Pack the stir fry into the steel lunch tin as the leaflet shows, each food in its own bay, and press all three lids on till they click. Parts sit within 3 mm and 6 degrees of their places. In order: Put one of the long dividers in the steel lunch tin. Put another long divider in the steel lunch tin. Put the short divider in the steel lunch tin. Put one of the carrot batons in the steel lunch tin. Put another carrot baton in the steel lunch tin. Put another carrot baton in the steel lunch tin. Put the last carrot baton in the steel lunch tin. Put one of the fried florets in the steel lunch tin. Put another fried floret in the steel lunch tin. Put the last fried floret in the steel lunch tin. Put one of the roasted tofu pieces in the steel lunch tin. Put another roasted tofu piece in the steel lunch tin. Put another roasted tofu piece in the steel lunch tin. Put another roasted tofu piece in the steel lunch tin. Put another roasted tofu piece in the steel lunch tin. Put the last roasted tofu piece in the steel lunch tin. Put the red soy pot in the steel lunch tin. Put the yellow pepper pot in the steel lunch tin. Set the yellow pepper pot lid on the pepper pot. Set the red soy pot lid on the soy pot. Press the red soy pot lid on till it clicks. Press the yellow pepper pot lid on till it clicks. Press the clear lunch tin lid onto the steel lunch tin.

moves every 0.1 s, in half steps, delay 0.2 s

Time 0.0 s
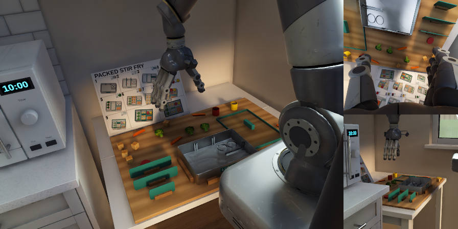C531 R500598441500600500413500451152t500408676i530590678m500590678r470590678e547478370

hold
B495500500
B482500500
B468500500
B463500500
B470500500
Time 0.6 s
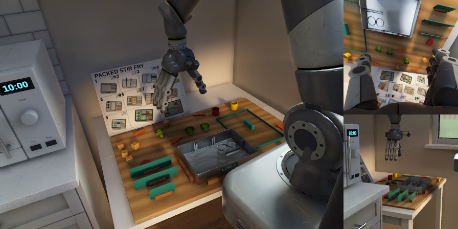C531 R502598437500600500413500451152t500408676i530590678m500590678r470590678e548478367

B486500500
hold
hold
hold
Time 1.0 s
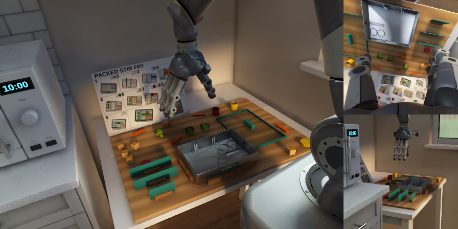C531 R508598427500600500413500451152t500408676i530590678m500590678r470590678e554478356

hold
hold
hold
Ri500502499r500502499
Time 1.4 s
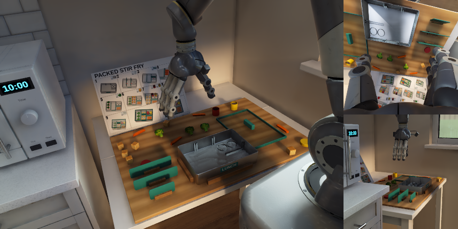C531 R507598427500600500413500451152t500408676i530590678m500590678r470590678e554478357

Ri500510495r500510495
Ri500520490r500520490
Ri500523487r500523487
Ri500524484r500524484
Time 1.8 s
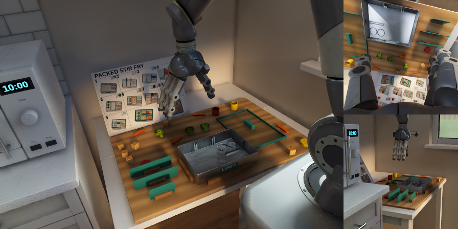C531 R507598427500600500413500451152t500408676i530596675m500590678r470596675e554478357

hold
Ri500509493r500509493
hold
hold
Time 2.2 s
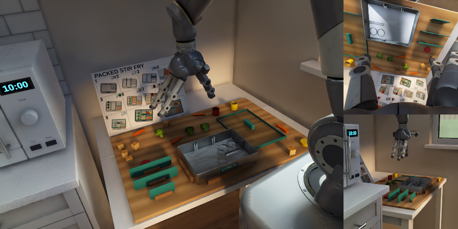C531 R507598427500600500413500451152t500407676i530623659m500590678r470623659e554478357

R497498497500496500500t500508500m500493500
R493498492500492500500t500512500m500488500
R488500487500486500500t500511500m500489500
R484506483498478501500t500509499m500490499
R477520475499470503500t500507499m500490499
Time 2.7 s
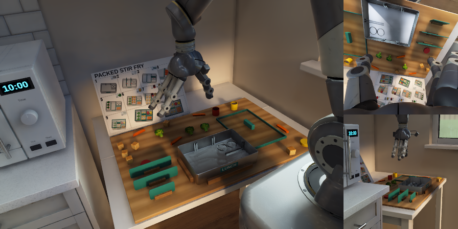C531 R507598427500600500414500449144t500415677i530623659m500583679r470623659e554478356

R471530471499464503500t500507500m500489500
R467534466498462501500t500506500m500488500
R468536468498462501500t500507500m500488500
R470538467499460503500t500508500m500488500
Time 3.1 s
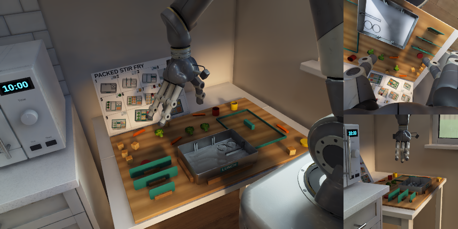C531 R502602421499600499428499431121t500425676i530623659m500569678r470623659e553478357

R470536467499460503500t500508499m500488500
R470536467498462501500t500509499m500488500
R468536468498462501500t500509500m500488500
R468536468498462501500t500509500m500488500
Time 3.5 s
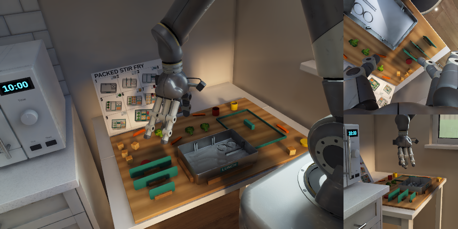C531 R494611413499600497456497410094t500434676i530623659m500552678r470623659e549480361

R469536465498460501500t500510500m500488500
R470536467498462501500t500510500m500488500
R468536468499462503500t500510500m500488500
R468536468496460501500t500512500m500488500
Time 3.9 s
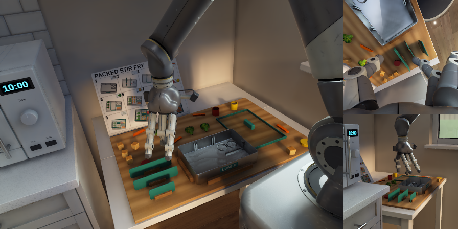C531 R487619405500600496485496401070t500445676i530623659m500538678r470623659e544484365

R468536468498460501500t500512500m500488500
R468538468498462501500t500512500m500490500
R470538467498464501500t500512500m500495500
R477534475498472501500t500512500m500496500
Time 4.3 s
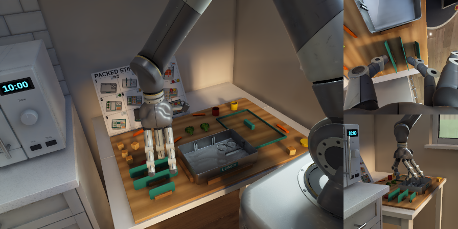C531 R480626399501600494511494401046t500456676i530623659m500525678r470623659e540487369

R482530481500478500500t500512500m500498500
R489524489500486500500t500512500
R493518494500492500500t500503499m500495498
R499510496t500510496i500499501m500482493r500499501
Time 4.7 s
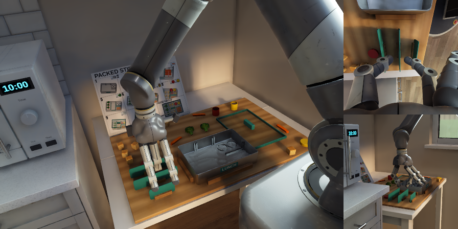C531 R475634393503600494534493406026t500469676i530623659m500519678r470623659e534492373

Rt500503500i500502498m500499500r500502498
Rt500509498i500499500m500491497r500499500
Rt500499502i500502498m500510504r500502498
R500502500t500500501i500504496r500504496
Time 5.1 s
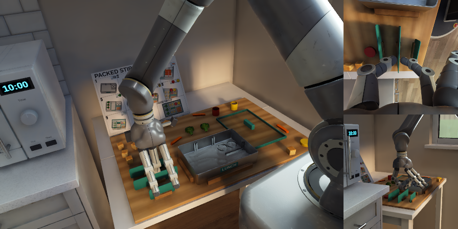C531 R474637392503600494537493408006t500478674i530623659m500508675r470623659e533493374

R501520502i500505496m500509503r500505496
R501538504i500505496r500505496
R501544504498500501500
R501540502t500503501i500501499m500495500r500501499
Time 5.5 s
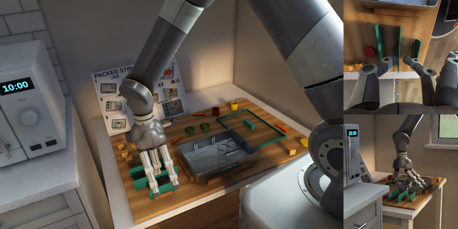C531 R474640393503600494537493407014t500479675i530623659m500517678r470623659e531496375

R503524501t500504501
Rt500505500m500494500
R500498500t500506500m500494500
Rt500506500m500494500
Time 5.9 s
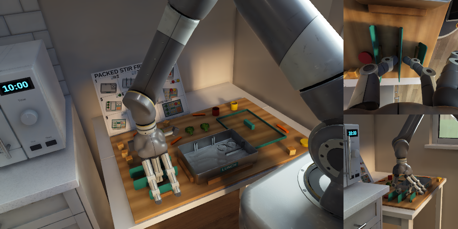C531 R474647393503600493537492408010t500481676i530623658m500514678r470623658e529499378

Rt500505500
R500498500t500501499m500497499
R500486500t500509496i500499500m500485493r500499500
R500472500t500517491i500496503m500472484r500496503
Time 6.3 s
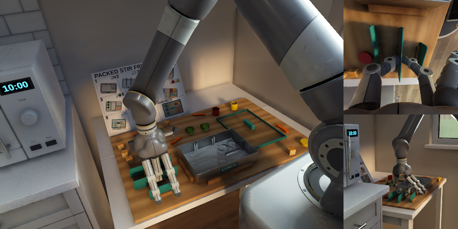C531 R474646393503600493537492408000t500486677i530623658m500510679r470623658e529499378

R504452500500502500500t500523488i500493506m500466479r500493506
R510438503500508500500i500494505r500494505e528464467
R526438511500526500500i500495504r500495504e535460464
R544448519500546500500i500495503r500495503
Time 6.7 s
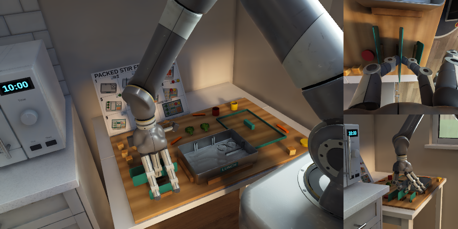C531 R475638393502600493536493407000t500488675i530615666m500507678r470615666e534493374

R559466528499558498500i500496503r500496503
R564484530499564498500
R566492530500568500500
R568492529500568500500
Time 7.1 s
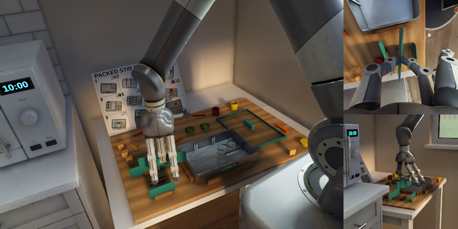C531 R485629398500600493500493400000t500488675i530607671m500507678r470607671e543486368

R568492529499568498500
R566492530499568498500
R566492530500566500500
R566494530500566500500
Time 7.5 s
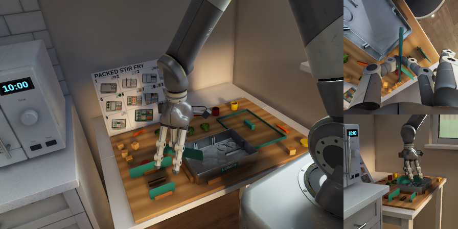C531 R498627404497600494455493411000t500488675i530608670m500507678r470609670e548483365

R563502529500564500500
R557514525499556498500
R539522517499538498500
R518526508502520499500
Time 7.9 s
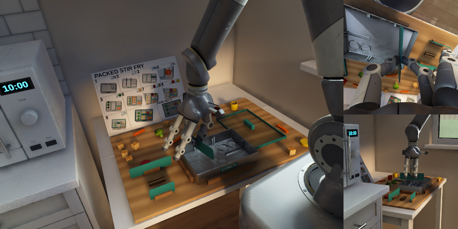C531 R513627410494600496417492445000t500488675i530609670m500507678r470609670e553480363

R505518502
R502506499
hold
hold
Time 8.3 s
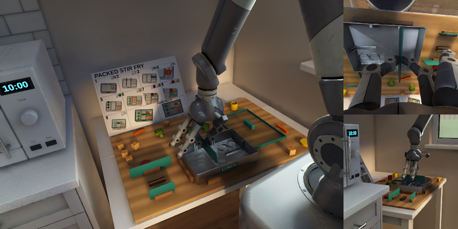C531 R518631413493600498408493462000t500488675i530609670m500507678r470609670e552482365

R501500502497500508500
R501502502496500512500
R503504501503500512500
R501506497510500509500
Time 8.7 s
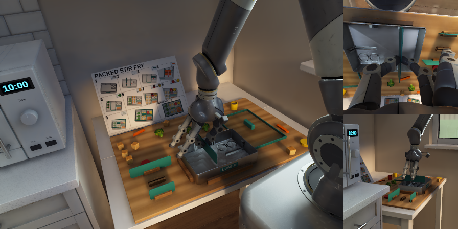C531 R518631413490599496408489462000t500488675i530609670m500507678r470609670e555482367

R501510497510500504500
R502516499505500502500
R501514497
R500508496
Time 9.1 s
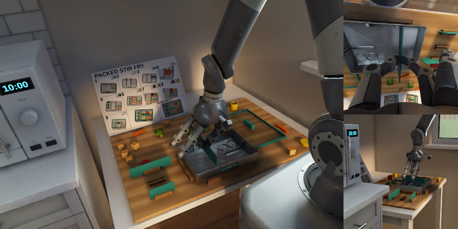C531 R518633413485599501409487462000t500488675i530609670m500507678r470609670e557481366

R501504497497500499500
R501506502492500497500
R500508504490500496500
R497508503492500497500
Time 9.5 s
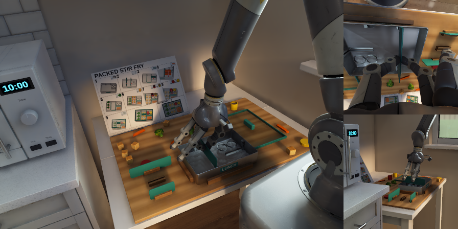C531 R519635412485599500409486462000t500488675i530609670m500507678r470609670e556483369

R499510503
R500516500
R501522502
R500528500
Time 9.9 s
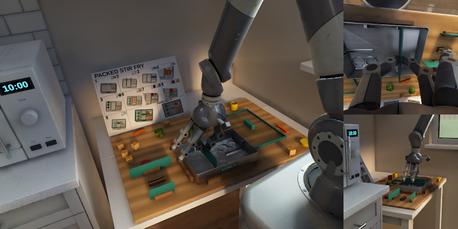C531 R518637413487599495408486462000t500488675i530609670m500507678r470609670e555485372

R500530500
R500526500e487516520
R500520500500500500500e488512513
R500514500
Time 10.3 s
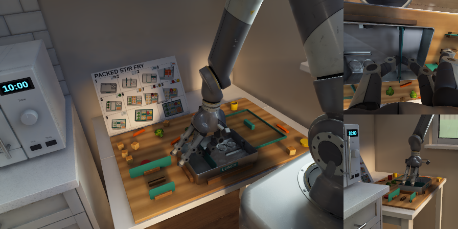C531 R518643413487599495408486463000t500488675i530609670m500507678r470609670e553488377

hold
hold
Rt500511495m500482491
Rt500501500m500499500
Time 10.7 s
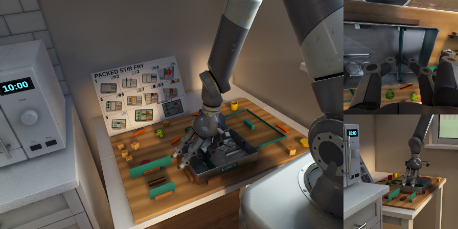C531 R518646413487599495408486463000t500488675i530609670m500507678r470609670e552489379

Rt500498500m500501500
Rt500497500m500502500
Rt500496500m500502499
Rt500494500i500505497m500507499r500505497
Rt500494500i500507495m500507500r500507495
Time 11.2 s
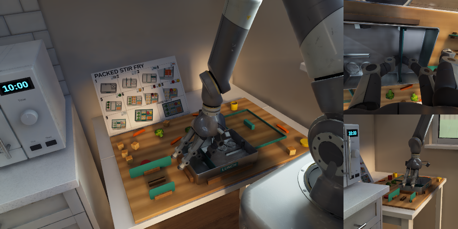C531 R518646413487599495408486463001t500486675i530609670m500510678r470609670e552490379

Rt500498500
Ri500506496m500502501r500506496
Ri500506495r500506495
R500490500
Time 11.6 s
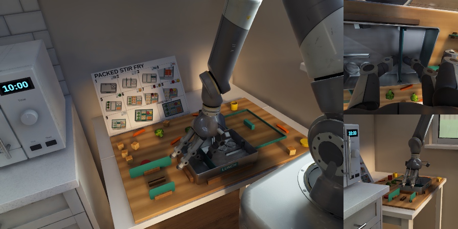C531 R518646413487599495408486463013t500481675i530614666m500517678r470615666e552490379

R500476500t500500501i500505496r500505496
R497466499500502500500i500505496r500505496
R493464499500508500500i500505496r500505496
R478472498499520498500t500499500i500505495m500501500r500505495
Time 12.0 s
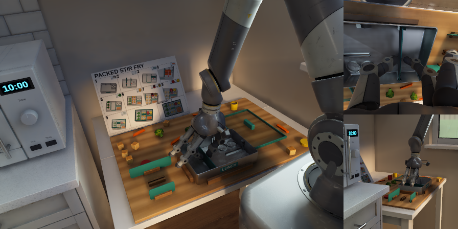C531 R518643413487599496408486463013t500481676i530618663m500517678r470618663e553487375

R457482494499538498500i500504496r500504496
R441488491499552498500i500504496r500504496
R432492491499562498500i500503497r500503497
R427494490501564497500
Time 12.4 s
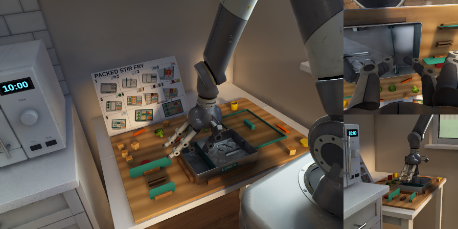C531 R513638412487599498403487478014t500480676i530620661m500518678r470620661e550485370

R427496490501566497500
R427496490499566498500i500503497r500503497
R427496490499566498500i500503497r500503497
R427496490499564498500i500503497r500506495
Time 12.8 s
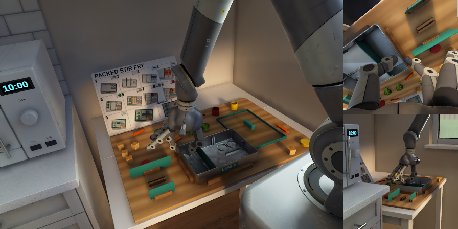C531 R495636410490599504406489533015t500480676i530619662m500518678r470619662e533486360

R427496490497564499500i500503497r500507494
R428498492497564499500r500505496e433526456
R430502491499562498500i500505496r500503497
R442506491500550500500
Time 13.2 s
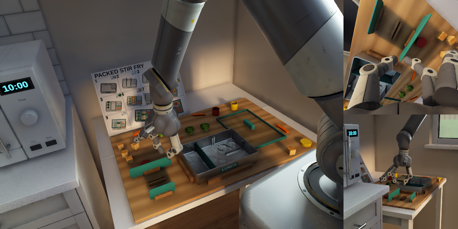C531 R479635408494600506434491575015t500480676i530616664m500518678r470623659e518491351

R466512496500532500500i500506495
R486512501500516500500i500505496
R493508499i500504496
hold
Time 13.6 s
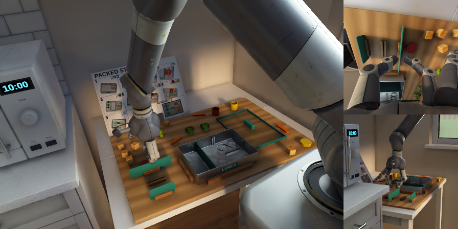C531 R469637407498600507462492592015t500480676i530621660m500518678r470625657e509496346

hold
hold
hold
R501516502
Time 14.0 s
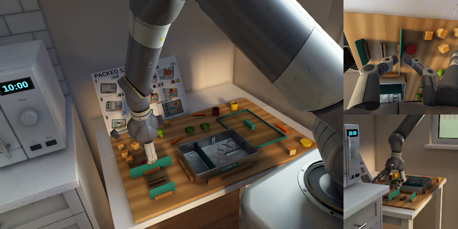C531 R468638407497600507462492592015t500480676i530624657m500518678r470625657e509497346

R503534503500502500500
R501542504
R500536500t500504500m500495500
R502520499t500505500m500494500
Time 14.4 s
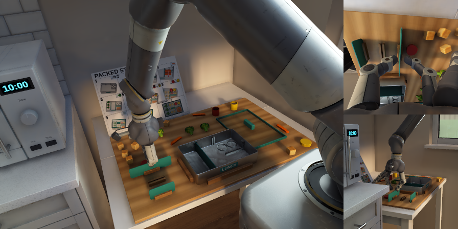C531 R469643407498600507463492593015t500480676i530624657m500518678r470625657e506500349

Rt500505500m500494500
Rt500505500m500494500
Rt500505500m500494500
Rt500505500
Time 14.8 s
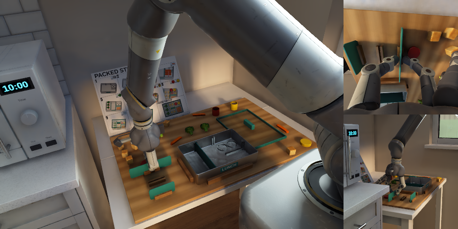C531 R469646407498600507463492593006t500484676i530624657m500513679r470625657e505501350

Rt500504498m500493497r500499501
Rt500512494i500495505m500480489r500494505
Rt500519489i500493506m500468481r500493506
Rt500522488i500493506m500465479r500492506
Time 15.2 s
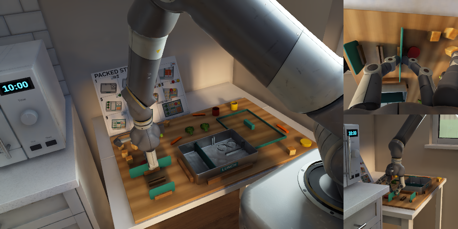C531 R469646407497600507463492593000t500488676i530624657m500510679r470624657e505501350

R500498500i500492506r500492506
R500486500i500492506r500492506
R500470500i500492506r500492505
R504452500498498501500i500492505r500492505
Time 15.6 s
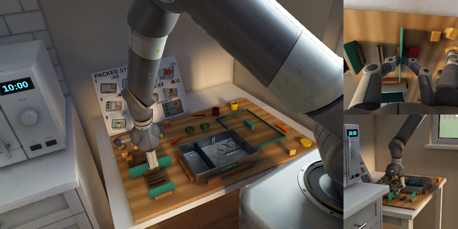C531 R469646407497600507463492593000t500489675i530617664m500509678r470615664e505501350

R513438501498492501500i500492505r500492505
R535438507500478500500i500494504r500492505
R559448513500462500500i500494503r500492504
R577468514499450498500i500496502r500493503
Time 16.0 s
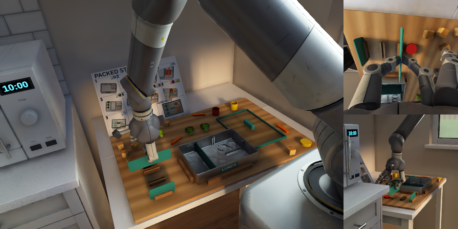C531 R470636407497600507461493592000t500489675i530606671m500508678r470606671e511495347

R587484517499444498500
R587492517500442500500i500497501r500496502
R587494517500442500500
R589494518499442498500i500497501
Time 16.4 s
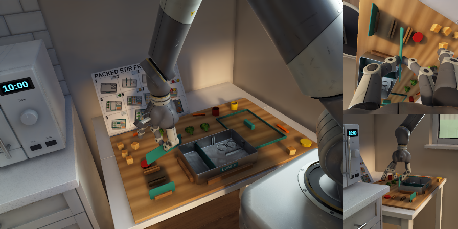C531 R488628411494600505427492568000t500489675i530601674m500508678r470597675e530485353

R588494516499442498500i500496502
R587494517500442500500e550488517
R588494516499442498500
R587494517499442498500
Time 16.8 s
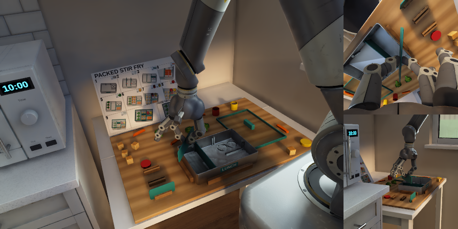C531 R505627414493600503406492534000t500489675i530597675m500508678r470594677e540482357

R587496517500442500500
R585502518500444500500
R575512515499448498500
R549524509499466498500
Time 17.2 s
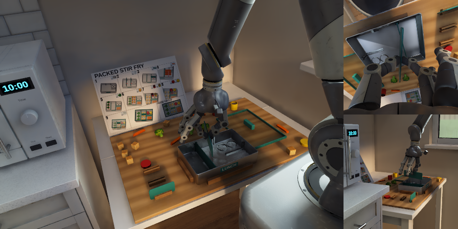C531 R524626418492600499401492490000t500489675i530594677m500508678r470594677e551480360

R524528506500484500500
R509518501502494499500
hold
hold
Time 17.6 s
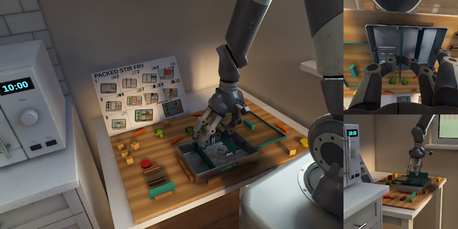C531 R536630420492600497407492463000t500489675i530594677m500508678r470594677e556481366

hold
R501504502506500504500
R503508501512500508500
R504514499509500507500
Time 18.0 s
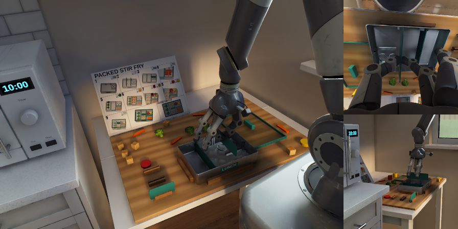C531 R536631420493600498408493463000t500489675i530594677m500508678r470594677e556481366

R502518499
R501514497
R500506496
R500504496497500497500
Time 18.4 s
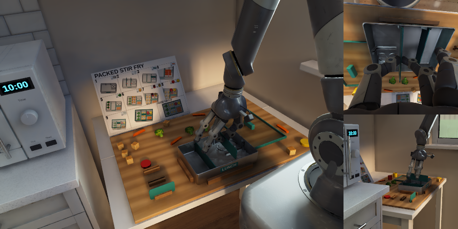C531 R537635420489599503408491462000t500489675i530594677m500508678r470594677e558482368

R501506502494500496500
R500508504492500497500
R499508503492500497500
R499510503495500498500
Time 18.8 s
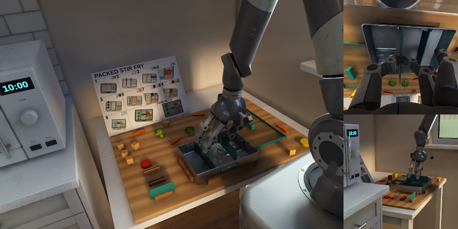C531 R537636420491600500408491462000t500489675i530594677m500508678r470594677e556483370

R498516501
R499524503
R501528502
R500528500
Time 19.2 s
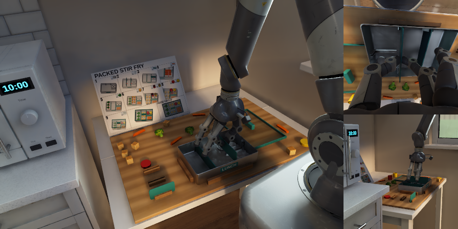C531 R536638420492600497408491463000t500489675i530594677m500508678r470594677e555485372

R500526500
R500520500
R500512500
R500506500
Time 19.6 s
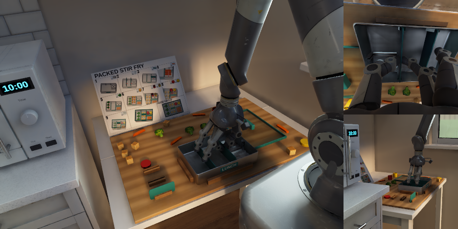C531 R536644420492600497408491463000t500489675i530594677m500508678r470594677e554488378

hold
hold
Rt500510495m500481491
Rt500499500m500499500
Rt500499500m500501500
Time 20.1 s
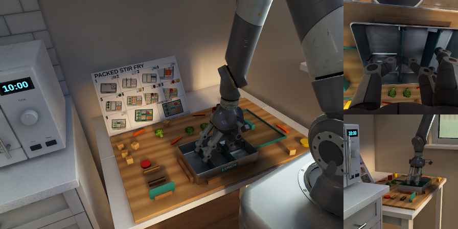C531 R536646420492600497408491463000t500488675i530594677m500509678r470594677e554489379

Rt500498500m500502500
Rt500497500m500503500
Rt500494500i500509496m500506499r500509496
Rt500493500i500517491r500519490
Rt500496501i500517490m500504500r500519489
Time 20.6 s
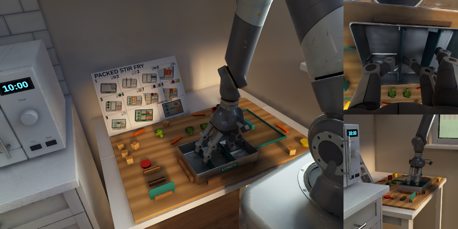C531 R536646420492600497408491463005t500485675i530597676m500513678r470596676e554489379

Ri500514490r500515490
Ri500512491r500511491
R500490500i500511491r500510492
R500472500i500508493
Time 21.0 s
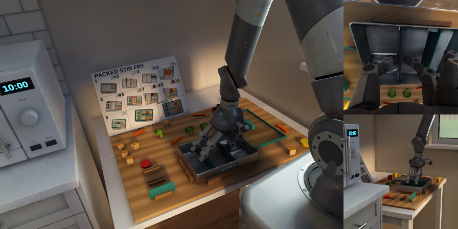C531 R536646420492600497408491463013t500481676i530614665m500517678r470616664e554489379

R496462495500504500500
R487464490500510500500r500501499
R470474478500524500500t500499500m500501500
R445482460497544499500i500501500e460486454
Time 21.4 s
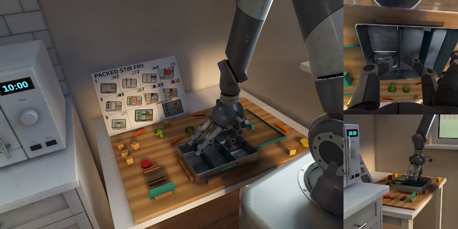C531 R536640419492600498407491465013t500481676i530624657m500517678r470624657e554486375

R430490448499556498500r500502498
R424494444500558500500
R427496447500558500500
R430496448500556500500
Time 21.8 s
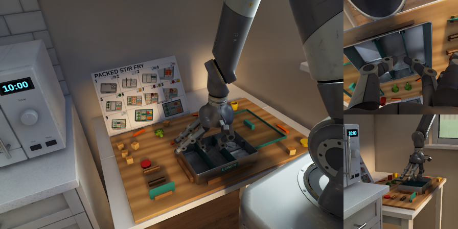C531 R523637410492600500400492499014t500480676i530625656m500518678r470623659e547483365

R428496449500554500500
R431496450498554501500
R431496450498554501500
R431496450500554500500
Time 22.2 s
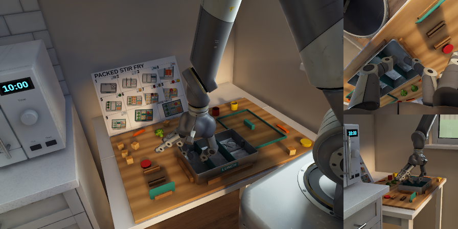C531 R505636398493600504411492546015t500480676i530625657m500518678r470623659e535482351

R430496448500554500500e451510438
R430498448498554501500e451514436
R427502447498556501500e451518436
R437506456500548500500
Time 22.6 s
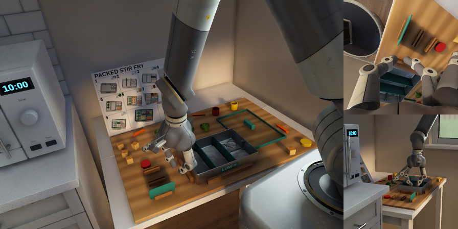C531 R490635387495600506438492578015t500480676i530625657m500518678r470623659e524484337

R458514470500532500500
R479514485500518500500
R491506495
hold
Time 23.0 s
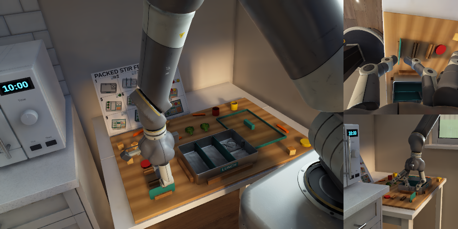C531 R480637379497600507460493591015t500480676i530625657m500518678r470623659e517487329

hold
hold
R502518499
R502536499
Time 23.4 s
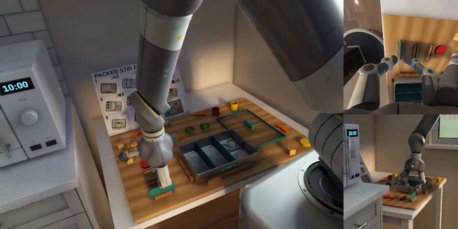C531 R480637379497600507462493592015t500480676i530625657m500518678r470623659e516488328

R501542502
R500534500t500505500m500496500r500502498
R502520499m500495500
Rt500505500m500495500
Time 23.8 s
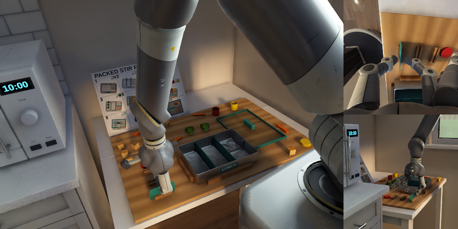C531 R480645379498600507461493592013t500481676i530625657m500517678r470623659e511492332

Rt500505500m500495500
Rt500505500m500495500
Rt500505500m500495500
R500496500t500504498m500494497r500502498
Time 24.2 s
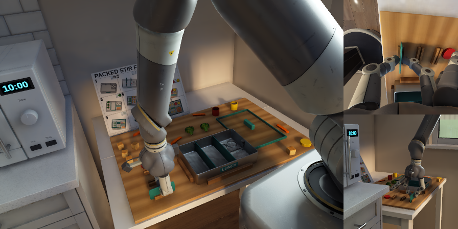C531 R480646379497600507462493592002t500486676i530625657m500512678r470622659e511492333

R500486500t500512494i500497503m500481490r500499501
R500472500t500519489i500493506m500470482r500496504
R503454503t500521488i500492507m500467480r500493506
R512440508t500521489i500492506m500467481r500491507
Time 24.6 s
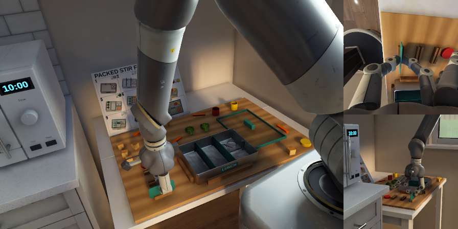C531 R480643379497600507462492592000t500489675i530622660m500509677r470620661e513491331

R541438527i500492506r500492506
R568448546i500492506r500494504
R589466561i500492505
R598482566i500494504r500496502
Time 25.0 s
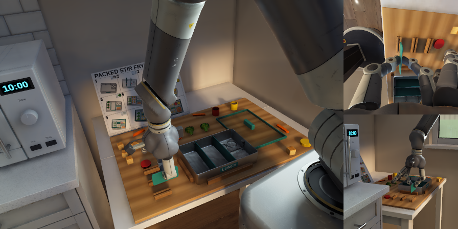C531 R488630385497600507462492592000t500490675i530612667m500509677r470610669e525483331

R601492569500502500500r500495503
R603494569i500496502r500494504e531492539
R603492569i500497502r500494503
R600492568i500497502r500497502
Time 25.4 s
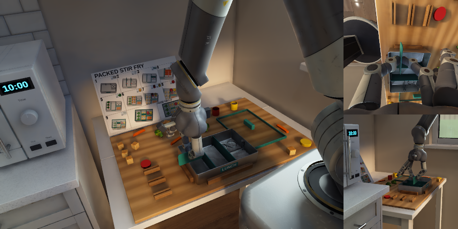C531 R508628398496600507462492592000t500490675i530606671m500509677r470606671e533480338

R603494569
R603496569i500499500r500498501
R597502565i500501499r500500499
R587512560i500500499r500500499
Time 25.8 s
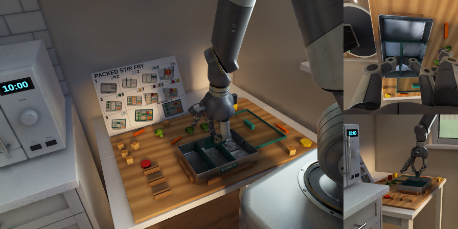C531 R530626413496600507462492592000t500490675i530603673m500509677r470602674e540479348

R557522540i500497501r500498501
R529528519i500496502r500495502
R509518505501502497500i500494503
R501506502
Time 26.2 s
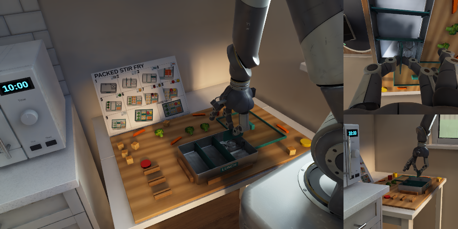C531 R547630424496600506462493592000t500490675i530600674m500509677r470599675e543482361

Rr500498501
hold
R500500500499500503500e498502501
R504502499496498512500e517502515
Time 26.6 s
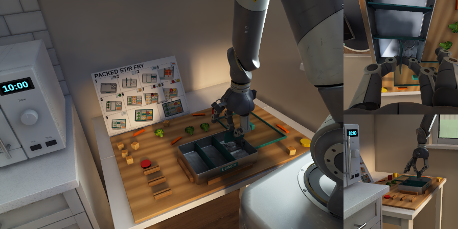C531 R547631425497600507463493593000t500490675i530596676m500509677r470595676e542483361

R506506500494498522500
R507514501495500519500
R503518501
R500514500
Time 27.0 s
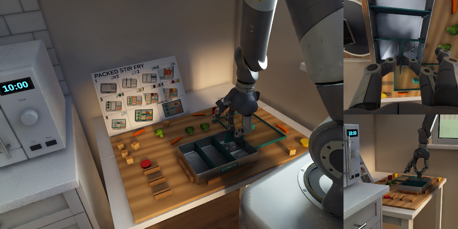C531 R548632425487599504463492593000t500490675i530596676m500509677r470594676e546483365

R503506501
R503504501504500494500
R497506499506500487500
R492506497506500483500
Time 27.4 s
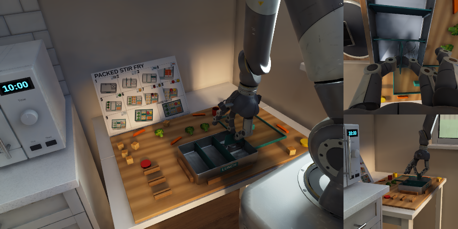C531 R548635425487599504463491592000t500490675i530596676m500509677r470594677e547484368

R492508497507500484500
R495512498505500491500
R497516499
R500522500
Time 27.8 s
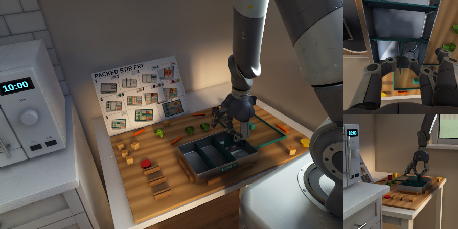C531 R547637424496600508462491592000t500490675i530596676m500509677r470594677e541485365

R500528500
R500530500
R500526500
R500520500
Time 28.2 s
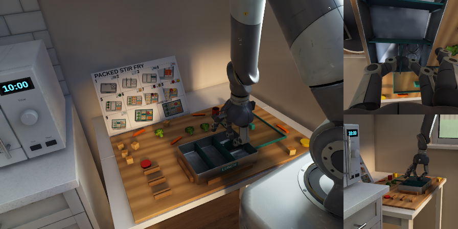C531 R547642424497600508462491592000t500490675i530596676m500509677r470594677e540487369

R500512500500500500500
R500506500
hold
hold
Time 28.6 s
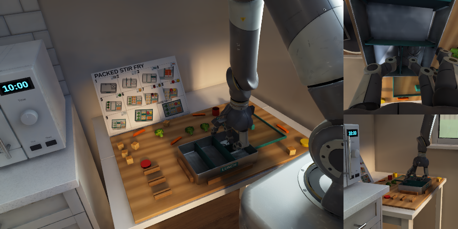C531 R547646424497600508462491592000t500490675i530596676m500509677r470595676e540490373

Rt500510496m500482492
Rt500501500m500499500
Rt500499500m500501500
Rt500497500m500502500
Rt500496499m500503499
Rt500495500i500506497m500505500r500506497
Rt500495500i500520488r500514493
Rt500496501i500520488r500522487
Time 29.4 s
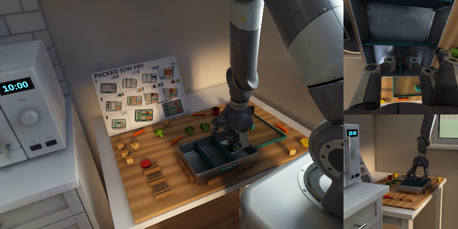C531 R547646424497600508462491592002t500486675i530596676m500512677r470595676e540490373

R500488500i500516489r500518488
R500470500i500511491r500513490
R503454501500506500500i500508493m500501500r500509493e492480458
R509446505500514500500r500506495e492478454
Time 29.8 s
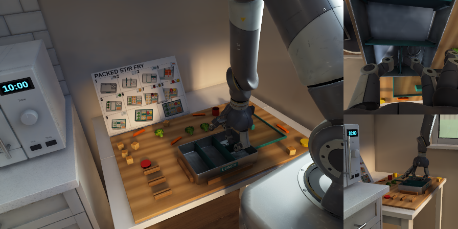C531 R547645424497600508462491592011t500481675i530616664m500516678r470615665e540489372

R520452513500532500500t500498500i500503498m500502500e492486464
R536472525503558501500e481500486
R545490532504572500500r500501499
R548500533504576499500
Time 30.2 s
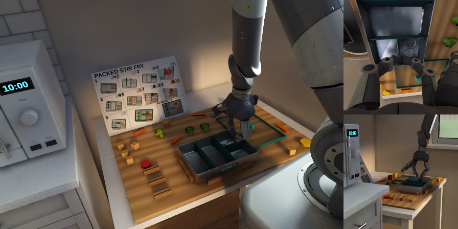C531 R549634426498600509474491596013t500481676i530624657m500517678r470624658e539485364

R547502531504578499500
R547502531506578498500
R548504533505578496500
R548504535503578497500
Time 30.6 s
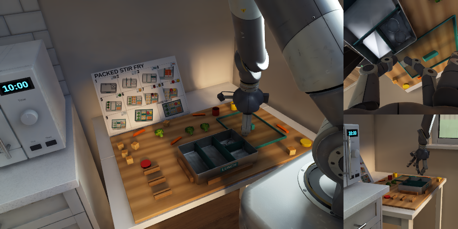C531 R560633433504599512532488594015t500479676i530625657m500518678r470625657e531489366

R548504535503578497500
R548502533503578497500e442570534
R546502533502576495500e448576538
R546504535502576495500e462578545
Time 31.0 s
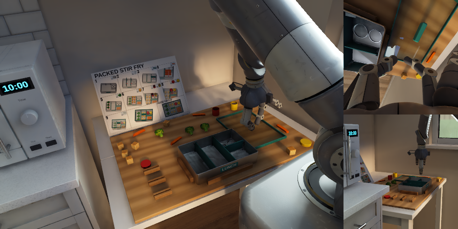C531 R572634441513599508584484552015t500479676i530625657m500518678r470625657e517505374

R550504534502578495500e477578550
R550504534500578496500
R548504535500578496500
R551504536498576494500
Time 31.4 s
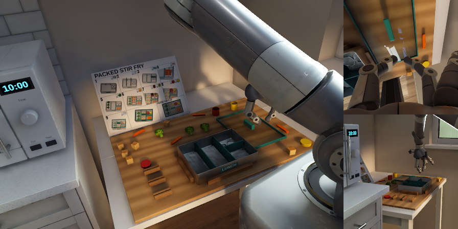C531 R581634447519598500598481502015t500479676i530625657m500518678r470625657e511518383

R551502536498576494500
R551504536499578496500
R550508534499576496500
R549514532497574499500
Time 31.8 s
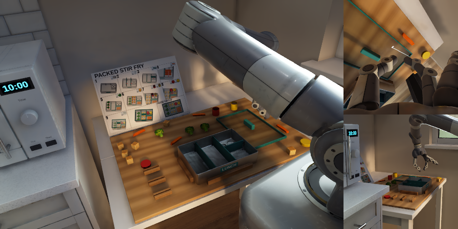C531 R592635455519597487581477446015t500479676i530625657m500518678r470625657e515534396

R540522525499558498500
R526530516499534498500
R509526507500516500500
hold
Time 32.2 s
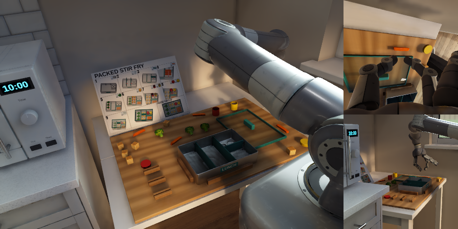C531 R603638462511597476541474413015t500479676i530625657m500518678r470625657e528546409

hold
hold
hold
R498518501500496500500e494518500
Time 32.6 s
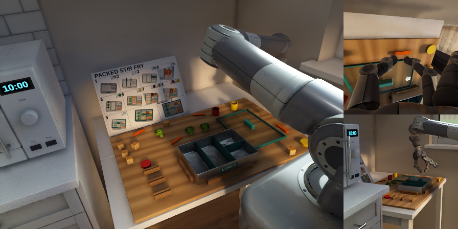C531 R604642462510596476535474410015t500479676i530625657m500518678r470625657e531549411

R498536501500494500500
R500542500
R502536495
R507522484
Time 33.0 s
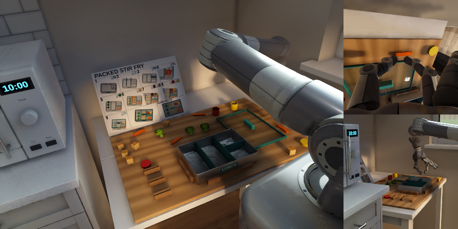C531 R603646463510596476537474411015t500479676i530625657m500518678r470625657e530553411

R509508475502498499500
R513502469
R515502468
R514502471
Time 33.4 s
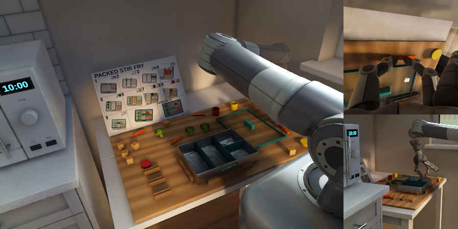C531 R605650459511597477538474411015t500479675i530625657m500518678r470625657e528554411

R513502469
R512502471t500500501
R511502474498500501500
R507502484
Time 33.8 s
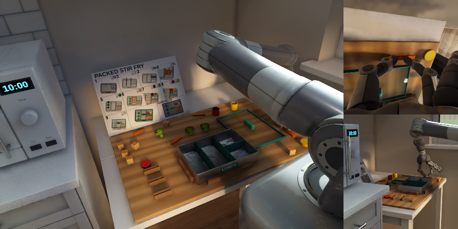C531 R608650453511597477538475411015t500479676i530625657m500518678r470625657e528552410

hold
hold
R500488500t500501500
R500472500
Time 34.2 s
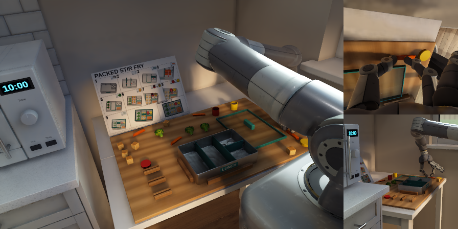C531 R609650450510597477538475411016t500479676i530625657m500518678r470625657e528551410

R504460499506500498500
R509460494513498495500
R518472486529494491500e458476470
R525488481540492488500e448480462
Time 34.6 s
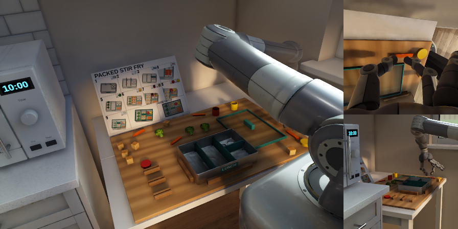C531 R610644450511597480538477410015t500479676i530625657m500518678r470625657e525546407

R521502483534496488500
R515512490522500491500
R507510497
hold
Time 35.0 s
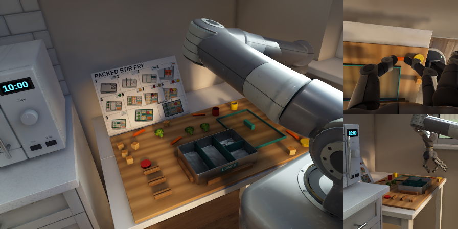C531 R614642447518598503541495409015t500479676i530625657m500518678r470625657e518543402

R500500500
hold
R500504500
R502520499500502500500
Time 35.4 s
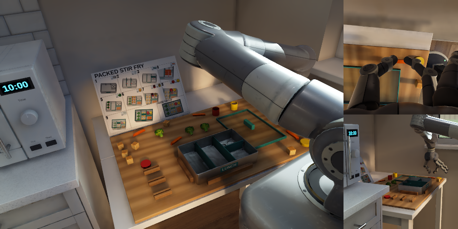C531 R615643447520598507540498409015t500479676i530625657m500518678r470625657e517544401

R503536501500506500500
R503540501500508500500
R499534498502506499500
R493520492502510499500
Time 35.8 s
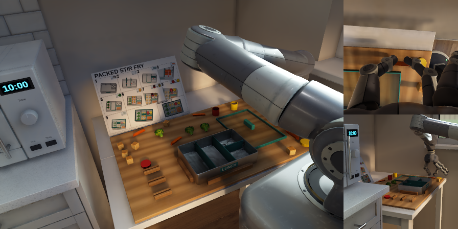C531 R615650447520598506537498407015t500479676i530625657m500518678r470625657e517549403

R487506488500516500500t500499500
R484506487498516501500
R484506487498514501500
hold
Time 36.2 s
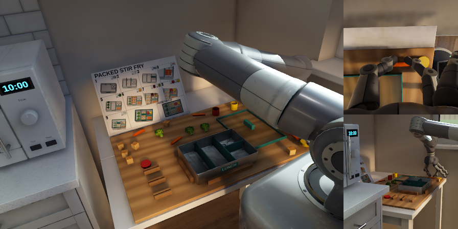C531 R614651446521598505527499404016t500479676i530625657m500518678r470625657e515551402

hold
hold
R497488499
R495470498
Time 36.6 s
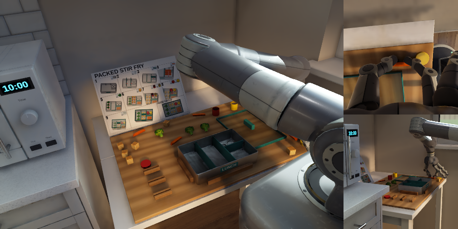C531 R613651445521598504524499403016t500479676i530625657m500518678r470625657e514552401

R478450494497500503500
R454440486497500508500
R438434484494500517500
R438432484491500525500
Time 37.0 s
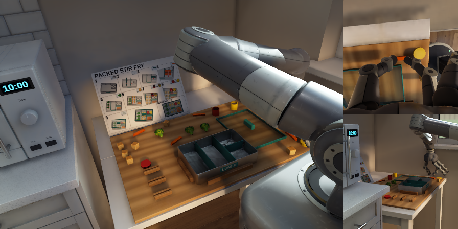C531 R609644444519598503524498403016t500479676i530625657m500518678r470625657e513547399

R454446488490502523500e522438489
R474466493492502518500e521462498
R487484499496500510500
hold
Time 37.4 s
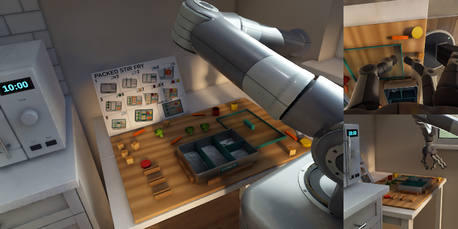C531 R596630440503600497523497403016t500479676i530625657m500518678r470625657e514530393

hold
hold
Rm500501500
Rt500490504m500511504
Rt500467508m500534507
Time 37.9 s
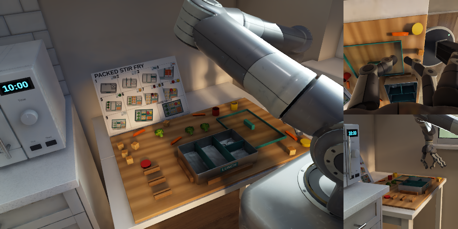C531 R596630440501600497524496403016t500479676i530625657m500518678r470625657e515529394

Rt500444504m500555504
Rt500444497m500558496
Rt500456492m500540493
Rt500476493m500519494
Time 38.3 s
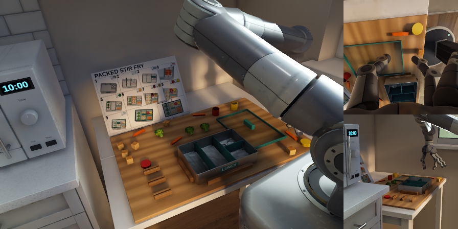C531 R596630440501600497524496403098t500440684i530625657m500562685r470625657e515529394

Rt500488496
hold
R498498501500498500500t500502499m500497500
R491494506500492500500t500511500m500488500
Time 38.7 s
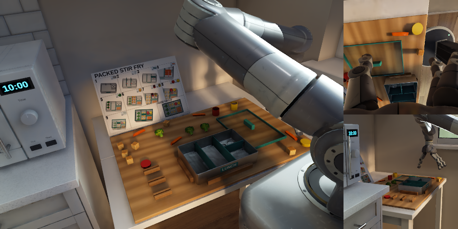C531 R596630440501600497524496403152t500410677i530625657m500590678r470625657e515529394

R482490514500480500500t500511500m500488500
R466494529500462500500t500510499m500489499
R452504541500444500500t500508499m500489499
R444512548500434500500t500507499m500489500
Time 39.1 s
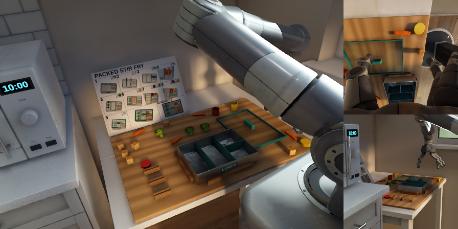C531 R593628443502600497535496406135t500419677i530625657m500578678r470625657e515527392

R440514550501432502500t500506499m500488500
R440514550501432502500t500507500m500487500
R442516549502434499500t500508500m500488500
R440516550502434499500t500509500m500488500e497500499
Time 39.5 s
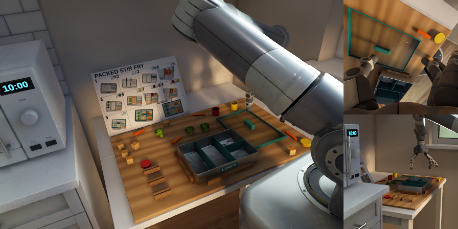C531 R582630452502600497572496430116t500426676i530625657m500565678r470625657e515524390

R440516550500432500500t500509500m500488498e501500502
R442516549501432502500t500509500m500488493e507500506
R442516549501434502500t500509500m500488488
R442514549503434501500t500510500m500487485
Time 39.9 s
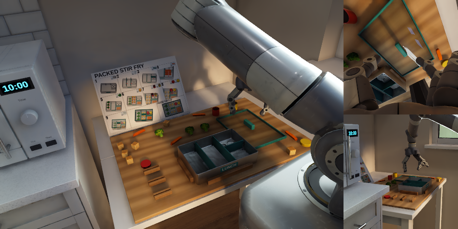C531 R567635464504600499598496483088t500436676i530625657m500548677r470625657e515524391

R440514550503432501500t500510500m500489489
R442514549500432500500t500510498m500490494
R442516549500434500500t500512491m500491499
R440518550503434501500t500512487m500495500
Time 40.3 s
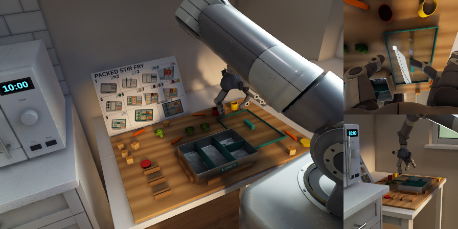C531 R554638476503600501594497535061t500447676i530625657m500531661r470625657e518525394

R442516549503434501500t500512484m500495500e510522520
R441514547501432502500t500511489m500496500e512526523
R441516547501432502500t500508495
R444518548501436502500t500506499
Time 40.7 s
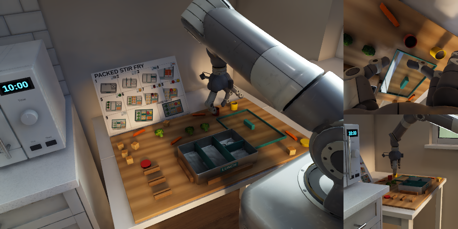C531 R542641485503600502568496573039t500462663i530625657m500525660r470625657e520529397

R449522544501442502500t500505501
R463522532503458501500t500507501
R479520517503476501500t500504499i500499500m500496498r500499501
R491512506500490500500t500503500i500500499m500500499r500499500
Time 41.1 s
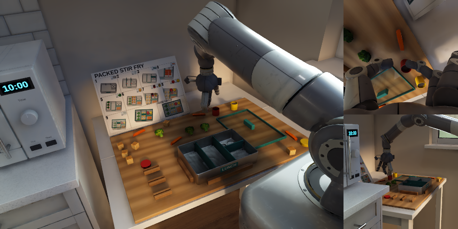C531 R528646497500600503521497598027t500471658i530625657m500522660r470625657e525538405

R497504503t500502498i500499501m500496498r500498501
Rt500506497i500495504m500491496r500493506
Rt500501500i500501500m500502501r500502499
R501502497
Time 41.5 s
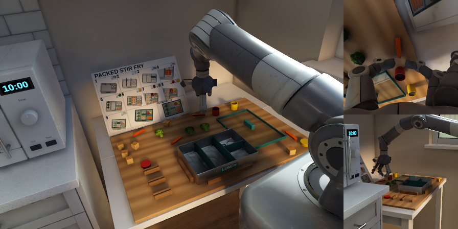C531 R527648498501600503513497599020t500475657i530624657m500519658r470623658e525540405

R499518496503500501500
R498534494
R499542496500502500500
R500536500t500504501m500496501
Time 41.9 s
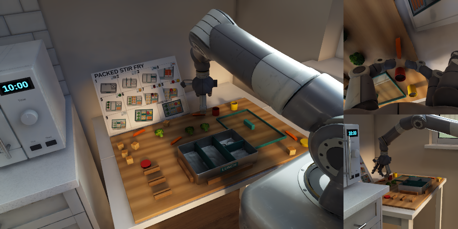C531 R526650498500600504513496599021t500477657i530624657m500521659r470625657e525540405

R500520500t500505500
Rt500505500m500495500
Rm500494499
R501506502m500495500
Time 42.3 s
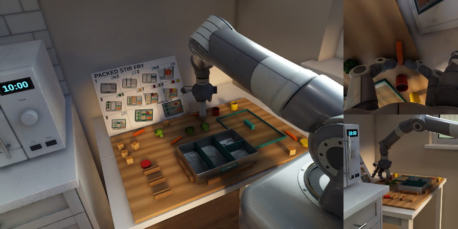C531 R526657497500600503514497599016t500479657i530625657m500518660r470625657e525544406

Rt500503500m500495500
Rt500504500m500495500
Rm500500499
Rt500501500i500499501m500498499r500499501
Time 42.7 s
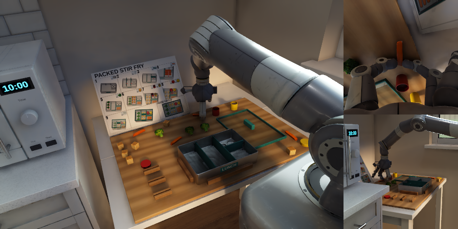C531 R526657497500600503514497599009t500480657i530625657m500513660r470625657e525544406

Rt500502499i500495504m500495497r500496504
Ri500493506m500494497r500491508
R501504502t500503499i500492506m500494497r500491507
R501502502i500492506m500495498r500492506
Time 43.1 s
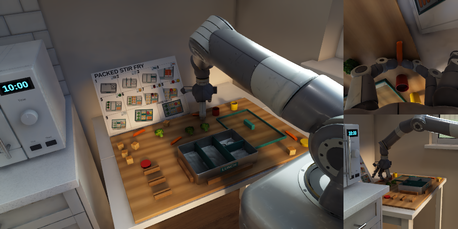C531 R526657497500600503514497599007t500481657i530620661m500511659r470621660e525544406

R501496502i500492506r500492506
R503488501i500492505r500492505
R503476497502506499500t500504499i500492505m500495498r500492505
R504470490501516497500i500492505m500497499
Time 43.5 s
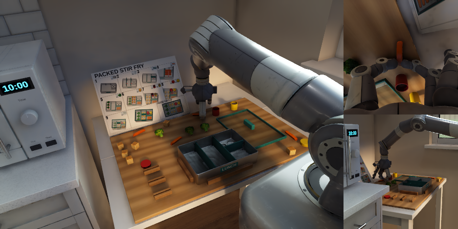C531 R526656497500600503514497599005t500481657i530612667m500510659r470612667e525544406

R507470475499536496500t500504498i500492505m500496498r500494503
R512478461497558497500t500504498i500492504m500495498r500494503e464482469
R517482452499572496500r500494503
R517484450498576494500i500496502r500494503
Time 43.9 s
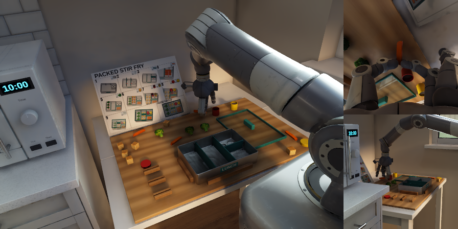C531 R528650493502600503534496594004t500482658i530602673m500510659r470603672e522539403

R519486449494578496500i500497501r500495502
R518488448494578496500
R518488448494578496500
R518486448493578499500e474504478
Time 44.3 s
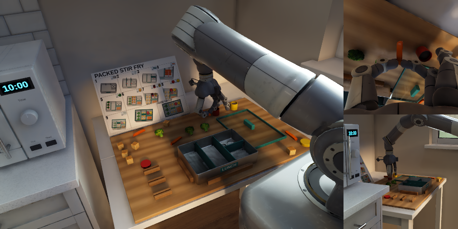C531 R532647481506600498585496552004t500482658i530595676m500510660r470596676e512535394

R520486447491578499500e480504482
R521488444488576498500
R521486440486574501500
R524484436483572505500
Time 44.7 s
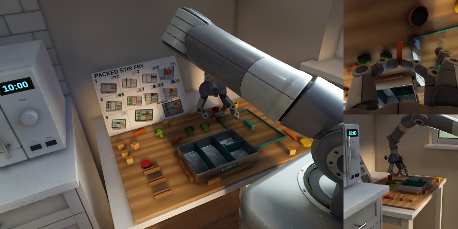C531 R536644470503599490600497502004t500482658i530595676m500510660r470595676e508535390

R527482433478566509500
R527482427475562512500
R529482422473558517500
R530480419470554523500e544470523
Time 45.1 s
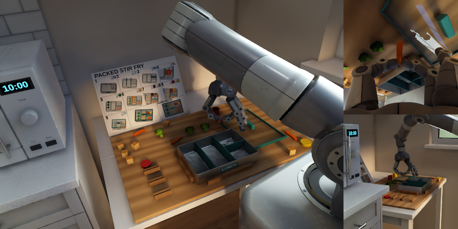C531 R542640453488597477584497445004t500482658i530595676m500510660r470595676e510530389

R533478416471546529500e559468530
R534478413471540535500e577464536
R533478409471532542500
R533478409471526546500
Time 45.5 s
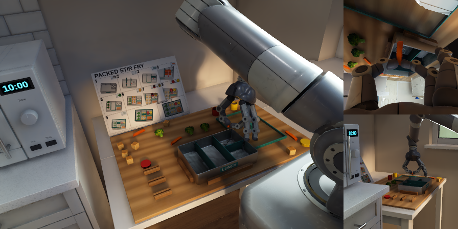C531 R547635437462587468561498421004t500482658i530595676m500510660r470595676e517525393

R534480413474522547500
R531484421477516544500
R522498442486510534500
R512516465491506521500
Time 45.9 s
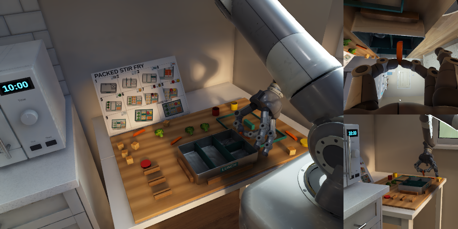C531 R553630417430563465544498410004t500482658i530595676m500510660r470595676e539518402

R505542485496502510500
R503562497
R502558499
R500540500
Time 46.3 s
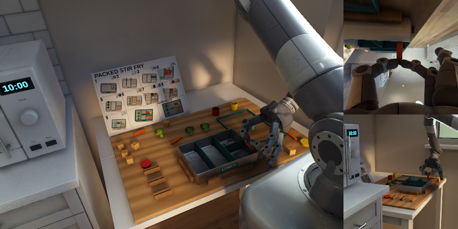C531 R555636411421550465540498408004t500482658i530595676m500510660r470595676e553523409

R500518500
R500506500
Rt500505498i500499501m500496499r500499501
hold
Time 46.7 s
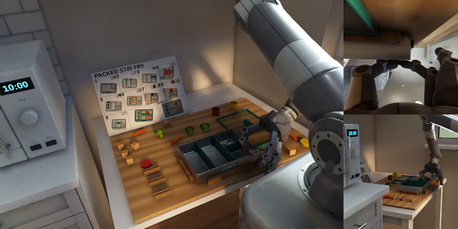C531 R555643411421550464540498408004t500482658i530595676m500510660r470595676e554531413

Rt500503498i500499500m500497499r500499500
Rt500501499i500500499m500499499r500500499
Rt500499500i500501499m500501500r500501499
Rt500497500m500502500
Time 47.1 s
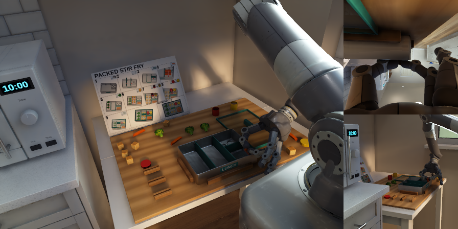C531 R555643411421550465540498408004t500482658i530594676m500510660r470594676e553531413

Rt500496500m500504500
Rt500495500m500505501
Ri500515493m500511501r500513494
Rt500499500i500520489m500512502r500517491
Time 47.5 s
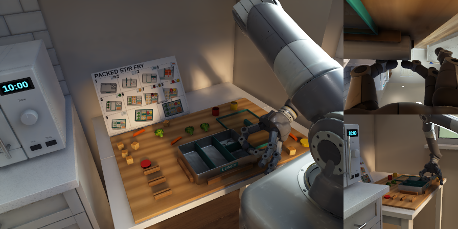C531 R555643411421550465540498408009t500479658i530595676m500511658r470595676e553531413

Rm500512502r500519488
Ri500514489m500511503r500516489
R503498497i500511491m500511503r500512491
R502482495i500508493m500510504r500507494
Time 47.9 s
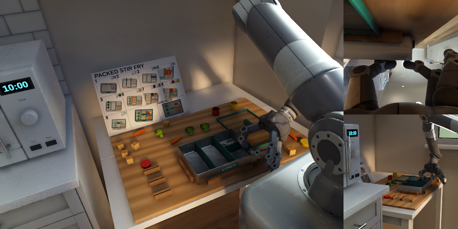C531 R555643411421550465540498408017t500477658i530616664m500518658r470617663e553531413

R503466497500498500500i500505496m500510504r500503497
R507464501501496497500m500499501r500504496
R513470506501488493500t500499500m500496499r500503497
R530484516507474486500m500495499r500505496
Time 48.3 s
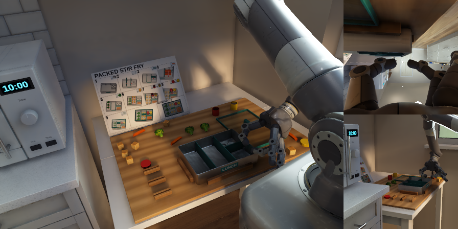C531 R556639411422551464541498409026t500477658i530624657m500527661r470621661e553527411

R549496526514458477500
R560506532519448473500e456500487
R565510534523444471500
R567512533527444472500
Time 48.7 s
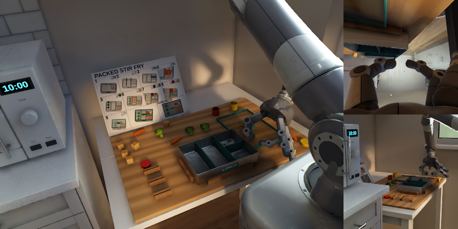C531 R566636415444566450565498424022t500477658i530625657m500522660r470623659e547523407

R567512533532444477500
R567514533533444480500
R567514533536444481500
R567512533537442485500
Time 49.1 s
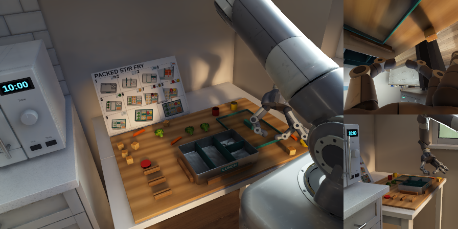C531 R580639422474583450588499453021t500477658i530625657m500522660r470623658e541522405

R567512533539442489500
R569512533540444493500
R569512533540444497500
R566514530538446502500
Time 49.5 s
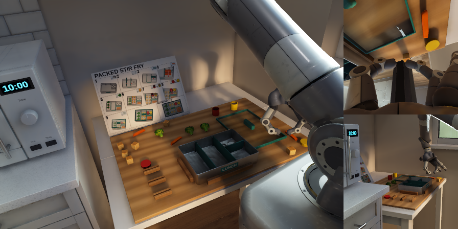C531 R598643431502596473600498499021t500477658i530625657m500522660r470623658e538515399

R561518527535450506500
R545520521526464505500
R526520511516480502500e545488504
R510514504509490501500
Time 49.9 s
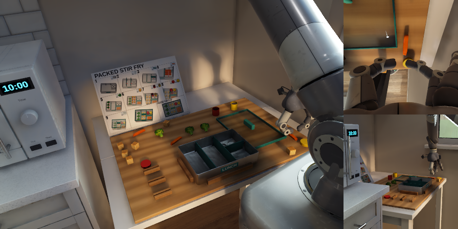C531 R610646437504600496595497532021t500477658i530625657m500522660r470624658e550508397

hold
hold
hold
R498518501
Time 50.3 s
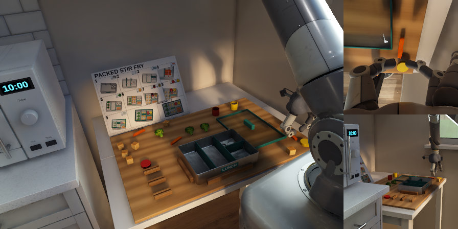C531 R612648438503600502592496538021t500477658i530625657m500522660r470624658e556506398

R498536501500498500500
R498542501
R498536501500498500500t500503500m500495499r500501499
R500520500t500504500
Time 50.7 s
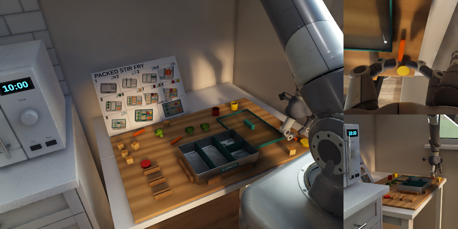C531 R611654439503600502592496539021t500477658i530625657m500522660r470624658e557508400

R499508498m500495500
R502506499t500503501m500495500
Rm500495500
Rt500503501m500495500
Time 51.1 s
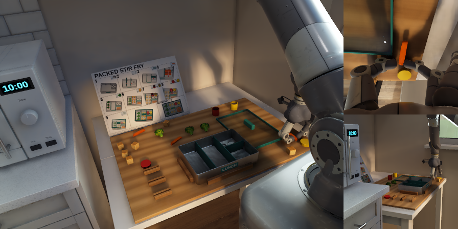C531 R611657438503600502592497540014t500479657i530625657m500517660r470623659e558511402

Rt500504501m500495500
Rm500499500
Rt500501500i500499501m500498499
Rt500502499i500495505m500496497r500499501
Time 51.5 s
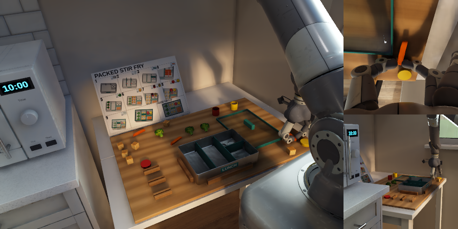C531 R611657438503600502592497540008t500480658i530625657m500512660r470623659e558511402

Ri500493506m500494497r500494505
R504504500t500504499i500493506r500491507
R504502500i500492506r500491507
R503496501i500492506r500492506
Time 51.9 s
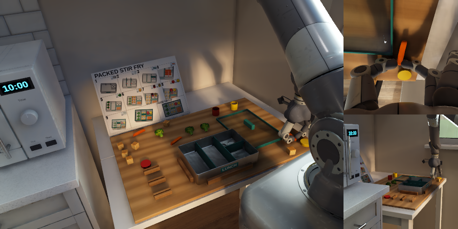C531 R611657438503600502592497540007t500480657i530619662m500510659r470619662e558511402

R502488499i500492506r500492505
R495476498499508498500t500504498i500492505m500495498r500494504
R487468494497520499500t500504499i500492505r500496503
R471468488496540500500r500495503
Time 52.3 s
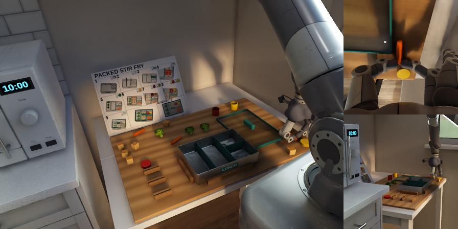C531 R611655438503600502592496539004t500482657i530610668m500509659r470608670e558510401

R457472483493562499500i500494503r500498501
R446474478488572498500t500504498m500495498r500501499
R443478475487574501500i500496502r500499500
R442478474484576504500i500495502r500497501
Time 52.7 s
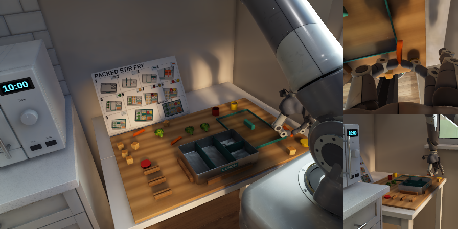C531 R604648435504600496600496503004t500482658i530602673m500510659r470604672e547509398

R440476474480574508500r500496502
R434476475475568514500i500496502r500495502
R432476471472564522500r500495502
R430474470471560529500
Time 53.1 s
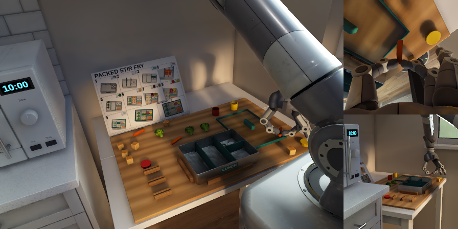C531 R588642428491598482582497443004t500482658i530596676m500510660r470601674e532513394

R428472471469552536500i500499500r500496502
R427472469468542545500
R426472467467536552500
R429474468469526558500
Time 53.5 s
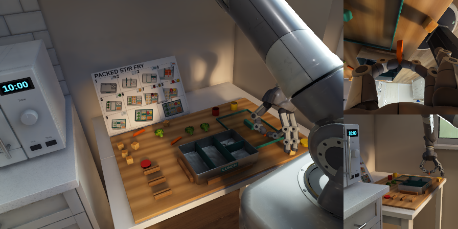C531 R573636422463588471557497418004t500482658i530594676m500510660r470596676e536512396

R433478473474518558500
R451490481480512547500
R470510488489508532500
R485540495496504517500
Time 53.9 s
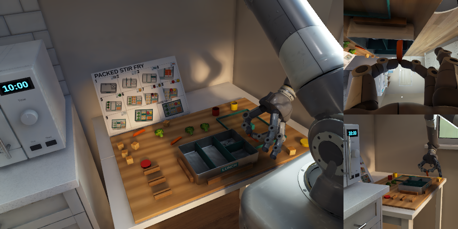C531 R557631415428560465541497409004t500482658i530594676m500510660r470594677e553513403

R497564497
R500560500e500554528
R503542501e497540519
R504522500
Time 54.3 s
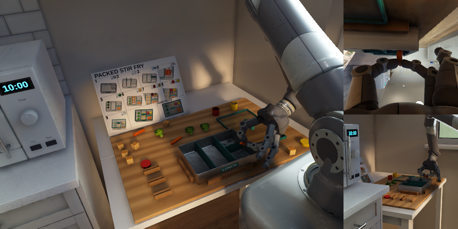C531 R554641414421550465540498408005t500482658i530594676m500510661r470594677e559526411

hold
R502504499500500500500
hold
Rt500503498m500495498
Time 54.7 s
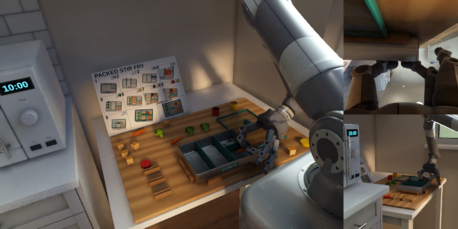C531 R554644414421550465539498408005t500482658i530594676m500511661r470594677e559528412

Rt500501499m500498499
Rt500499500m500501500
Rt500498500m500503500
Rt500496500m500504500
Rt500495500m500506500
Rt500492501i500514493m500512501r500515492
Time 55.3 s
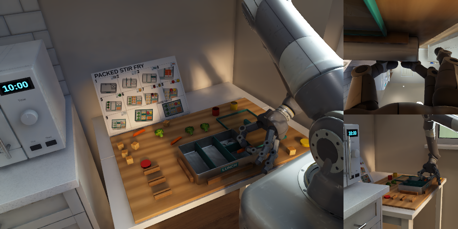C531 R554644414421550465539498408006t500481658i530594676m500510660r470594677e559528412

Rt500492501i500520489m500513501r500517491
Rt500492501i500520488m500512501r500517490
Ri500516489r500516489
R500500500i500511491m500507502r500513490
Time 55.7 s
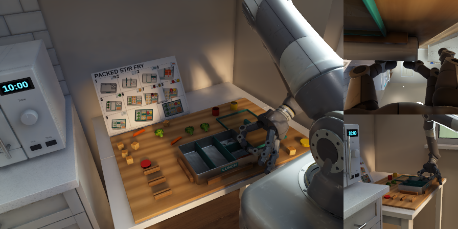C531 R555644414421550465539498408017t500477657i530606670m500517659r470606671e559528412

R502486499r500509492
R500468500500498500500i500504497m500504502
R494450502501492497500t500503500m500497500r500505496
R485444506503482497500m500499499r500505496
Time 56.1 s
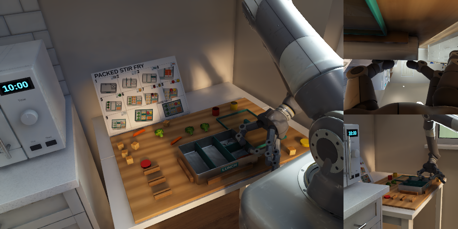C531 R555643414421550465539498408030t500472658i530622659m500525660r470621660e559527412

R470460512507460491500t500505499i500497503m500496498r500503498
R458482519509440486500t500501500i500499500m500499500r500502498
R449496523513430484500t500501499i500498501m500496499r500499500
R449504525516426485500t500502499i500495504m500495498r500495504
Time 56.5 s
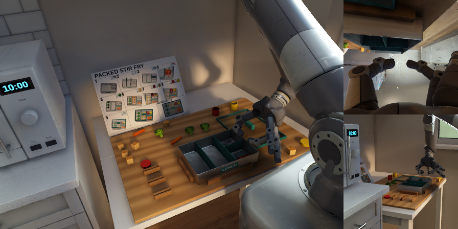C531 R552632415430555455554499416026t500475658i530624658m500524660r470624658e553518406

R449506523519426488500t500499500i500504496m500499500r500503497
R447506523520428490500t500502500i500505496m500498500r500504496
R447506523523428493500t500500501i500508493m500502502r500510492
R449506523524426495500i500508493
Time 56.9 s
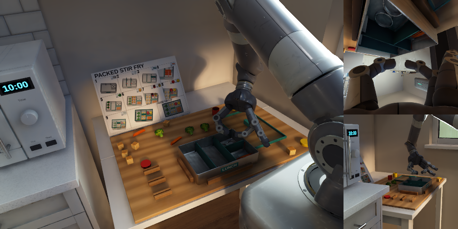C531 R540633421474569432593498463021t500476657i530617663m500520659r470618663e533518398

R450506520523428499500i500505496r500505496
R448506521522428502500r500502498
R451506522521428504500
R449506523521428509500
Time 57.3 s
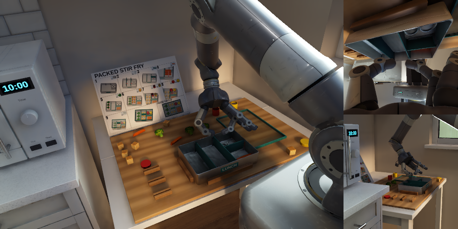C531 R531634425509579440599498511022t500476658i530624658m500521660r470624658e523516391

R449506523520428512500
R452506521520428513500
R451506522517428517500
R452506521514428518500
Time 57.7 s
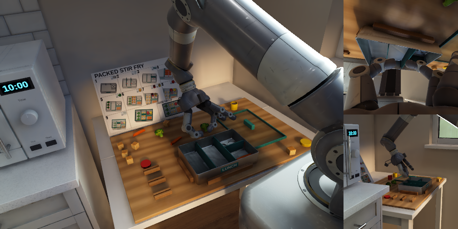C531 R520636431531588464578498562022t500476658i530625657m500521660r470624657e514513381

R451506522511428522500
R451506522509428522500
R453506523505428524500
R453506523503428523500
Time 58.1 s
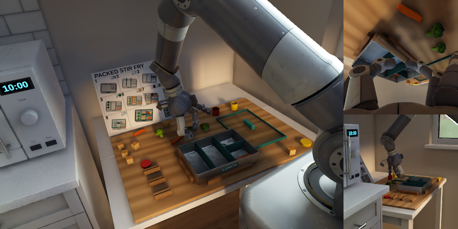C531 R507638437528596495526497597022t500476658i530625657m500521660r470624657e515505373

R453506523499428524500
R454510520494430524500
R458522523493434520500
R463534521492442518500
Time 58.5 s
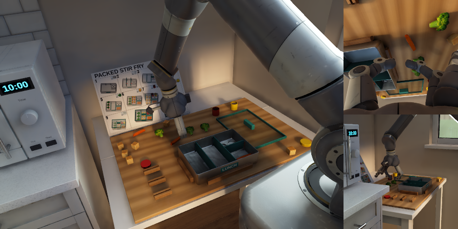C531 R497639442513599506477497597022t500476658i530625657m500521660r470624657e521502375

R477540512494462513500
R491538506496484506500
R498524501497496503500
hold
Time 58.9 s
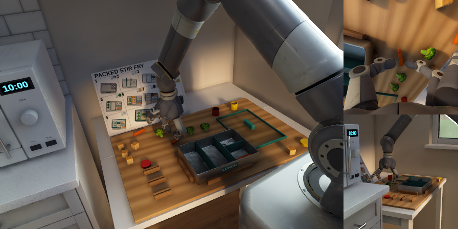C531 R488647446498600503438496578022t500476658i530625657m500521660r470624657e528507387

hold
hold
R501518497
R501536497
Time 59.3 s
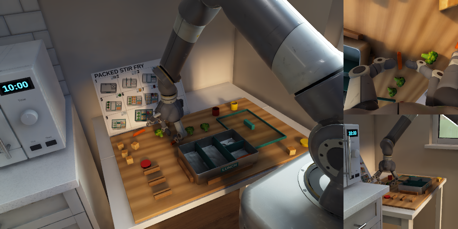C531 R488648446497600503437496578022t500476658i530625657m500521660r470624657e529508388

R501542497
R502536499t500505500m500496500
R502522499m500495500
Rt500505500m500495500
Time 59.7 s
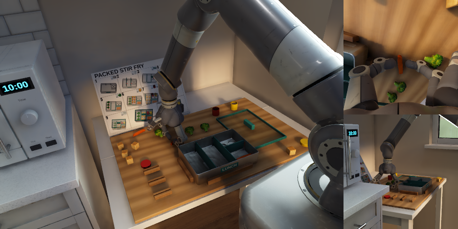C531 R488655446497600502437496578022t500476658i530625657m500521660r470624657e527511390

Rm500495500
Rm500495500
Rt500503501m500495500
Rt500504501m500495500
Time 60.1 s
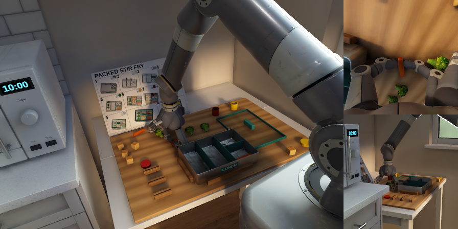C531 R489657445498600502438497578012t500479658i530625657m500515660r470624657e527513391

R497506503t500504500m500499499
Rt500501499i500499501m500498498r500499501
Rt500502498i500494505m500495496r500494505
Rt500503498i500493506m500494497r500493506
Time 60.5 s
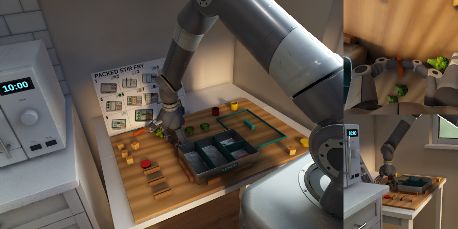C531 R489657445498600502437497578008t500480658i530625657m500512661r470624657e527513391

R499504503i500493506r500492506
R499500503i500492506m500496499r500492506
R499494503i500492506r500492506
R498484501t500504499i500492506r500492505
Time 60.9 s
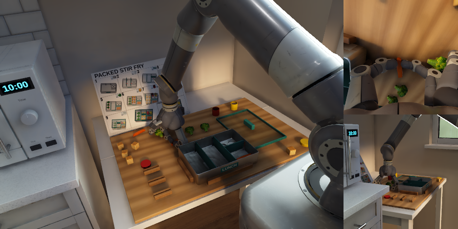C531 R488657445497600502437497578007t500480657i530619662m500510659r470618663e527513391

R500462500i500492505m500497499r500492505
R502436499500498500500m500496499r500492505
R506410498500488500500t500504499i500496502r500492505
R510398494498474501500i500494503m500495498r500492504
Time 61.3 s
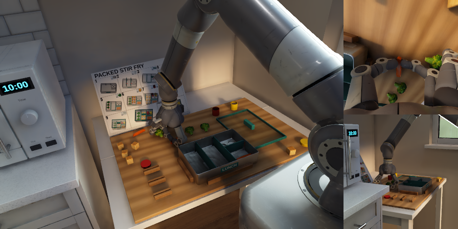C531 R488653446497600503437496578005t500481657i530609669m500510659r470608669e528510389

R520418490496452501500i500493504
R529450486496432501500t500504498i500493503m500494497r500496502
R533478485494422500500i500495502r500496502
R534492482494418500500i500496502
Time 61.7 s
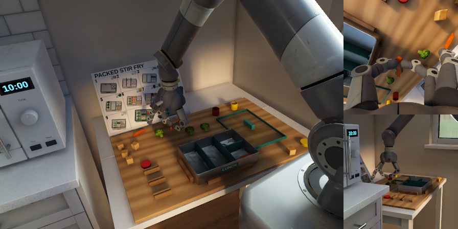C531 R491632444495600501418496557004t500482658i530600674m500510660r470598675e540497383

R534498482494416500500
R536498481494416500500
R534498482493416499500
R534498482495416498500
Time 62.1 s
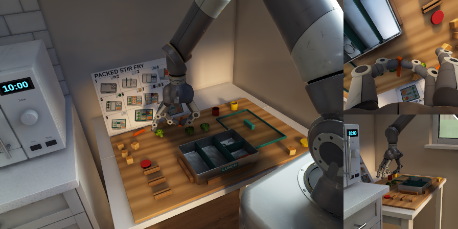C531 R498630440496600495400496505004t500482658i530596676m500510660r470595676e547496385

R536498481494416496500
R538498481491418493500
R541498479489420489500
R544496476489420483500
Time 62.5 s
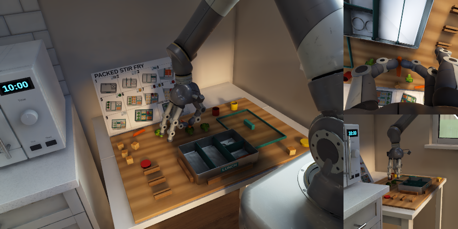C531 R506629436503599490418497443004t500482658i530595676m500510660r470595676e554496387

R547494473488424477500
R552496468490428470500
R558496468493434462500
R561496465497440456500
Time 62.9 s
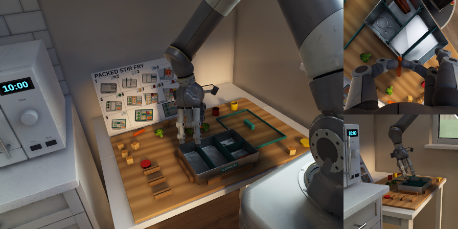C531 R516628431521597489465497406004t500482658i530595676m500510660r470595676e554495387

R565494463501448450500
R567496462507456443500
R569498462512466439500
R565502463517472439500
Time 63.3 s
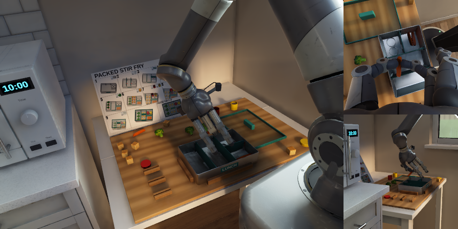C531 R533627423557582506514497401004t500482658i530595676m500510660r470595676e541494380

R551516471516480453500
R533534480512488470500
R518558491507496484500
R506574498
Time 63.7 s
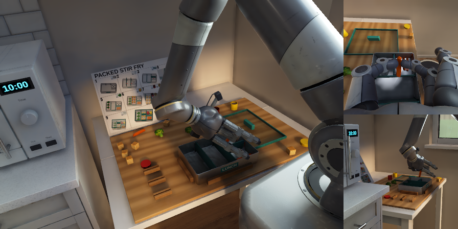C531 R546629416580554526533498405004t500482658i530595676m500510660r470595676e525503380

R500564500501500497500
R499542498
R499520498
hold
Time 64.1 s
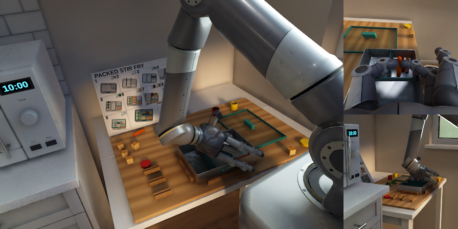C531 R548641416582549528533498406004t500482658i530595676m500510660r470595676e519513385

hold
R500502500498500501500i500499500m500496498
Rt500501500i500499500m500499500
Rt500499500i500501500m500501500
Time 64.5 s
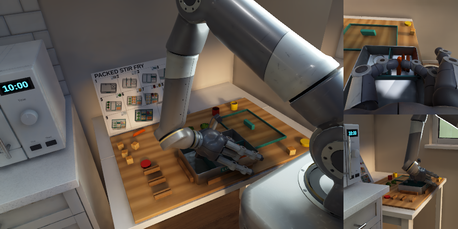C531 R547644416582549529534499406004t500482658i530595676m500510660r470595676e518515386

Rt500497500i500501500m500502500
Rt500496500m500504500
Rt500494500m500505500
Rt500492502i500514492m500508500r500515492
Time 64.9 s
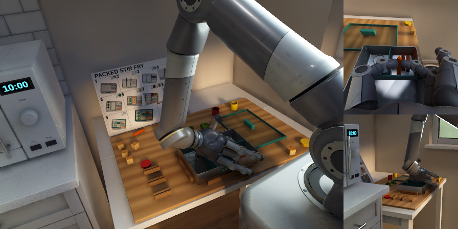C531 R547644416582550529533499406006t500481657i530596676m500511660r470595676e518515386

Rt500492502i500517490r500519489
Rt500493502i500516490r500519489
Rt500494502i500516489r500516489
R501500502i500513490r500511491
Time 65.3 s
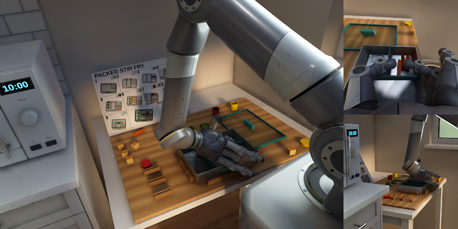C531 R547644415582550529533499406019t500477657i530609669m500519660r470610668e518515386

R501484502t500495503r500506494
R499468503i500503497r500505496
R491464504497504503500t500502501i500505496r500505496
R480470510497508510500t500504499m500502500
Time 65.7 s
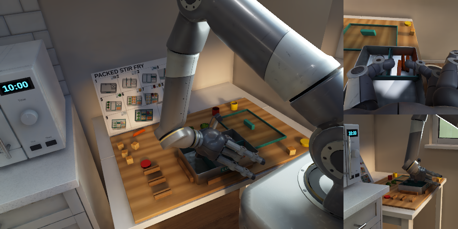C531 R547642416582550529534499406024t500473658i530621660m500520660r470620661e519513385

R458482523494518522500i500503497r500503497
R434494535489528532500t500503499
R420502543490534540500
R415506545494538543500
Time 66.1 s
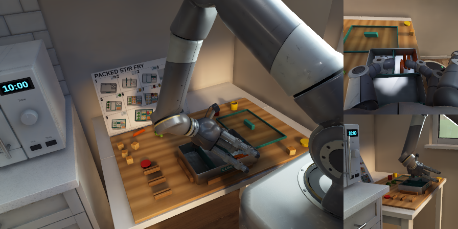C531 R542636418579558521527499404023t500474658i530625657m500521660r470624658e524507384

R415506545496542545500
R416508544500544543500
R420508543504550542500e543518539
R423508539507554538500e542518535
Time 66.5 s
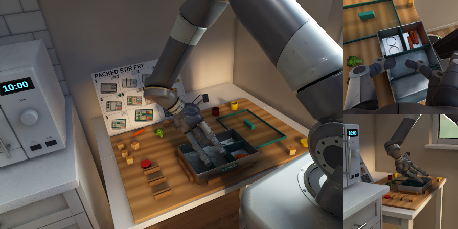C531 R521638428557582495495498400022t500476658i530625657m500522660r470625657e536508392

R428508540512560534500
R431508536512566530500
R435506532514570525500
R443506529514572520500
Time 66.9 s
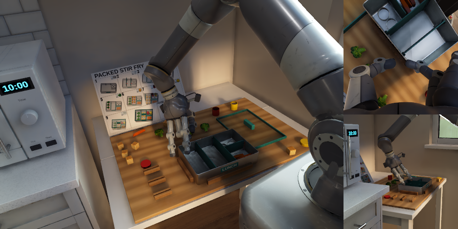C531 R506639435532593484460498408022t500476658i530625657m500522660r470625657e541511398

R448506525515576516500
R454506525513580510500
R459504521509582507500
R464504517508584503500
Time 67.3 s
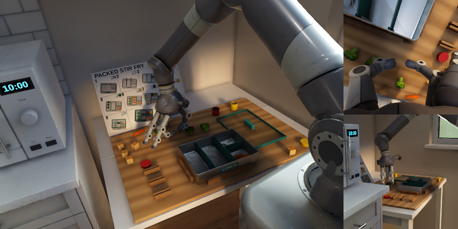C531 R492641442509598483418498443022t500476658i530625657m500522660r470625657e543513399

R469502514505584502500
R471502514505584502500
R472504516504584500500
R471504514502584499500
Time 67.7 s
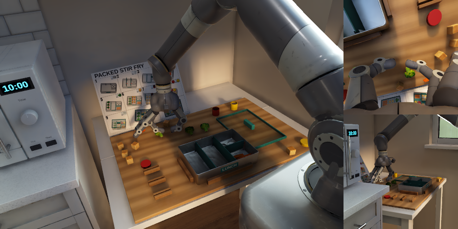C531 R482642447496599488401497512022t500476658i530625657m500522660r470625657e538512397

R471502514502584499500
R473502513504584499500
R473502513504584499500
R471504514504584499500
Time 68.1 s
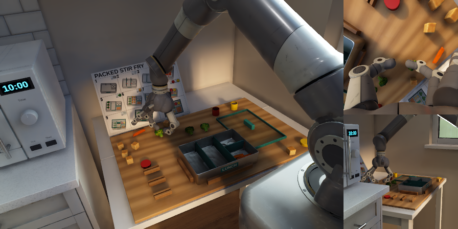C531 R477642450491599494423497564022t500476658i530625657m500522660r470625657e533512394

R471504514501584497500
R471502514501584497500
R471502514501584497500
R471502514501584497500
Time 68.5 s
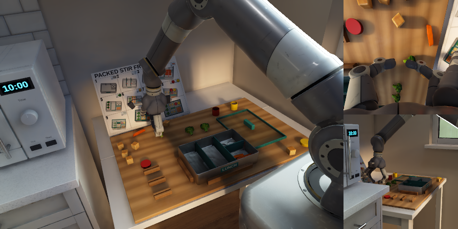C531 R470643453492600501478497598022t500476658i530625657m500522660r470625657e522514389

R471502514501584497500
R471502514501584497500
R471502514499584498500
R472504516499584498500
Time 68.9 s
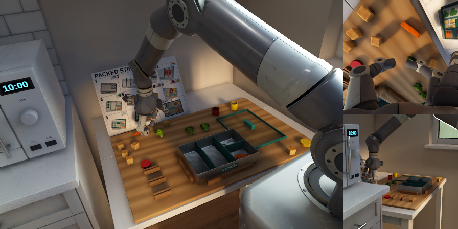C531 R464643456496600505543497590022t500476658i530625657m500522660r470625657e511519383

R472504516499584498500
R471502514497584499500
R471502514498584501500
R472504516498584501500
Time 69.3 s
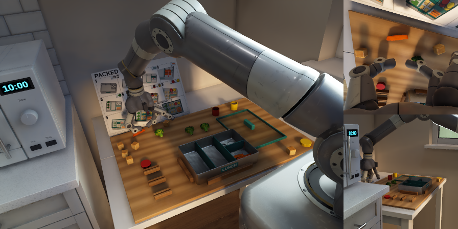C531 R458644459502600505589496545022t500476658i530625657m500522660r470625657e502530380

R472504516497584499500
R472504516498584501500
R474506515498580501500
R475508514499574503500
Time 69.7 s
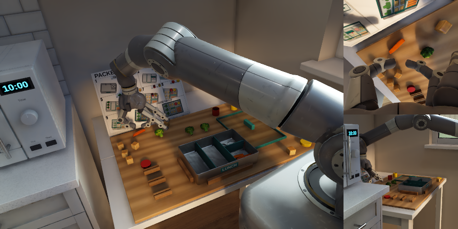C531 R451644462504600501598496481022t500476658i530625657m500522660r470625657e497543382

R483516511499554503500
R489518504499532503500
R495512504500514500500
hold
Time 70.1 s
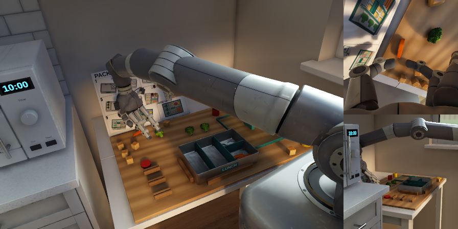C531 R446647465503600497574496433022t500476658i530625657m500522660r470625657e498556387

hold
hold
R501518497
R501536497501498502500
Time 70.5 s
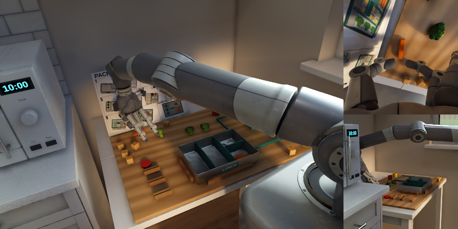C531 R445648466503600497570496429022t500476658i530625657m500522660r470625657e499559389

R500542500
R500534500t500504500m500495500
R500520500t500505500
R500506500m500495500
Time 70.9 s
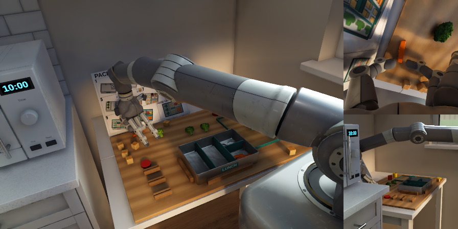C531 R445654465503600497571496429022t500476658i530625657m500522660r470625657e499561389

Rt500504500m500495500
Rm500495500
Rt500504500m500495500
Rt500504500m500494500
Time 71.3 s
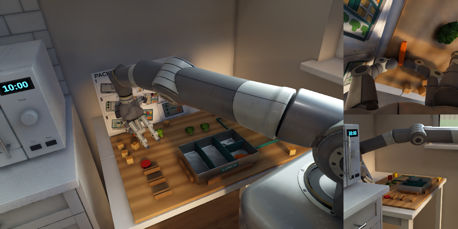C531 R445657465502600498571497429011t500480658i530625657m500515660r470625657e499563389

Rt500500499m500498498
Rt500501498i500496504m500496496r500495504
Rt500502498i500493506m500495496r500493506
Ri500493506r500492506
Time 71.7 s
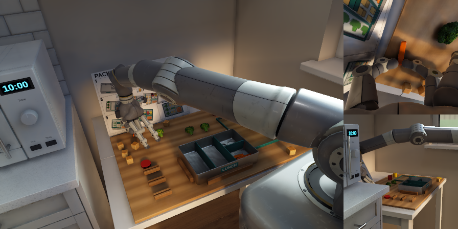C531 R445656465502600498571497429007t500482658i530625657m500512661r470625657e499562389

R500500500t500504499i500492506r500492506
R500498500i500492506m500496499r500492506
R502492499i500492506r500492505
R500482500i500492505m500495499r500492505
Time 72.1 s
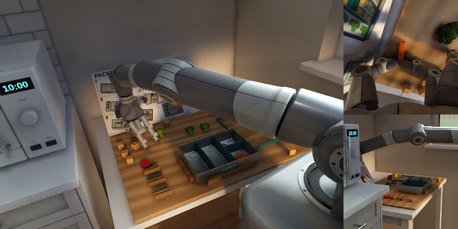C531 R445657465502600498571497429006t500482657i530616664m500511659r470615664e499563389

R500460500i500492505r500492505
R504434499t500504499m500495498r500493504
R515406494497502503500i500493504r500492504
R532396487493504505500t500504498m500495498r500492504
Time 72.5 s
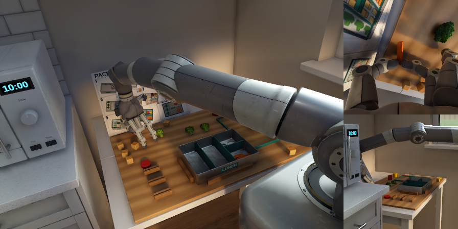C531 R445652465502600498571497429004t500483657i530607670m500510660r470607670e498559388

R553420481488506509500
R567454473486506514500i500496502r500495503
R578472469484508515500
R593482463483510517500
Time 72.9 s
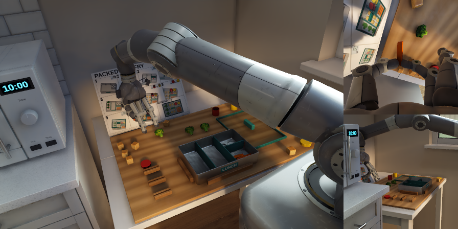C531 R454632462496600492568497427004t500483658i530601674m500510660r470597675e501533382

R606492458480512521500i500497501
R614496457479512523500
R614496457480512525500
R614494457480512525500
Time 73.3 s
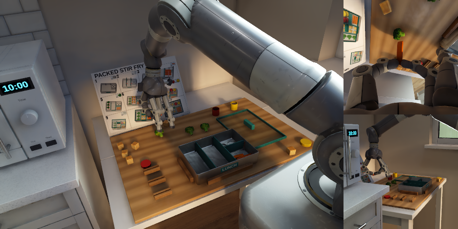C531 R475628453479596481563498422004t500483658i530596676m500510660r470595676e514515382

R614494457480512525500
R614496457480512525500
R616496456480510525500
R616496456481510527500
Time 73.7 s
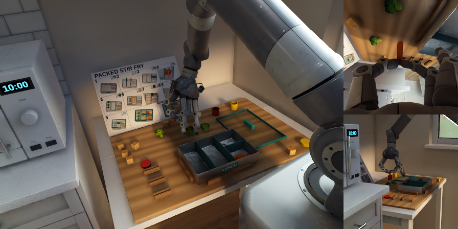C531 R496627444461588472556499417004t500483658i530596676m500510660r470595676e527506385

R617496458483512526500
R616496456483512528500
R616496456483510528500
R617500458483510528500
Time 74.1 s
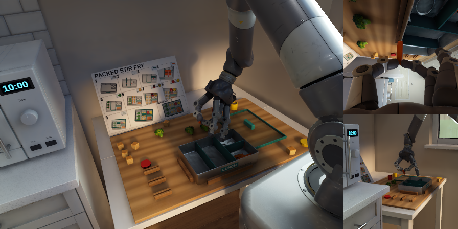C531 R524626433440572466548499412004t500483658i530596676m500510660r470595676e550503394

R607506461485510527500
R581522470489508522500
R550540480493504514500
R522562491496502506500
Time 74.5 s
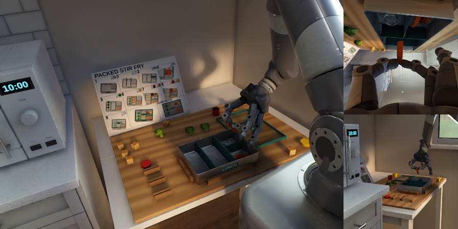C531 R548626424423554465541499409004t500483658i530596676m500510660r470595676e570509402

R506574498
R500562500
R500538500
R500516500
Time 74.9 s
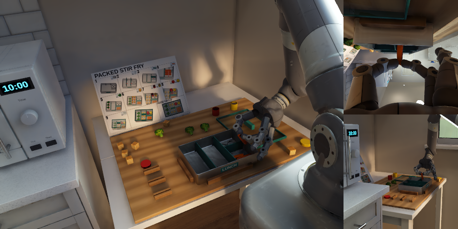C531 R552638422420549465539498408004t500483658i530596676m500510660r470595676e574518408

R500504500
hold
hold
Rt500503498i500499500m500496498
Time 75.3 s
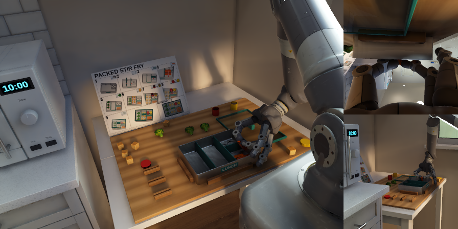C531 R552643422421550465539498408004t500483658i530596676m500510660r470595676e574522410

Rt500501500i500499500m500499500
Rt500499500i500501500m500501500
Rt500497500i500501500m500503500
Rt500496500m500504500
Rt500493500i500508496m500509500r500509496
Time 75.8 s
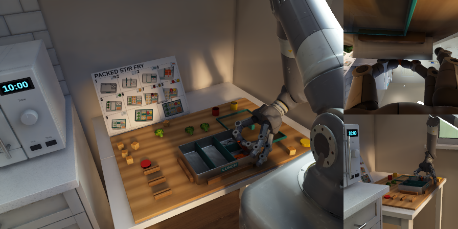C531 R552643422421550465539498408004t500483658i530595676m500511660r470595676e574522410

Rt500497500i500517490r500517491
Ri500520488r500518489
Ri500516489r500515490
Ri500512491r500513490
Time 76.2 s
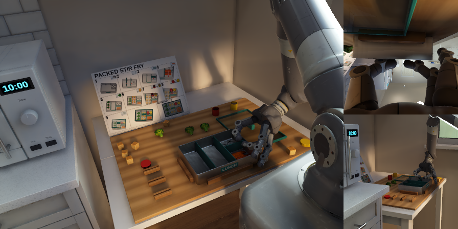C531 R552643422421550465539498408017t500477658i530604672m500518660r470603673e574522410

R500496500i500508493r500510492
R500480500r500507494
R500462500502500495500
R500458500511498474500i500502499
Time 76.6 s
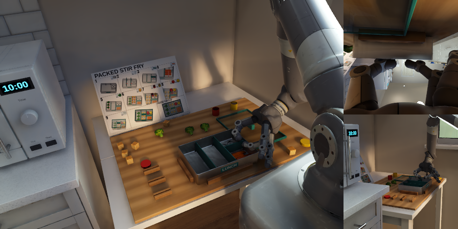C531 R552642422421550465539498408019t500477658i530622659m500520660r470622659e574521410

R499464498519498456500
R497470497520498449500e424400412
R499476498521498444500e451402399
R501480502522498442500e466410393
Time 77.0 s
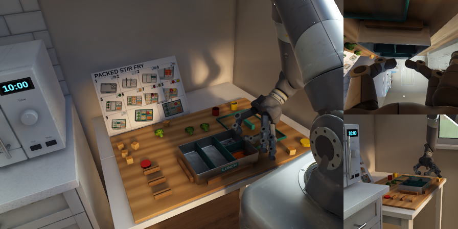C531 R552634422435570470540498408019t500477658i530625657m500520660r470624657e560502395

R498486501523498444500e471428402
R497492499522498446500e470446413
R500496500520498447500e466462425
R499496503518498454500
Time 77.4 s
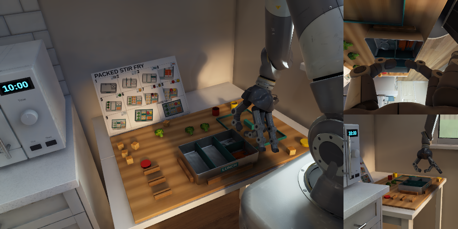C531 R553631422465592482539497408019t500478658i530625657m500520660r470624657e556489379

R496498501516498464500
R498500501508498477500
R500502500503500490500
hold
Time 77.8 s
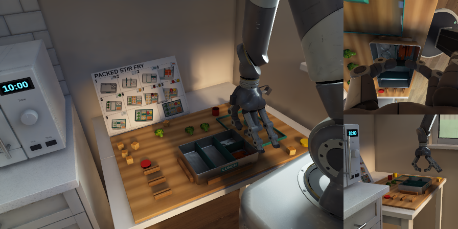C531 R554630422497600496539497408019t500478658i530625657m500520660r470624657e547483366

hold
hold
Rt500494507m500507506
Rt500476517m500527517
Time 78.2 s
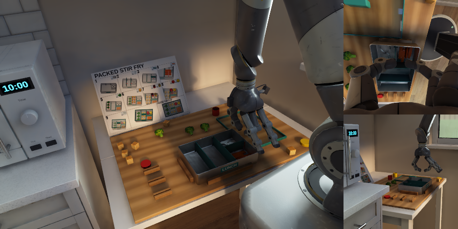C531 R554631422502600497539496408019t500478658i530625657m500520660r470624657e545483365

Rt500451520m500552519
Rt500444512m500559510
Rt500453501
Rm500520496
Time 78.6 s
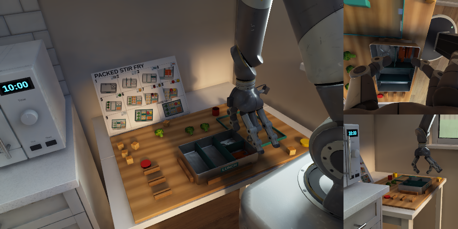C531 R554631422502600497539496408091t500445678i530625657m500560681r470624657e545483365

Rt500487496m500506498
hold
Rt500501499m500497500
R498494505500496500500t500510500m500488500
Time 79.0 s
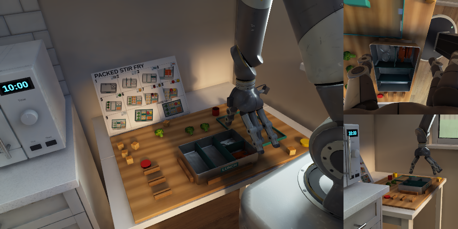C531 R554631422502600497539496408152t500409676i530625657m500590678r470624657e545483365

R492490512500492500500t500511500
R484492526500484500500t500511499m500490499
R478500537500476500500t500508499m500490499
R470506549500470500500t500507500m500489500
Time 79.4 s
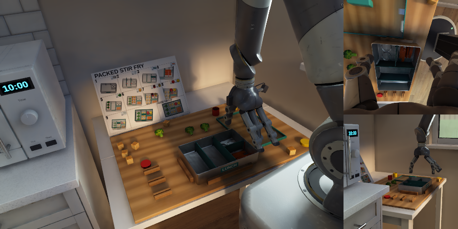C531 R552629424502600497543496410136t500419676i530625657m500578679r470624657e544484365

R465508557500464500500t500506500m500488500
R462510561500462500500t500507500m500488500
R462514562501462502500t500507500m500488500
R462514562501462502500t500508500m500488500
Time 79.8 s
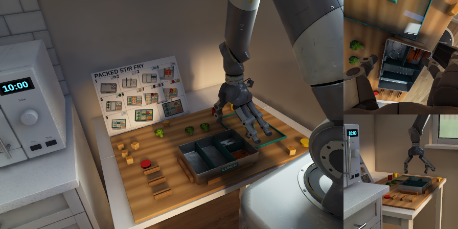C531 R546630434503600497561496421117t500426676i530625657m500566678r470624657e542487370

R462514562503462501500t500508500m500488500
R464514560503462501500t500509500m500488500e499530539
R464512560500462500500t500509500m500488500
R464514562500462500500t500510500m500488500
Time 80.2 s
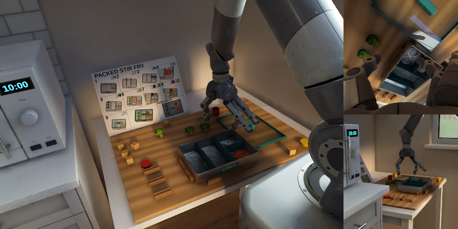C531 R538633448503600498582496443093t500435676i530625657m500551678r470624657e539495379

R462516561501462502500t500510500m500495500
R469516551503468501500t500509500m500495500
R474518543503474501500t500511500m500496500
R483518528503482501500t500511500
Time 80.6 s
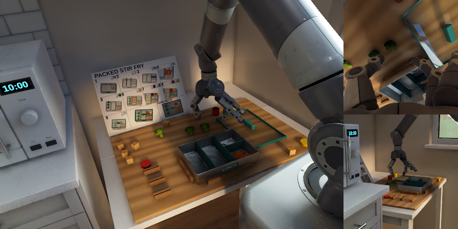C531 R530637461504600498595496470070t500445676i530625657m500538678r470624657e537503389

R490516517501490502500t500512500
R496508506t500502499m500495499
R498502501t500510498i500496503m500482496r500496504
Rt500503499i500499500m500498499r500500499
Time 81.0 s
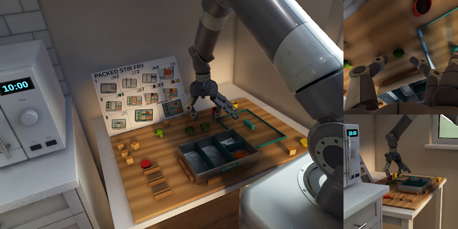C531 R525641468504600499599496485054t500457676i530625657m500535678r470624657e536509394

R500500500t500504500i500501499m500506501r500501499
R500502500500498500500
R500518500
R498536501500496500500
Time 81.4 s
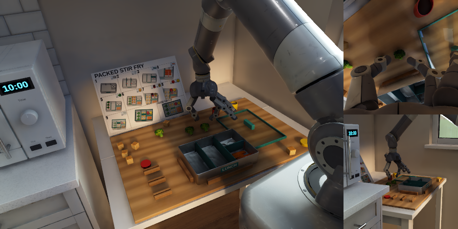C531 R525641468503600499599497485045t500463675i530624657m500531677r470624657e536509394

R498544501
R498538501t500503500m500497500
R499524498t500504500m500496500
Rt500504500m500496500
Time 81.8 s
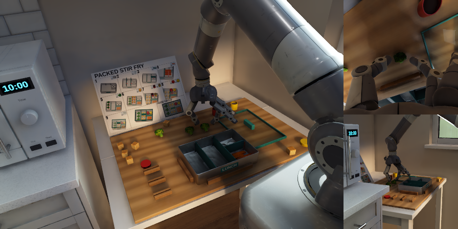C531 R525648469503600499599496487047t500463676i530625657m500534678r470625657e536513396

R502500499t500504500m500496500
Rt500504500m500496500
Rt500504500m500496500
Rt500504500m500496500
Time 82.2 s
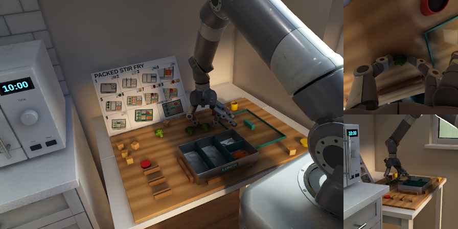C531 R525651468503600499599497487037t500468675i530625657m500529678r470625657e535515397

Rt500500501m500499500
R500498500t500502500i500496503m500496499r500496504
R500484500t500502499i500493506r500493506
R499466498t500504499i500493506m500495499r500493506
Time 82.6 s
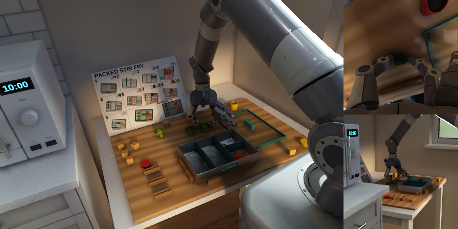C531 R525651469503600499599497487034t500470676i530625657m500527678r470625657e535514397

R499442486500506496500i500493505
R494426470499516492500i500493505r500496503
R487438441496530484500r500496503
R484464416494544479500i500497503e454474443
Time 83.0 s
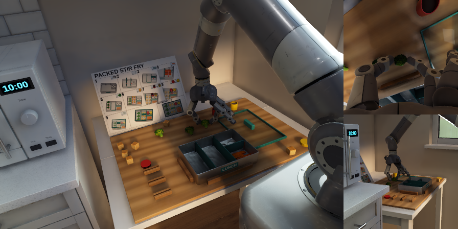C531 R525641466505600499598495483032t500471676i530615664m500526678r470618663e534507391

R482484406490550476500r500497502
R483492403486552475500
R483498403485552478500i500501499r500497502
R483500403483552479500i500503498
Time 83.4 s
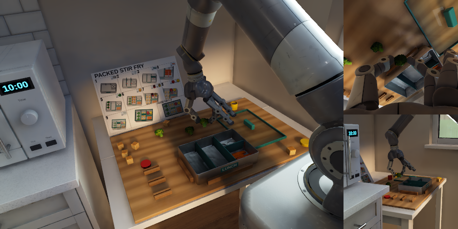C531 R522633448518598490586479453032t500471676i530612667m500526678r470613666e524503379

R485498403479552480500
R486498405478552483500
R487500404477552486500i500502498r500499501
R487502404475552486500
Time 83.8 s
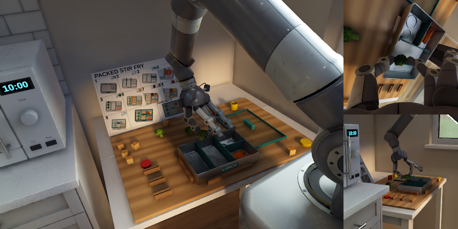C531 R519633429524593472561463430032t500471676i530615665m500526678r470612667e518504375

R489510414477548490500
R493522428480540493500r500501499
R497542454486524497500
R499560481493510499500
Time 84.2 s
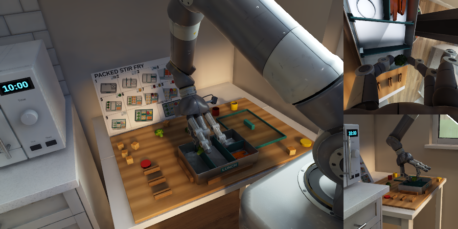C531 R515634406516584448524445420032t500471676i530612667m500526678r470611668e515506374

R499556496r500499500e490536528
R500542500
R503522501
R500506500501500502500
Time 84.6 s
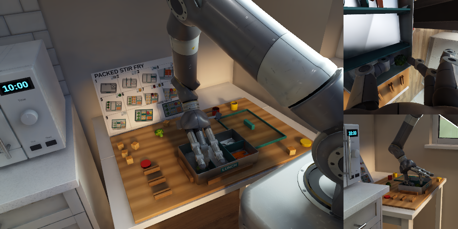C531 R515645402514581442517441421032t500471676i530612668m500526678r470611668e512514380

hold
hold
Rt500502499i500504497m500497499
Rt500501500i500502499m500499500
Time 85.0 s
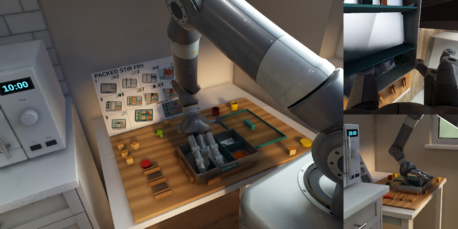C531 R515647402513581443518441421032t500471676i530612668m500526678r470610668e512514380

Rt500499500i500501500m500501500
Rt500498500m500502500
Rt500497500i500499501m500503500
Rt500497500
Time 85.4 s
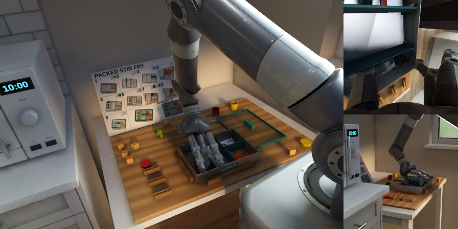C531 R515647402513581443518441421033t500471676i530613667m500527678r470610668e512514380

Rt500497500
Rt500497500
R500498500
R500484500t500497501
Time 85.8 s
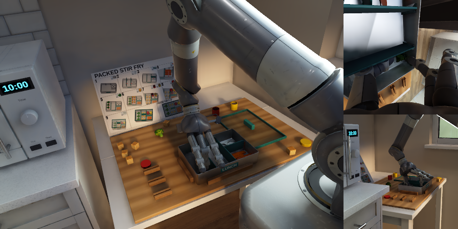C531 R515647402513581443518441421037t500469675i530612668m500530678r470610668e512514380

R500466500
R495448509504496500500t500499500i500504497r500505497
R486440519510490503500t500498500i500508493m500504500r500509494
R471456540517478506500t500497500i500508493r500510492
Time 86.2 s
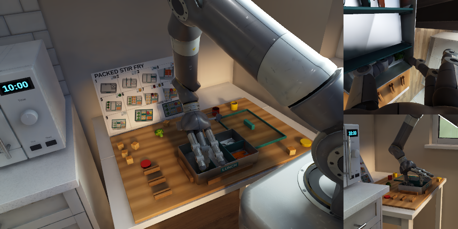C531 R515642402513581443518442421040t500466676i530612668m500530678r470610667e514509377

R455478561527466509500i500508493m500504500r500508493
R448492570530456512500i500506495r500506495
R450498568529448514500i500504497
R454502564525442518500i500502498
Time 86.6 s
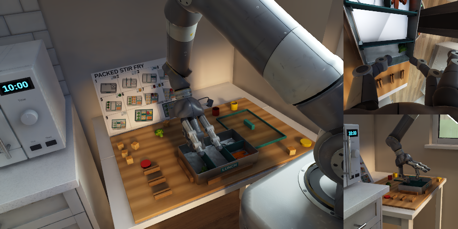C531 R509634411517589457533454418046t500464676i530620661m500534678r470620660e514505371

R457502560520436518500i500501499
R464502555516432517500
R466502550513426516500
R472502543508424514500
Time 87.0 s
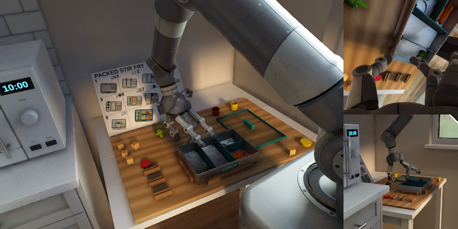C531 R498634428518597485576476439047t500464676i530624657m500535678r470624657e514503368

R474500538505422513500e526492522
R477502535502420510500
R482500531501418508500
R484502526500416506500
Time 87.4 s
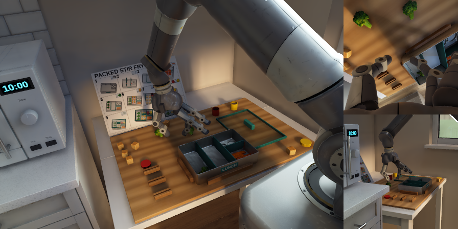C531 R492634436514599497598486485047t500464676i530624657m500535678r470624657e517502371

R486500523500416504500
R486500523499416503500
R486500523501418502500
R487500522499416503500
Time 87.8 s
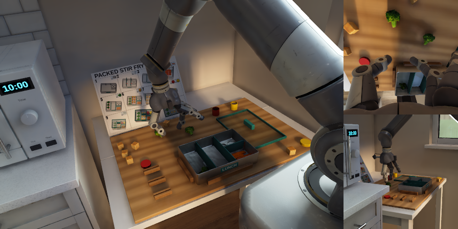C531 R487634443508600505583491555047t500464676i530624657m500535678r470624657e523502377

R487500522498416501500
R488502524498416501500
R486502523498416501500
R487500522498416501500
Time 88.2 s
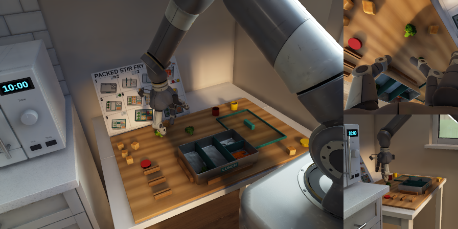C531 R484635448503600507533492594047t500464676i530624657m500535678r470624657e529503384

R487500522498416501500e535518538
R486502525498416501500
R487502527498416501500
R486500523498416501500
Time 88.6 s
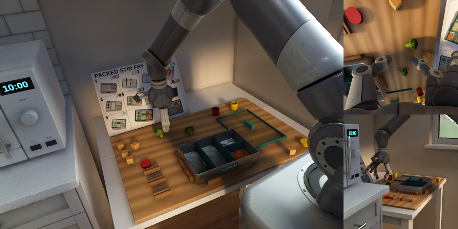C531 R481635453499600507476493597047t500464676i530624657m500535678r470624657e534506390

R486500523497416499500
R486500523499416498500
R484502524499416498500
R486508523499420498500
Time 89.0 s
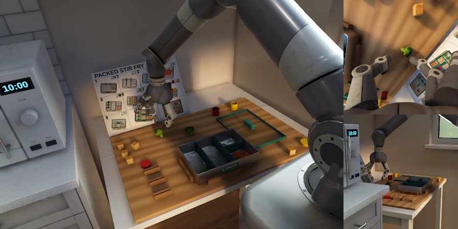C531 R477635459496600503417495556047t500464676i530624657m500535678r470624657e540514399

R487518522500426500500
R491526514500446500500
R495528509500472500500
R497518503500488500500
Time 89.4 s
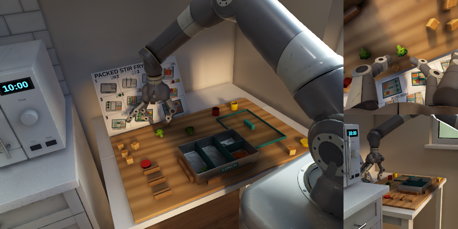C531 R475637463496600500400496505047t500464676i530624657m500535678r470624657e540521403

R500506500
hold
hold
R500520500
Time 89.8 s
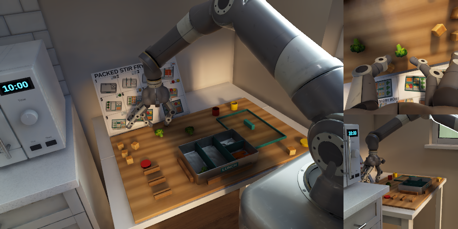C531 R474641464496600499400496491047t500464676i530624657m500535678r470624657e539525405

R501540497502502499500
R501546497
R499536498t500505500m500495500
R499522498
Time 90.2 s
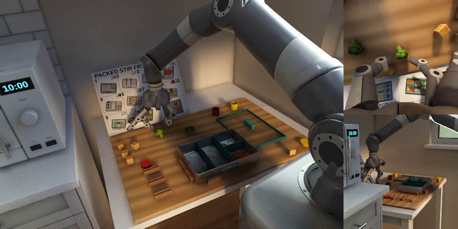C531 R474645464497600500400497492047t500464676i530624657m500535678r470624657e539527406

Rt500505500m500495500
Rt500505500m500494500
Rt500505500m500494500
Rt500505500m500494500
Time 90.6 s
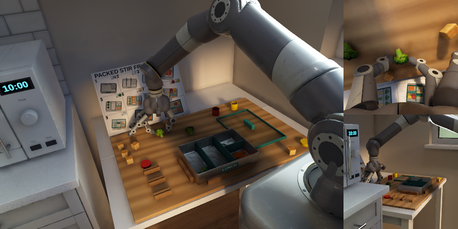C531 R474651464497600500400497492039t500468676i530624657m500530678r470624657e538529407

Rt500502499i500499501m500496498r500499501
Rt500502499i500494505m500495498r500494505
R501498502i500493506r500493506
R500482500i500492506m500496499r500492506
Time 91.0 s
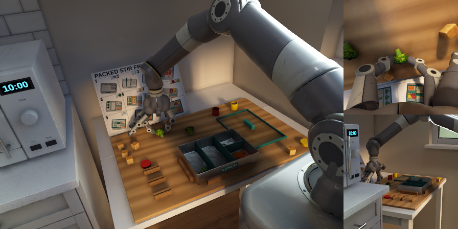C531 R474651464497600500400497492033t500471676i530624657m500527679r470624657e538529407

R501462497498502501500i500493506r500493505
R509438490500510504500i500494505r500494504
R520426479500522506500
R533438459501540513500i500501499r500497502e554418468
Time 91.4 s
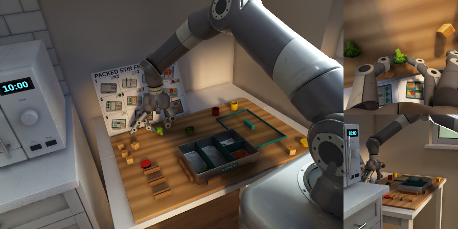C531 R474646464496600500400496493033t500470676i530616664m500527678r470615664e539527406

R545466441500556517500e564412460
R553486434504564520500e552414447
R552494430506566519500i500499501
R550498426507566519500
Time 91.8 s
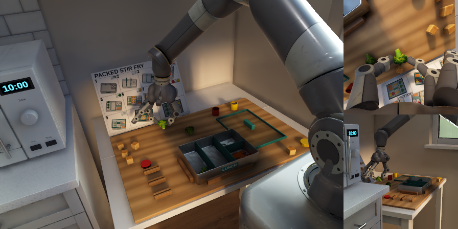C531 R482634454486599505405485528033t500470676i530615665m500527678r470611667e552504395

R550500431510564515500i500499501
R539500446508548510500i500502498
R526498462507534506500
R520502470506530504500
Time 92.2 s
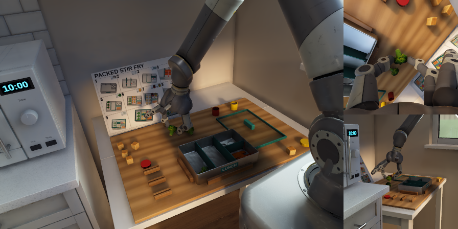C531 R493633439479595521432470567033t500470676i530614666m500527678r470611667e551490378

R520500468506528504500
R518500469506526504500
R518500475507522501500
R515500479507520501500
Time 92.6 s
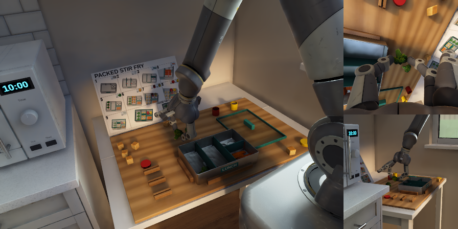C531 R497633433480593529448465578033t500470676i530612668m500527678r470611667e545486370

R513500478505520502500
R514500477505522502500
R514500477506520500500
R514502477506520500500
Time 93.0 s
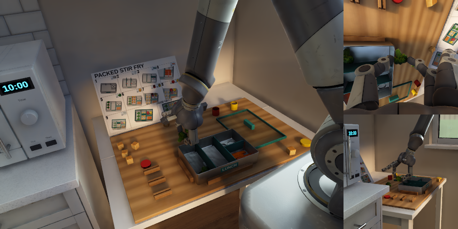C531 R501633427483591537463460584033t500470676i530611668m500527678r470611667e536484359

R516506476507524501500
R517512474509526501500
R517514472509526501500
R514522475508522499500e443528454
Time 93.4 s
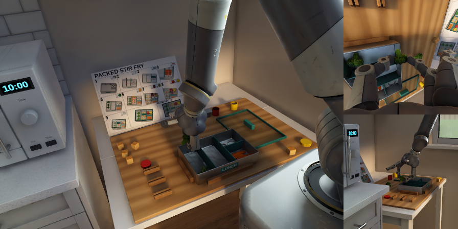C531 R505634422489589544481455587033t500470676i530611668m500527678r470611667e522486343

R510546487506514498500
R505560496
R499552498500500500500
R501532497501500502500
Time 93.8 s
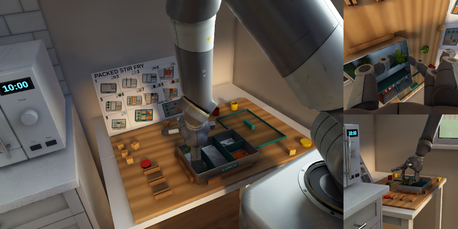C531 R508639418496587550492450586033t500470676i530611668m500527678r470611667e513491339

R502514499
R500504500
hold
hold
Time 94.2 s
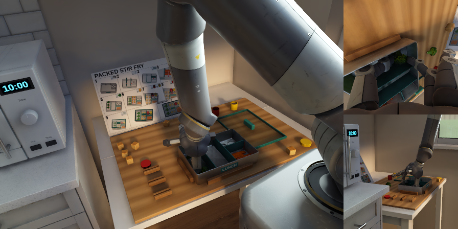C531 R508647418496586550493450586033t500471676i530611668m500527678r470611667e507497343

Ri500503498m500498499
Rt500501500i500501500m500499500
Rt500499500m500501500
Rt500497500m500502500
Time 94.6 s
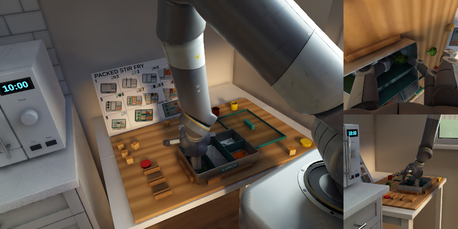C531 R508647418496586550493450586033t500471676i530612667m500528678r470611667e507497343

Rm500502500
Rt500497500
Rt500497500m500501500
Rt500497501
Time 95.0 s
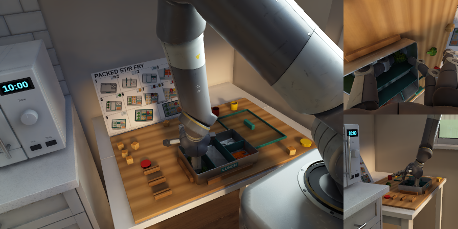C531 R508647418496586550493450586036t500470675i530612667m500530678r470611667e507497343

R500494500t500496501
R500476500
R500456504497500499500t500499500i500502499r500504497
R500440515493496499500i500508494r500509494
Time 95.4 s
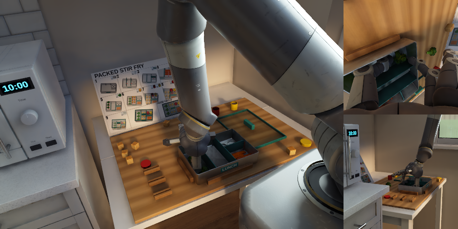C531 R508646418496587550493450586040t500467676i530612667m500530678r470611667e508497343

R501444525488494498500t500497500i500509492m500504500r500510493
R504468531484492498500i500507494r500508493
R501490534484490498500r500505496
R499498535486490497500i500508493r500504497
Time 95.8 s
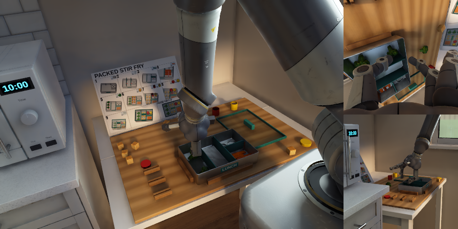C531 R508635421495590544490456589043t500465676i530618663m500532678r470620661e519488342

R500498532484490498500i500505496
R500496532485488500500i500505496
R503498540484482498500e539504555
R501500545483472496500e532512558
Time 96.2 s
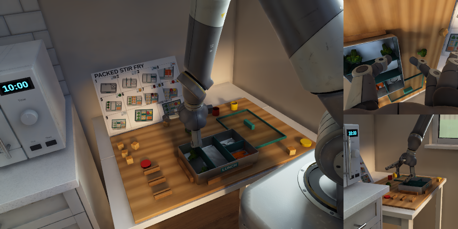C531 R508634428494594533481467592047t500464676i530623659m500534678r470624658e530485355

R498500548483466496500i500502498r500501499e531516561
R501500551483462496500
R501502558484446493500
R502502564486432491500
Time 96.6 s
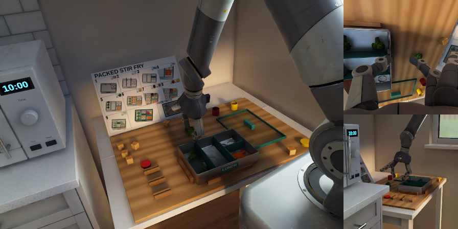C531 R508634438492598519460479589047t500464676i530623659m500534678r470624658e537488368

R502502564490424491500r500502498
R500502558493422492500
R499502552495420493500
R500504548498420494500
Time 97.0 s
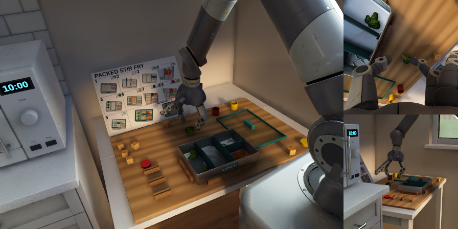C531 R508635453493600504415492552047t500464676i530623659m500534678r470623659e545497386

R501510545500422496500
R500518539501430497500
R500528526501452497500
R499528513500476500500
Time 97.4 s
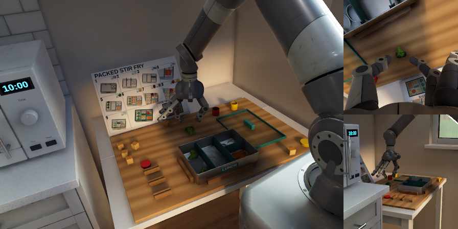C531 R508636462496600500400496501047t500464676i530623659m500534678r470623659e548504394

R499516503
R500504500502498499500
R500500500502500499500
hold
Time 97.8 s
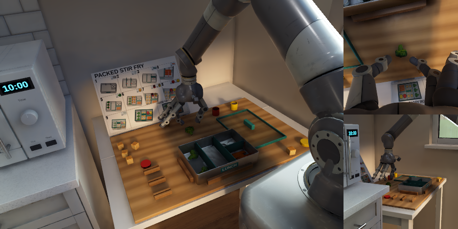C531 R508641464496600499401496484047t500464676i530623659m500534678r470623659e549509399

R502504499
R501522497
R499538498500502500500
R499544498
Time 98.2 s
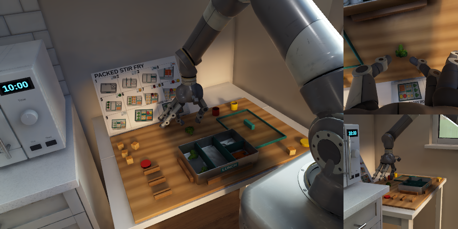C531 R508642464497600500401497484047t500464676i530623659m500534678r470623659e549509399

R500536500t500505500i500502498m500494500r500502498
R500520500
Rt500505500m500494500
Rt500505500m500494500
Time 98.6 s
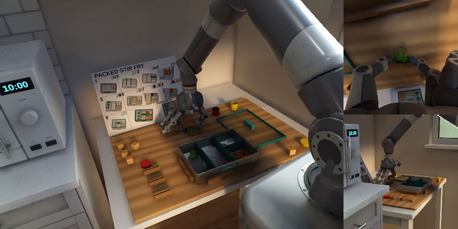C531 R508650464497600499401497485042t500466676i530622659m500531678r470622659e548514402

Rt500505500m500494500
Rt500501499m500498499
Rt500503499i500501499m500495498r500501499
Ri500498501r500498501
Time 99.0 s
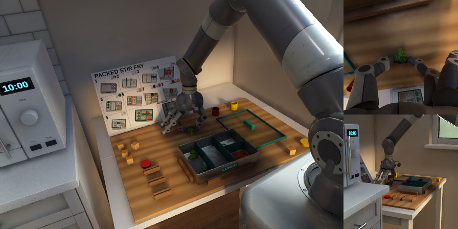C531 R508650464497600500401497485034t500470676i530622659m500527679r470622660e548514402

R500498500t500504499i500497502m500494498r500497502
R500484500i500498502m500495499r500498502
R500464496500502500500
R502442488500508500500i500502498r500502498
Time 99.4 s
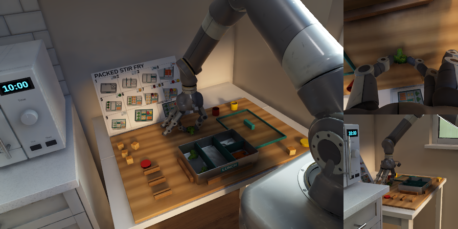C531 R508650464497600499401497485033t500470676i530615665m500526678r470615665e548514402

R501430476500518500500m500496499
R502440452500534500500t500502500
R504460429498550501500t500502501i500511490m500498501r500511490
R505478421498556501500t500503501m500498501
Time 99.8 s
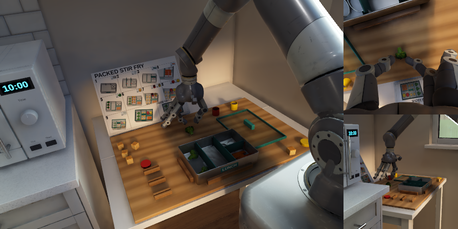C531 R508636458496600501400496500025t500473675i530612667m500521677r470612667e549502393

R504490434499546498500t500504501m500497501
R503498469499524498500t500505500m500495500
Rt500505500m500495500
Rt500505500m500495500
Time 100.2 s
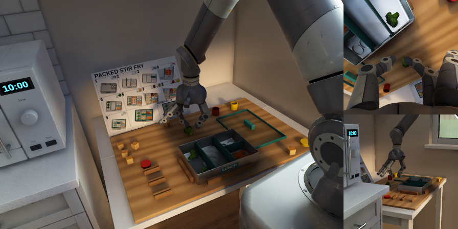C531 R509633445497600502405496532017t500477676i530619662m500518678r470619662e547494383

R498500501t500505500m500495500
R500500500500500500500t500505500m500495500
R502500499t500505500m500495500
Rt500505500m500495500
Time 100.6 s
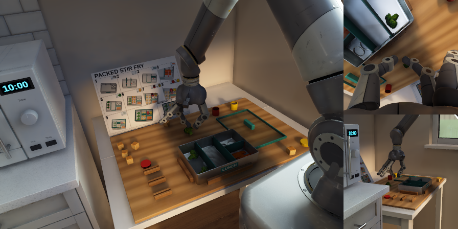C531 R509633445497600501405496532006t500483676i530619662m500512678r470619662e547494384

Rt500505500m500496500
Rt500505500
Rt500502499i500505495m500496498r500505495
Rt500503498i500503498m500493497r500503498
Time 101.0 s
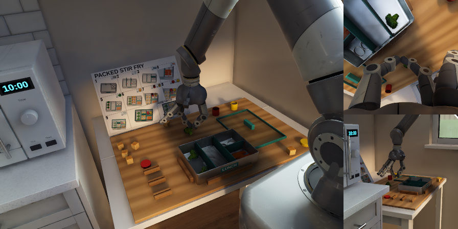C531 R509633445497600501405496532000t500488676i530619662m500508679r470619662e547494384

R499496507500492500500t500503498i500501499r500501499
R496492517500482500500m500494498
R491500532500462500500t500499500m500500499
R487514548500442500500t500487500i500503498m500514500r500503498
R484526556500434500500t500480500i500505496m500525500r500505496
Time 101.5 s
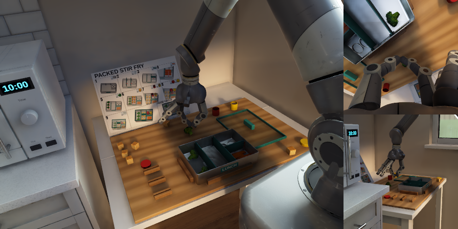C531 R509632448497600501403496522000t500488676i530619661m500507678r470619662e548496386

R484532556500436500500t500478500m500524500
R488532541500452500500t500485500i500502498r500502498
R493528525500470500500m500507500
R496516512501486502500i500501499r500501499
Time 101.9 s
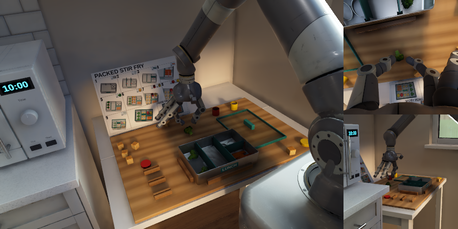C531 R505637458497600499402497479033t500471676i530624658m500528678r470624658e549505395

R500504504503496501500i500503497r500503497
hold
R499500498
hold
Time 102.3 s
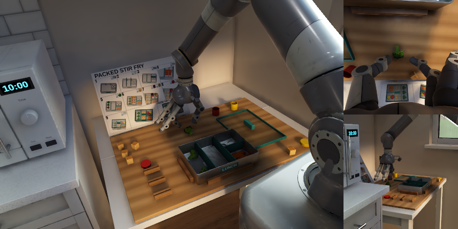C531 R505641462497600499406496465047t500464676i530622659m500534678r470622659e549509399

R503516501500502500500
R503534503500506500500
R503542503500506500500
R501540502t500503500i500502498m500498500r500502498
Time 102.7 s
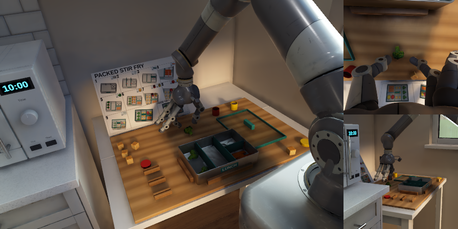C531 R505642462497600499406497466047t500463676i530622659m500534678r470622659e549510399

R500526500t500505500m500495500
Rt500505500
R502500499t500505500i500503497m500495500r500503497
Rt500505500m500495500
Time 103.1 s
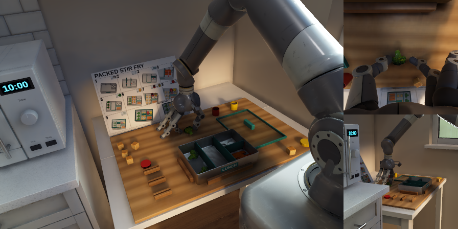C531 R505651462497600499405497468043t500465676i530622660m500532678r470621660e548515402

Rt500505500m500495500
Rt500505500m500495500
Rt500501500m500499500
Rt500502499i500502498m500496499r500502498
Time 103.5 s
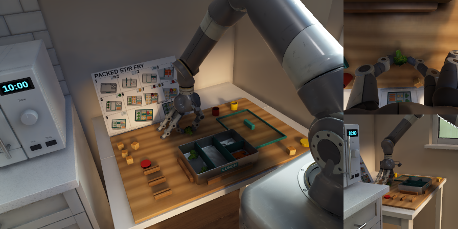C531 R505651462497600499405497468032t500471676i530621661m500527678r470621661e548514402

R500488500i500499500r500499500
R499470498500502500500t500504499i500498501m500495499r500499501
R501446491500508500500i500499500r500499500
R503428480500516500500i500502499r500501499
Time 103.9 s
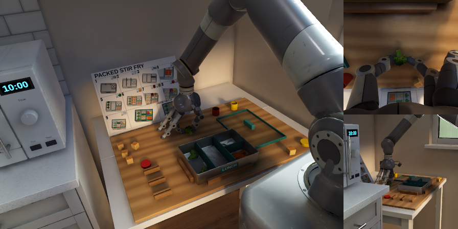C531 R505649462497600499405497468030t500472676i530617663m500526678r470617663e548513401

R505434459500534500500
R507456437498552501500i500503497m500495498r500495503
R506476424497562499500
R508488423499566498500i500498501r500495503
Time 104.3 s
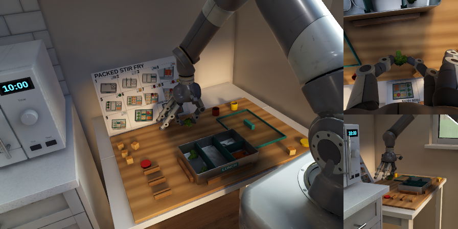C531 R506636457496600500402496483030t500473676i530616665m500526678r470618663e549503394

R507494422500566500500i500495504r500498502
R509494421498564501500
R509494421497564499500
R509494421497566499500i500499500
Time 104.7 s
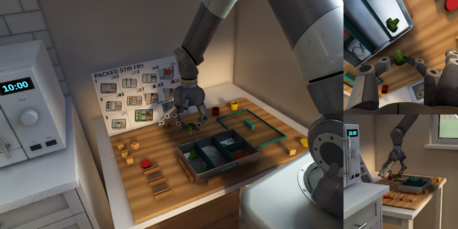C531 R507633440496600502405496532029t500473676i530614665m500525678r470612667e547492381

R509496421499566498500
R507496422499564498500
R507506431498556501500i500499500r500500499
R506520446498546501500
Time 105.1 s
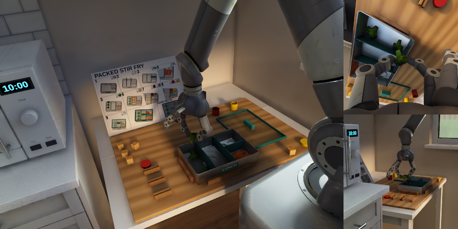C531 R510632420498600503438496578029t500473676i530611667m500525678r470611668e543484365

R504540468499528498500
R499556487499510498500
R499554498500502500500
R503540501
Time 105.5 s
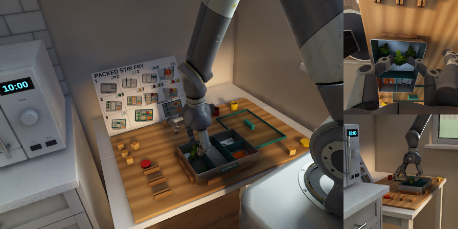C531 R511636411499600503462497593029t500473676i530610668m500525678r470611667e540484363

R502522499
hold
hold
hold
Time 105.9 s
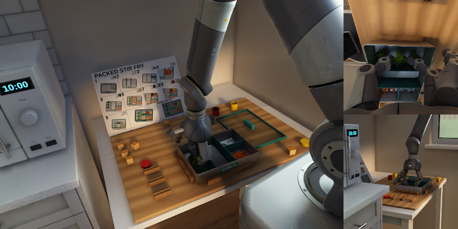C531 R511645410499600503463497593029t500473676i530610668m500525678r470611667e536489369

Rm500496499r500499501
Rt500501500m500498500r500500501
Rt500499500m500501500r500500499
Rt500498500m500502500r500500499
Rt500497500m500503500r500500499
Rt500496500m500503500r500501500
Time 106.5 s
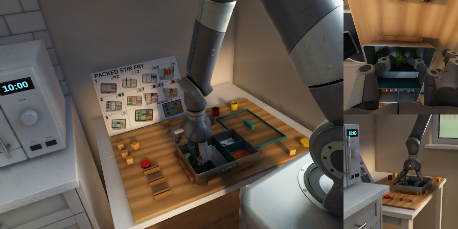C531 R511645410499600503463497593031t500472676i530610668m500526678r470610667e536489369

Ri500503498r500504498
Ri500509494r500507496
Ri500511492m500501500r500509493
R500484500
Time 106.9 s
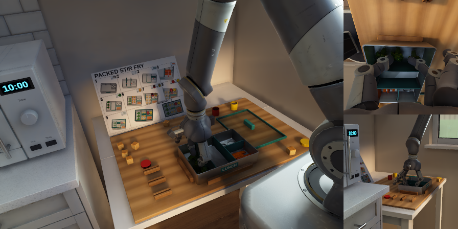C531 R511645410499600503463497593038t500468676i530611667m500529678r470613666e536489369

R500464500
R492450501500506500500i500503498r500503497
R478446504500516500500t500503500i500504497m500498500r500504497
R450460509500534500500t500503499i500501499m500496499r500502499
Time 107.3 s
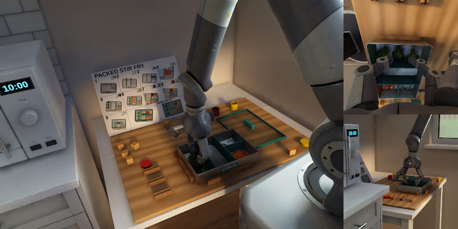C531 R511640410499600503464496593039t500468676i530621660m500530678r470621659e537487366

R425478513500550500500t500502500i500502499m500498500r500502499
R412494516499558498500t500503499i500500501m500497499r500499501
R407502516500562500500t500501500i500501499m500500501r500500499
R407506516500562500500r500500499
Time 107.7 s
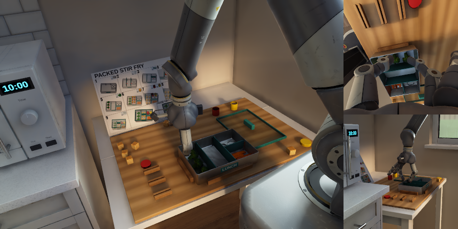C531 R498632413500600504493496600034t500470676i530624657m500527678r470625657e534485360

R408506517500560500500i500502498r500501499
R408506517501562502500i500503497
R410504517503562501500
R409504515503562501500i500504496
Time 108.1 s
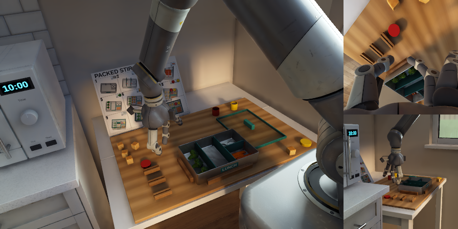C531 R477634416502600503540497592034t500471676i530621660m500528679r470625656e519493358

R409506515501560502500
R412512518501558502500
R416518516501556502500
R439528509501540502500
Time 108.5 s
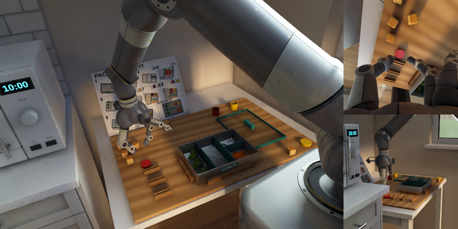C531 R455635420503600502581496558034t500471676i530621660m500528679r470625657e501508356

R468532506501522502500
R491522504501510502500
hold
R500500500
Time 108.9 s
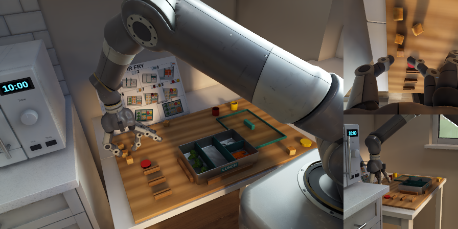C531 R446641422504600501592496540034t500471676i530621660m500528679r470624657e495517356

hold
hold
R502514499
R502532499500502500500
R503540501
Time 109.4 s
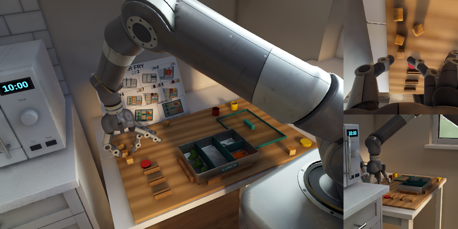C531 R445642422503600501592497539034t500471676i530621660m500528679r470624657e494518356

R500538500t500502500i500504497m500496499
R500524500t500504500m500494499
Rt500504500m500494500
Rt500504500m500495500
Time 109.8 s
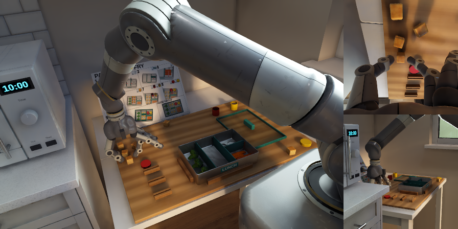C531 R446650422503600501592497539031t500471676i530623659m500526678r470624657e492522358

R502500499t500504500m500495500
Rt500504500m500495500
Rt500499500m500499500
Rt500502499i500497503m500496498r500497503
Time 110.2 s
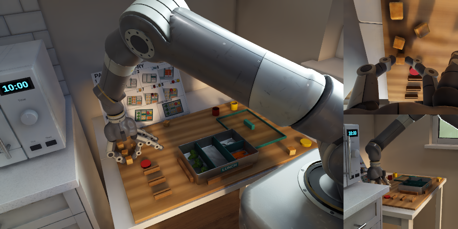C531 R446650422503600501592497538020t500476676i530625657m500520678r470624657e492522358

R500500500i500494505r500494505
R500488500t500504499i500494505m500495498r500493506
R500470500i500495504m500496499r500492506
R508446499501506497500i500494504r500492506
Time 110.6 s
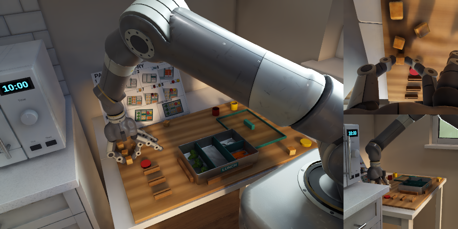C531 R446649422503600501592497538019t500476675i530619662m500519677r470619661e493522358

R519426494500512496500i500494504
R543432489501524493500i500495504r500496503
R568454486504538488500
R581476483502546484500
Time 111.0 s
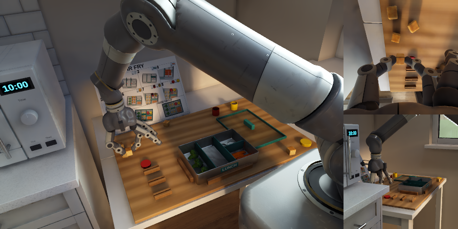C531 R451636420506600502596494529018t500477675i530613666m500519678r470612667e496513353

R588492482501550482500
R592500483499552481500i500500499
R592502483497552482500
R592502483495552483500i500499500
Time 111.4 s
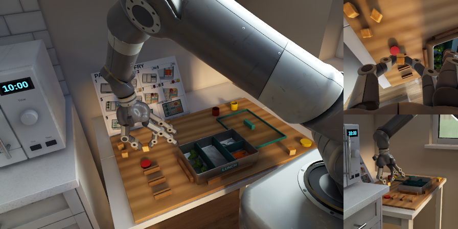C531 R470633416518598499598482492018t500477675i530611667m500518678r470611668e497509346

R593502484494552481500
R593502484493552481500
R593502484491552484500
R593500484490552485500
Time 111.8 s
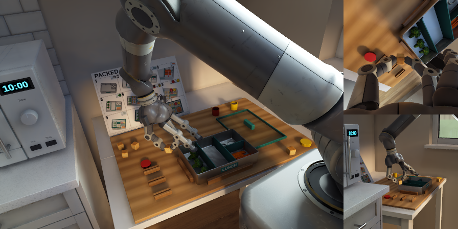C531 R491633412527595486584469455018t500477675i530611667m500518678r470611668e497509346

R594500486488552486500
R594504486487552488500
R593506484485552489500
R585514487486546491500
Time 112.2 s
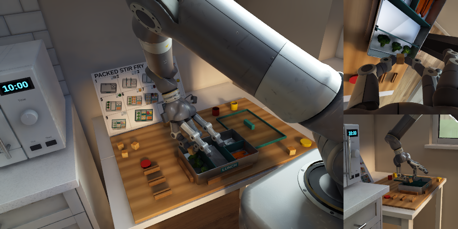C531 R509633409527591469561459432018t500477675i530611667m500518678r470611668e498509351

R572526491489538494500
R546544492492524497500
R520558496
R502554499
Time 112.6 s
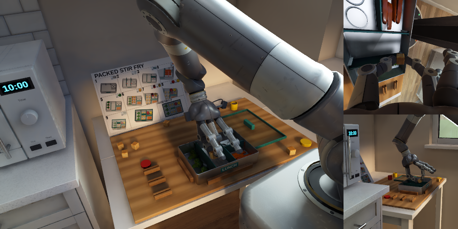C531 R527639406519586452532449420018t500477675i530611667m500518678r470611668e500515365

R498540501
R500522500
hold
hold
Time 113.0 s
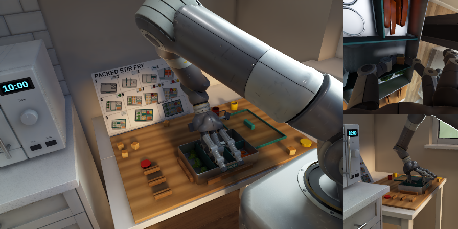C531 R527648406519585452532448421018t500477675i530611667m500518678r470611668e498522368

Rt500502500m500497499
Rt500501500m500499500
Rt500499500m500501500
Rt500498500m500502500
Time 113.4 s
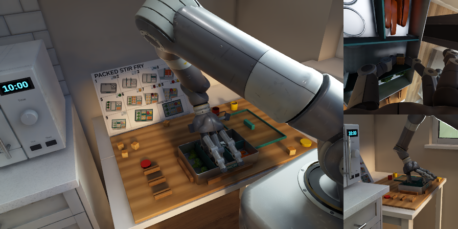C531 R527648406519586452532448421018t500477676i530611667m500519678r470611668e498522368

Rt500497500m500503500
Rt500497500
Rt500497500
Rt500497500
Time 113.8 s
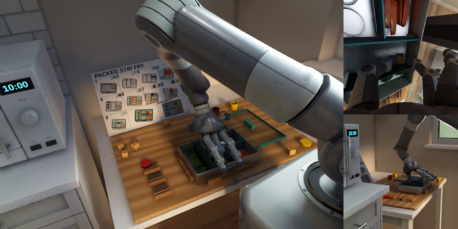C531 R527648406519586452532449421023t500476675i530611667m500522678r470611668e498521368

R500498500t500497500
R500484500
R502464499
R513440501503502501500t500501501i500507495m500502500r500507495
R528424506505504502500t500499501i500510493m500504500r500510492
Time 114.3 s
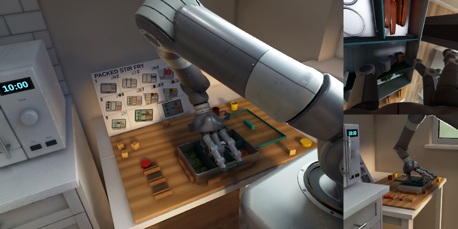C531 R527645406519586452532449420026t500473675i530611667m500522678r470611668e499519367

R565436511512504504500t500498500i500510493m500505500r500510492
R602460517517506506500i500507494r500507494
R622482520520508507500t500498500i500504497r500505496
R627494522525508507500
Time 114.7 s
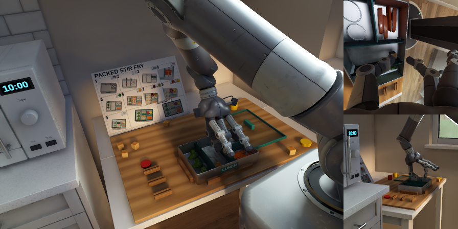C531 R537632408515590458531456416031t500472676i530621660m500526678r470620660e507506363

R627498520525508507500i500502499
R627498520524510506500
R627500522526510505500
R625502521526508505500i500501499
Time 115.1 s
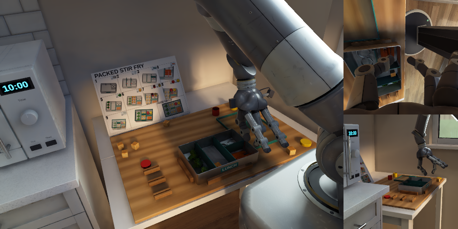C531 R565630413506596474528473408033t500471676i530625657m500527678r470624657e521498370

R615516519525508503500
R602536517520506503500
R570546513513504501500
R533546506508502499500
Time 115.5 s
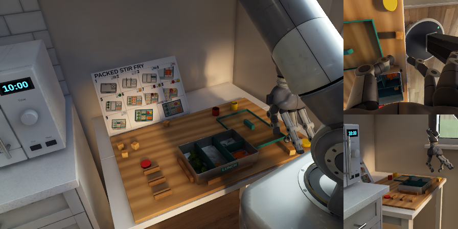C531 R591633417501600491522491403033t500471676i530623659m500527678r470624657e538496380

R507532501
R500512500
hold
hold
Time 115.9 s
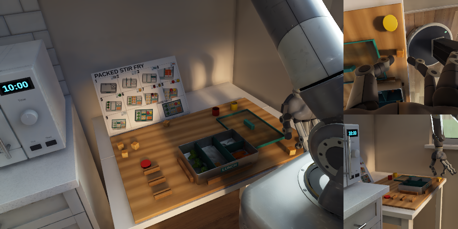C531 R598641419501600496521496402033t500471676i530623659m500527678r470624657e542498386

R498518501
R501538502500498500500
R501542502
R500536500t500504500m500496500
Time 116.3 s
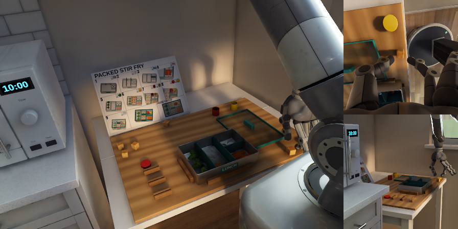C531 R598643419501600497521496402033t500471676i530623659m500527678r470624657e542499387

R499520498t500505500m500495500
R500506500t500505500m500495500
Rt500505500m500495500
Rt500505500m500495500
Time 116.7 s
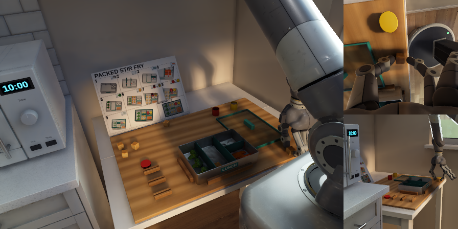C531 R598650419501600496522496402026t500474676i530623659m500524678r470624657e543504392

Rt500505500m500495500
Rt500501500i500501499m500497499
Rt500502499i500499501m500495498r500495504
R500498500t500504499i500497503m500493498r500493506
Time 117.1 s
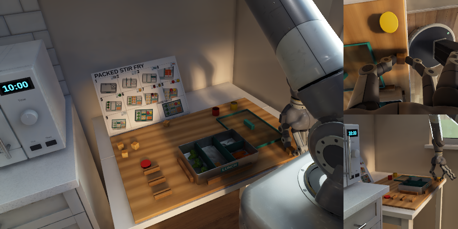C531 R598650419501600496522496402020t500478676i530623659m500521679r470624657e544504392

R500484500i500496503m500494498r500492506
R497466499i500496503r500492506
R486444497497498499500i500497503r500493505
R470428495493498499500i500495504
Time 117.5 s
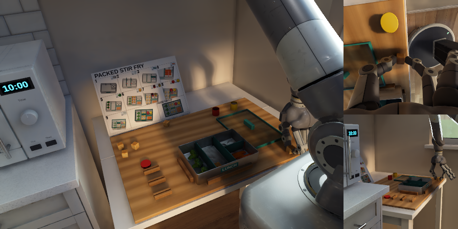C531 R598646419501600497522496402018t500478676i530618663m500519678r470616664e543501390

R439438492486496497500
R409460489479494496500i500498501
R389482486474492493500
R382498485473492491500i500499500r500499501
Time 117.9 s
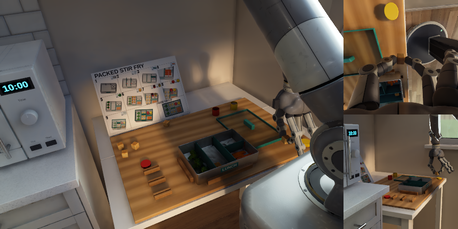C531 R589634417503599490524489403017t500478676i530614666m500519678r470612667e535497380

R381506483474492493500i500497502e431532474
R381506483472490494500e442534480
R384506484471492492500e444538484
R384510484473492491500
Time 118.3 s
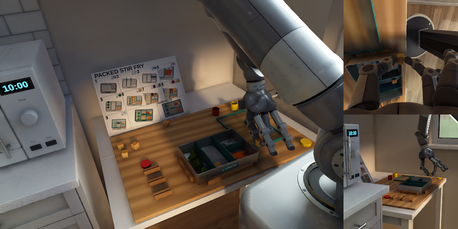C531 R563633413510595471528469409017t500478676i530612667m500519678r470611668e517502371

R397518485478492494500
R418530488481494497500
R452546493488498498500
R482556499496500500500
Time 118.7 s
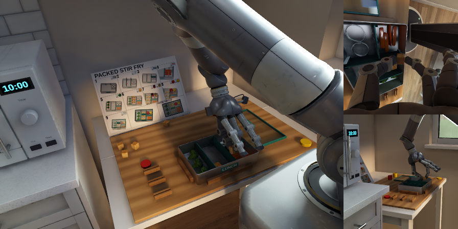C531 R538637409519587454531450419017t500478676i530611668m500519678r470611668e504513369

R497550499
R500536500
R500518500
hold
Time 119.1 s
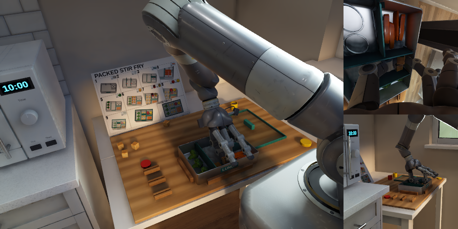C531 R536647409519585452531448420017t500478676i530611668m500519678r470611668e501520372

hold
hold
Rt500502499m500497499
Rt500501500m500499500
Rt500499500m500501500
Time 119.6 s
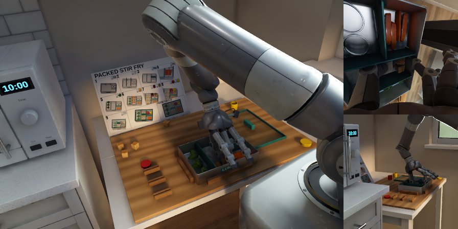C531 R535648409519586452531449420017t500478676i530611668m500519678r470611668e501522373

Rt500498500m500502500
Rt500496500m500503500
Rt500496500m500504500
Rt500496500
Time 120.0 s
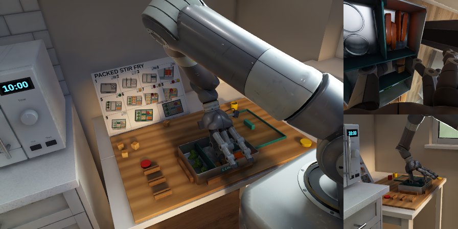C531 R535648409519586452531449420021t500477676i530611668m500521678r470611668e501522373

Rt500496500
Rt500496500
hold
R500498500t500496501
R500482500t500496501
R498462501
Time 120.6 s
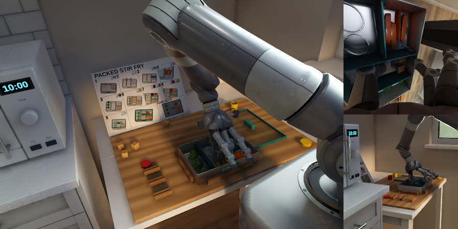C531 R536648409519586452531449420027t500474675i530611668m500525678r470611668e501522373

R494440507501494502500t500501500i500506496r500506496
R487428516503486501500t500499500i500510493m500503500r500510493
R471440535505470502500i500511492r500510492
R455460555509456505500i500507494r500507494
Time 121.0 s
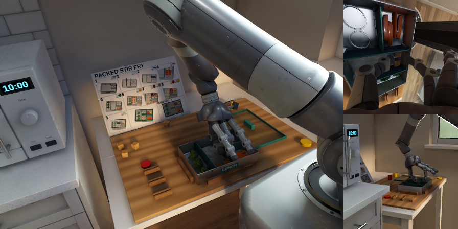C531 R534636411520587454536450421030t500471676i530616664m500525678r470616664e503513368

R446482565511448506500i500504496r500505496
R443494568512444508500i500504496r500503497
R443500568511442511500
R444500570509442512500r500502498
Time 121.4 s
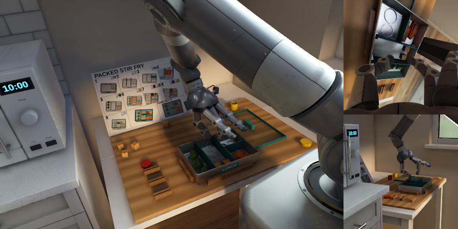C531 R525630423529590469562457434034t500470676i530621661m500527678r470624658e503511364

R446500569508442514500r500503497
R447500571508442514500
R448500570506444515500r500505496
R448500570504444516500r500503497
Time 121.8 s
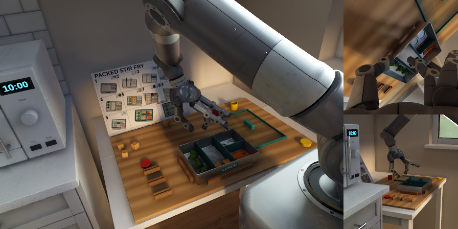C531 R512630439531594487588467466034t500470676i530621660m500527678r470621660e503512364

R447500571502444516500r500503497
R447500571500444517500
R449500572500442517500
R450500574498442516500
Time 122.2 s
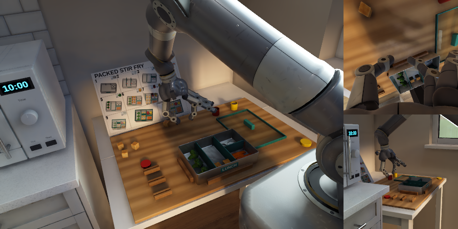C531 R498630457521598502597479512034t500470676i530621660m500528678r470624657e507513373

R450502574496444517500
R451508571493446516500
R455526565494450513500
R464546555496458510500
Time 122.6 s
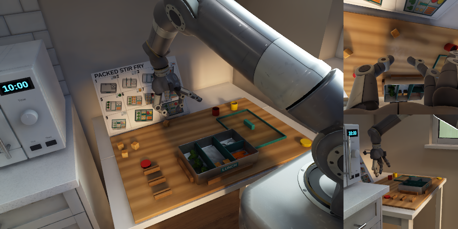C531 R488630471510599505587489549034t500470676i530621660m500528678r470624657e511517382

R478552532497476508500
R490544513498490505500
R497524503
hold
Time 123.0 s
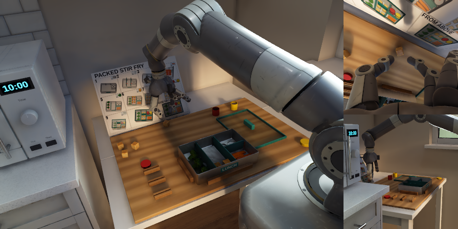C531 R481639480503600502572496570034t500470676i530621660m500528678r470624657e515531394

hold
hold
R501518497
R499538498
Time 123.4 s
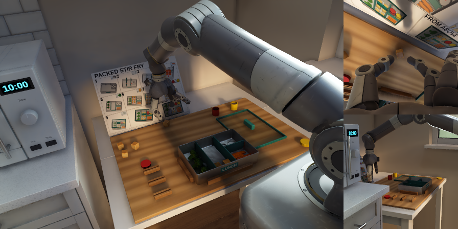C531 R481641481502600502571497570034t500470676i530621660m500528678r470624657e515533396

R499544498
R500536500t500505500i500504497m500495500
R502520499t500506500m500494500
Rt500506500m500494500
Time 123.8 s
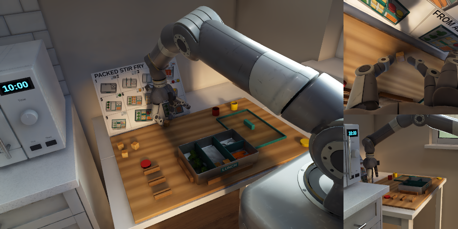C531 R481648480502600502571497570034t500470676i530621660m500527678r470624657e514536396

Rt500506500m500494500
Rt500506500m500494500
Rt500502499m500497498
R500498500t500502498i500495504m500494497r500495504
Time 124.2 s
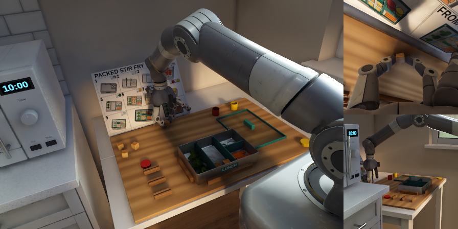C531 R481650480502600502571497570021t500477676i530624657m500521679r470624657e514538397

R500486500i500493506r500493506
R502470499502498499500t500505499i500492506m500494499r500492506
R512454487503492497500i500492506r500493505
R524448469504486494500i500494505r500494505
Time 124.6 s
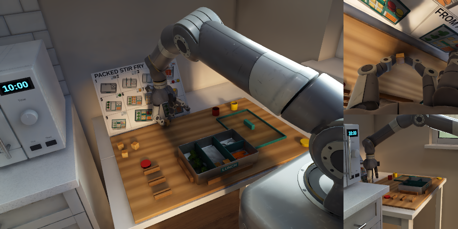C531 R481648480502600503571497570019t500477676i530619661m500520678r470619661e514537397

R539458452510480492500
R551476439513474490500i500497502m500494498r500496503
R556484430514468488500t500503499i500500499r500499501
R561488426514466488500
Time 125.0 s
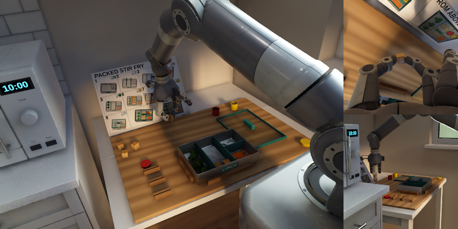C531 R489638471507599511559487580018t500478676i530612667m500520679r470612667e515517385

R566490422517466489500i500499500
R569492419520464490500r500502498
R570492416520464490500
R572492417519464493500
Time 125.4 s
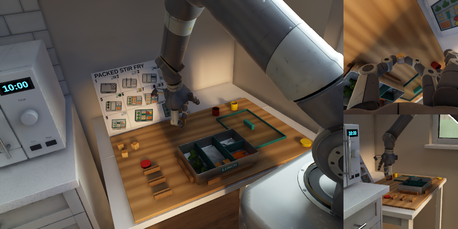C531 R502636456509596525537474589018t500478676i530612667m500520678r470613667e518503373

R573492419519464494500r500497502
R573496419519466494500
R565506425518468497500
R555518437516472498500
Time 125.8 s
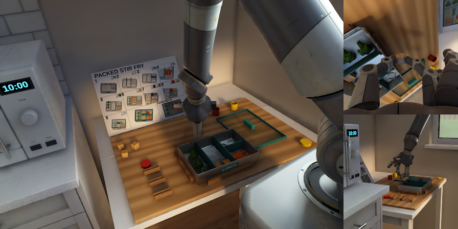C531 R520634436503590544507456590018t500478676i530611667m500520678r470612667e524488354

R539536458510482498500
R516554481504492500500
R503558497e448550532
R501544502e457542522
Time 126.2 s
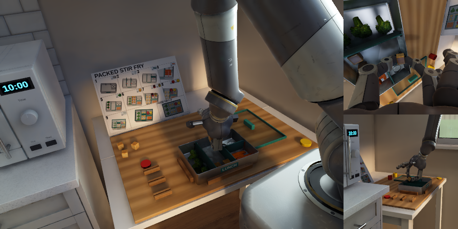C531 R528639427496586551494449586018t500478676i530611667m500520678r470611668e521489351

R500524500e478524515
R500510500e492508507
Re499502503
hold
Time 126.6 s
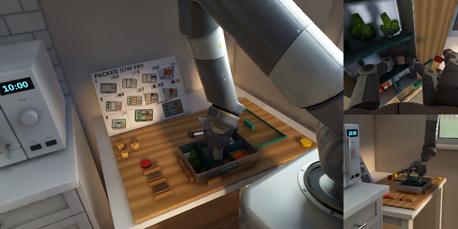C531 R528648427496586551494449586018t500478676i530611667m500520678r470611668e512498356

hold
Rt500502499m500497499
Rt500499500m500499500
Rt500498500m500502500
Rt500497500m500503500
Rt500496500m500504500
Ri500501499m500504500r500501499
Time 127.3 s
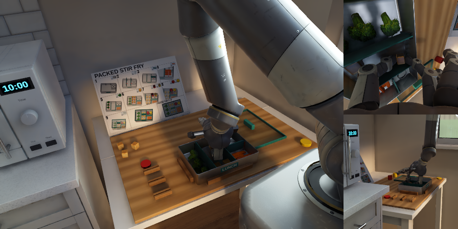C531 R528648427496586551494449586020t500477676i530611667m500521679r470611668e512498356

Ri500507496m500502500r500507495
hold
R502488499t500498500i500504497
R502468499
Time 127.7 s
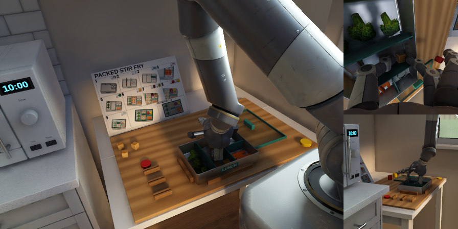C531 R528648427496586551494449586027t500474676i530616664m500525679r470615665e512498356

R492446501499498498500t500499500i500503497r500503497
R478428504497492499500i500506495r500505496
R462436509493488499500t500498500i500506495m500503500r500506495
R451464513490484497500
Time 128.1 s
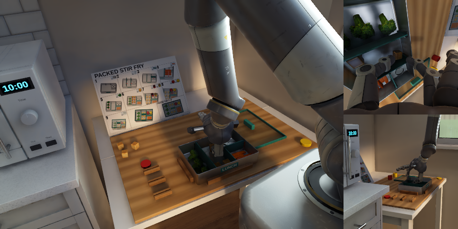C531 R527641427496586551493449586029t500473676i530618663m500525679r470618663e517492352

R444484516488482498500t500498500i500503498r500502498
R443488514488480498500
R443490514488480498500r500501499
R441496515488480498500
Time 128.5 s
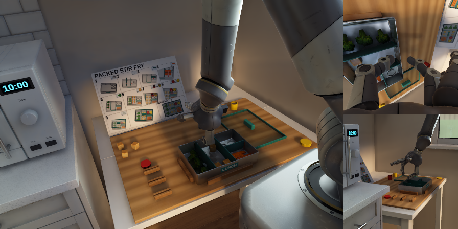C531 R515631429491590543480456587033t500471676i530625657m500527679r470624658e534483353

R438498516488478498500
R433498516488478498500e518512545
R415498519485472495500e504524552
R392500522482464492500e499538567
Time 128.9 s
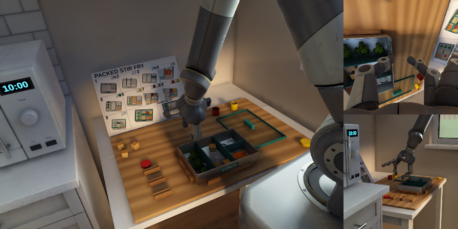C531 R504630432487593535467463587034t500471676i530625657m500528679r470624657e540483361

R386500528481462490500e486548572
R386500526483462490500e472558569
R385500525484462487500
R387504526486462486500
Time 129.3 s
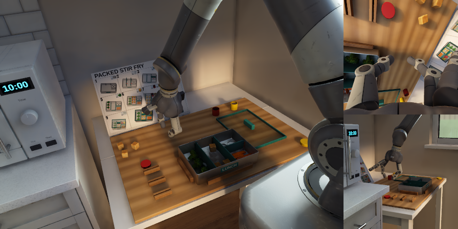C531 R482630437487597519444476579034t500471676i530625657m500528679r470624657e538491374

R396520525488466487500
R409540519491470488500
R440548511495480493500
R473544507497492499500
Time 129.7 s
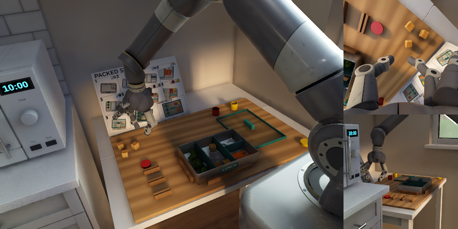C531 R455633442495600504420494560034t500471676i530625657m500528679r470624657e522514389

R493524503501498502500
hold
R500500500
hold
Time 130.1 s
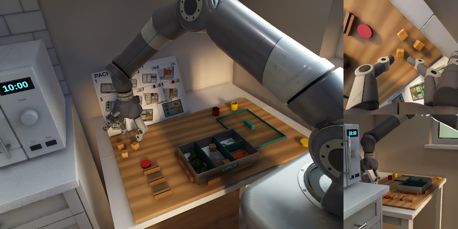C531 R449641443497600501416497554034t500471676i530625657m500528679r470624657e518521391

hold
hold
R501516497
R501534497
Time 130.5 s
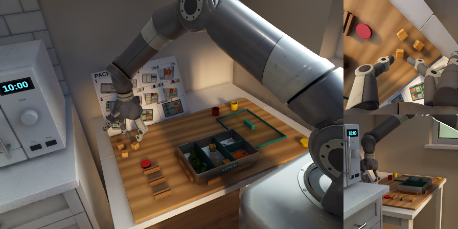C531 R449641443497600502416496554034t500471676i530625657m500528679r470624657e518521391

R499542498
R500536500t500505500m500494500
R502522499
Rt500505500m500494500
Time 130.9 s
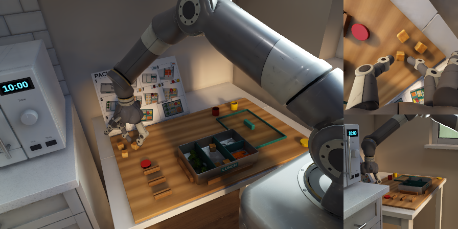C531 R449648443497600502416497554033t500471676i530625657m500527679r470624657e517525392

R500500500t500505500m500493500
Rt500505500m500494500
Rt500501500m500498499
Rt500503498i500498501m500494497r500498502
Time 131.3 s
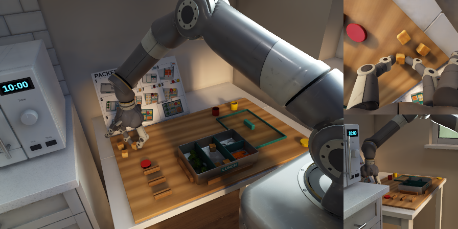C531 R449650443497600502416496554022t500476676i530625657m500521679r470624657e516525393

Ri500496504r500494505
R500498500t500504499i500494505m500494498r500493506
R500482500i500492506r500492506
R504462499r500493505
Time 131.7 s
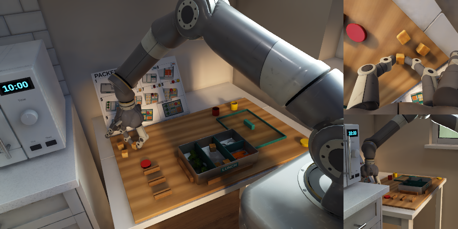C531 R449650443497600502416496554019t500477676i530622659m500519678r470622659e517525393

R519440494500502500500i500494504r500494504
R539426489500508500500i500496503r500496503
R574440479500516500500
R604466469499522498500
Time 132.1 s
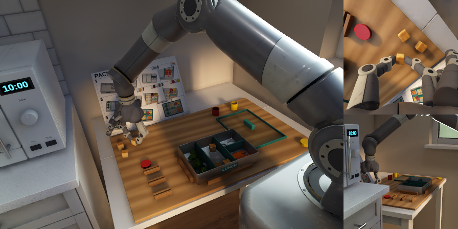C531 R450642442497600502416496555018t500477676i530614665m500518678r470613666e519520391

R618486466497526499500
R620496465497526499500
R621500462499526498500
R621500462499526498500
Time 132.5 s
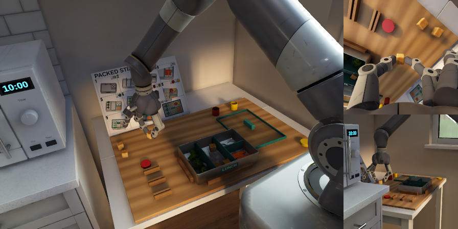C531 R474633436497600503428496569017t500478676i530611667m500518678r470611668e535499383

R621498464497526499500
R621500464497526499500
R621500464499526498500
R619502463499526498500
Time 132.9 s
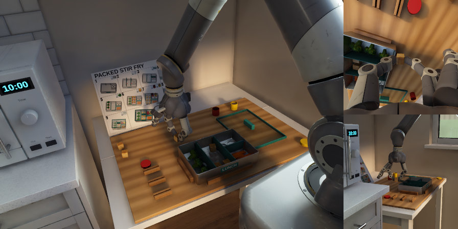C531 R498633428497600503441496581017t500478676i530611667m500518678r470611668e544491377

R608510468497524499500
R593522474497520499500
R558540483499512498500
R522554491
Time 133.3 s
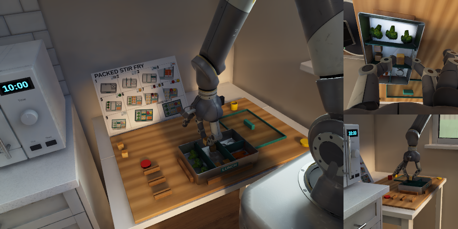C531 R527635420498600503460496591017t500478676i530611667m500518678r470611668e556483371

R504552499
R501538502
R500520500
hold
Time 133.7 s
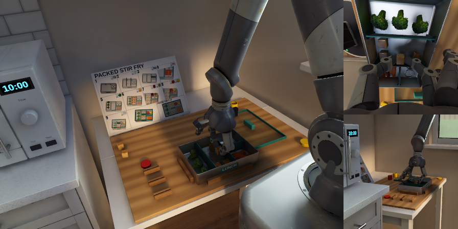C531 R532645418499600503463497593017t500478676i530611667m500518678r470611668e554487376

hold
hold
Rt500502499m500498499
R500500500500502500500t500499500m500499500
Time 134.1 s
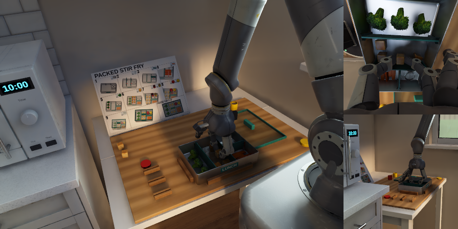C531 R532647418499600503463497593017t500478676i530611667m500518678r470611668e553489378

Rt500498500m500502500
Rt500497500m500503500
Rt500496500m500504500
hold
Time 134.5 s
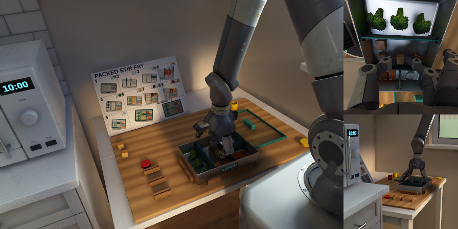C531 R532647418499600503464497593020t500476676i530611667m500520678r470611668e553489378

Rt500499500i500506496m500503500r500506496
Ri500509493r500510493
R500490500i500510492r500510492
R500472500i500507494r500507494
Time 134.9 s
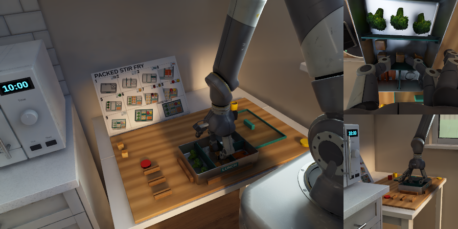C531 R532647418499600503464497593027t500473676i530616664m500524678r470617664e553489378

R492454501500498500500i500505496r500504496
R479444506
R449452514500494500500t500497500m500503500
R414470522500488500500r500503497
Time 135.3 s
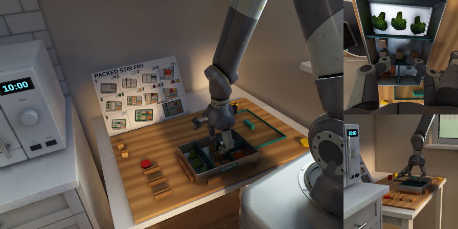C531 R530638419499600504463496593028t500473676i530624657m500524678r470620661e555484372

R390488531500486500500
R380498533500486500500
R377502532500486500500r500503497e449538533
R377502532500486500500r500503497
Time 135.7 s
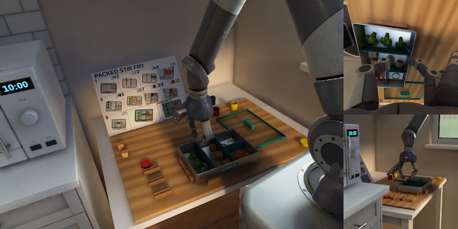C531 R511634424499600503455496589033t500471676i530624657m500527678r470619662e549486372

R380502533501486502500r500506494
R380502533501486502500i500500499
R380502533501486502500
R380502533501486502500i500501499
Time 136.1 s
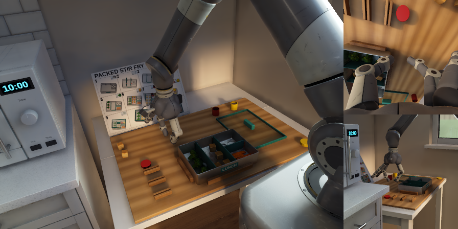C531 R483634431499600502446497584033t500470676i530624657m500527678r470618663e537495379

R380502533501484502500
R380502533503484501500
R383506532503486501500
R393512528501488502500
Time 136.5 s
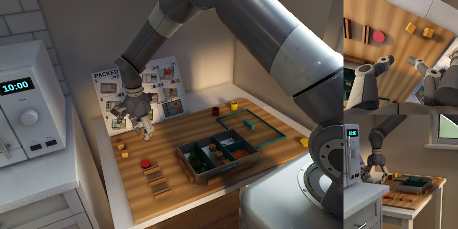C531 R453635439499600502435498576033t500470676i530625656m500527678r470619662e520513386

R413520524501490502500
R444528516
R473526509503496503500
R491514506
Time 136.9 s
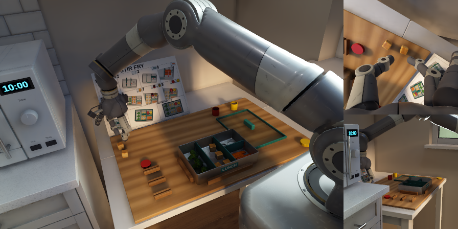C531 R434639444499600501430498571033t500470676i530625657m500527678r470619662e508532388

R499502503501500502500
R503500501
hold
hold
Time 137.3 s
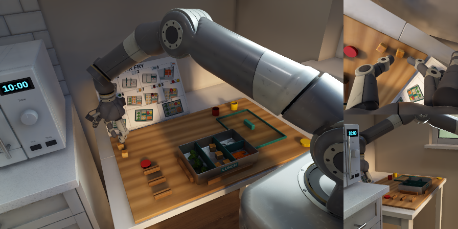C531 R432641445498600502429497571033t500470676i530625657m500527678r470619662e507533388

R499516498
R499536498500502500500
R502542499
R500534500t500505500m500495500
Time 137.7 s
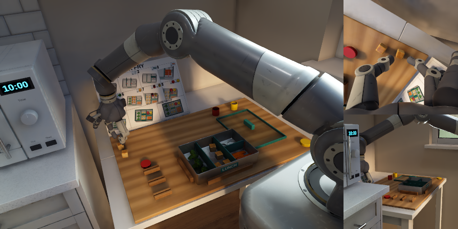C531 R433644444498600502429497571033t500470676i530625657m500527678r470619662e507534389

R502520499
Rt500506500m500495500
Rt500506500m500495500
Rt500505500m500495500
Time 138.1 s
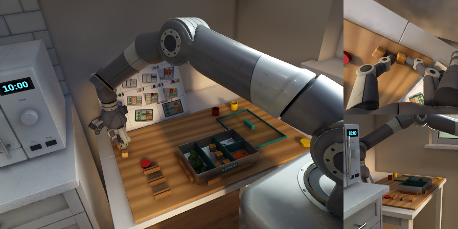C531 R433650444498600502430497571026t500474676i530625657m500523678r470619662e506538390

Rt500501499m500498499
Rt500502499i500496504m500495498r500504497
R500500500i500493506r500501499
R500498500t500504499i500493506m500495499r500499500
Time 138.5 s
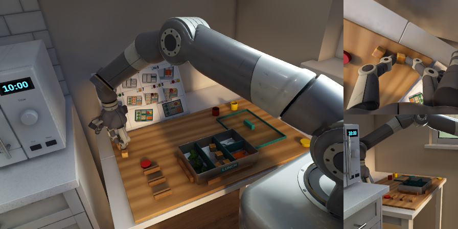C531 R433650444498600502430497571021t500477676i530625657m500521678r470619662e506538390

R500484500i500495504r500497502
R504466499i500495504r500494504
R527452493503502503500r500493505
R555448487507502506500
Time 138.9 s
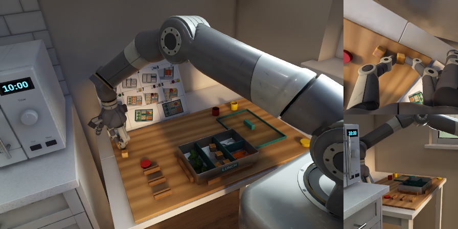C531 R433648444498600502430497571019t500478676i530618663m500520678r470618663e506537389

R575458483508502510500
R582478480508502510500
R588490478510502509500
R597492474510504509500
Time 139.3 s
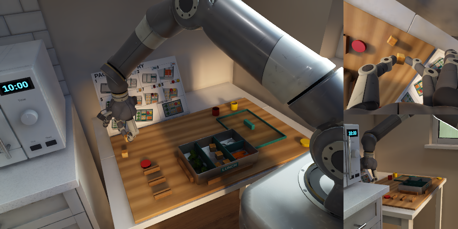C531 R446638442492599508431489572019t500478676i530614666m500520678r470612667e515518387

R607492472511504511500
R615492471513504512500
R621492469513504512500
R625492467513504512500
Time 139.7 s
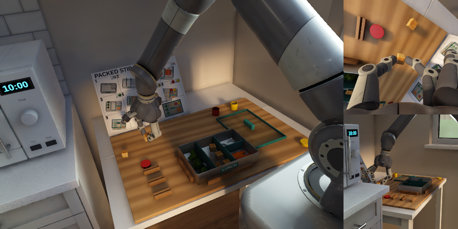C531 R467636436484597518435476572019t500478676i530614666m500520678r470611667e530500381

R626494469513504512500
R626494469515504511500
R626496469515504511500
R615504471513504510500
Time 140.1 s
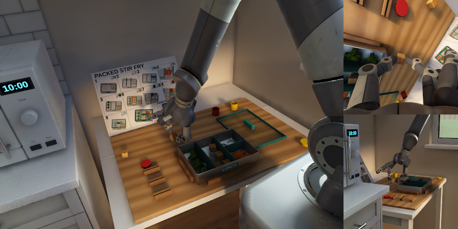C531 R499634429474591531441459570019t500478676i530614666m500520678r470611667e547485369

R600516475510504509500
R563538486507502506500e497516529
R527558493e469536551
R506556498e467540552
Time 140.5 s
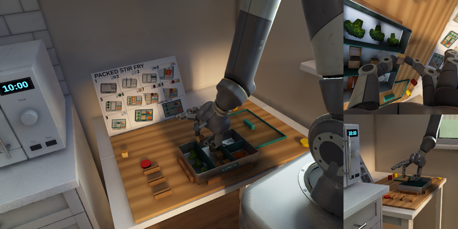C531 R519636424468586539446449568019t500478676i530614666m500520678r470611667e555482368

R500542500e474532538
R500522500502500499500e483520522
Re494508507
R500500500
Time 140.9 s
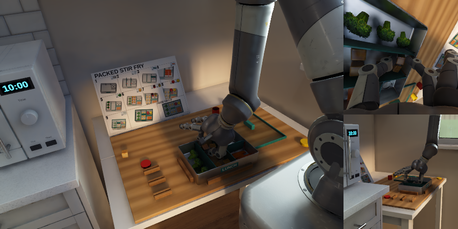C531 R520647424468586540446449567019t500478676i530614666m500520678r470611667e549490379

hold
Rt500502499i500499500r500499501
Rt500501500m500498500
Rt500499500i500501500m500501500r500500499
Rt500498500m500502500r500500499
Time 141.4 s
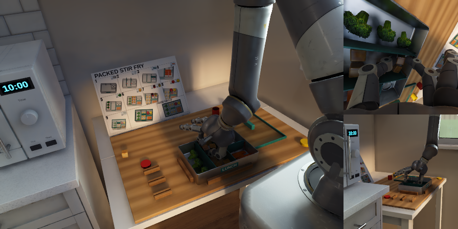C531 R520647424468586540446449567019t500478676i530614666m500520678r470611667e549490379

Rt500497500m500503500r500501499
Rt500496500m500503500
hold
hold
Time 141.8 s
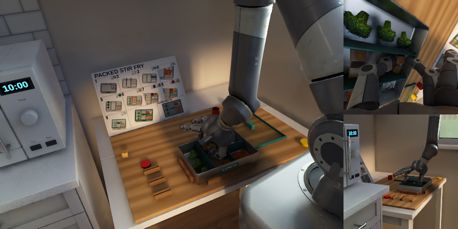C531 R520647424468586540446449567022t500476676i530615665m500522679r470611667e549490379

hold
R500484500
R500466500
R489444500500502500500i500504496r500506496
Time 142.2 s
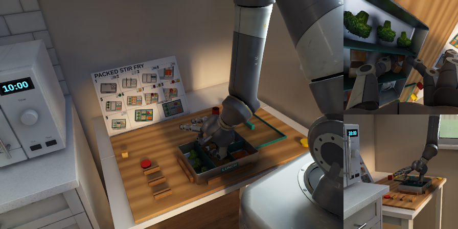C531 R520647424468586540446449567028t500473676i530614666m500524679r470611667e549489378

R477430501497504497500t500499500i500507494m500502500r500509494
R455442505493508494500t500497500i500508493m500503500r500509493
R435466509491512493500i500507495r500507494
R422482510488514492500r500505496
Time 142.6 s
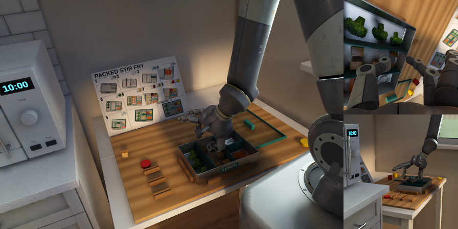C531 R518636424469586540447450568028t500473676i530617663m500525679r470617663e553482368

R417490507486514493500
R416494506489514494500i500501499r500501499
R413498509488514492500i500501499
R400498510486518491500e434530501
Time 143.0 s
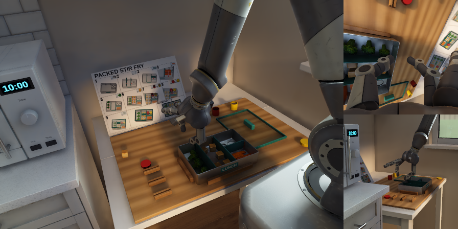C531 R502631426478591535452459578033t500470676i530624658m500527679r470625657e544482361

R387498513482520492500e432540512
R380500513482520492500e426550519
R378500512480520493500
R382500513480522493500
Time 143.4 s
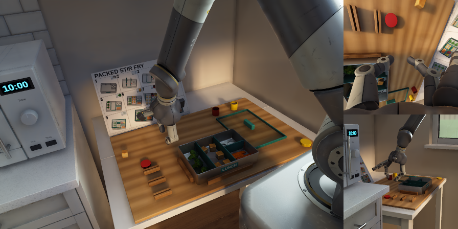C531 R480630428488596526461472588034t500470676i530624657m500527679r470624657e528488360

R385502514481520495500
R393520513483518496500
R408540511484516498500
R441548509489512500500
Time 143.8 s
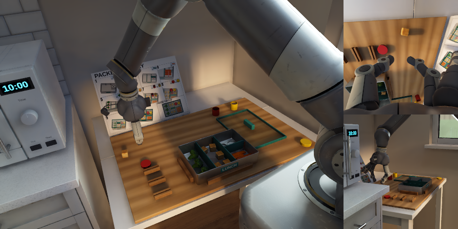C531 R454631430497599512475488596034t500470676i530625657m500527679r470624657e512503367

R474542506
R494524502
hold
hold
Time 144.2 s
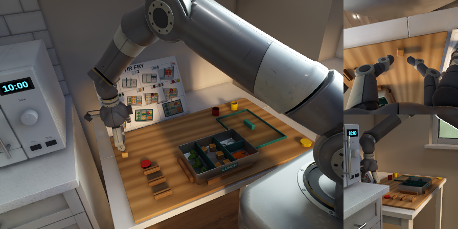C531 R440640431500600503483497599034t500470676i530625657m500527679r470624657e502519373

R500498500
hold
hold
R502518499500504500500
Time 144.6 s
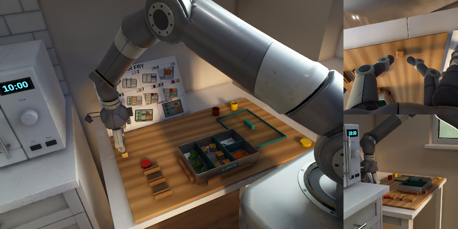C531 R440641431499600504483496599034t500470676i530625657m500527679r470624657e502519373

R502536499500506500500
R500542500
R500536500500502500500t500505500m500494500
R502522499t500506500
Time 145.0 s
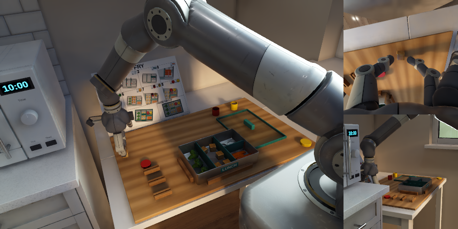C531 R440647431500600504486496599034t500470676i530625657m500527679r470624657e501523374

Rm500493500
Rt500506500m500493499
R500498500t500506500m500493499
Rt500502499m500497499
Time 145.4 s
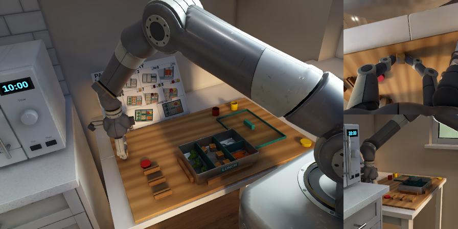C531 R440650431500600504486496599022t500475676i530625657m500521679r470624657e500524374

R500496500t500503499i500496504m500494498r500496504
R500482500i500493506r500494505
R502466499t500504499i500493506m500493498r500493506
R516442498500498500500i500495504r500495504
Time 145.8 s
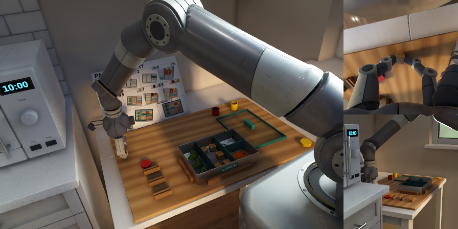C531 R440649431500600504486496599019t500477676i530621660m500519679r470621660e501523374

R538428493500496500500i500495504r500494504
R572440486500494500500
R604464480497492499500i500497502r500495503
R620484478497492499500
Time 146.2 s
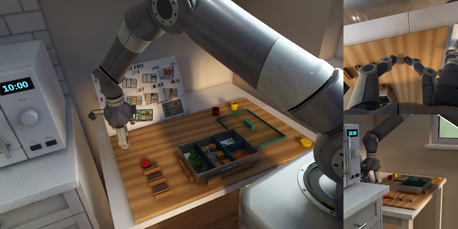C531 R446637430499600504484496599017t500477676i530616665m500518678r470614665e505515372

R624494476499490498500
R625500474499490498500i500498501r500499501
R623500474499490498500
R624500476499490498500
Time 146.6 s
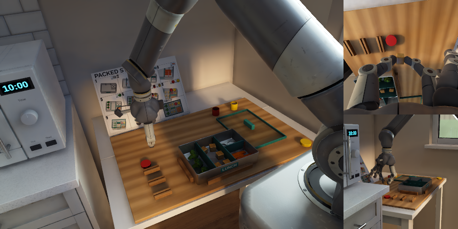C531 R472633425499600504477496597017t500477676i530613666m500518678r470611667e519498369

R624500476499490498500
R624500476497490499500
R622502477497490499500
R610510478499492498500
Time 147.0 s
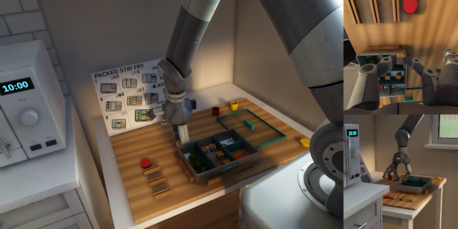C531 R500633419498600504469496595017t500477676i530611667m500518678r470611668e534488366

R590522481499492498500
R554542489
R521556498
R504552500
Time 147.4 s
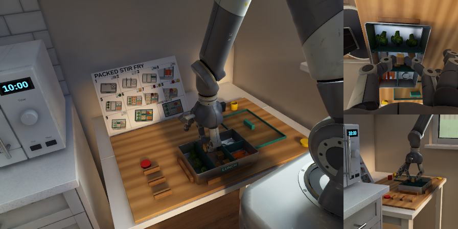C531 R522637415498600503463496593017t500477676i530611667m500518678r470611668e546483366

R500536500
R499516498
hold
R500500500
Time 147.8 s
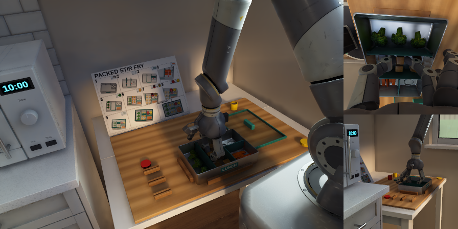C531 R523647415499600503463497593017t500477676i530611667m500518678r470611668e543489374

hold
Rt500503499i500499501m500497499
Rt500501500i500499500m500499500
Rt500499500i500500499m500501500
Rt500498500i500501499m500502500
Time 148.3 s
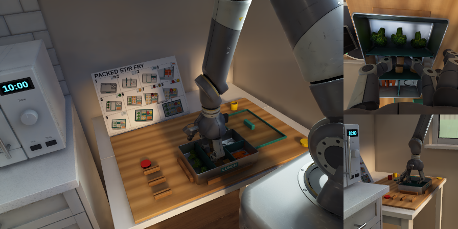C531 R523647415499600503463497593017t500477676i530611667m500518678r470611668e543489374

Rt500496500m500503500
Rt500495500m500504500
Rt500497500i500506496m500505500r500507495
Rt500499499i500508494m500503499r500510493
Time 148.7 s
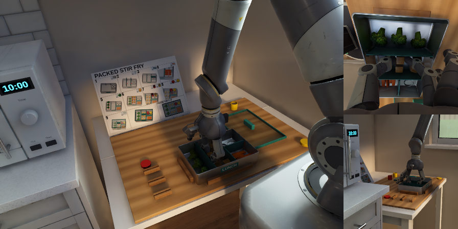C531 R523647415499600503463497593023t500475676i530612667m500521679r470611668e543489374

Ri500509493r500510492
Ri500507494r500507494
R500498500i500505496
R500482500r500503498
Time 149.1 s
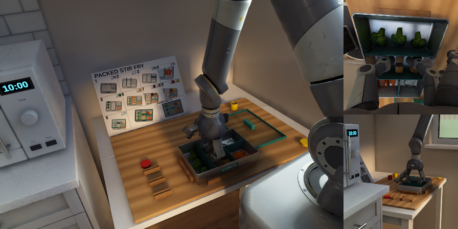C531 R523647415499600503463497593028t500473676i530620660m500524678r470621660e543489374

R501464502i500502499
R503450512500496500500r500501499
R507446527500492500500t500495500m500505500
R514460561500486500500t500491500m500510500
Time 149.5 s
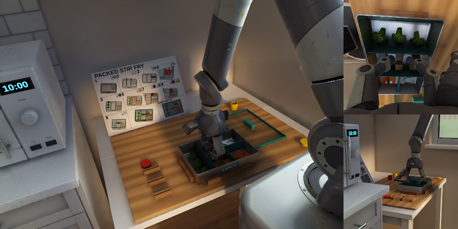C531 R523643415499600503463497593028t500473675i530624657m500524678r470625657e544487371

R521478595500480500500
R526492613500476500500
R527500616500474500500
R526502614500474500500
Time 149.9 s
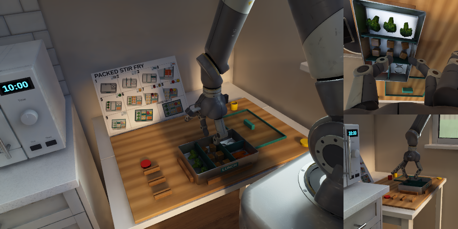C531 R526634428498600503454496588043t500466676i530625657m500532678r470625657e550485372

R526504614500474500500
R526502614502474499500
R526502614503474501500
R525502615503474501500
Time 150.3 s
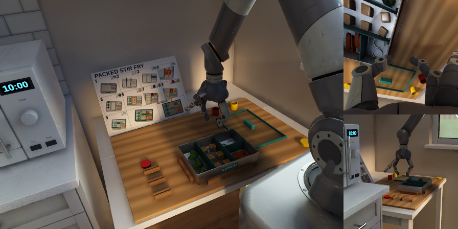C531 R532634454498600502436497577047t500464676i530625657m500534678r470625657e554495387

R526504614502474499500
R525506611502474499500
R521508601503476501500
R516514573503484501500
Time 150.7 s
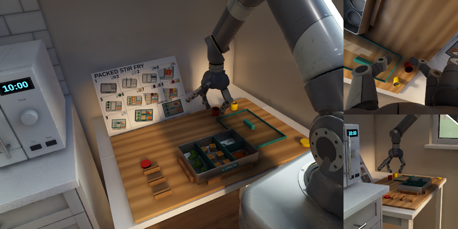C531 R538635479498600501422498562047t500464676i530625657m500534678r470625657e559508400

R508516542503492501500
R503510518503496501500
hold
hold
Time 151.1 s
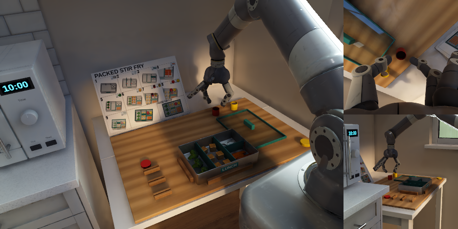C531 R541638496497600501414497552047t500464676i530625657m500534678r470625657e561522410

hold
hold
hold
R500518500
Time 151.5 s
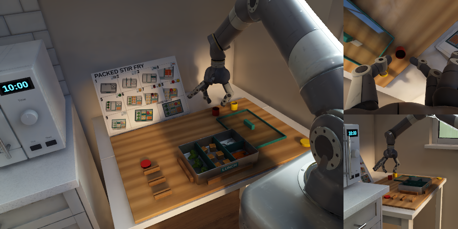C531 R541638497497600502414496551047t500464676i530625657m500534678r470625657e561522410

R499536498
R499542498
R498534501t500504500m500496500
R500520500m500495500
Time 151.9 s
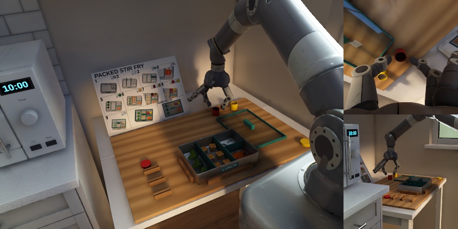C531 R541643496497600502414496551047t500464676i530625657m500534678r470625657e561525411

Rt500504500
Rt500504500m500495500
Rt500504500m500495500
Rt500504500
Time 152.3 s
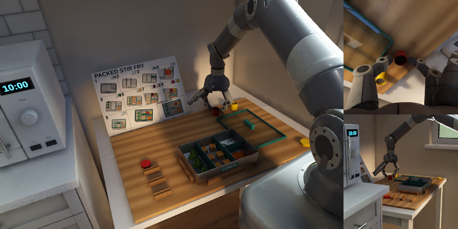C531 R541647496497600502414496551037t500468675i530625657m500529678r470625657e561527412

Rt500504500m500495500
R500500500t500499500m500499500
Rt500502499i500498502m500495498r500496503
Rt500503499i500495505m500494498r500493506
R500498500t500504499i500493506r500492506
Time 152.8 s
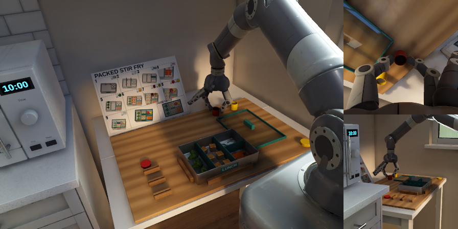C531 R541647496497600502414496551032t500470676i530624657m500526678r470625657e561527412

R500484500i500493505r500492506
R499466496i500494505r500492506
R498452473500502500500i500494504r500494504
R497448445500506500500i500494504r500494504
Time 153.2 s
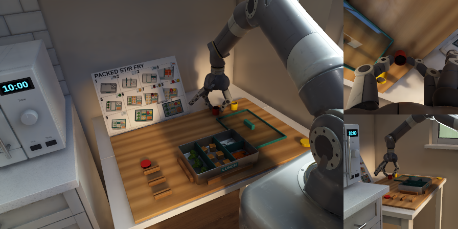C531 R541645496497600502414496551031t500471675i530616664m500525678r470615664e561526412

R496458413500510500500i500497502r500494504
R494474388499512498500i500496502
R493484376497514499500
R493486374498514501500i500496502
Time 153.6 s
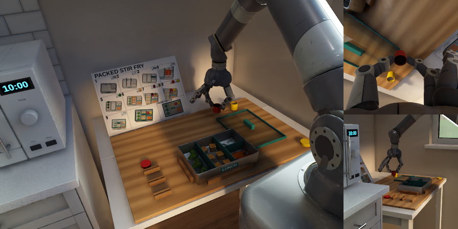C531 R540635482497600503417496556031t500471675i530611668m500525678r470608669e561511403

R493488376498514501500
R496492377497512499500
R495498379497512499500
R494504388497512499500
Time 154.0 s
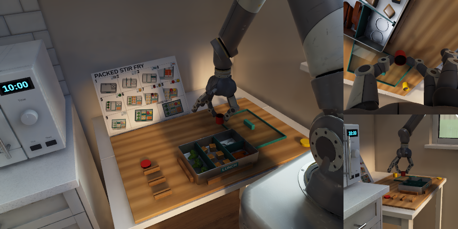C531 R539632450497600503424496565031t500471675i530607670m500525678r470606671e560491383

R495514422497508499500
R496522458497504499500
R499516486
R500506496498500501500
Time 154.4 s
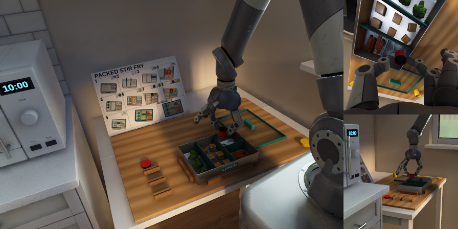C531 R538634433498600503428496570031t500471675i530607670m500525678r470606671e559486376

hold
hold
R501512502
R502524499
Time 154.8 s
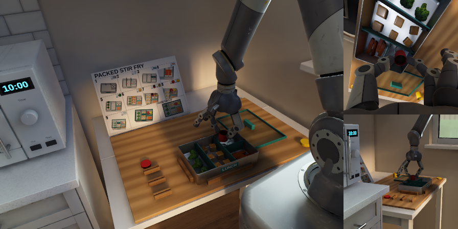C531 R538636432498600502429497570031t500471675i530607670m500525678r470606671e559486376

R502528499
R500522500
R500512500
R500504500
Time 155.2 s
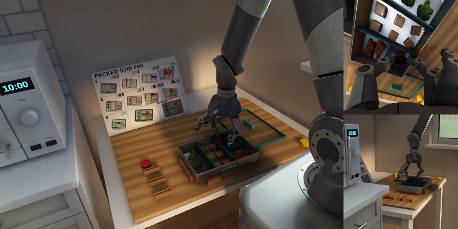C531 R538641432498600502429497570031t500471675i530607670m500525678r470606671e558488379

hold
hold
Rt500502500m500498500
Rt500501500m500499500
Rt500498500m500501500
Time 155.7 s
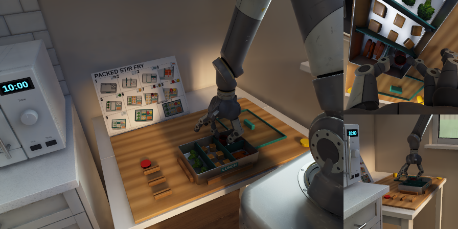C531 R538642432498600502429497570031t500471675i530607670m500525678r470606671e558489380

Rm500501500
hold
hold
R500490500i500508495m500502500r500508495
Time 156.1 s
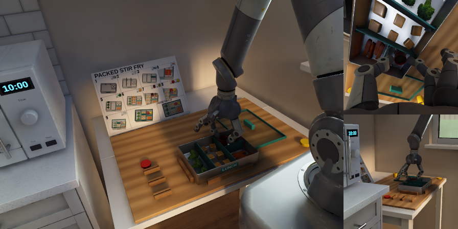C531 R538642432498600502429497570034t500469676i530607670m500526678r470606671e558489380

R500472500i500512492r500513491
R502462506i500513491m500502500r500514490
R507466519i500510492r500510492
R517476549t500495500i500506495m500506500r500507495
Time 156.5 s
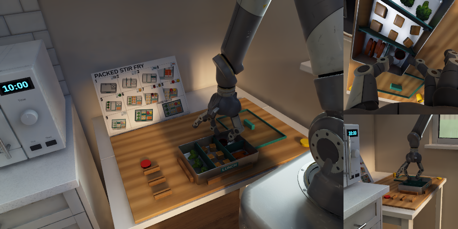C531 R538636432497600503429496570036t500469676i530617663m500528678r470617663e559487377

R530488585i500504497
R542498610500502500500
R546504621i500501499r500501499
R547504623r500501499
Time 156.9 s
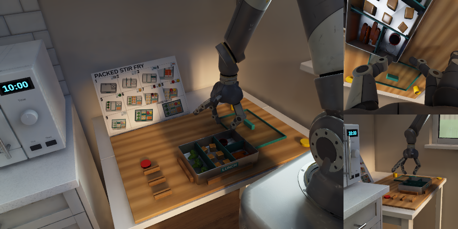C531 R544633449498600502429497570045t500465676i530624657m500534678r470624658e562491383

R545504624
R546504626502502499500
R545506624
R545506618
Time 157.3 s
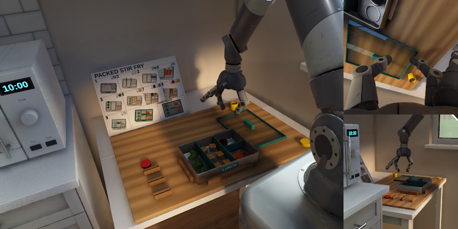C531 R553634474498600502429497570046t500464676i530624657m500534678r470624657e565501395

R541508608503502501500
R534510596
R523516568
R514516542
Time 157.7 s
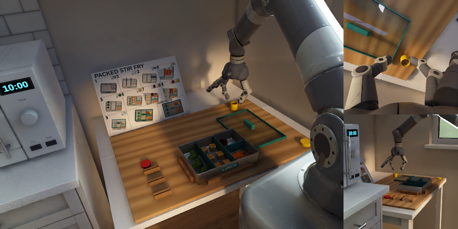C531 R563636499498600501430497572046t500464676i530624657m500534678r470624657e569519409

R505508517
hold
hold
hold
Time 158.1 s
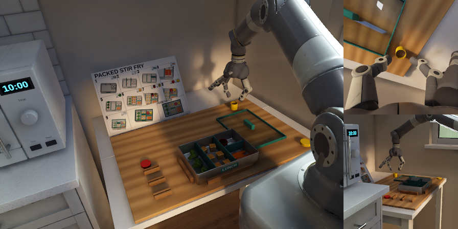C531 R566638507497600502430497572046t500464676i530624657m500534678r470624657e571531414

hold
R498518501
R498536501
R500542500
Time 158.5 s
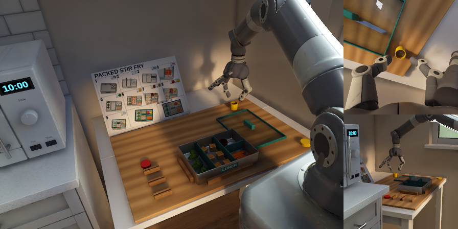C531 R566640507497600503430496571046t500464676i530624657m500534678r470624657e571531415

R500536500t500504500m500496500
R499520498m500495500
R500506500t500505500m500495500
Rt500504500m500495500
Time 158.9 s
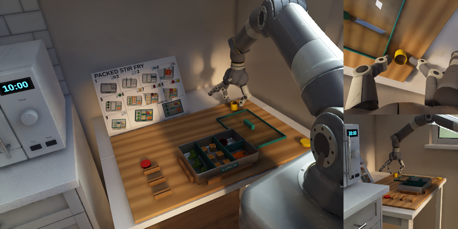C531 R566647507497600502430497572043t500466676i530624657m500532678r470624657e571535416

Rt500504500m500495500
R500500500t500504500m500495500
Rt500504500m500495500
Rt500501500m500497499r500499501
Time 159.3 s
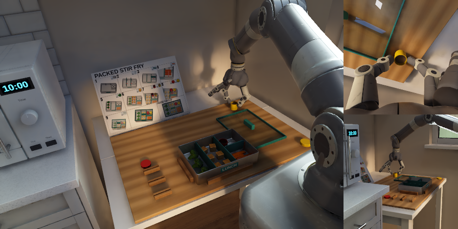C531 R566647507497600502430496572032t500471676i530624657m500526678r470624657e571535416

R500498500t500503499i500494505m500494498r500494505
R500486500i500493506r500493506
R499470496t500505499i500492506m500493498r500492506
R494456481i500492506r500492506
R490450459i500492506r500492506
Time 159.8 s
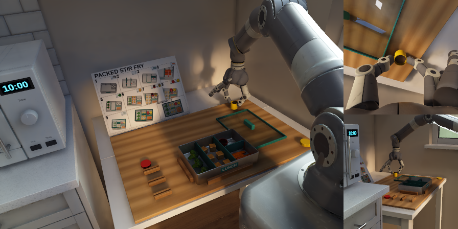C531 R566645507497600503430496572031t500471676i530619662m500525678r470619662e571534416

R483458429t500504499i500492505r500492505
R477472406i500493504r500493504
R472484393
R472488386497498499500
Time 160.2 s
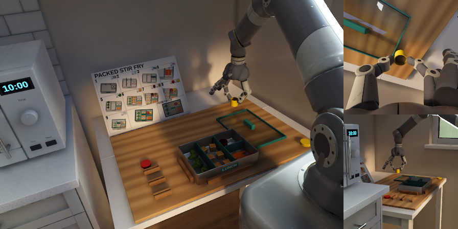C531 R563636495497600503430496571030t500471676i530609669m500525678r470609669e570520409

R471490385
R470492383
R470492383498498501500
R473492384
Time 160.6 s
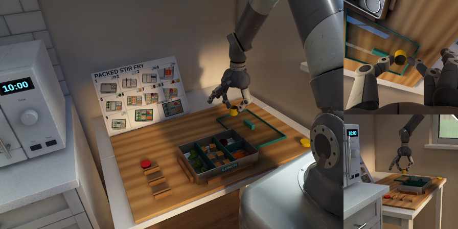C531 R556633470498600503429496571030t500471676i530606670m500525678r470606670e568501395

R472498388
R474506396
R481514426
R490520459
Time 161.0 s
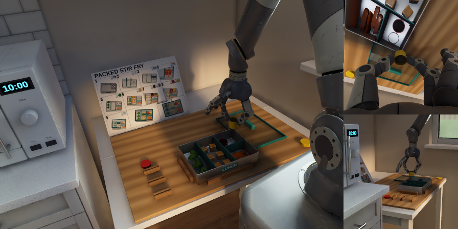C531 R550632444497600503429496570030t500471676i530606670m500525678r470606670e565489381

R496518484
hold
hold
R500510500
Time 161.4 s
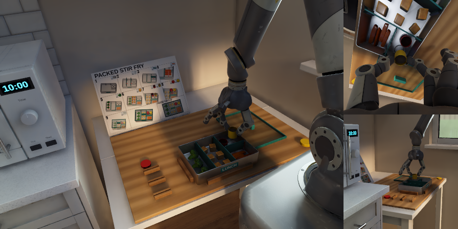C531 R548636436498600503429496570030t500471676i530606670m500525678r470606670e564486378

R500522500
R500524500500498500500
R500518500
R502510499
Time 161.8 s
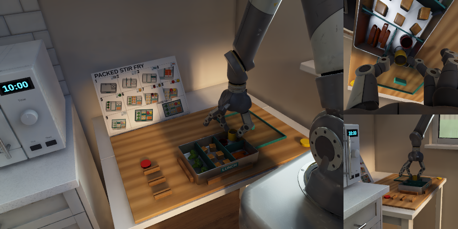C531 R548639436498600502429497570030t500471676i530606670m500525678r470606670e563488380

hold
R500500500
hold
Rt500503499i500499501m500495499r500499501
Rt500501500m500498500r500499500
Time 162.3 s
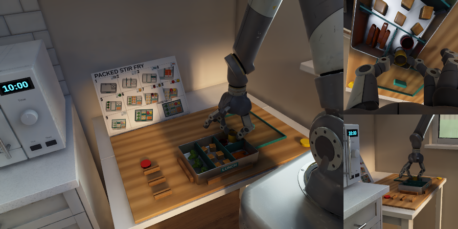C531 R548641436497600502428496570030t500471676i530606670m500525678r470606670e563489381

Rt500499500i500500499m500501500r500500499
Rt500498500i500500499m500502500r500501499
Rt500497500m500502500r500501500
Ri500501500
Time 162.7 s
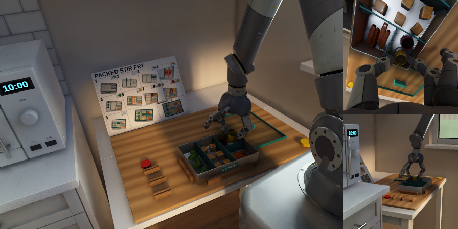C531 R548641436497600502428496570033t500471676i530605670m500527679r470605670e563489381

hold
Rt500498500
R500496500
R500482500t500498500
R502466499t500499500i500501499m500501499r500501499
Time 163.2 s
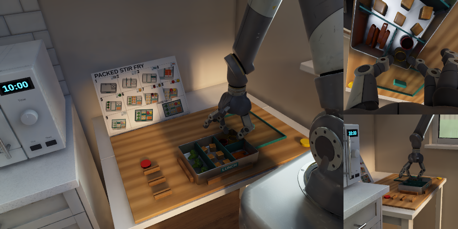C531 R548641436497600502428496570035t500469676i530607670m500528679r470606670e563489381

R512464497500504500500t500501500i500509494r500510494
R527472498500510500500t500497500i500512492m500505500r500513492
R561488495499520498500t500494500i500511493m500507500r500512491
R592500493497530499500i500509494r500508493
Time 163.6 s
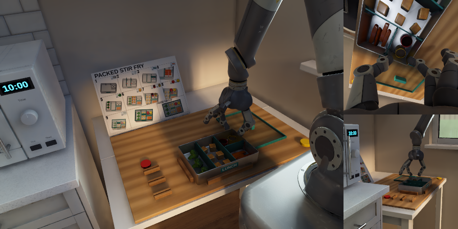C531 R550634436497600503430496571037t500468676i530611667m500529678r470612667e565485376

R610510490498536501500i500506495r500505496
R615514491498538501500i500504497
R617514490499540498500i500503497r500506495
R617514490499540498500i500503497r500505496
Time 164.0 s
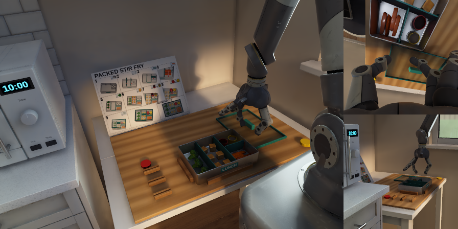C531 R571635434498600502449497586049t500462676i530622660m500535678r470620662e573485376

R617514490497538499500r500503497
R617514490497538499500
R613516491499538498500r500502498
R604520491499536498500r500504497
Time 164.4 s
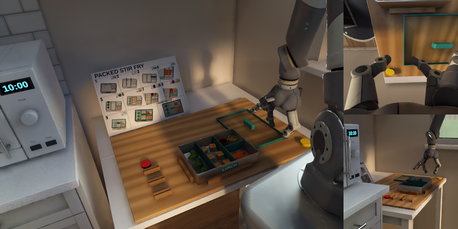C531 R593637432499600501473498596050t500462676i530624657m500535678r470623658e580486378

R575522494499526498500
R542520498500514500500r500502498
R519512499
R504504500501500497500
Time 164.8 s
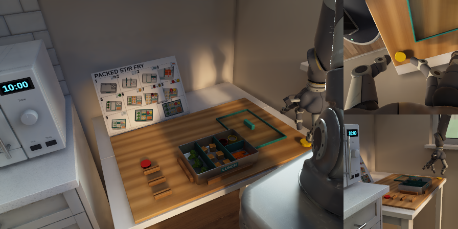C531 R615642431499600501499499600050t500462676i530625657m500535678r470624657e589491381

hold
R497500499
R500502500500500500500
R500518500
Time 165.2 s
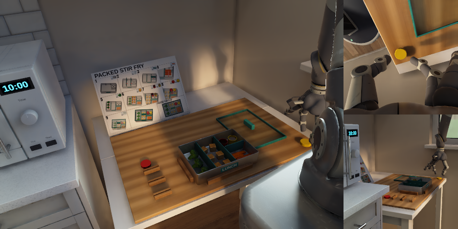C531 R617643430500600501501499600050t500462676i530625657m500535678r470625656e590492383

R500534500
R501540502
R500536500t500504500m500496500
R499520498t500505500m500495500
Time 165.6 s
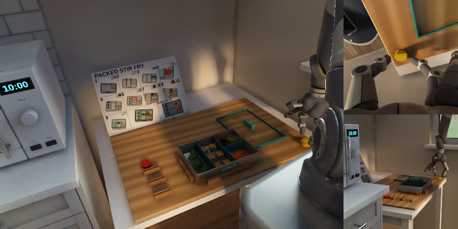C531 R618648430500600501501499600050t500462676i530625657m500535678r470625657e592495386

R498506501t500505500m500495500
Rt500505500m500495500
R499504503t500505500m500495500
Rm500495500
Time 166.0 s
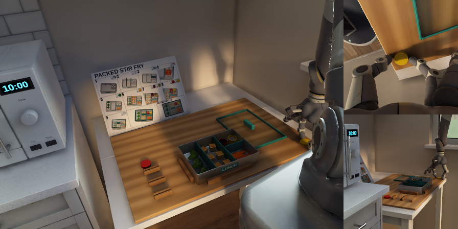C531 R618652430500600500501500600043t500465676i530625657m500531678r470625657e593497388

Rt500505500m500495500
Rt500506500m500495500
Rm500495500
Rt500503499i500499501m500497499r500498501
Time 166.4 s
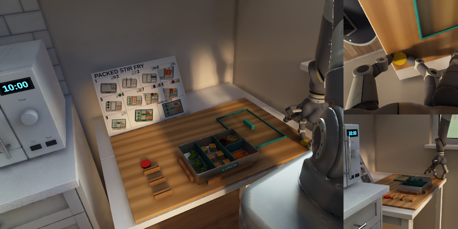C531 R618652430500600500501500600036t500466676i530625657m500526678r470625657e593497388

R499504503i500494505m500496498r500494505
R498494501t500505498i500493506m500495498r500493506
R496482501t500505499i500492506r500494505
R486472501502494499500t500505499i500492506r500493505
R466466501500488500500i500494505r500493505
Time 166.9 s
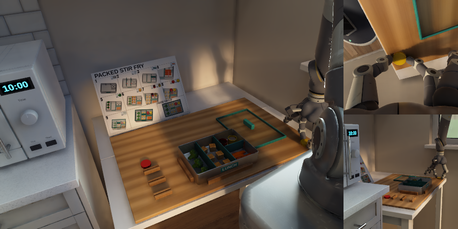C531 R617651431500600500501500600034t500467676i530619662m500524678r470619662e592497387

R433468505500476500500
R403472511500464500500
R390476510500458500500i500501499m500495499r500498501
R388476510500458500500
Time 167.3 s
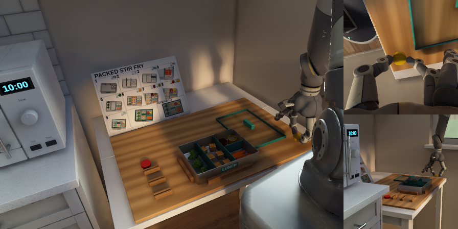C531 R606644431500600501487499599034t500468676i530613667m500525678r470612667e587491383

R385478509500458500500
R385478509498458501500i500499501
R385478509498458501500
R388478510500458500500
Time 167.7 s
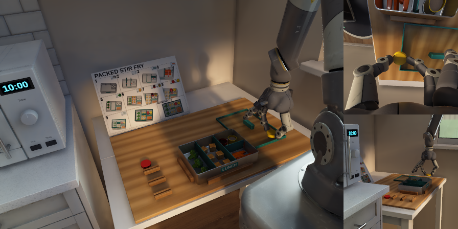C531 R581639434500600501455499589034t500468676i530614666m500525678r470610668e576487379

R390482512501460502500i500501499
R396486509499462503500
R425498506500472500500
R455508505500482500500i500499500
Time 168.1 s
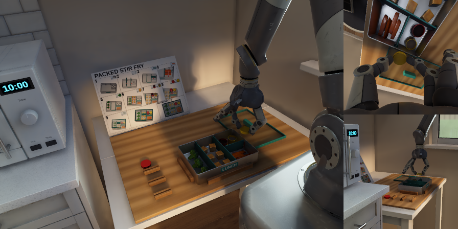C531 R556634436500600501429499571034t500468676i530613667m500525678r470610668e567486377

R479508502
Ri500497502
R500500500501500502500
hold
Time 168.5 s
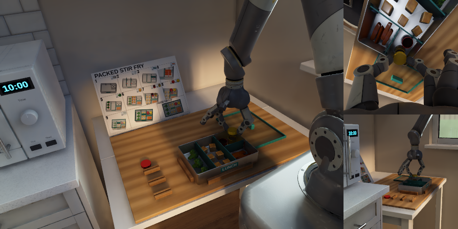C531 R547635437500600500422500562034t500468676i530612667m500525678r470610667e563487379

hold
R502510499
R502520499
R500524500
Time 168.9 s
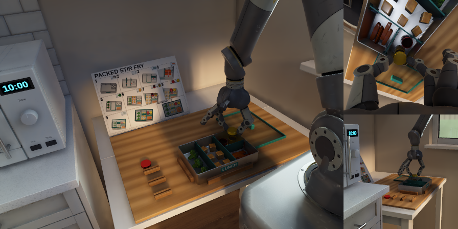C531 R547635437499600501422499562034t500468676i530610668m500525678r470610667e563487379

R500520500
R500512500
hold
hold
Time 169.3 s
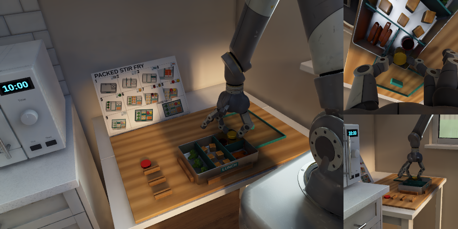C531 R547640436499600500422499562034t500468676i530610668m500525678r470610667e563489382

Rt500502500m500496499
Rt500501500m500498500
Rt500499500m500501500
Rt500498500m500502500
Rt500496500m500503500
hold
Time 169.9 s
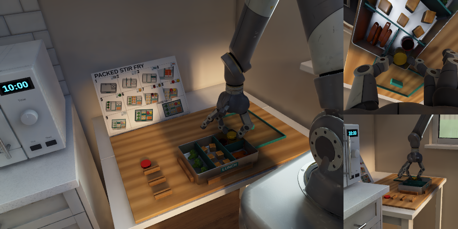C531 R547640436499600500422499562036t500468676i530610668m500527679r470610667e562490382

Rt500495500
hold
Rt500495501
Rt500494501
R503498501t500494501
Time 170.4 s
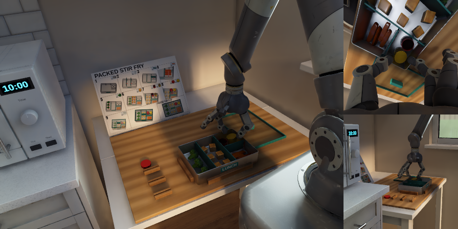C531 R547640436499600500422499562039t500467675i530610668m500529679r470610667e562490382

R503482501t500493501m500502499
R502464499500498500500
R490450496500494500500m500501500
R471448492500488500500t500499500i500507495m500506500r500507495
R441464487500476500500t500502500i500510492r500510493
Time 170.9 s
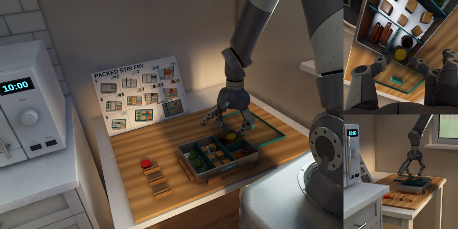C531 R547635436499600501421499561046t500461676i530610668m500530678r470610667e563488379

R412484479500466500500t500502500i500511492m500504500r500510493
R395500475500460500500i500508494r500507494
R393508476500458500500i500504496r500505496
R395510475500458500500i500502498
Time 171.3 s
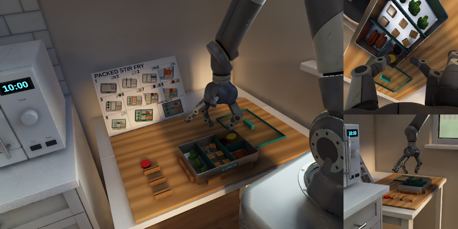C531 R529629432499600501408499540050t500462676i530623659m500535678r470621660e558485374

R393512474500458500500i500502498
R393510474500458500500i500503497
R393510474500458500500i500504496
R393510476501458502500
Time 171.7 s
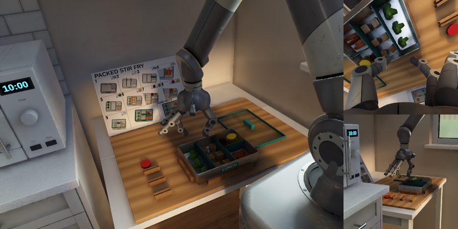C531 R505631426500600500400500508050t500462676i530622660m500535678r470624657e549488376

R395510475499458503500i500503497
R395512473498458501500
R395514473500458500500
R400524477501462502500i500503497
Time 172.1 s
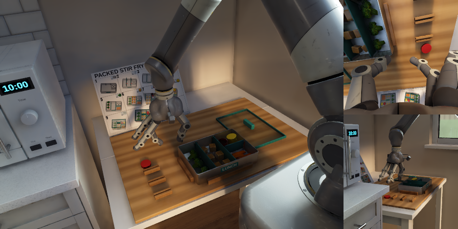C531 R484633421499600499402499479050t500462676i530621661m500535678r470624657e541493379

R415536480501466502500
R445542487501478502500i500503497
R474538493501490502500i500503497
R495520498i500503497
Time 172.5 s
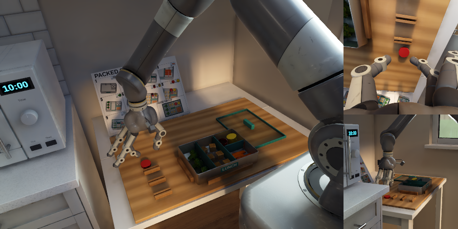C531 R463641416500600499412500452050t500462676i530619662m500535678r470624657e527504383

Ri500503497
Ri500503497
Ri500504496
R500504500
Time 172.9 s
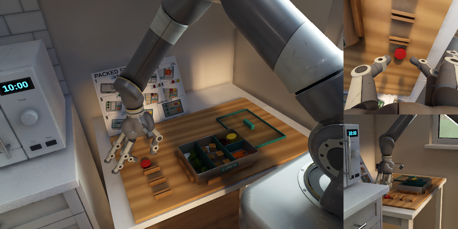C531 R462643416499600499413499451050t500462676i530616664m500535678r470624657e526506384

R501518502i500506495
R503534501
R503542501
R500538500t500505500i500508493m500496500
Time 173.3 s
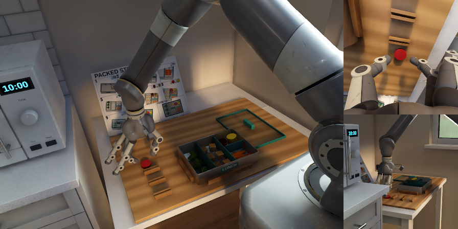C531 R462647416499600499413499451050t500462676i530617664m500535678r470624657e525508385

R500520500i500507494m500495500
Rt500505500m500495500
R499506498t500505500m500495500
Rt500505500m500495500
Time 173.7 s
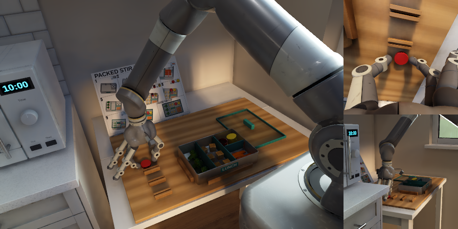C531 R463652416500600500413500451043t500465676i530623658m500531678r470624657e523510386

Rt500505500m500495500
Rt500506500m500495500
Rm500495500
Rt500502499m500499499
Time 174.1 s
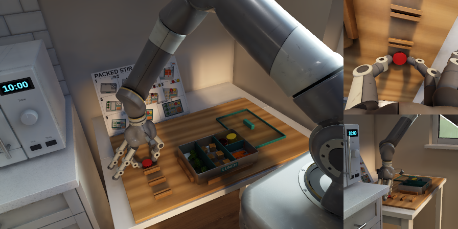C531 R463652417500600500413500451037t500466676i530625657m500526678r470624657e523510386

Rt500504499i500498502m500497499r500496503
R497504497i500495504r500494505
R497494497t500505499i500494505m500496499r500492506
R499480498r500493506
R507452501499496503500i500494504r500493505
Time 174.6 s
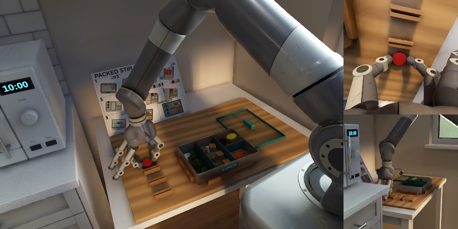C531 R463652416500600500413500451036t500465676i530622659m500524678r470621660e523510386

R519428503500492500500t500504499i500494504r500495504
R549428510500482500500i500494504r500497502
R579444514498470501500i500496503r500498501
R601464522498462501500
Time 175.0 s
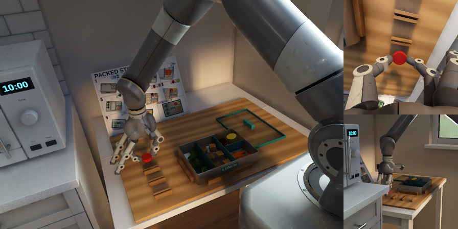C531 R464642417499600500414499449034t500467676i530615665m500525678r470613667e528504384

R610482523499458498500
R612490522499458498500
R612492522499458498500
R612492522500456500500
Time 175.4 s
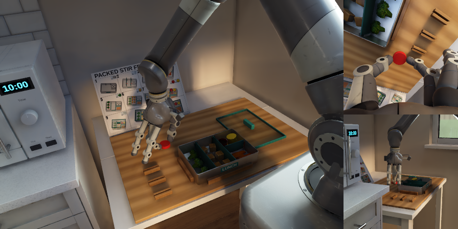C531 R485633421499600500432499427034t500467676i530611668m500525678r470610668e545495383

R610492523500456500500
R610492523499458498500
R612492522499458498500
R608500522499458498500
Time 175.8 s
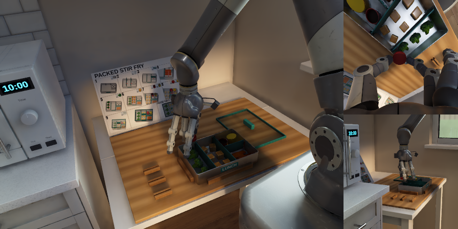C531 R510631426499600500460499408034t500467676i530611668m500525678r470611668e561490382

R598510519499462498500
R566522514500474500500
R533528508500488500500
R512520502499496498500
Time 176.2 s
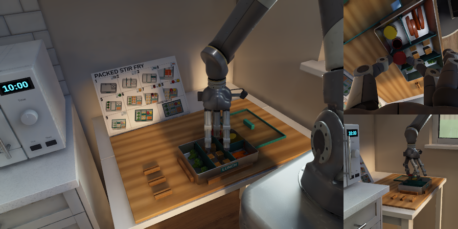C531 R535632431499600499493499400034t500467676i530611668m500525678r470611668e578489381

hold
hold
hold
R499510503
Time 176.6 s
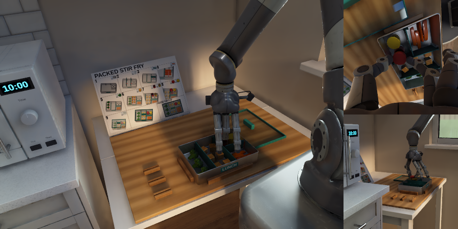C531 R538635431500600499496499400034t500467676i530611668m500525678r470611668e578490383

R498520501
R500522500
R500520500
hold
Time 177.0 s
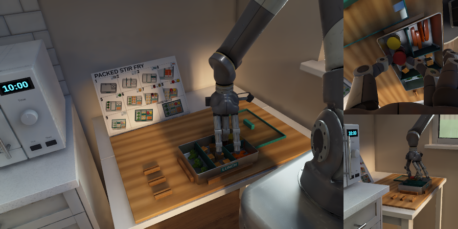C531 R538638431500600499496499400034t500467676i530611668m500525678r470611668e577492385

R500502500
hold
hold
Rt500501500m500497499
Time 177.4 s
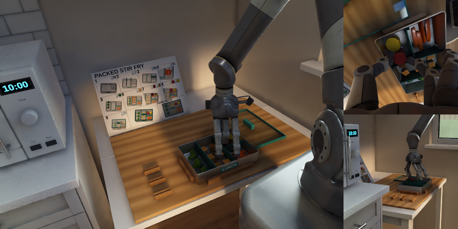C531 R538640431500600499496499400034t500468676i530611668m500525678r470611668e577493386

Rt500499500m500499500
Rt500498500m500501500
Rt500497500m500503500
Rt500496500m500503500
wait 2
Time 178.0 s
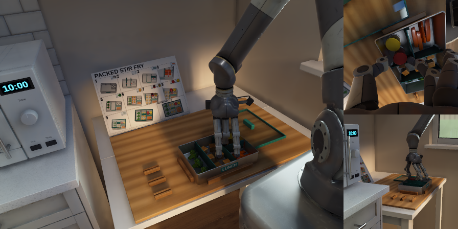C531 R538640431500600499496499400037t500467675i530611668m500528678r470611668e577493386

Rt500496501
R499496503t500495501
R499486503
R500482500t500503501i500514489m500494500r500514489
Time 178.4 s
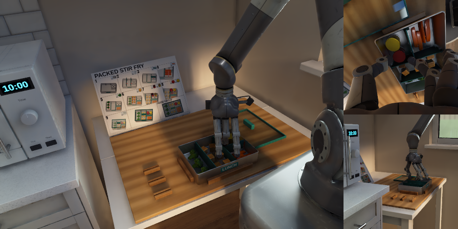C531 R538640431500600499496499400039t500466675i530611668m500529678r470611668e577493386

R500488500502500499500
R500496500t500505500m500494500
R500498500t500506500m500494500
Rt500506500m500494500
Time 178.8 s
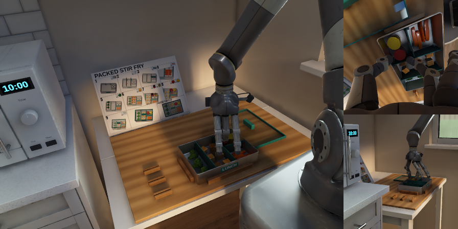C531 R538637432500600500496500400032t500468676i530623658m500524678r470623658e577491384

R500496500t500506500m500494500
R500496500t500506500m500494500
R501496502t500506500m500494500
Rt500506500
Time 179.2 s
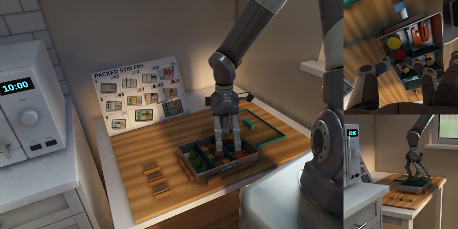C531 R538636432500600500496500400019t500475676i530624657m500517678r470624657e577491384

R500496500t500506500
Rt500506500
Rt500503500
Rt500503499i500498502m500495498r500498502
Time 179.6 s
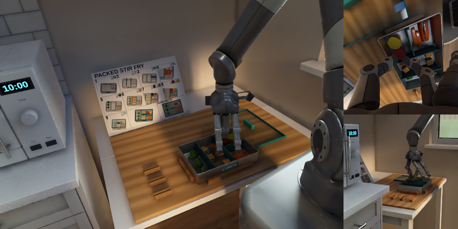C531 R538636432500600500496500400009t500481676i530624657m500513678r470624657e577490383

Rt500503500i500501500m500500499r500501500
Rm500501500
R501506502
R501518502
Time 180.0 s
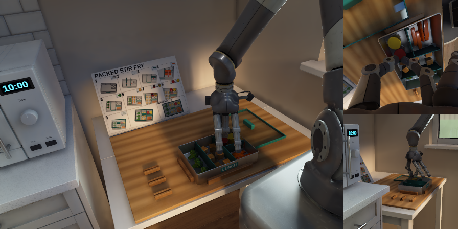C531 R538636432500600500496500400003t500484676i530625657m500511677r470625657e577490383

R500526500
R500526500
R500522500
R502518499
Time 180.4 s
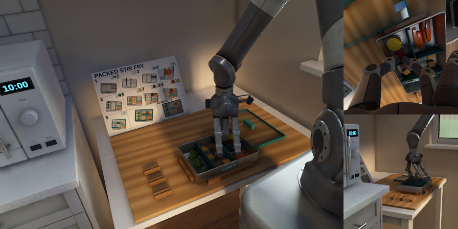C531 R538640432500600499496499400003t500485676i530624658m500512678r470625657e577492386

R501520497t500499500
R501526497500500500500
R501532497
R501536497t500501500i500500499m500497500r500499501
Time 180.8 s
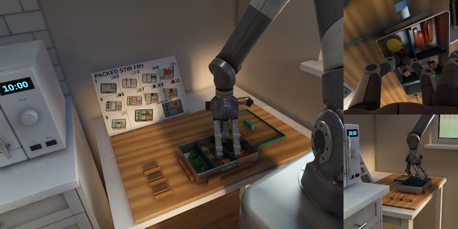C531 R538642432500600501496501400003t500486675i530624658m500513677r470625657e576493387

R501538497t500507498i500498502m500488496r500496503
R501538497t500514494i500495504m500477490r500493506
Rt500521490i500494505m500468483r500493506
Ri500493506r500492506
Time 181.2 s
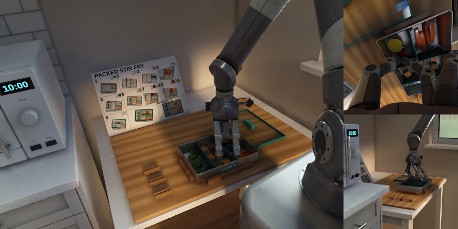C531 R538642433500600502496502400000t500490673i530620661m500509675r470622659e576493387

Ri500494504r500492506
R500524489t500516494i500497502m500474487r500496503
R500512489t500506499i500505496m500487495r500504497
R503496490t500495503i500511491m500504502r500510492
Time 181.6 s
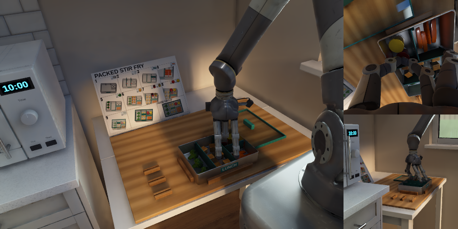C531 R538642433500600503496503400000t500491672i530611668m500507674r470613666e575493387

R503480492t500491503i500511491m500510503r500511491
R516474502t500497501i500508493m500501501r500507494
R536480514t500505499i500499501m500490497r500498502
R542494520t500501500i500502498m500497499r500501499
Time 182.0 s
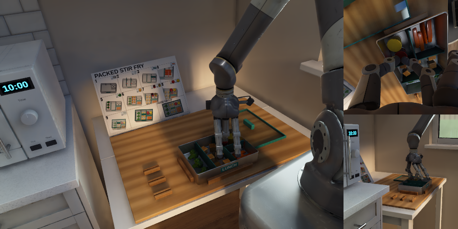C531 R539639432500600501496501400004t500485675i530621660m500513677r470623659e577492386

R537506517t500510497i500497503m500487494r500497502
R523510510t500498502i500503497m500505503r500502498
R510510503m500505503r500505496
R502508499r500506494
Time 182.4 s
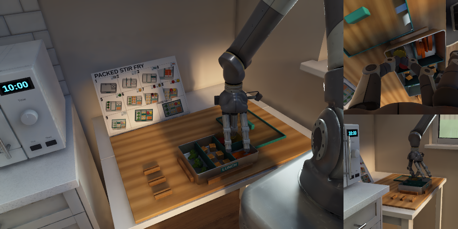C531 R547639436500600500496500400000t500488674i530622659m500507675r470619662e582492385

hold
hold
Rr500501499
hold
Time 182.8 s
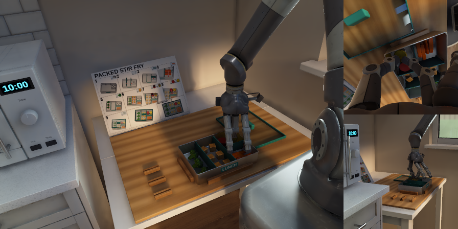C531 R548640436500600500496500400003t500486676i530624657m500512678r470624657e582493386

R500504500
R503510501
R504514500
R502516499
R501522497t500499500
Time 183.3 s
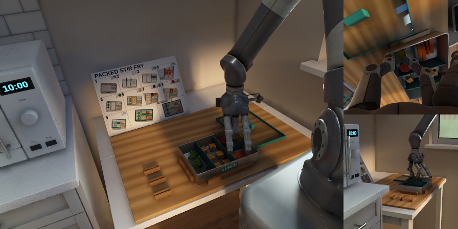C531 R548641436500600500496500400003t500486676i530624657m500512678r470625657e582493386

R502528499
R502532499
R501536497
R501538497t500504499i500498503m500492498r500498503
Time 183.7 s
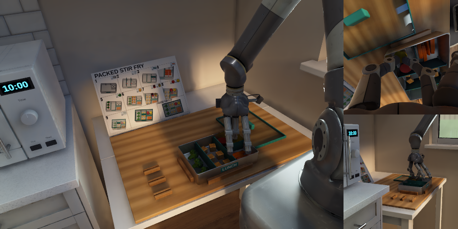C531 R548641436500600501496501400004t500486675i530624657m500513677r470625657e582494387

Rt500511496i500495504m500482493r500495504
R503538497t500518492i500493506m500471486r500493506
Rt500518492i500492506m500472484r500492506
Ri500492506m500473485r500492506
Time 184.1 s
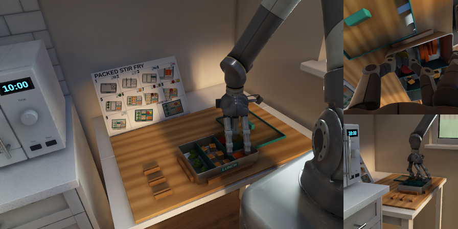C531 R548642437500600502496502400000t500490672i530621660m500508675r470621660e581494387

R502522488t500514495i500496503m500477488r500496503
R502504488t500503499i500503498m500490496r500503498
R502482488t500491503i500509493m500507502r500509493
R501458493t500488503i500510492m500513503r500510492
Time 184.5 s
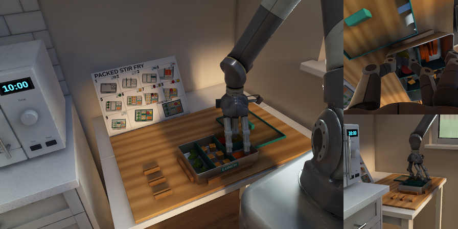C531 R548642437500600502496502400000t500490672i530615665m500507675r470615665e582494387

R503452501498508501500t500489503m500512503
R505466507498526501500
R509484512498548501500t500492501m500508501
R513494516498570501500
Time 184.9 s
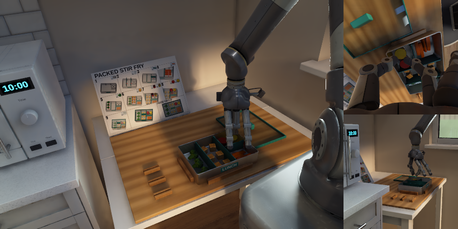C531 R548634436500600500491500400016t500479675i530624657m500519677r470624657e583490382

R516498519500582500500
R519502520500586500500
R516504519500586500500
R516504519500586500500
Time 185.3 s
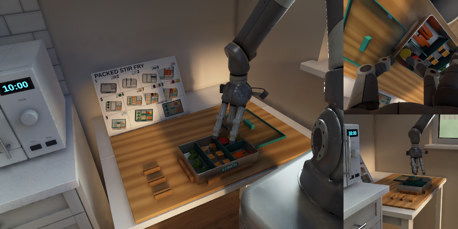C531 R551633440500600500440500420028t500473676i530624657m500525678r470624657e580489381

R518504519500586500500
R518502519500588500500
R516502519500588500500
R516504519501586502500
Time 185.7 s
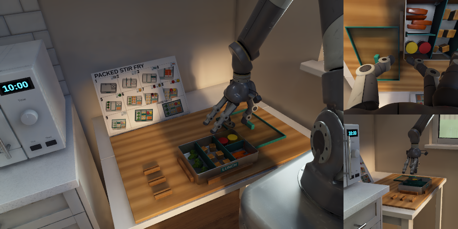C531 R556633445499600500401499484029t500473676i530624657m500525678r470624657e575490383

R518504519501586502500
R518504519500586500500
R516504519500586500500
R516502519500586500500
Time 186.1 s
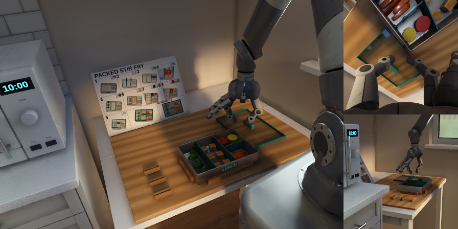C531 R559634448498600501409498542029t500473676i530624657m500525678r470624657e573490384

R518502519500586500500
R516502519502586499500
R516504519502586499500
R516504517502586499500
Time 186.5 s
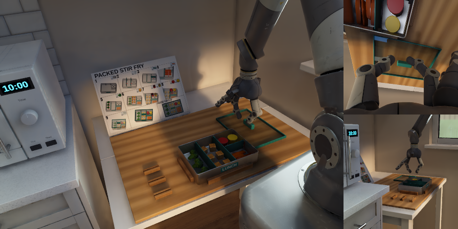C531 R563635453499600501456499590029t500473676i530624657m500525678r470624657e567492386

R516502519502586499500
R516502519502586499500
R516504519500586500500
R516504519502586499500
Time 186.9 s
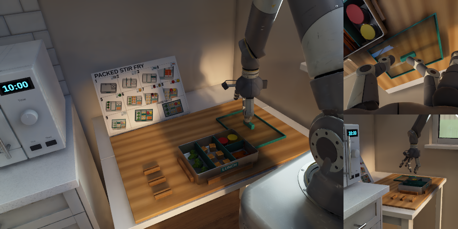C531 R567636458501600502530498595029t500473676i530624657m500525678r470624657e559495388

R518506519502584499500
R516506517502582499500
R512512514500568500500
R507516512500544500500
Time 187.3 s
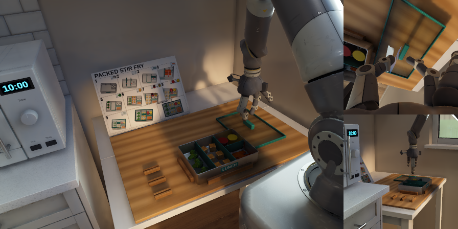C531 R571637462502600502582497557029t500473676i530624657m500525678r470624657e553499391

R506516504500522500500
R503508501502508499500
hold
hold
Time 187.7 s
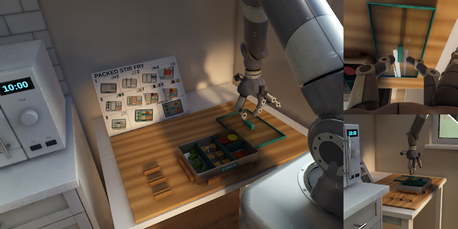C531 R572640463503600501593497537029t500473676i530624657m500525678r470624657e550502394

hold
R500518500
R498536501
R499542503
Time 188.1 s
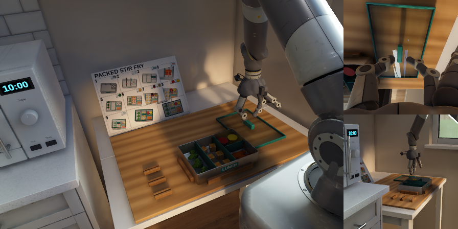C531 R572641463503600501593497537029t500473676i530624657m500525678r470624657e550503394

R500536500t500504500m500496500
R499520498t500505500m500495500
Rt500505500m500495500
R500500500t500505500m500495500
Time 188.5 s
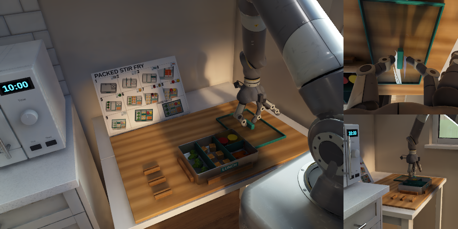C531 R572648464503600501593497538026t500474676i530624657m500523678r470624657e550507397

Rt500505500m500495500
Rt500505500m500495500
Rt500501500m500495500
Rt500503499m500495498
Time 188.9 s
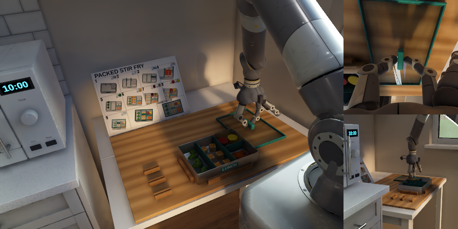C531 R572649464503600501593497538014t500480676i530624657m500518678r470624657e550507398

Rt500510496i500495505m500484493r500495505
Rt500517493i500493506m500475488r500493506
R500496500t500519491i500493506m500473486r500493506
R500482500t500519492i500492506m500472486r500492506
R499464498500498500500i500492506r500492506
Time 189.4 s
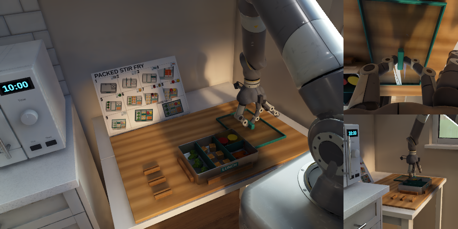C531 R572648464503600501593497538010t500482675i530618662m500515678r470619662e550507398

R492440490500490500500i500492506r500492506
R479422480500480500500i500492505r500492505
R463432461499464498500i500492505r500492505
R451456447499448498500
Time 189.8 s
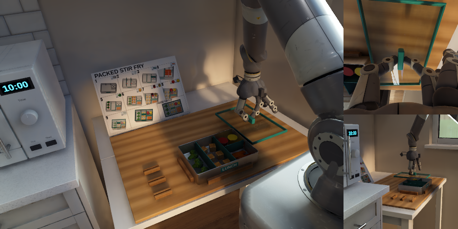C531 R570636461503600502589497545009t500482675i530609669m500515678r470609669e550499390

R443478439498440501500i500494503r500494503
R440488436498436501500
R440492436497436499500i500496502r500496502
R440492436498438501500i500495502r500495502
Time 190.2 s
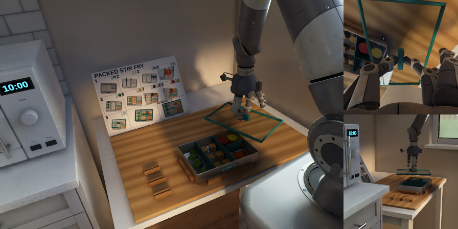C531 R560630450502600503566496575009t500482675i530602673m500515678r470602673e551491381

R442492435498438501500
R442492435500436500500
R440492436500436500500i500498501r500498501
R440494436498438501500
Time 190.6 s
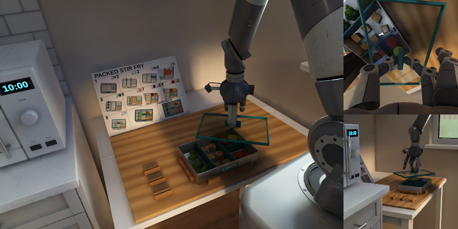C531 R545628434501600504516496599009t500482675i530596676m500515678r470596676e552483369

R443500439498440501500
R450510445498446501500
R465522462498464501500
R482528481500482500500
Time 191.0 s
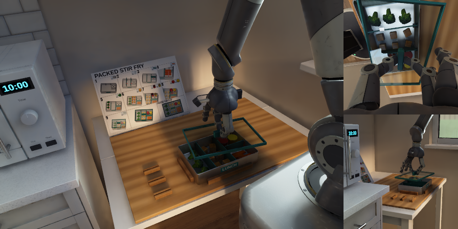C531 R533628422499600504475496597009t500482675i530595676m500515678r470595676e552480363

R495518493500494500500
R499504498
hold
hold
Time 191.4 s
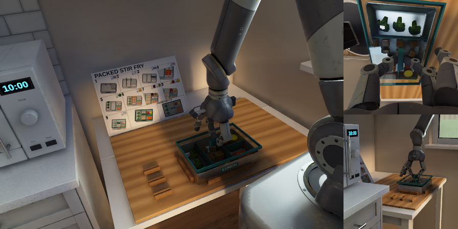C531 R530633418499600504462496593009t500482675i530595676m500515678r470595676e550481364

R499510498501500502500
R499520496
R499520498503500501500
R500514500
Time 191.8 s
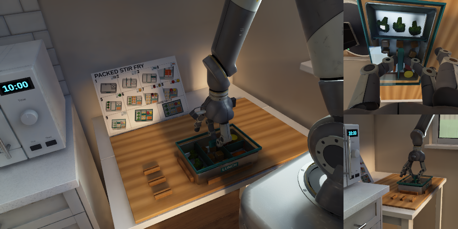C531 R529634417498600504462496593009t500482675i530595676m500515678r470595676e550482365

hold
hold
hold
R500504500
R500508500
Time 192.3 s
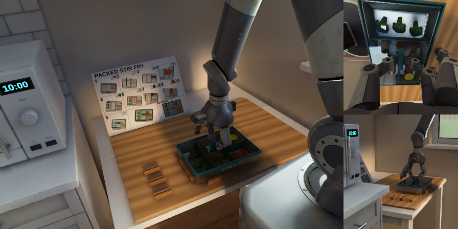C531 R529637417498600505462495593009t500482675i530595676m500515678r470595676e549483367

R500512500
R500518500
R500524500
R500528500
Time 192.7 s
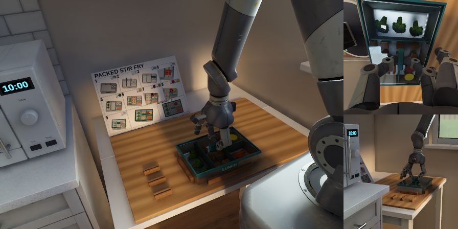C531 R529638417498600505462494592009t500483675i530595676m500515677r470595676e549483368

R500530500
R501534502
hold
hold
R501522502
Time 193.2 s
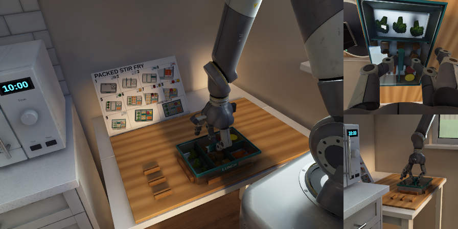C531 R529638417498600505462495593009t500483674i530595676m500516677r470595676e549484368

R500510500
R500500500
R500492500
R500492500
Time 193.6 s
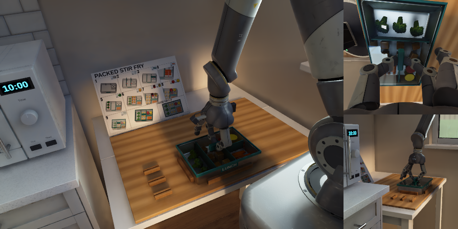C531 R529638417498600505462495593009t500483674i530595676m500515677r470595676e549484368

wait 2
Rt500509496m500485494
Rt500500499m500499500
Rt500499500m500501500
Rt500498500m500502500
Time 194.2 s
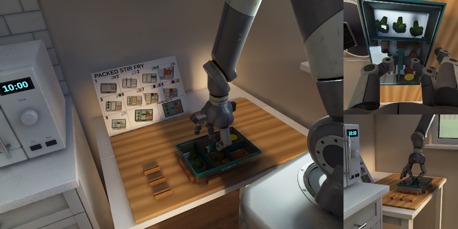C531 R529637417498600505462495593010t500482675i530595676m500515678r470595676e549483367

Rt500497500m500503499
Rt500492500i500508496m500508499r500508496
Rt500493500i500517491m500507500r500517491
Ri500519488r500517490
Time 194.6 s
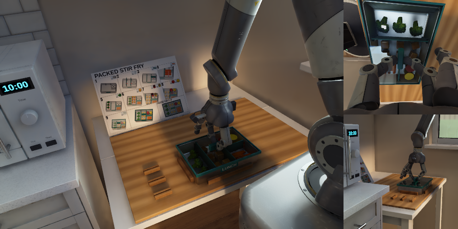C531 R529637417498600505462495593016t500479676i530595676m500518678r470595676e550483367

Ri500516489r500516489
Ri500513490r500514489
R500492500i500509493m500501500r500511492
R500474500i500506495
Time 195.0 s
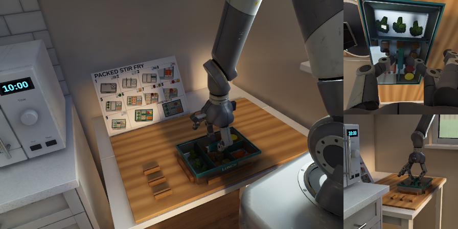C531 R529637417498600505462495593029t500473676i530616664m500525678r470615664e550483367

R501446497t500492500m500509500r500503498
R502414495t500483500m500517500
R507396484t500476500i500501499m500523500
R513394473
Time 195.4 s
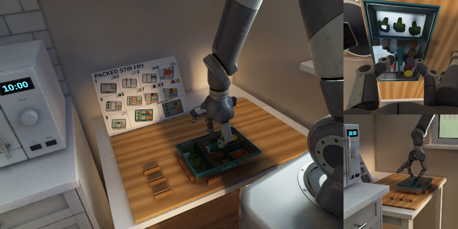C531 R529630417498600505462495593033t500471676i530623658m500527678r470624657e552480362

R514412471r500501499
R512440476t500495500
R507470486
R502490495r500502498
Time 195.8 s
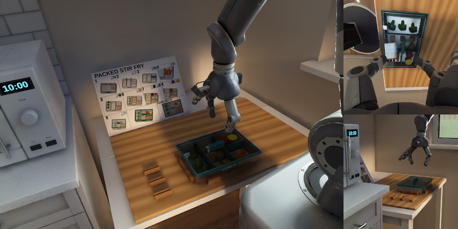C531 R532608412498600506462494592076t500449676i530624657m500549678r470623658e563472342

R500498500
hold
hold
hold
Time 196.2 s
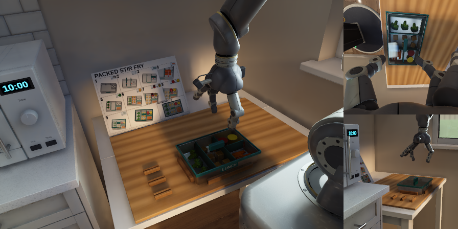C531 R533604410498600505462495593079t500448676i530624657m500550678r470623659e565471338

hold
hold
hold
hold
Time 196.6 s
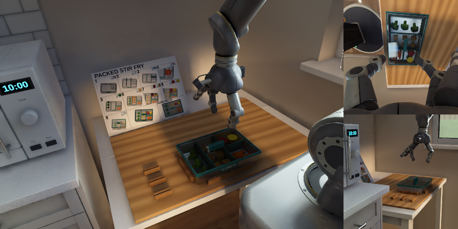C531 R533604410498600505462495593079t500447676i530624657m500550678r470623659e565471338

hold
hold
hold
hold
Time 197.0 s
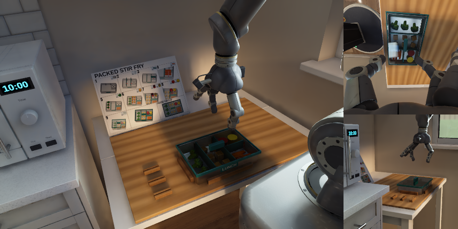C531 R533604410498600505462495593079t500447676i530624657m500550678r470623659e565471338

done
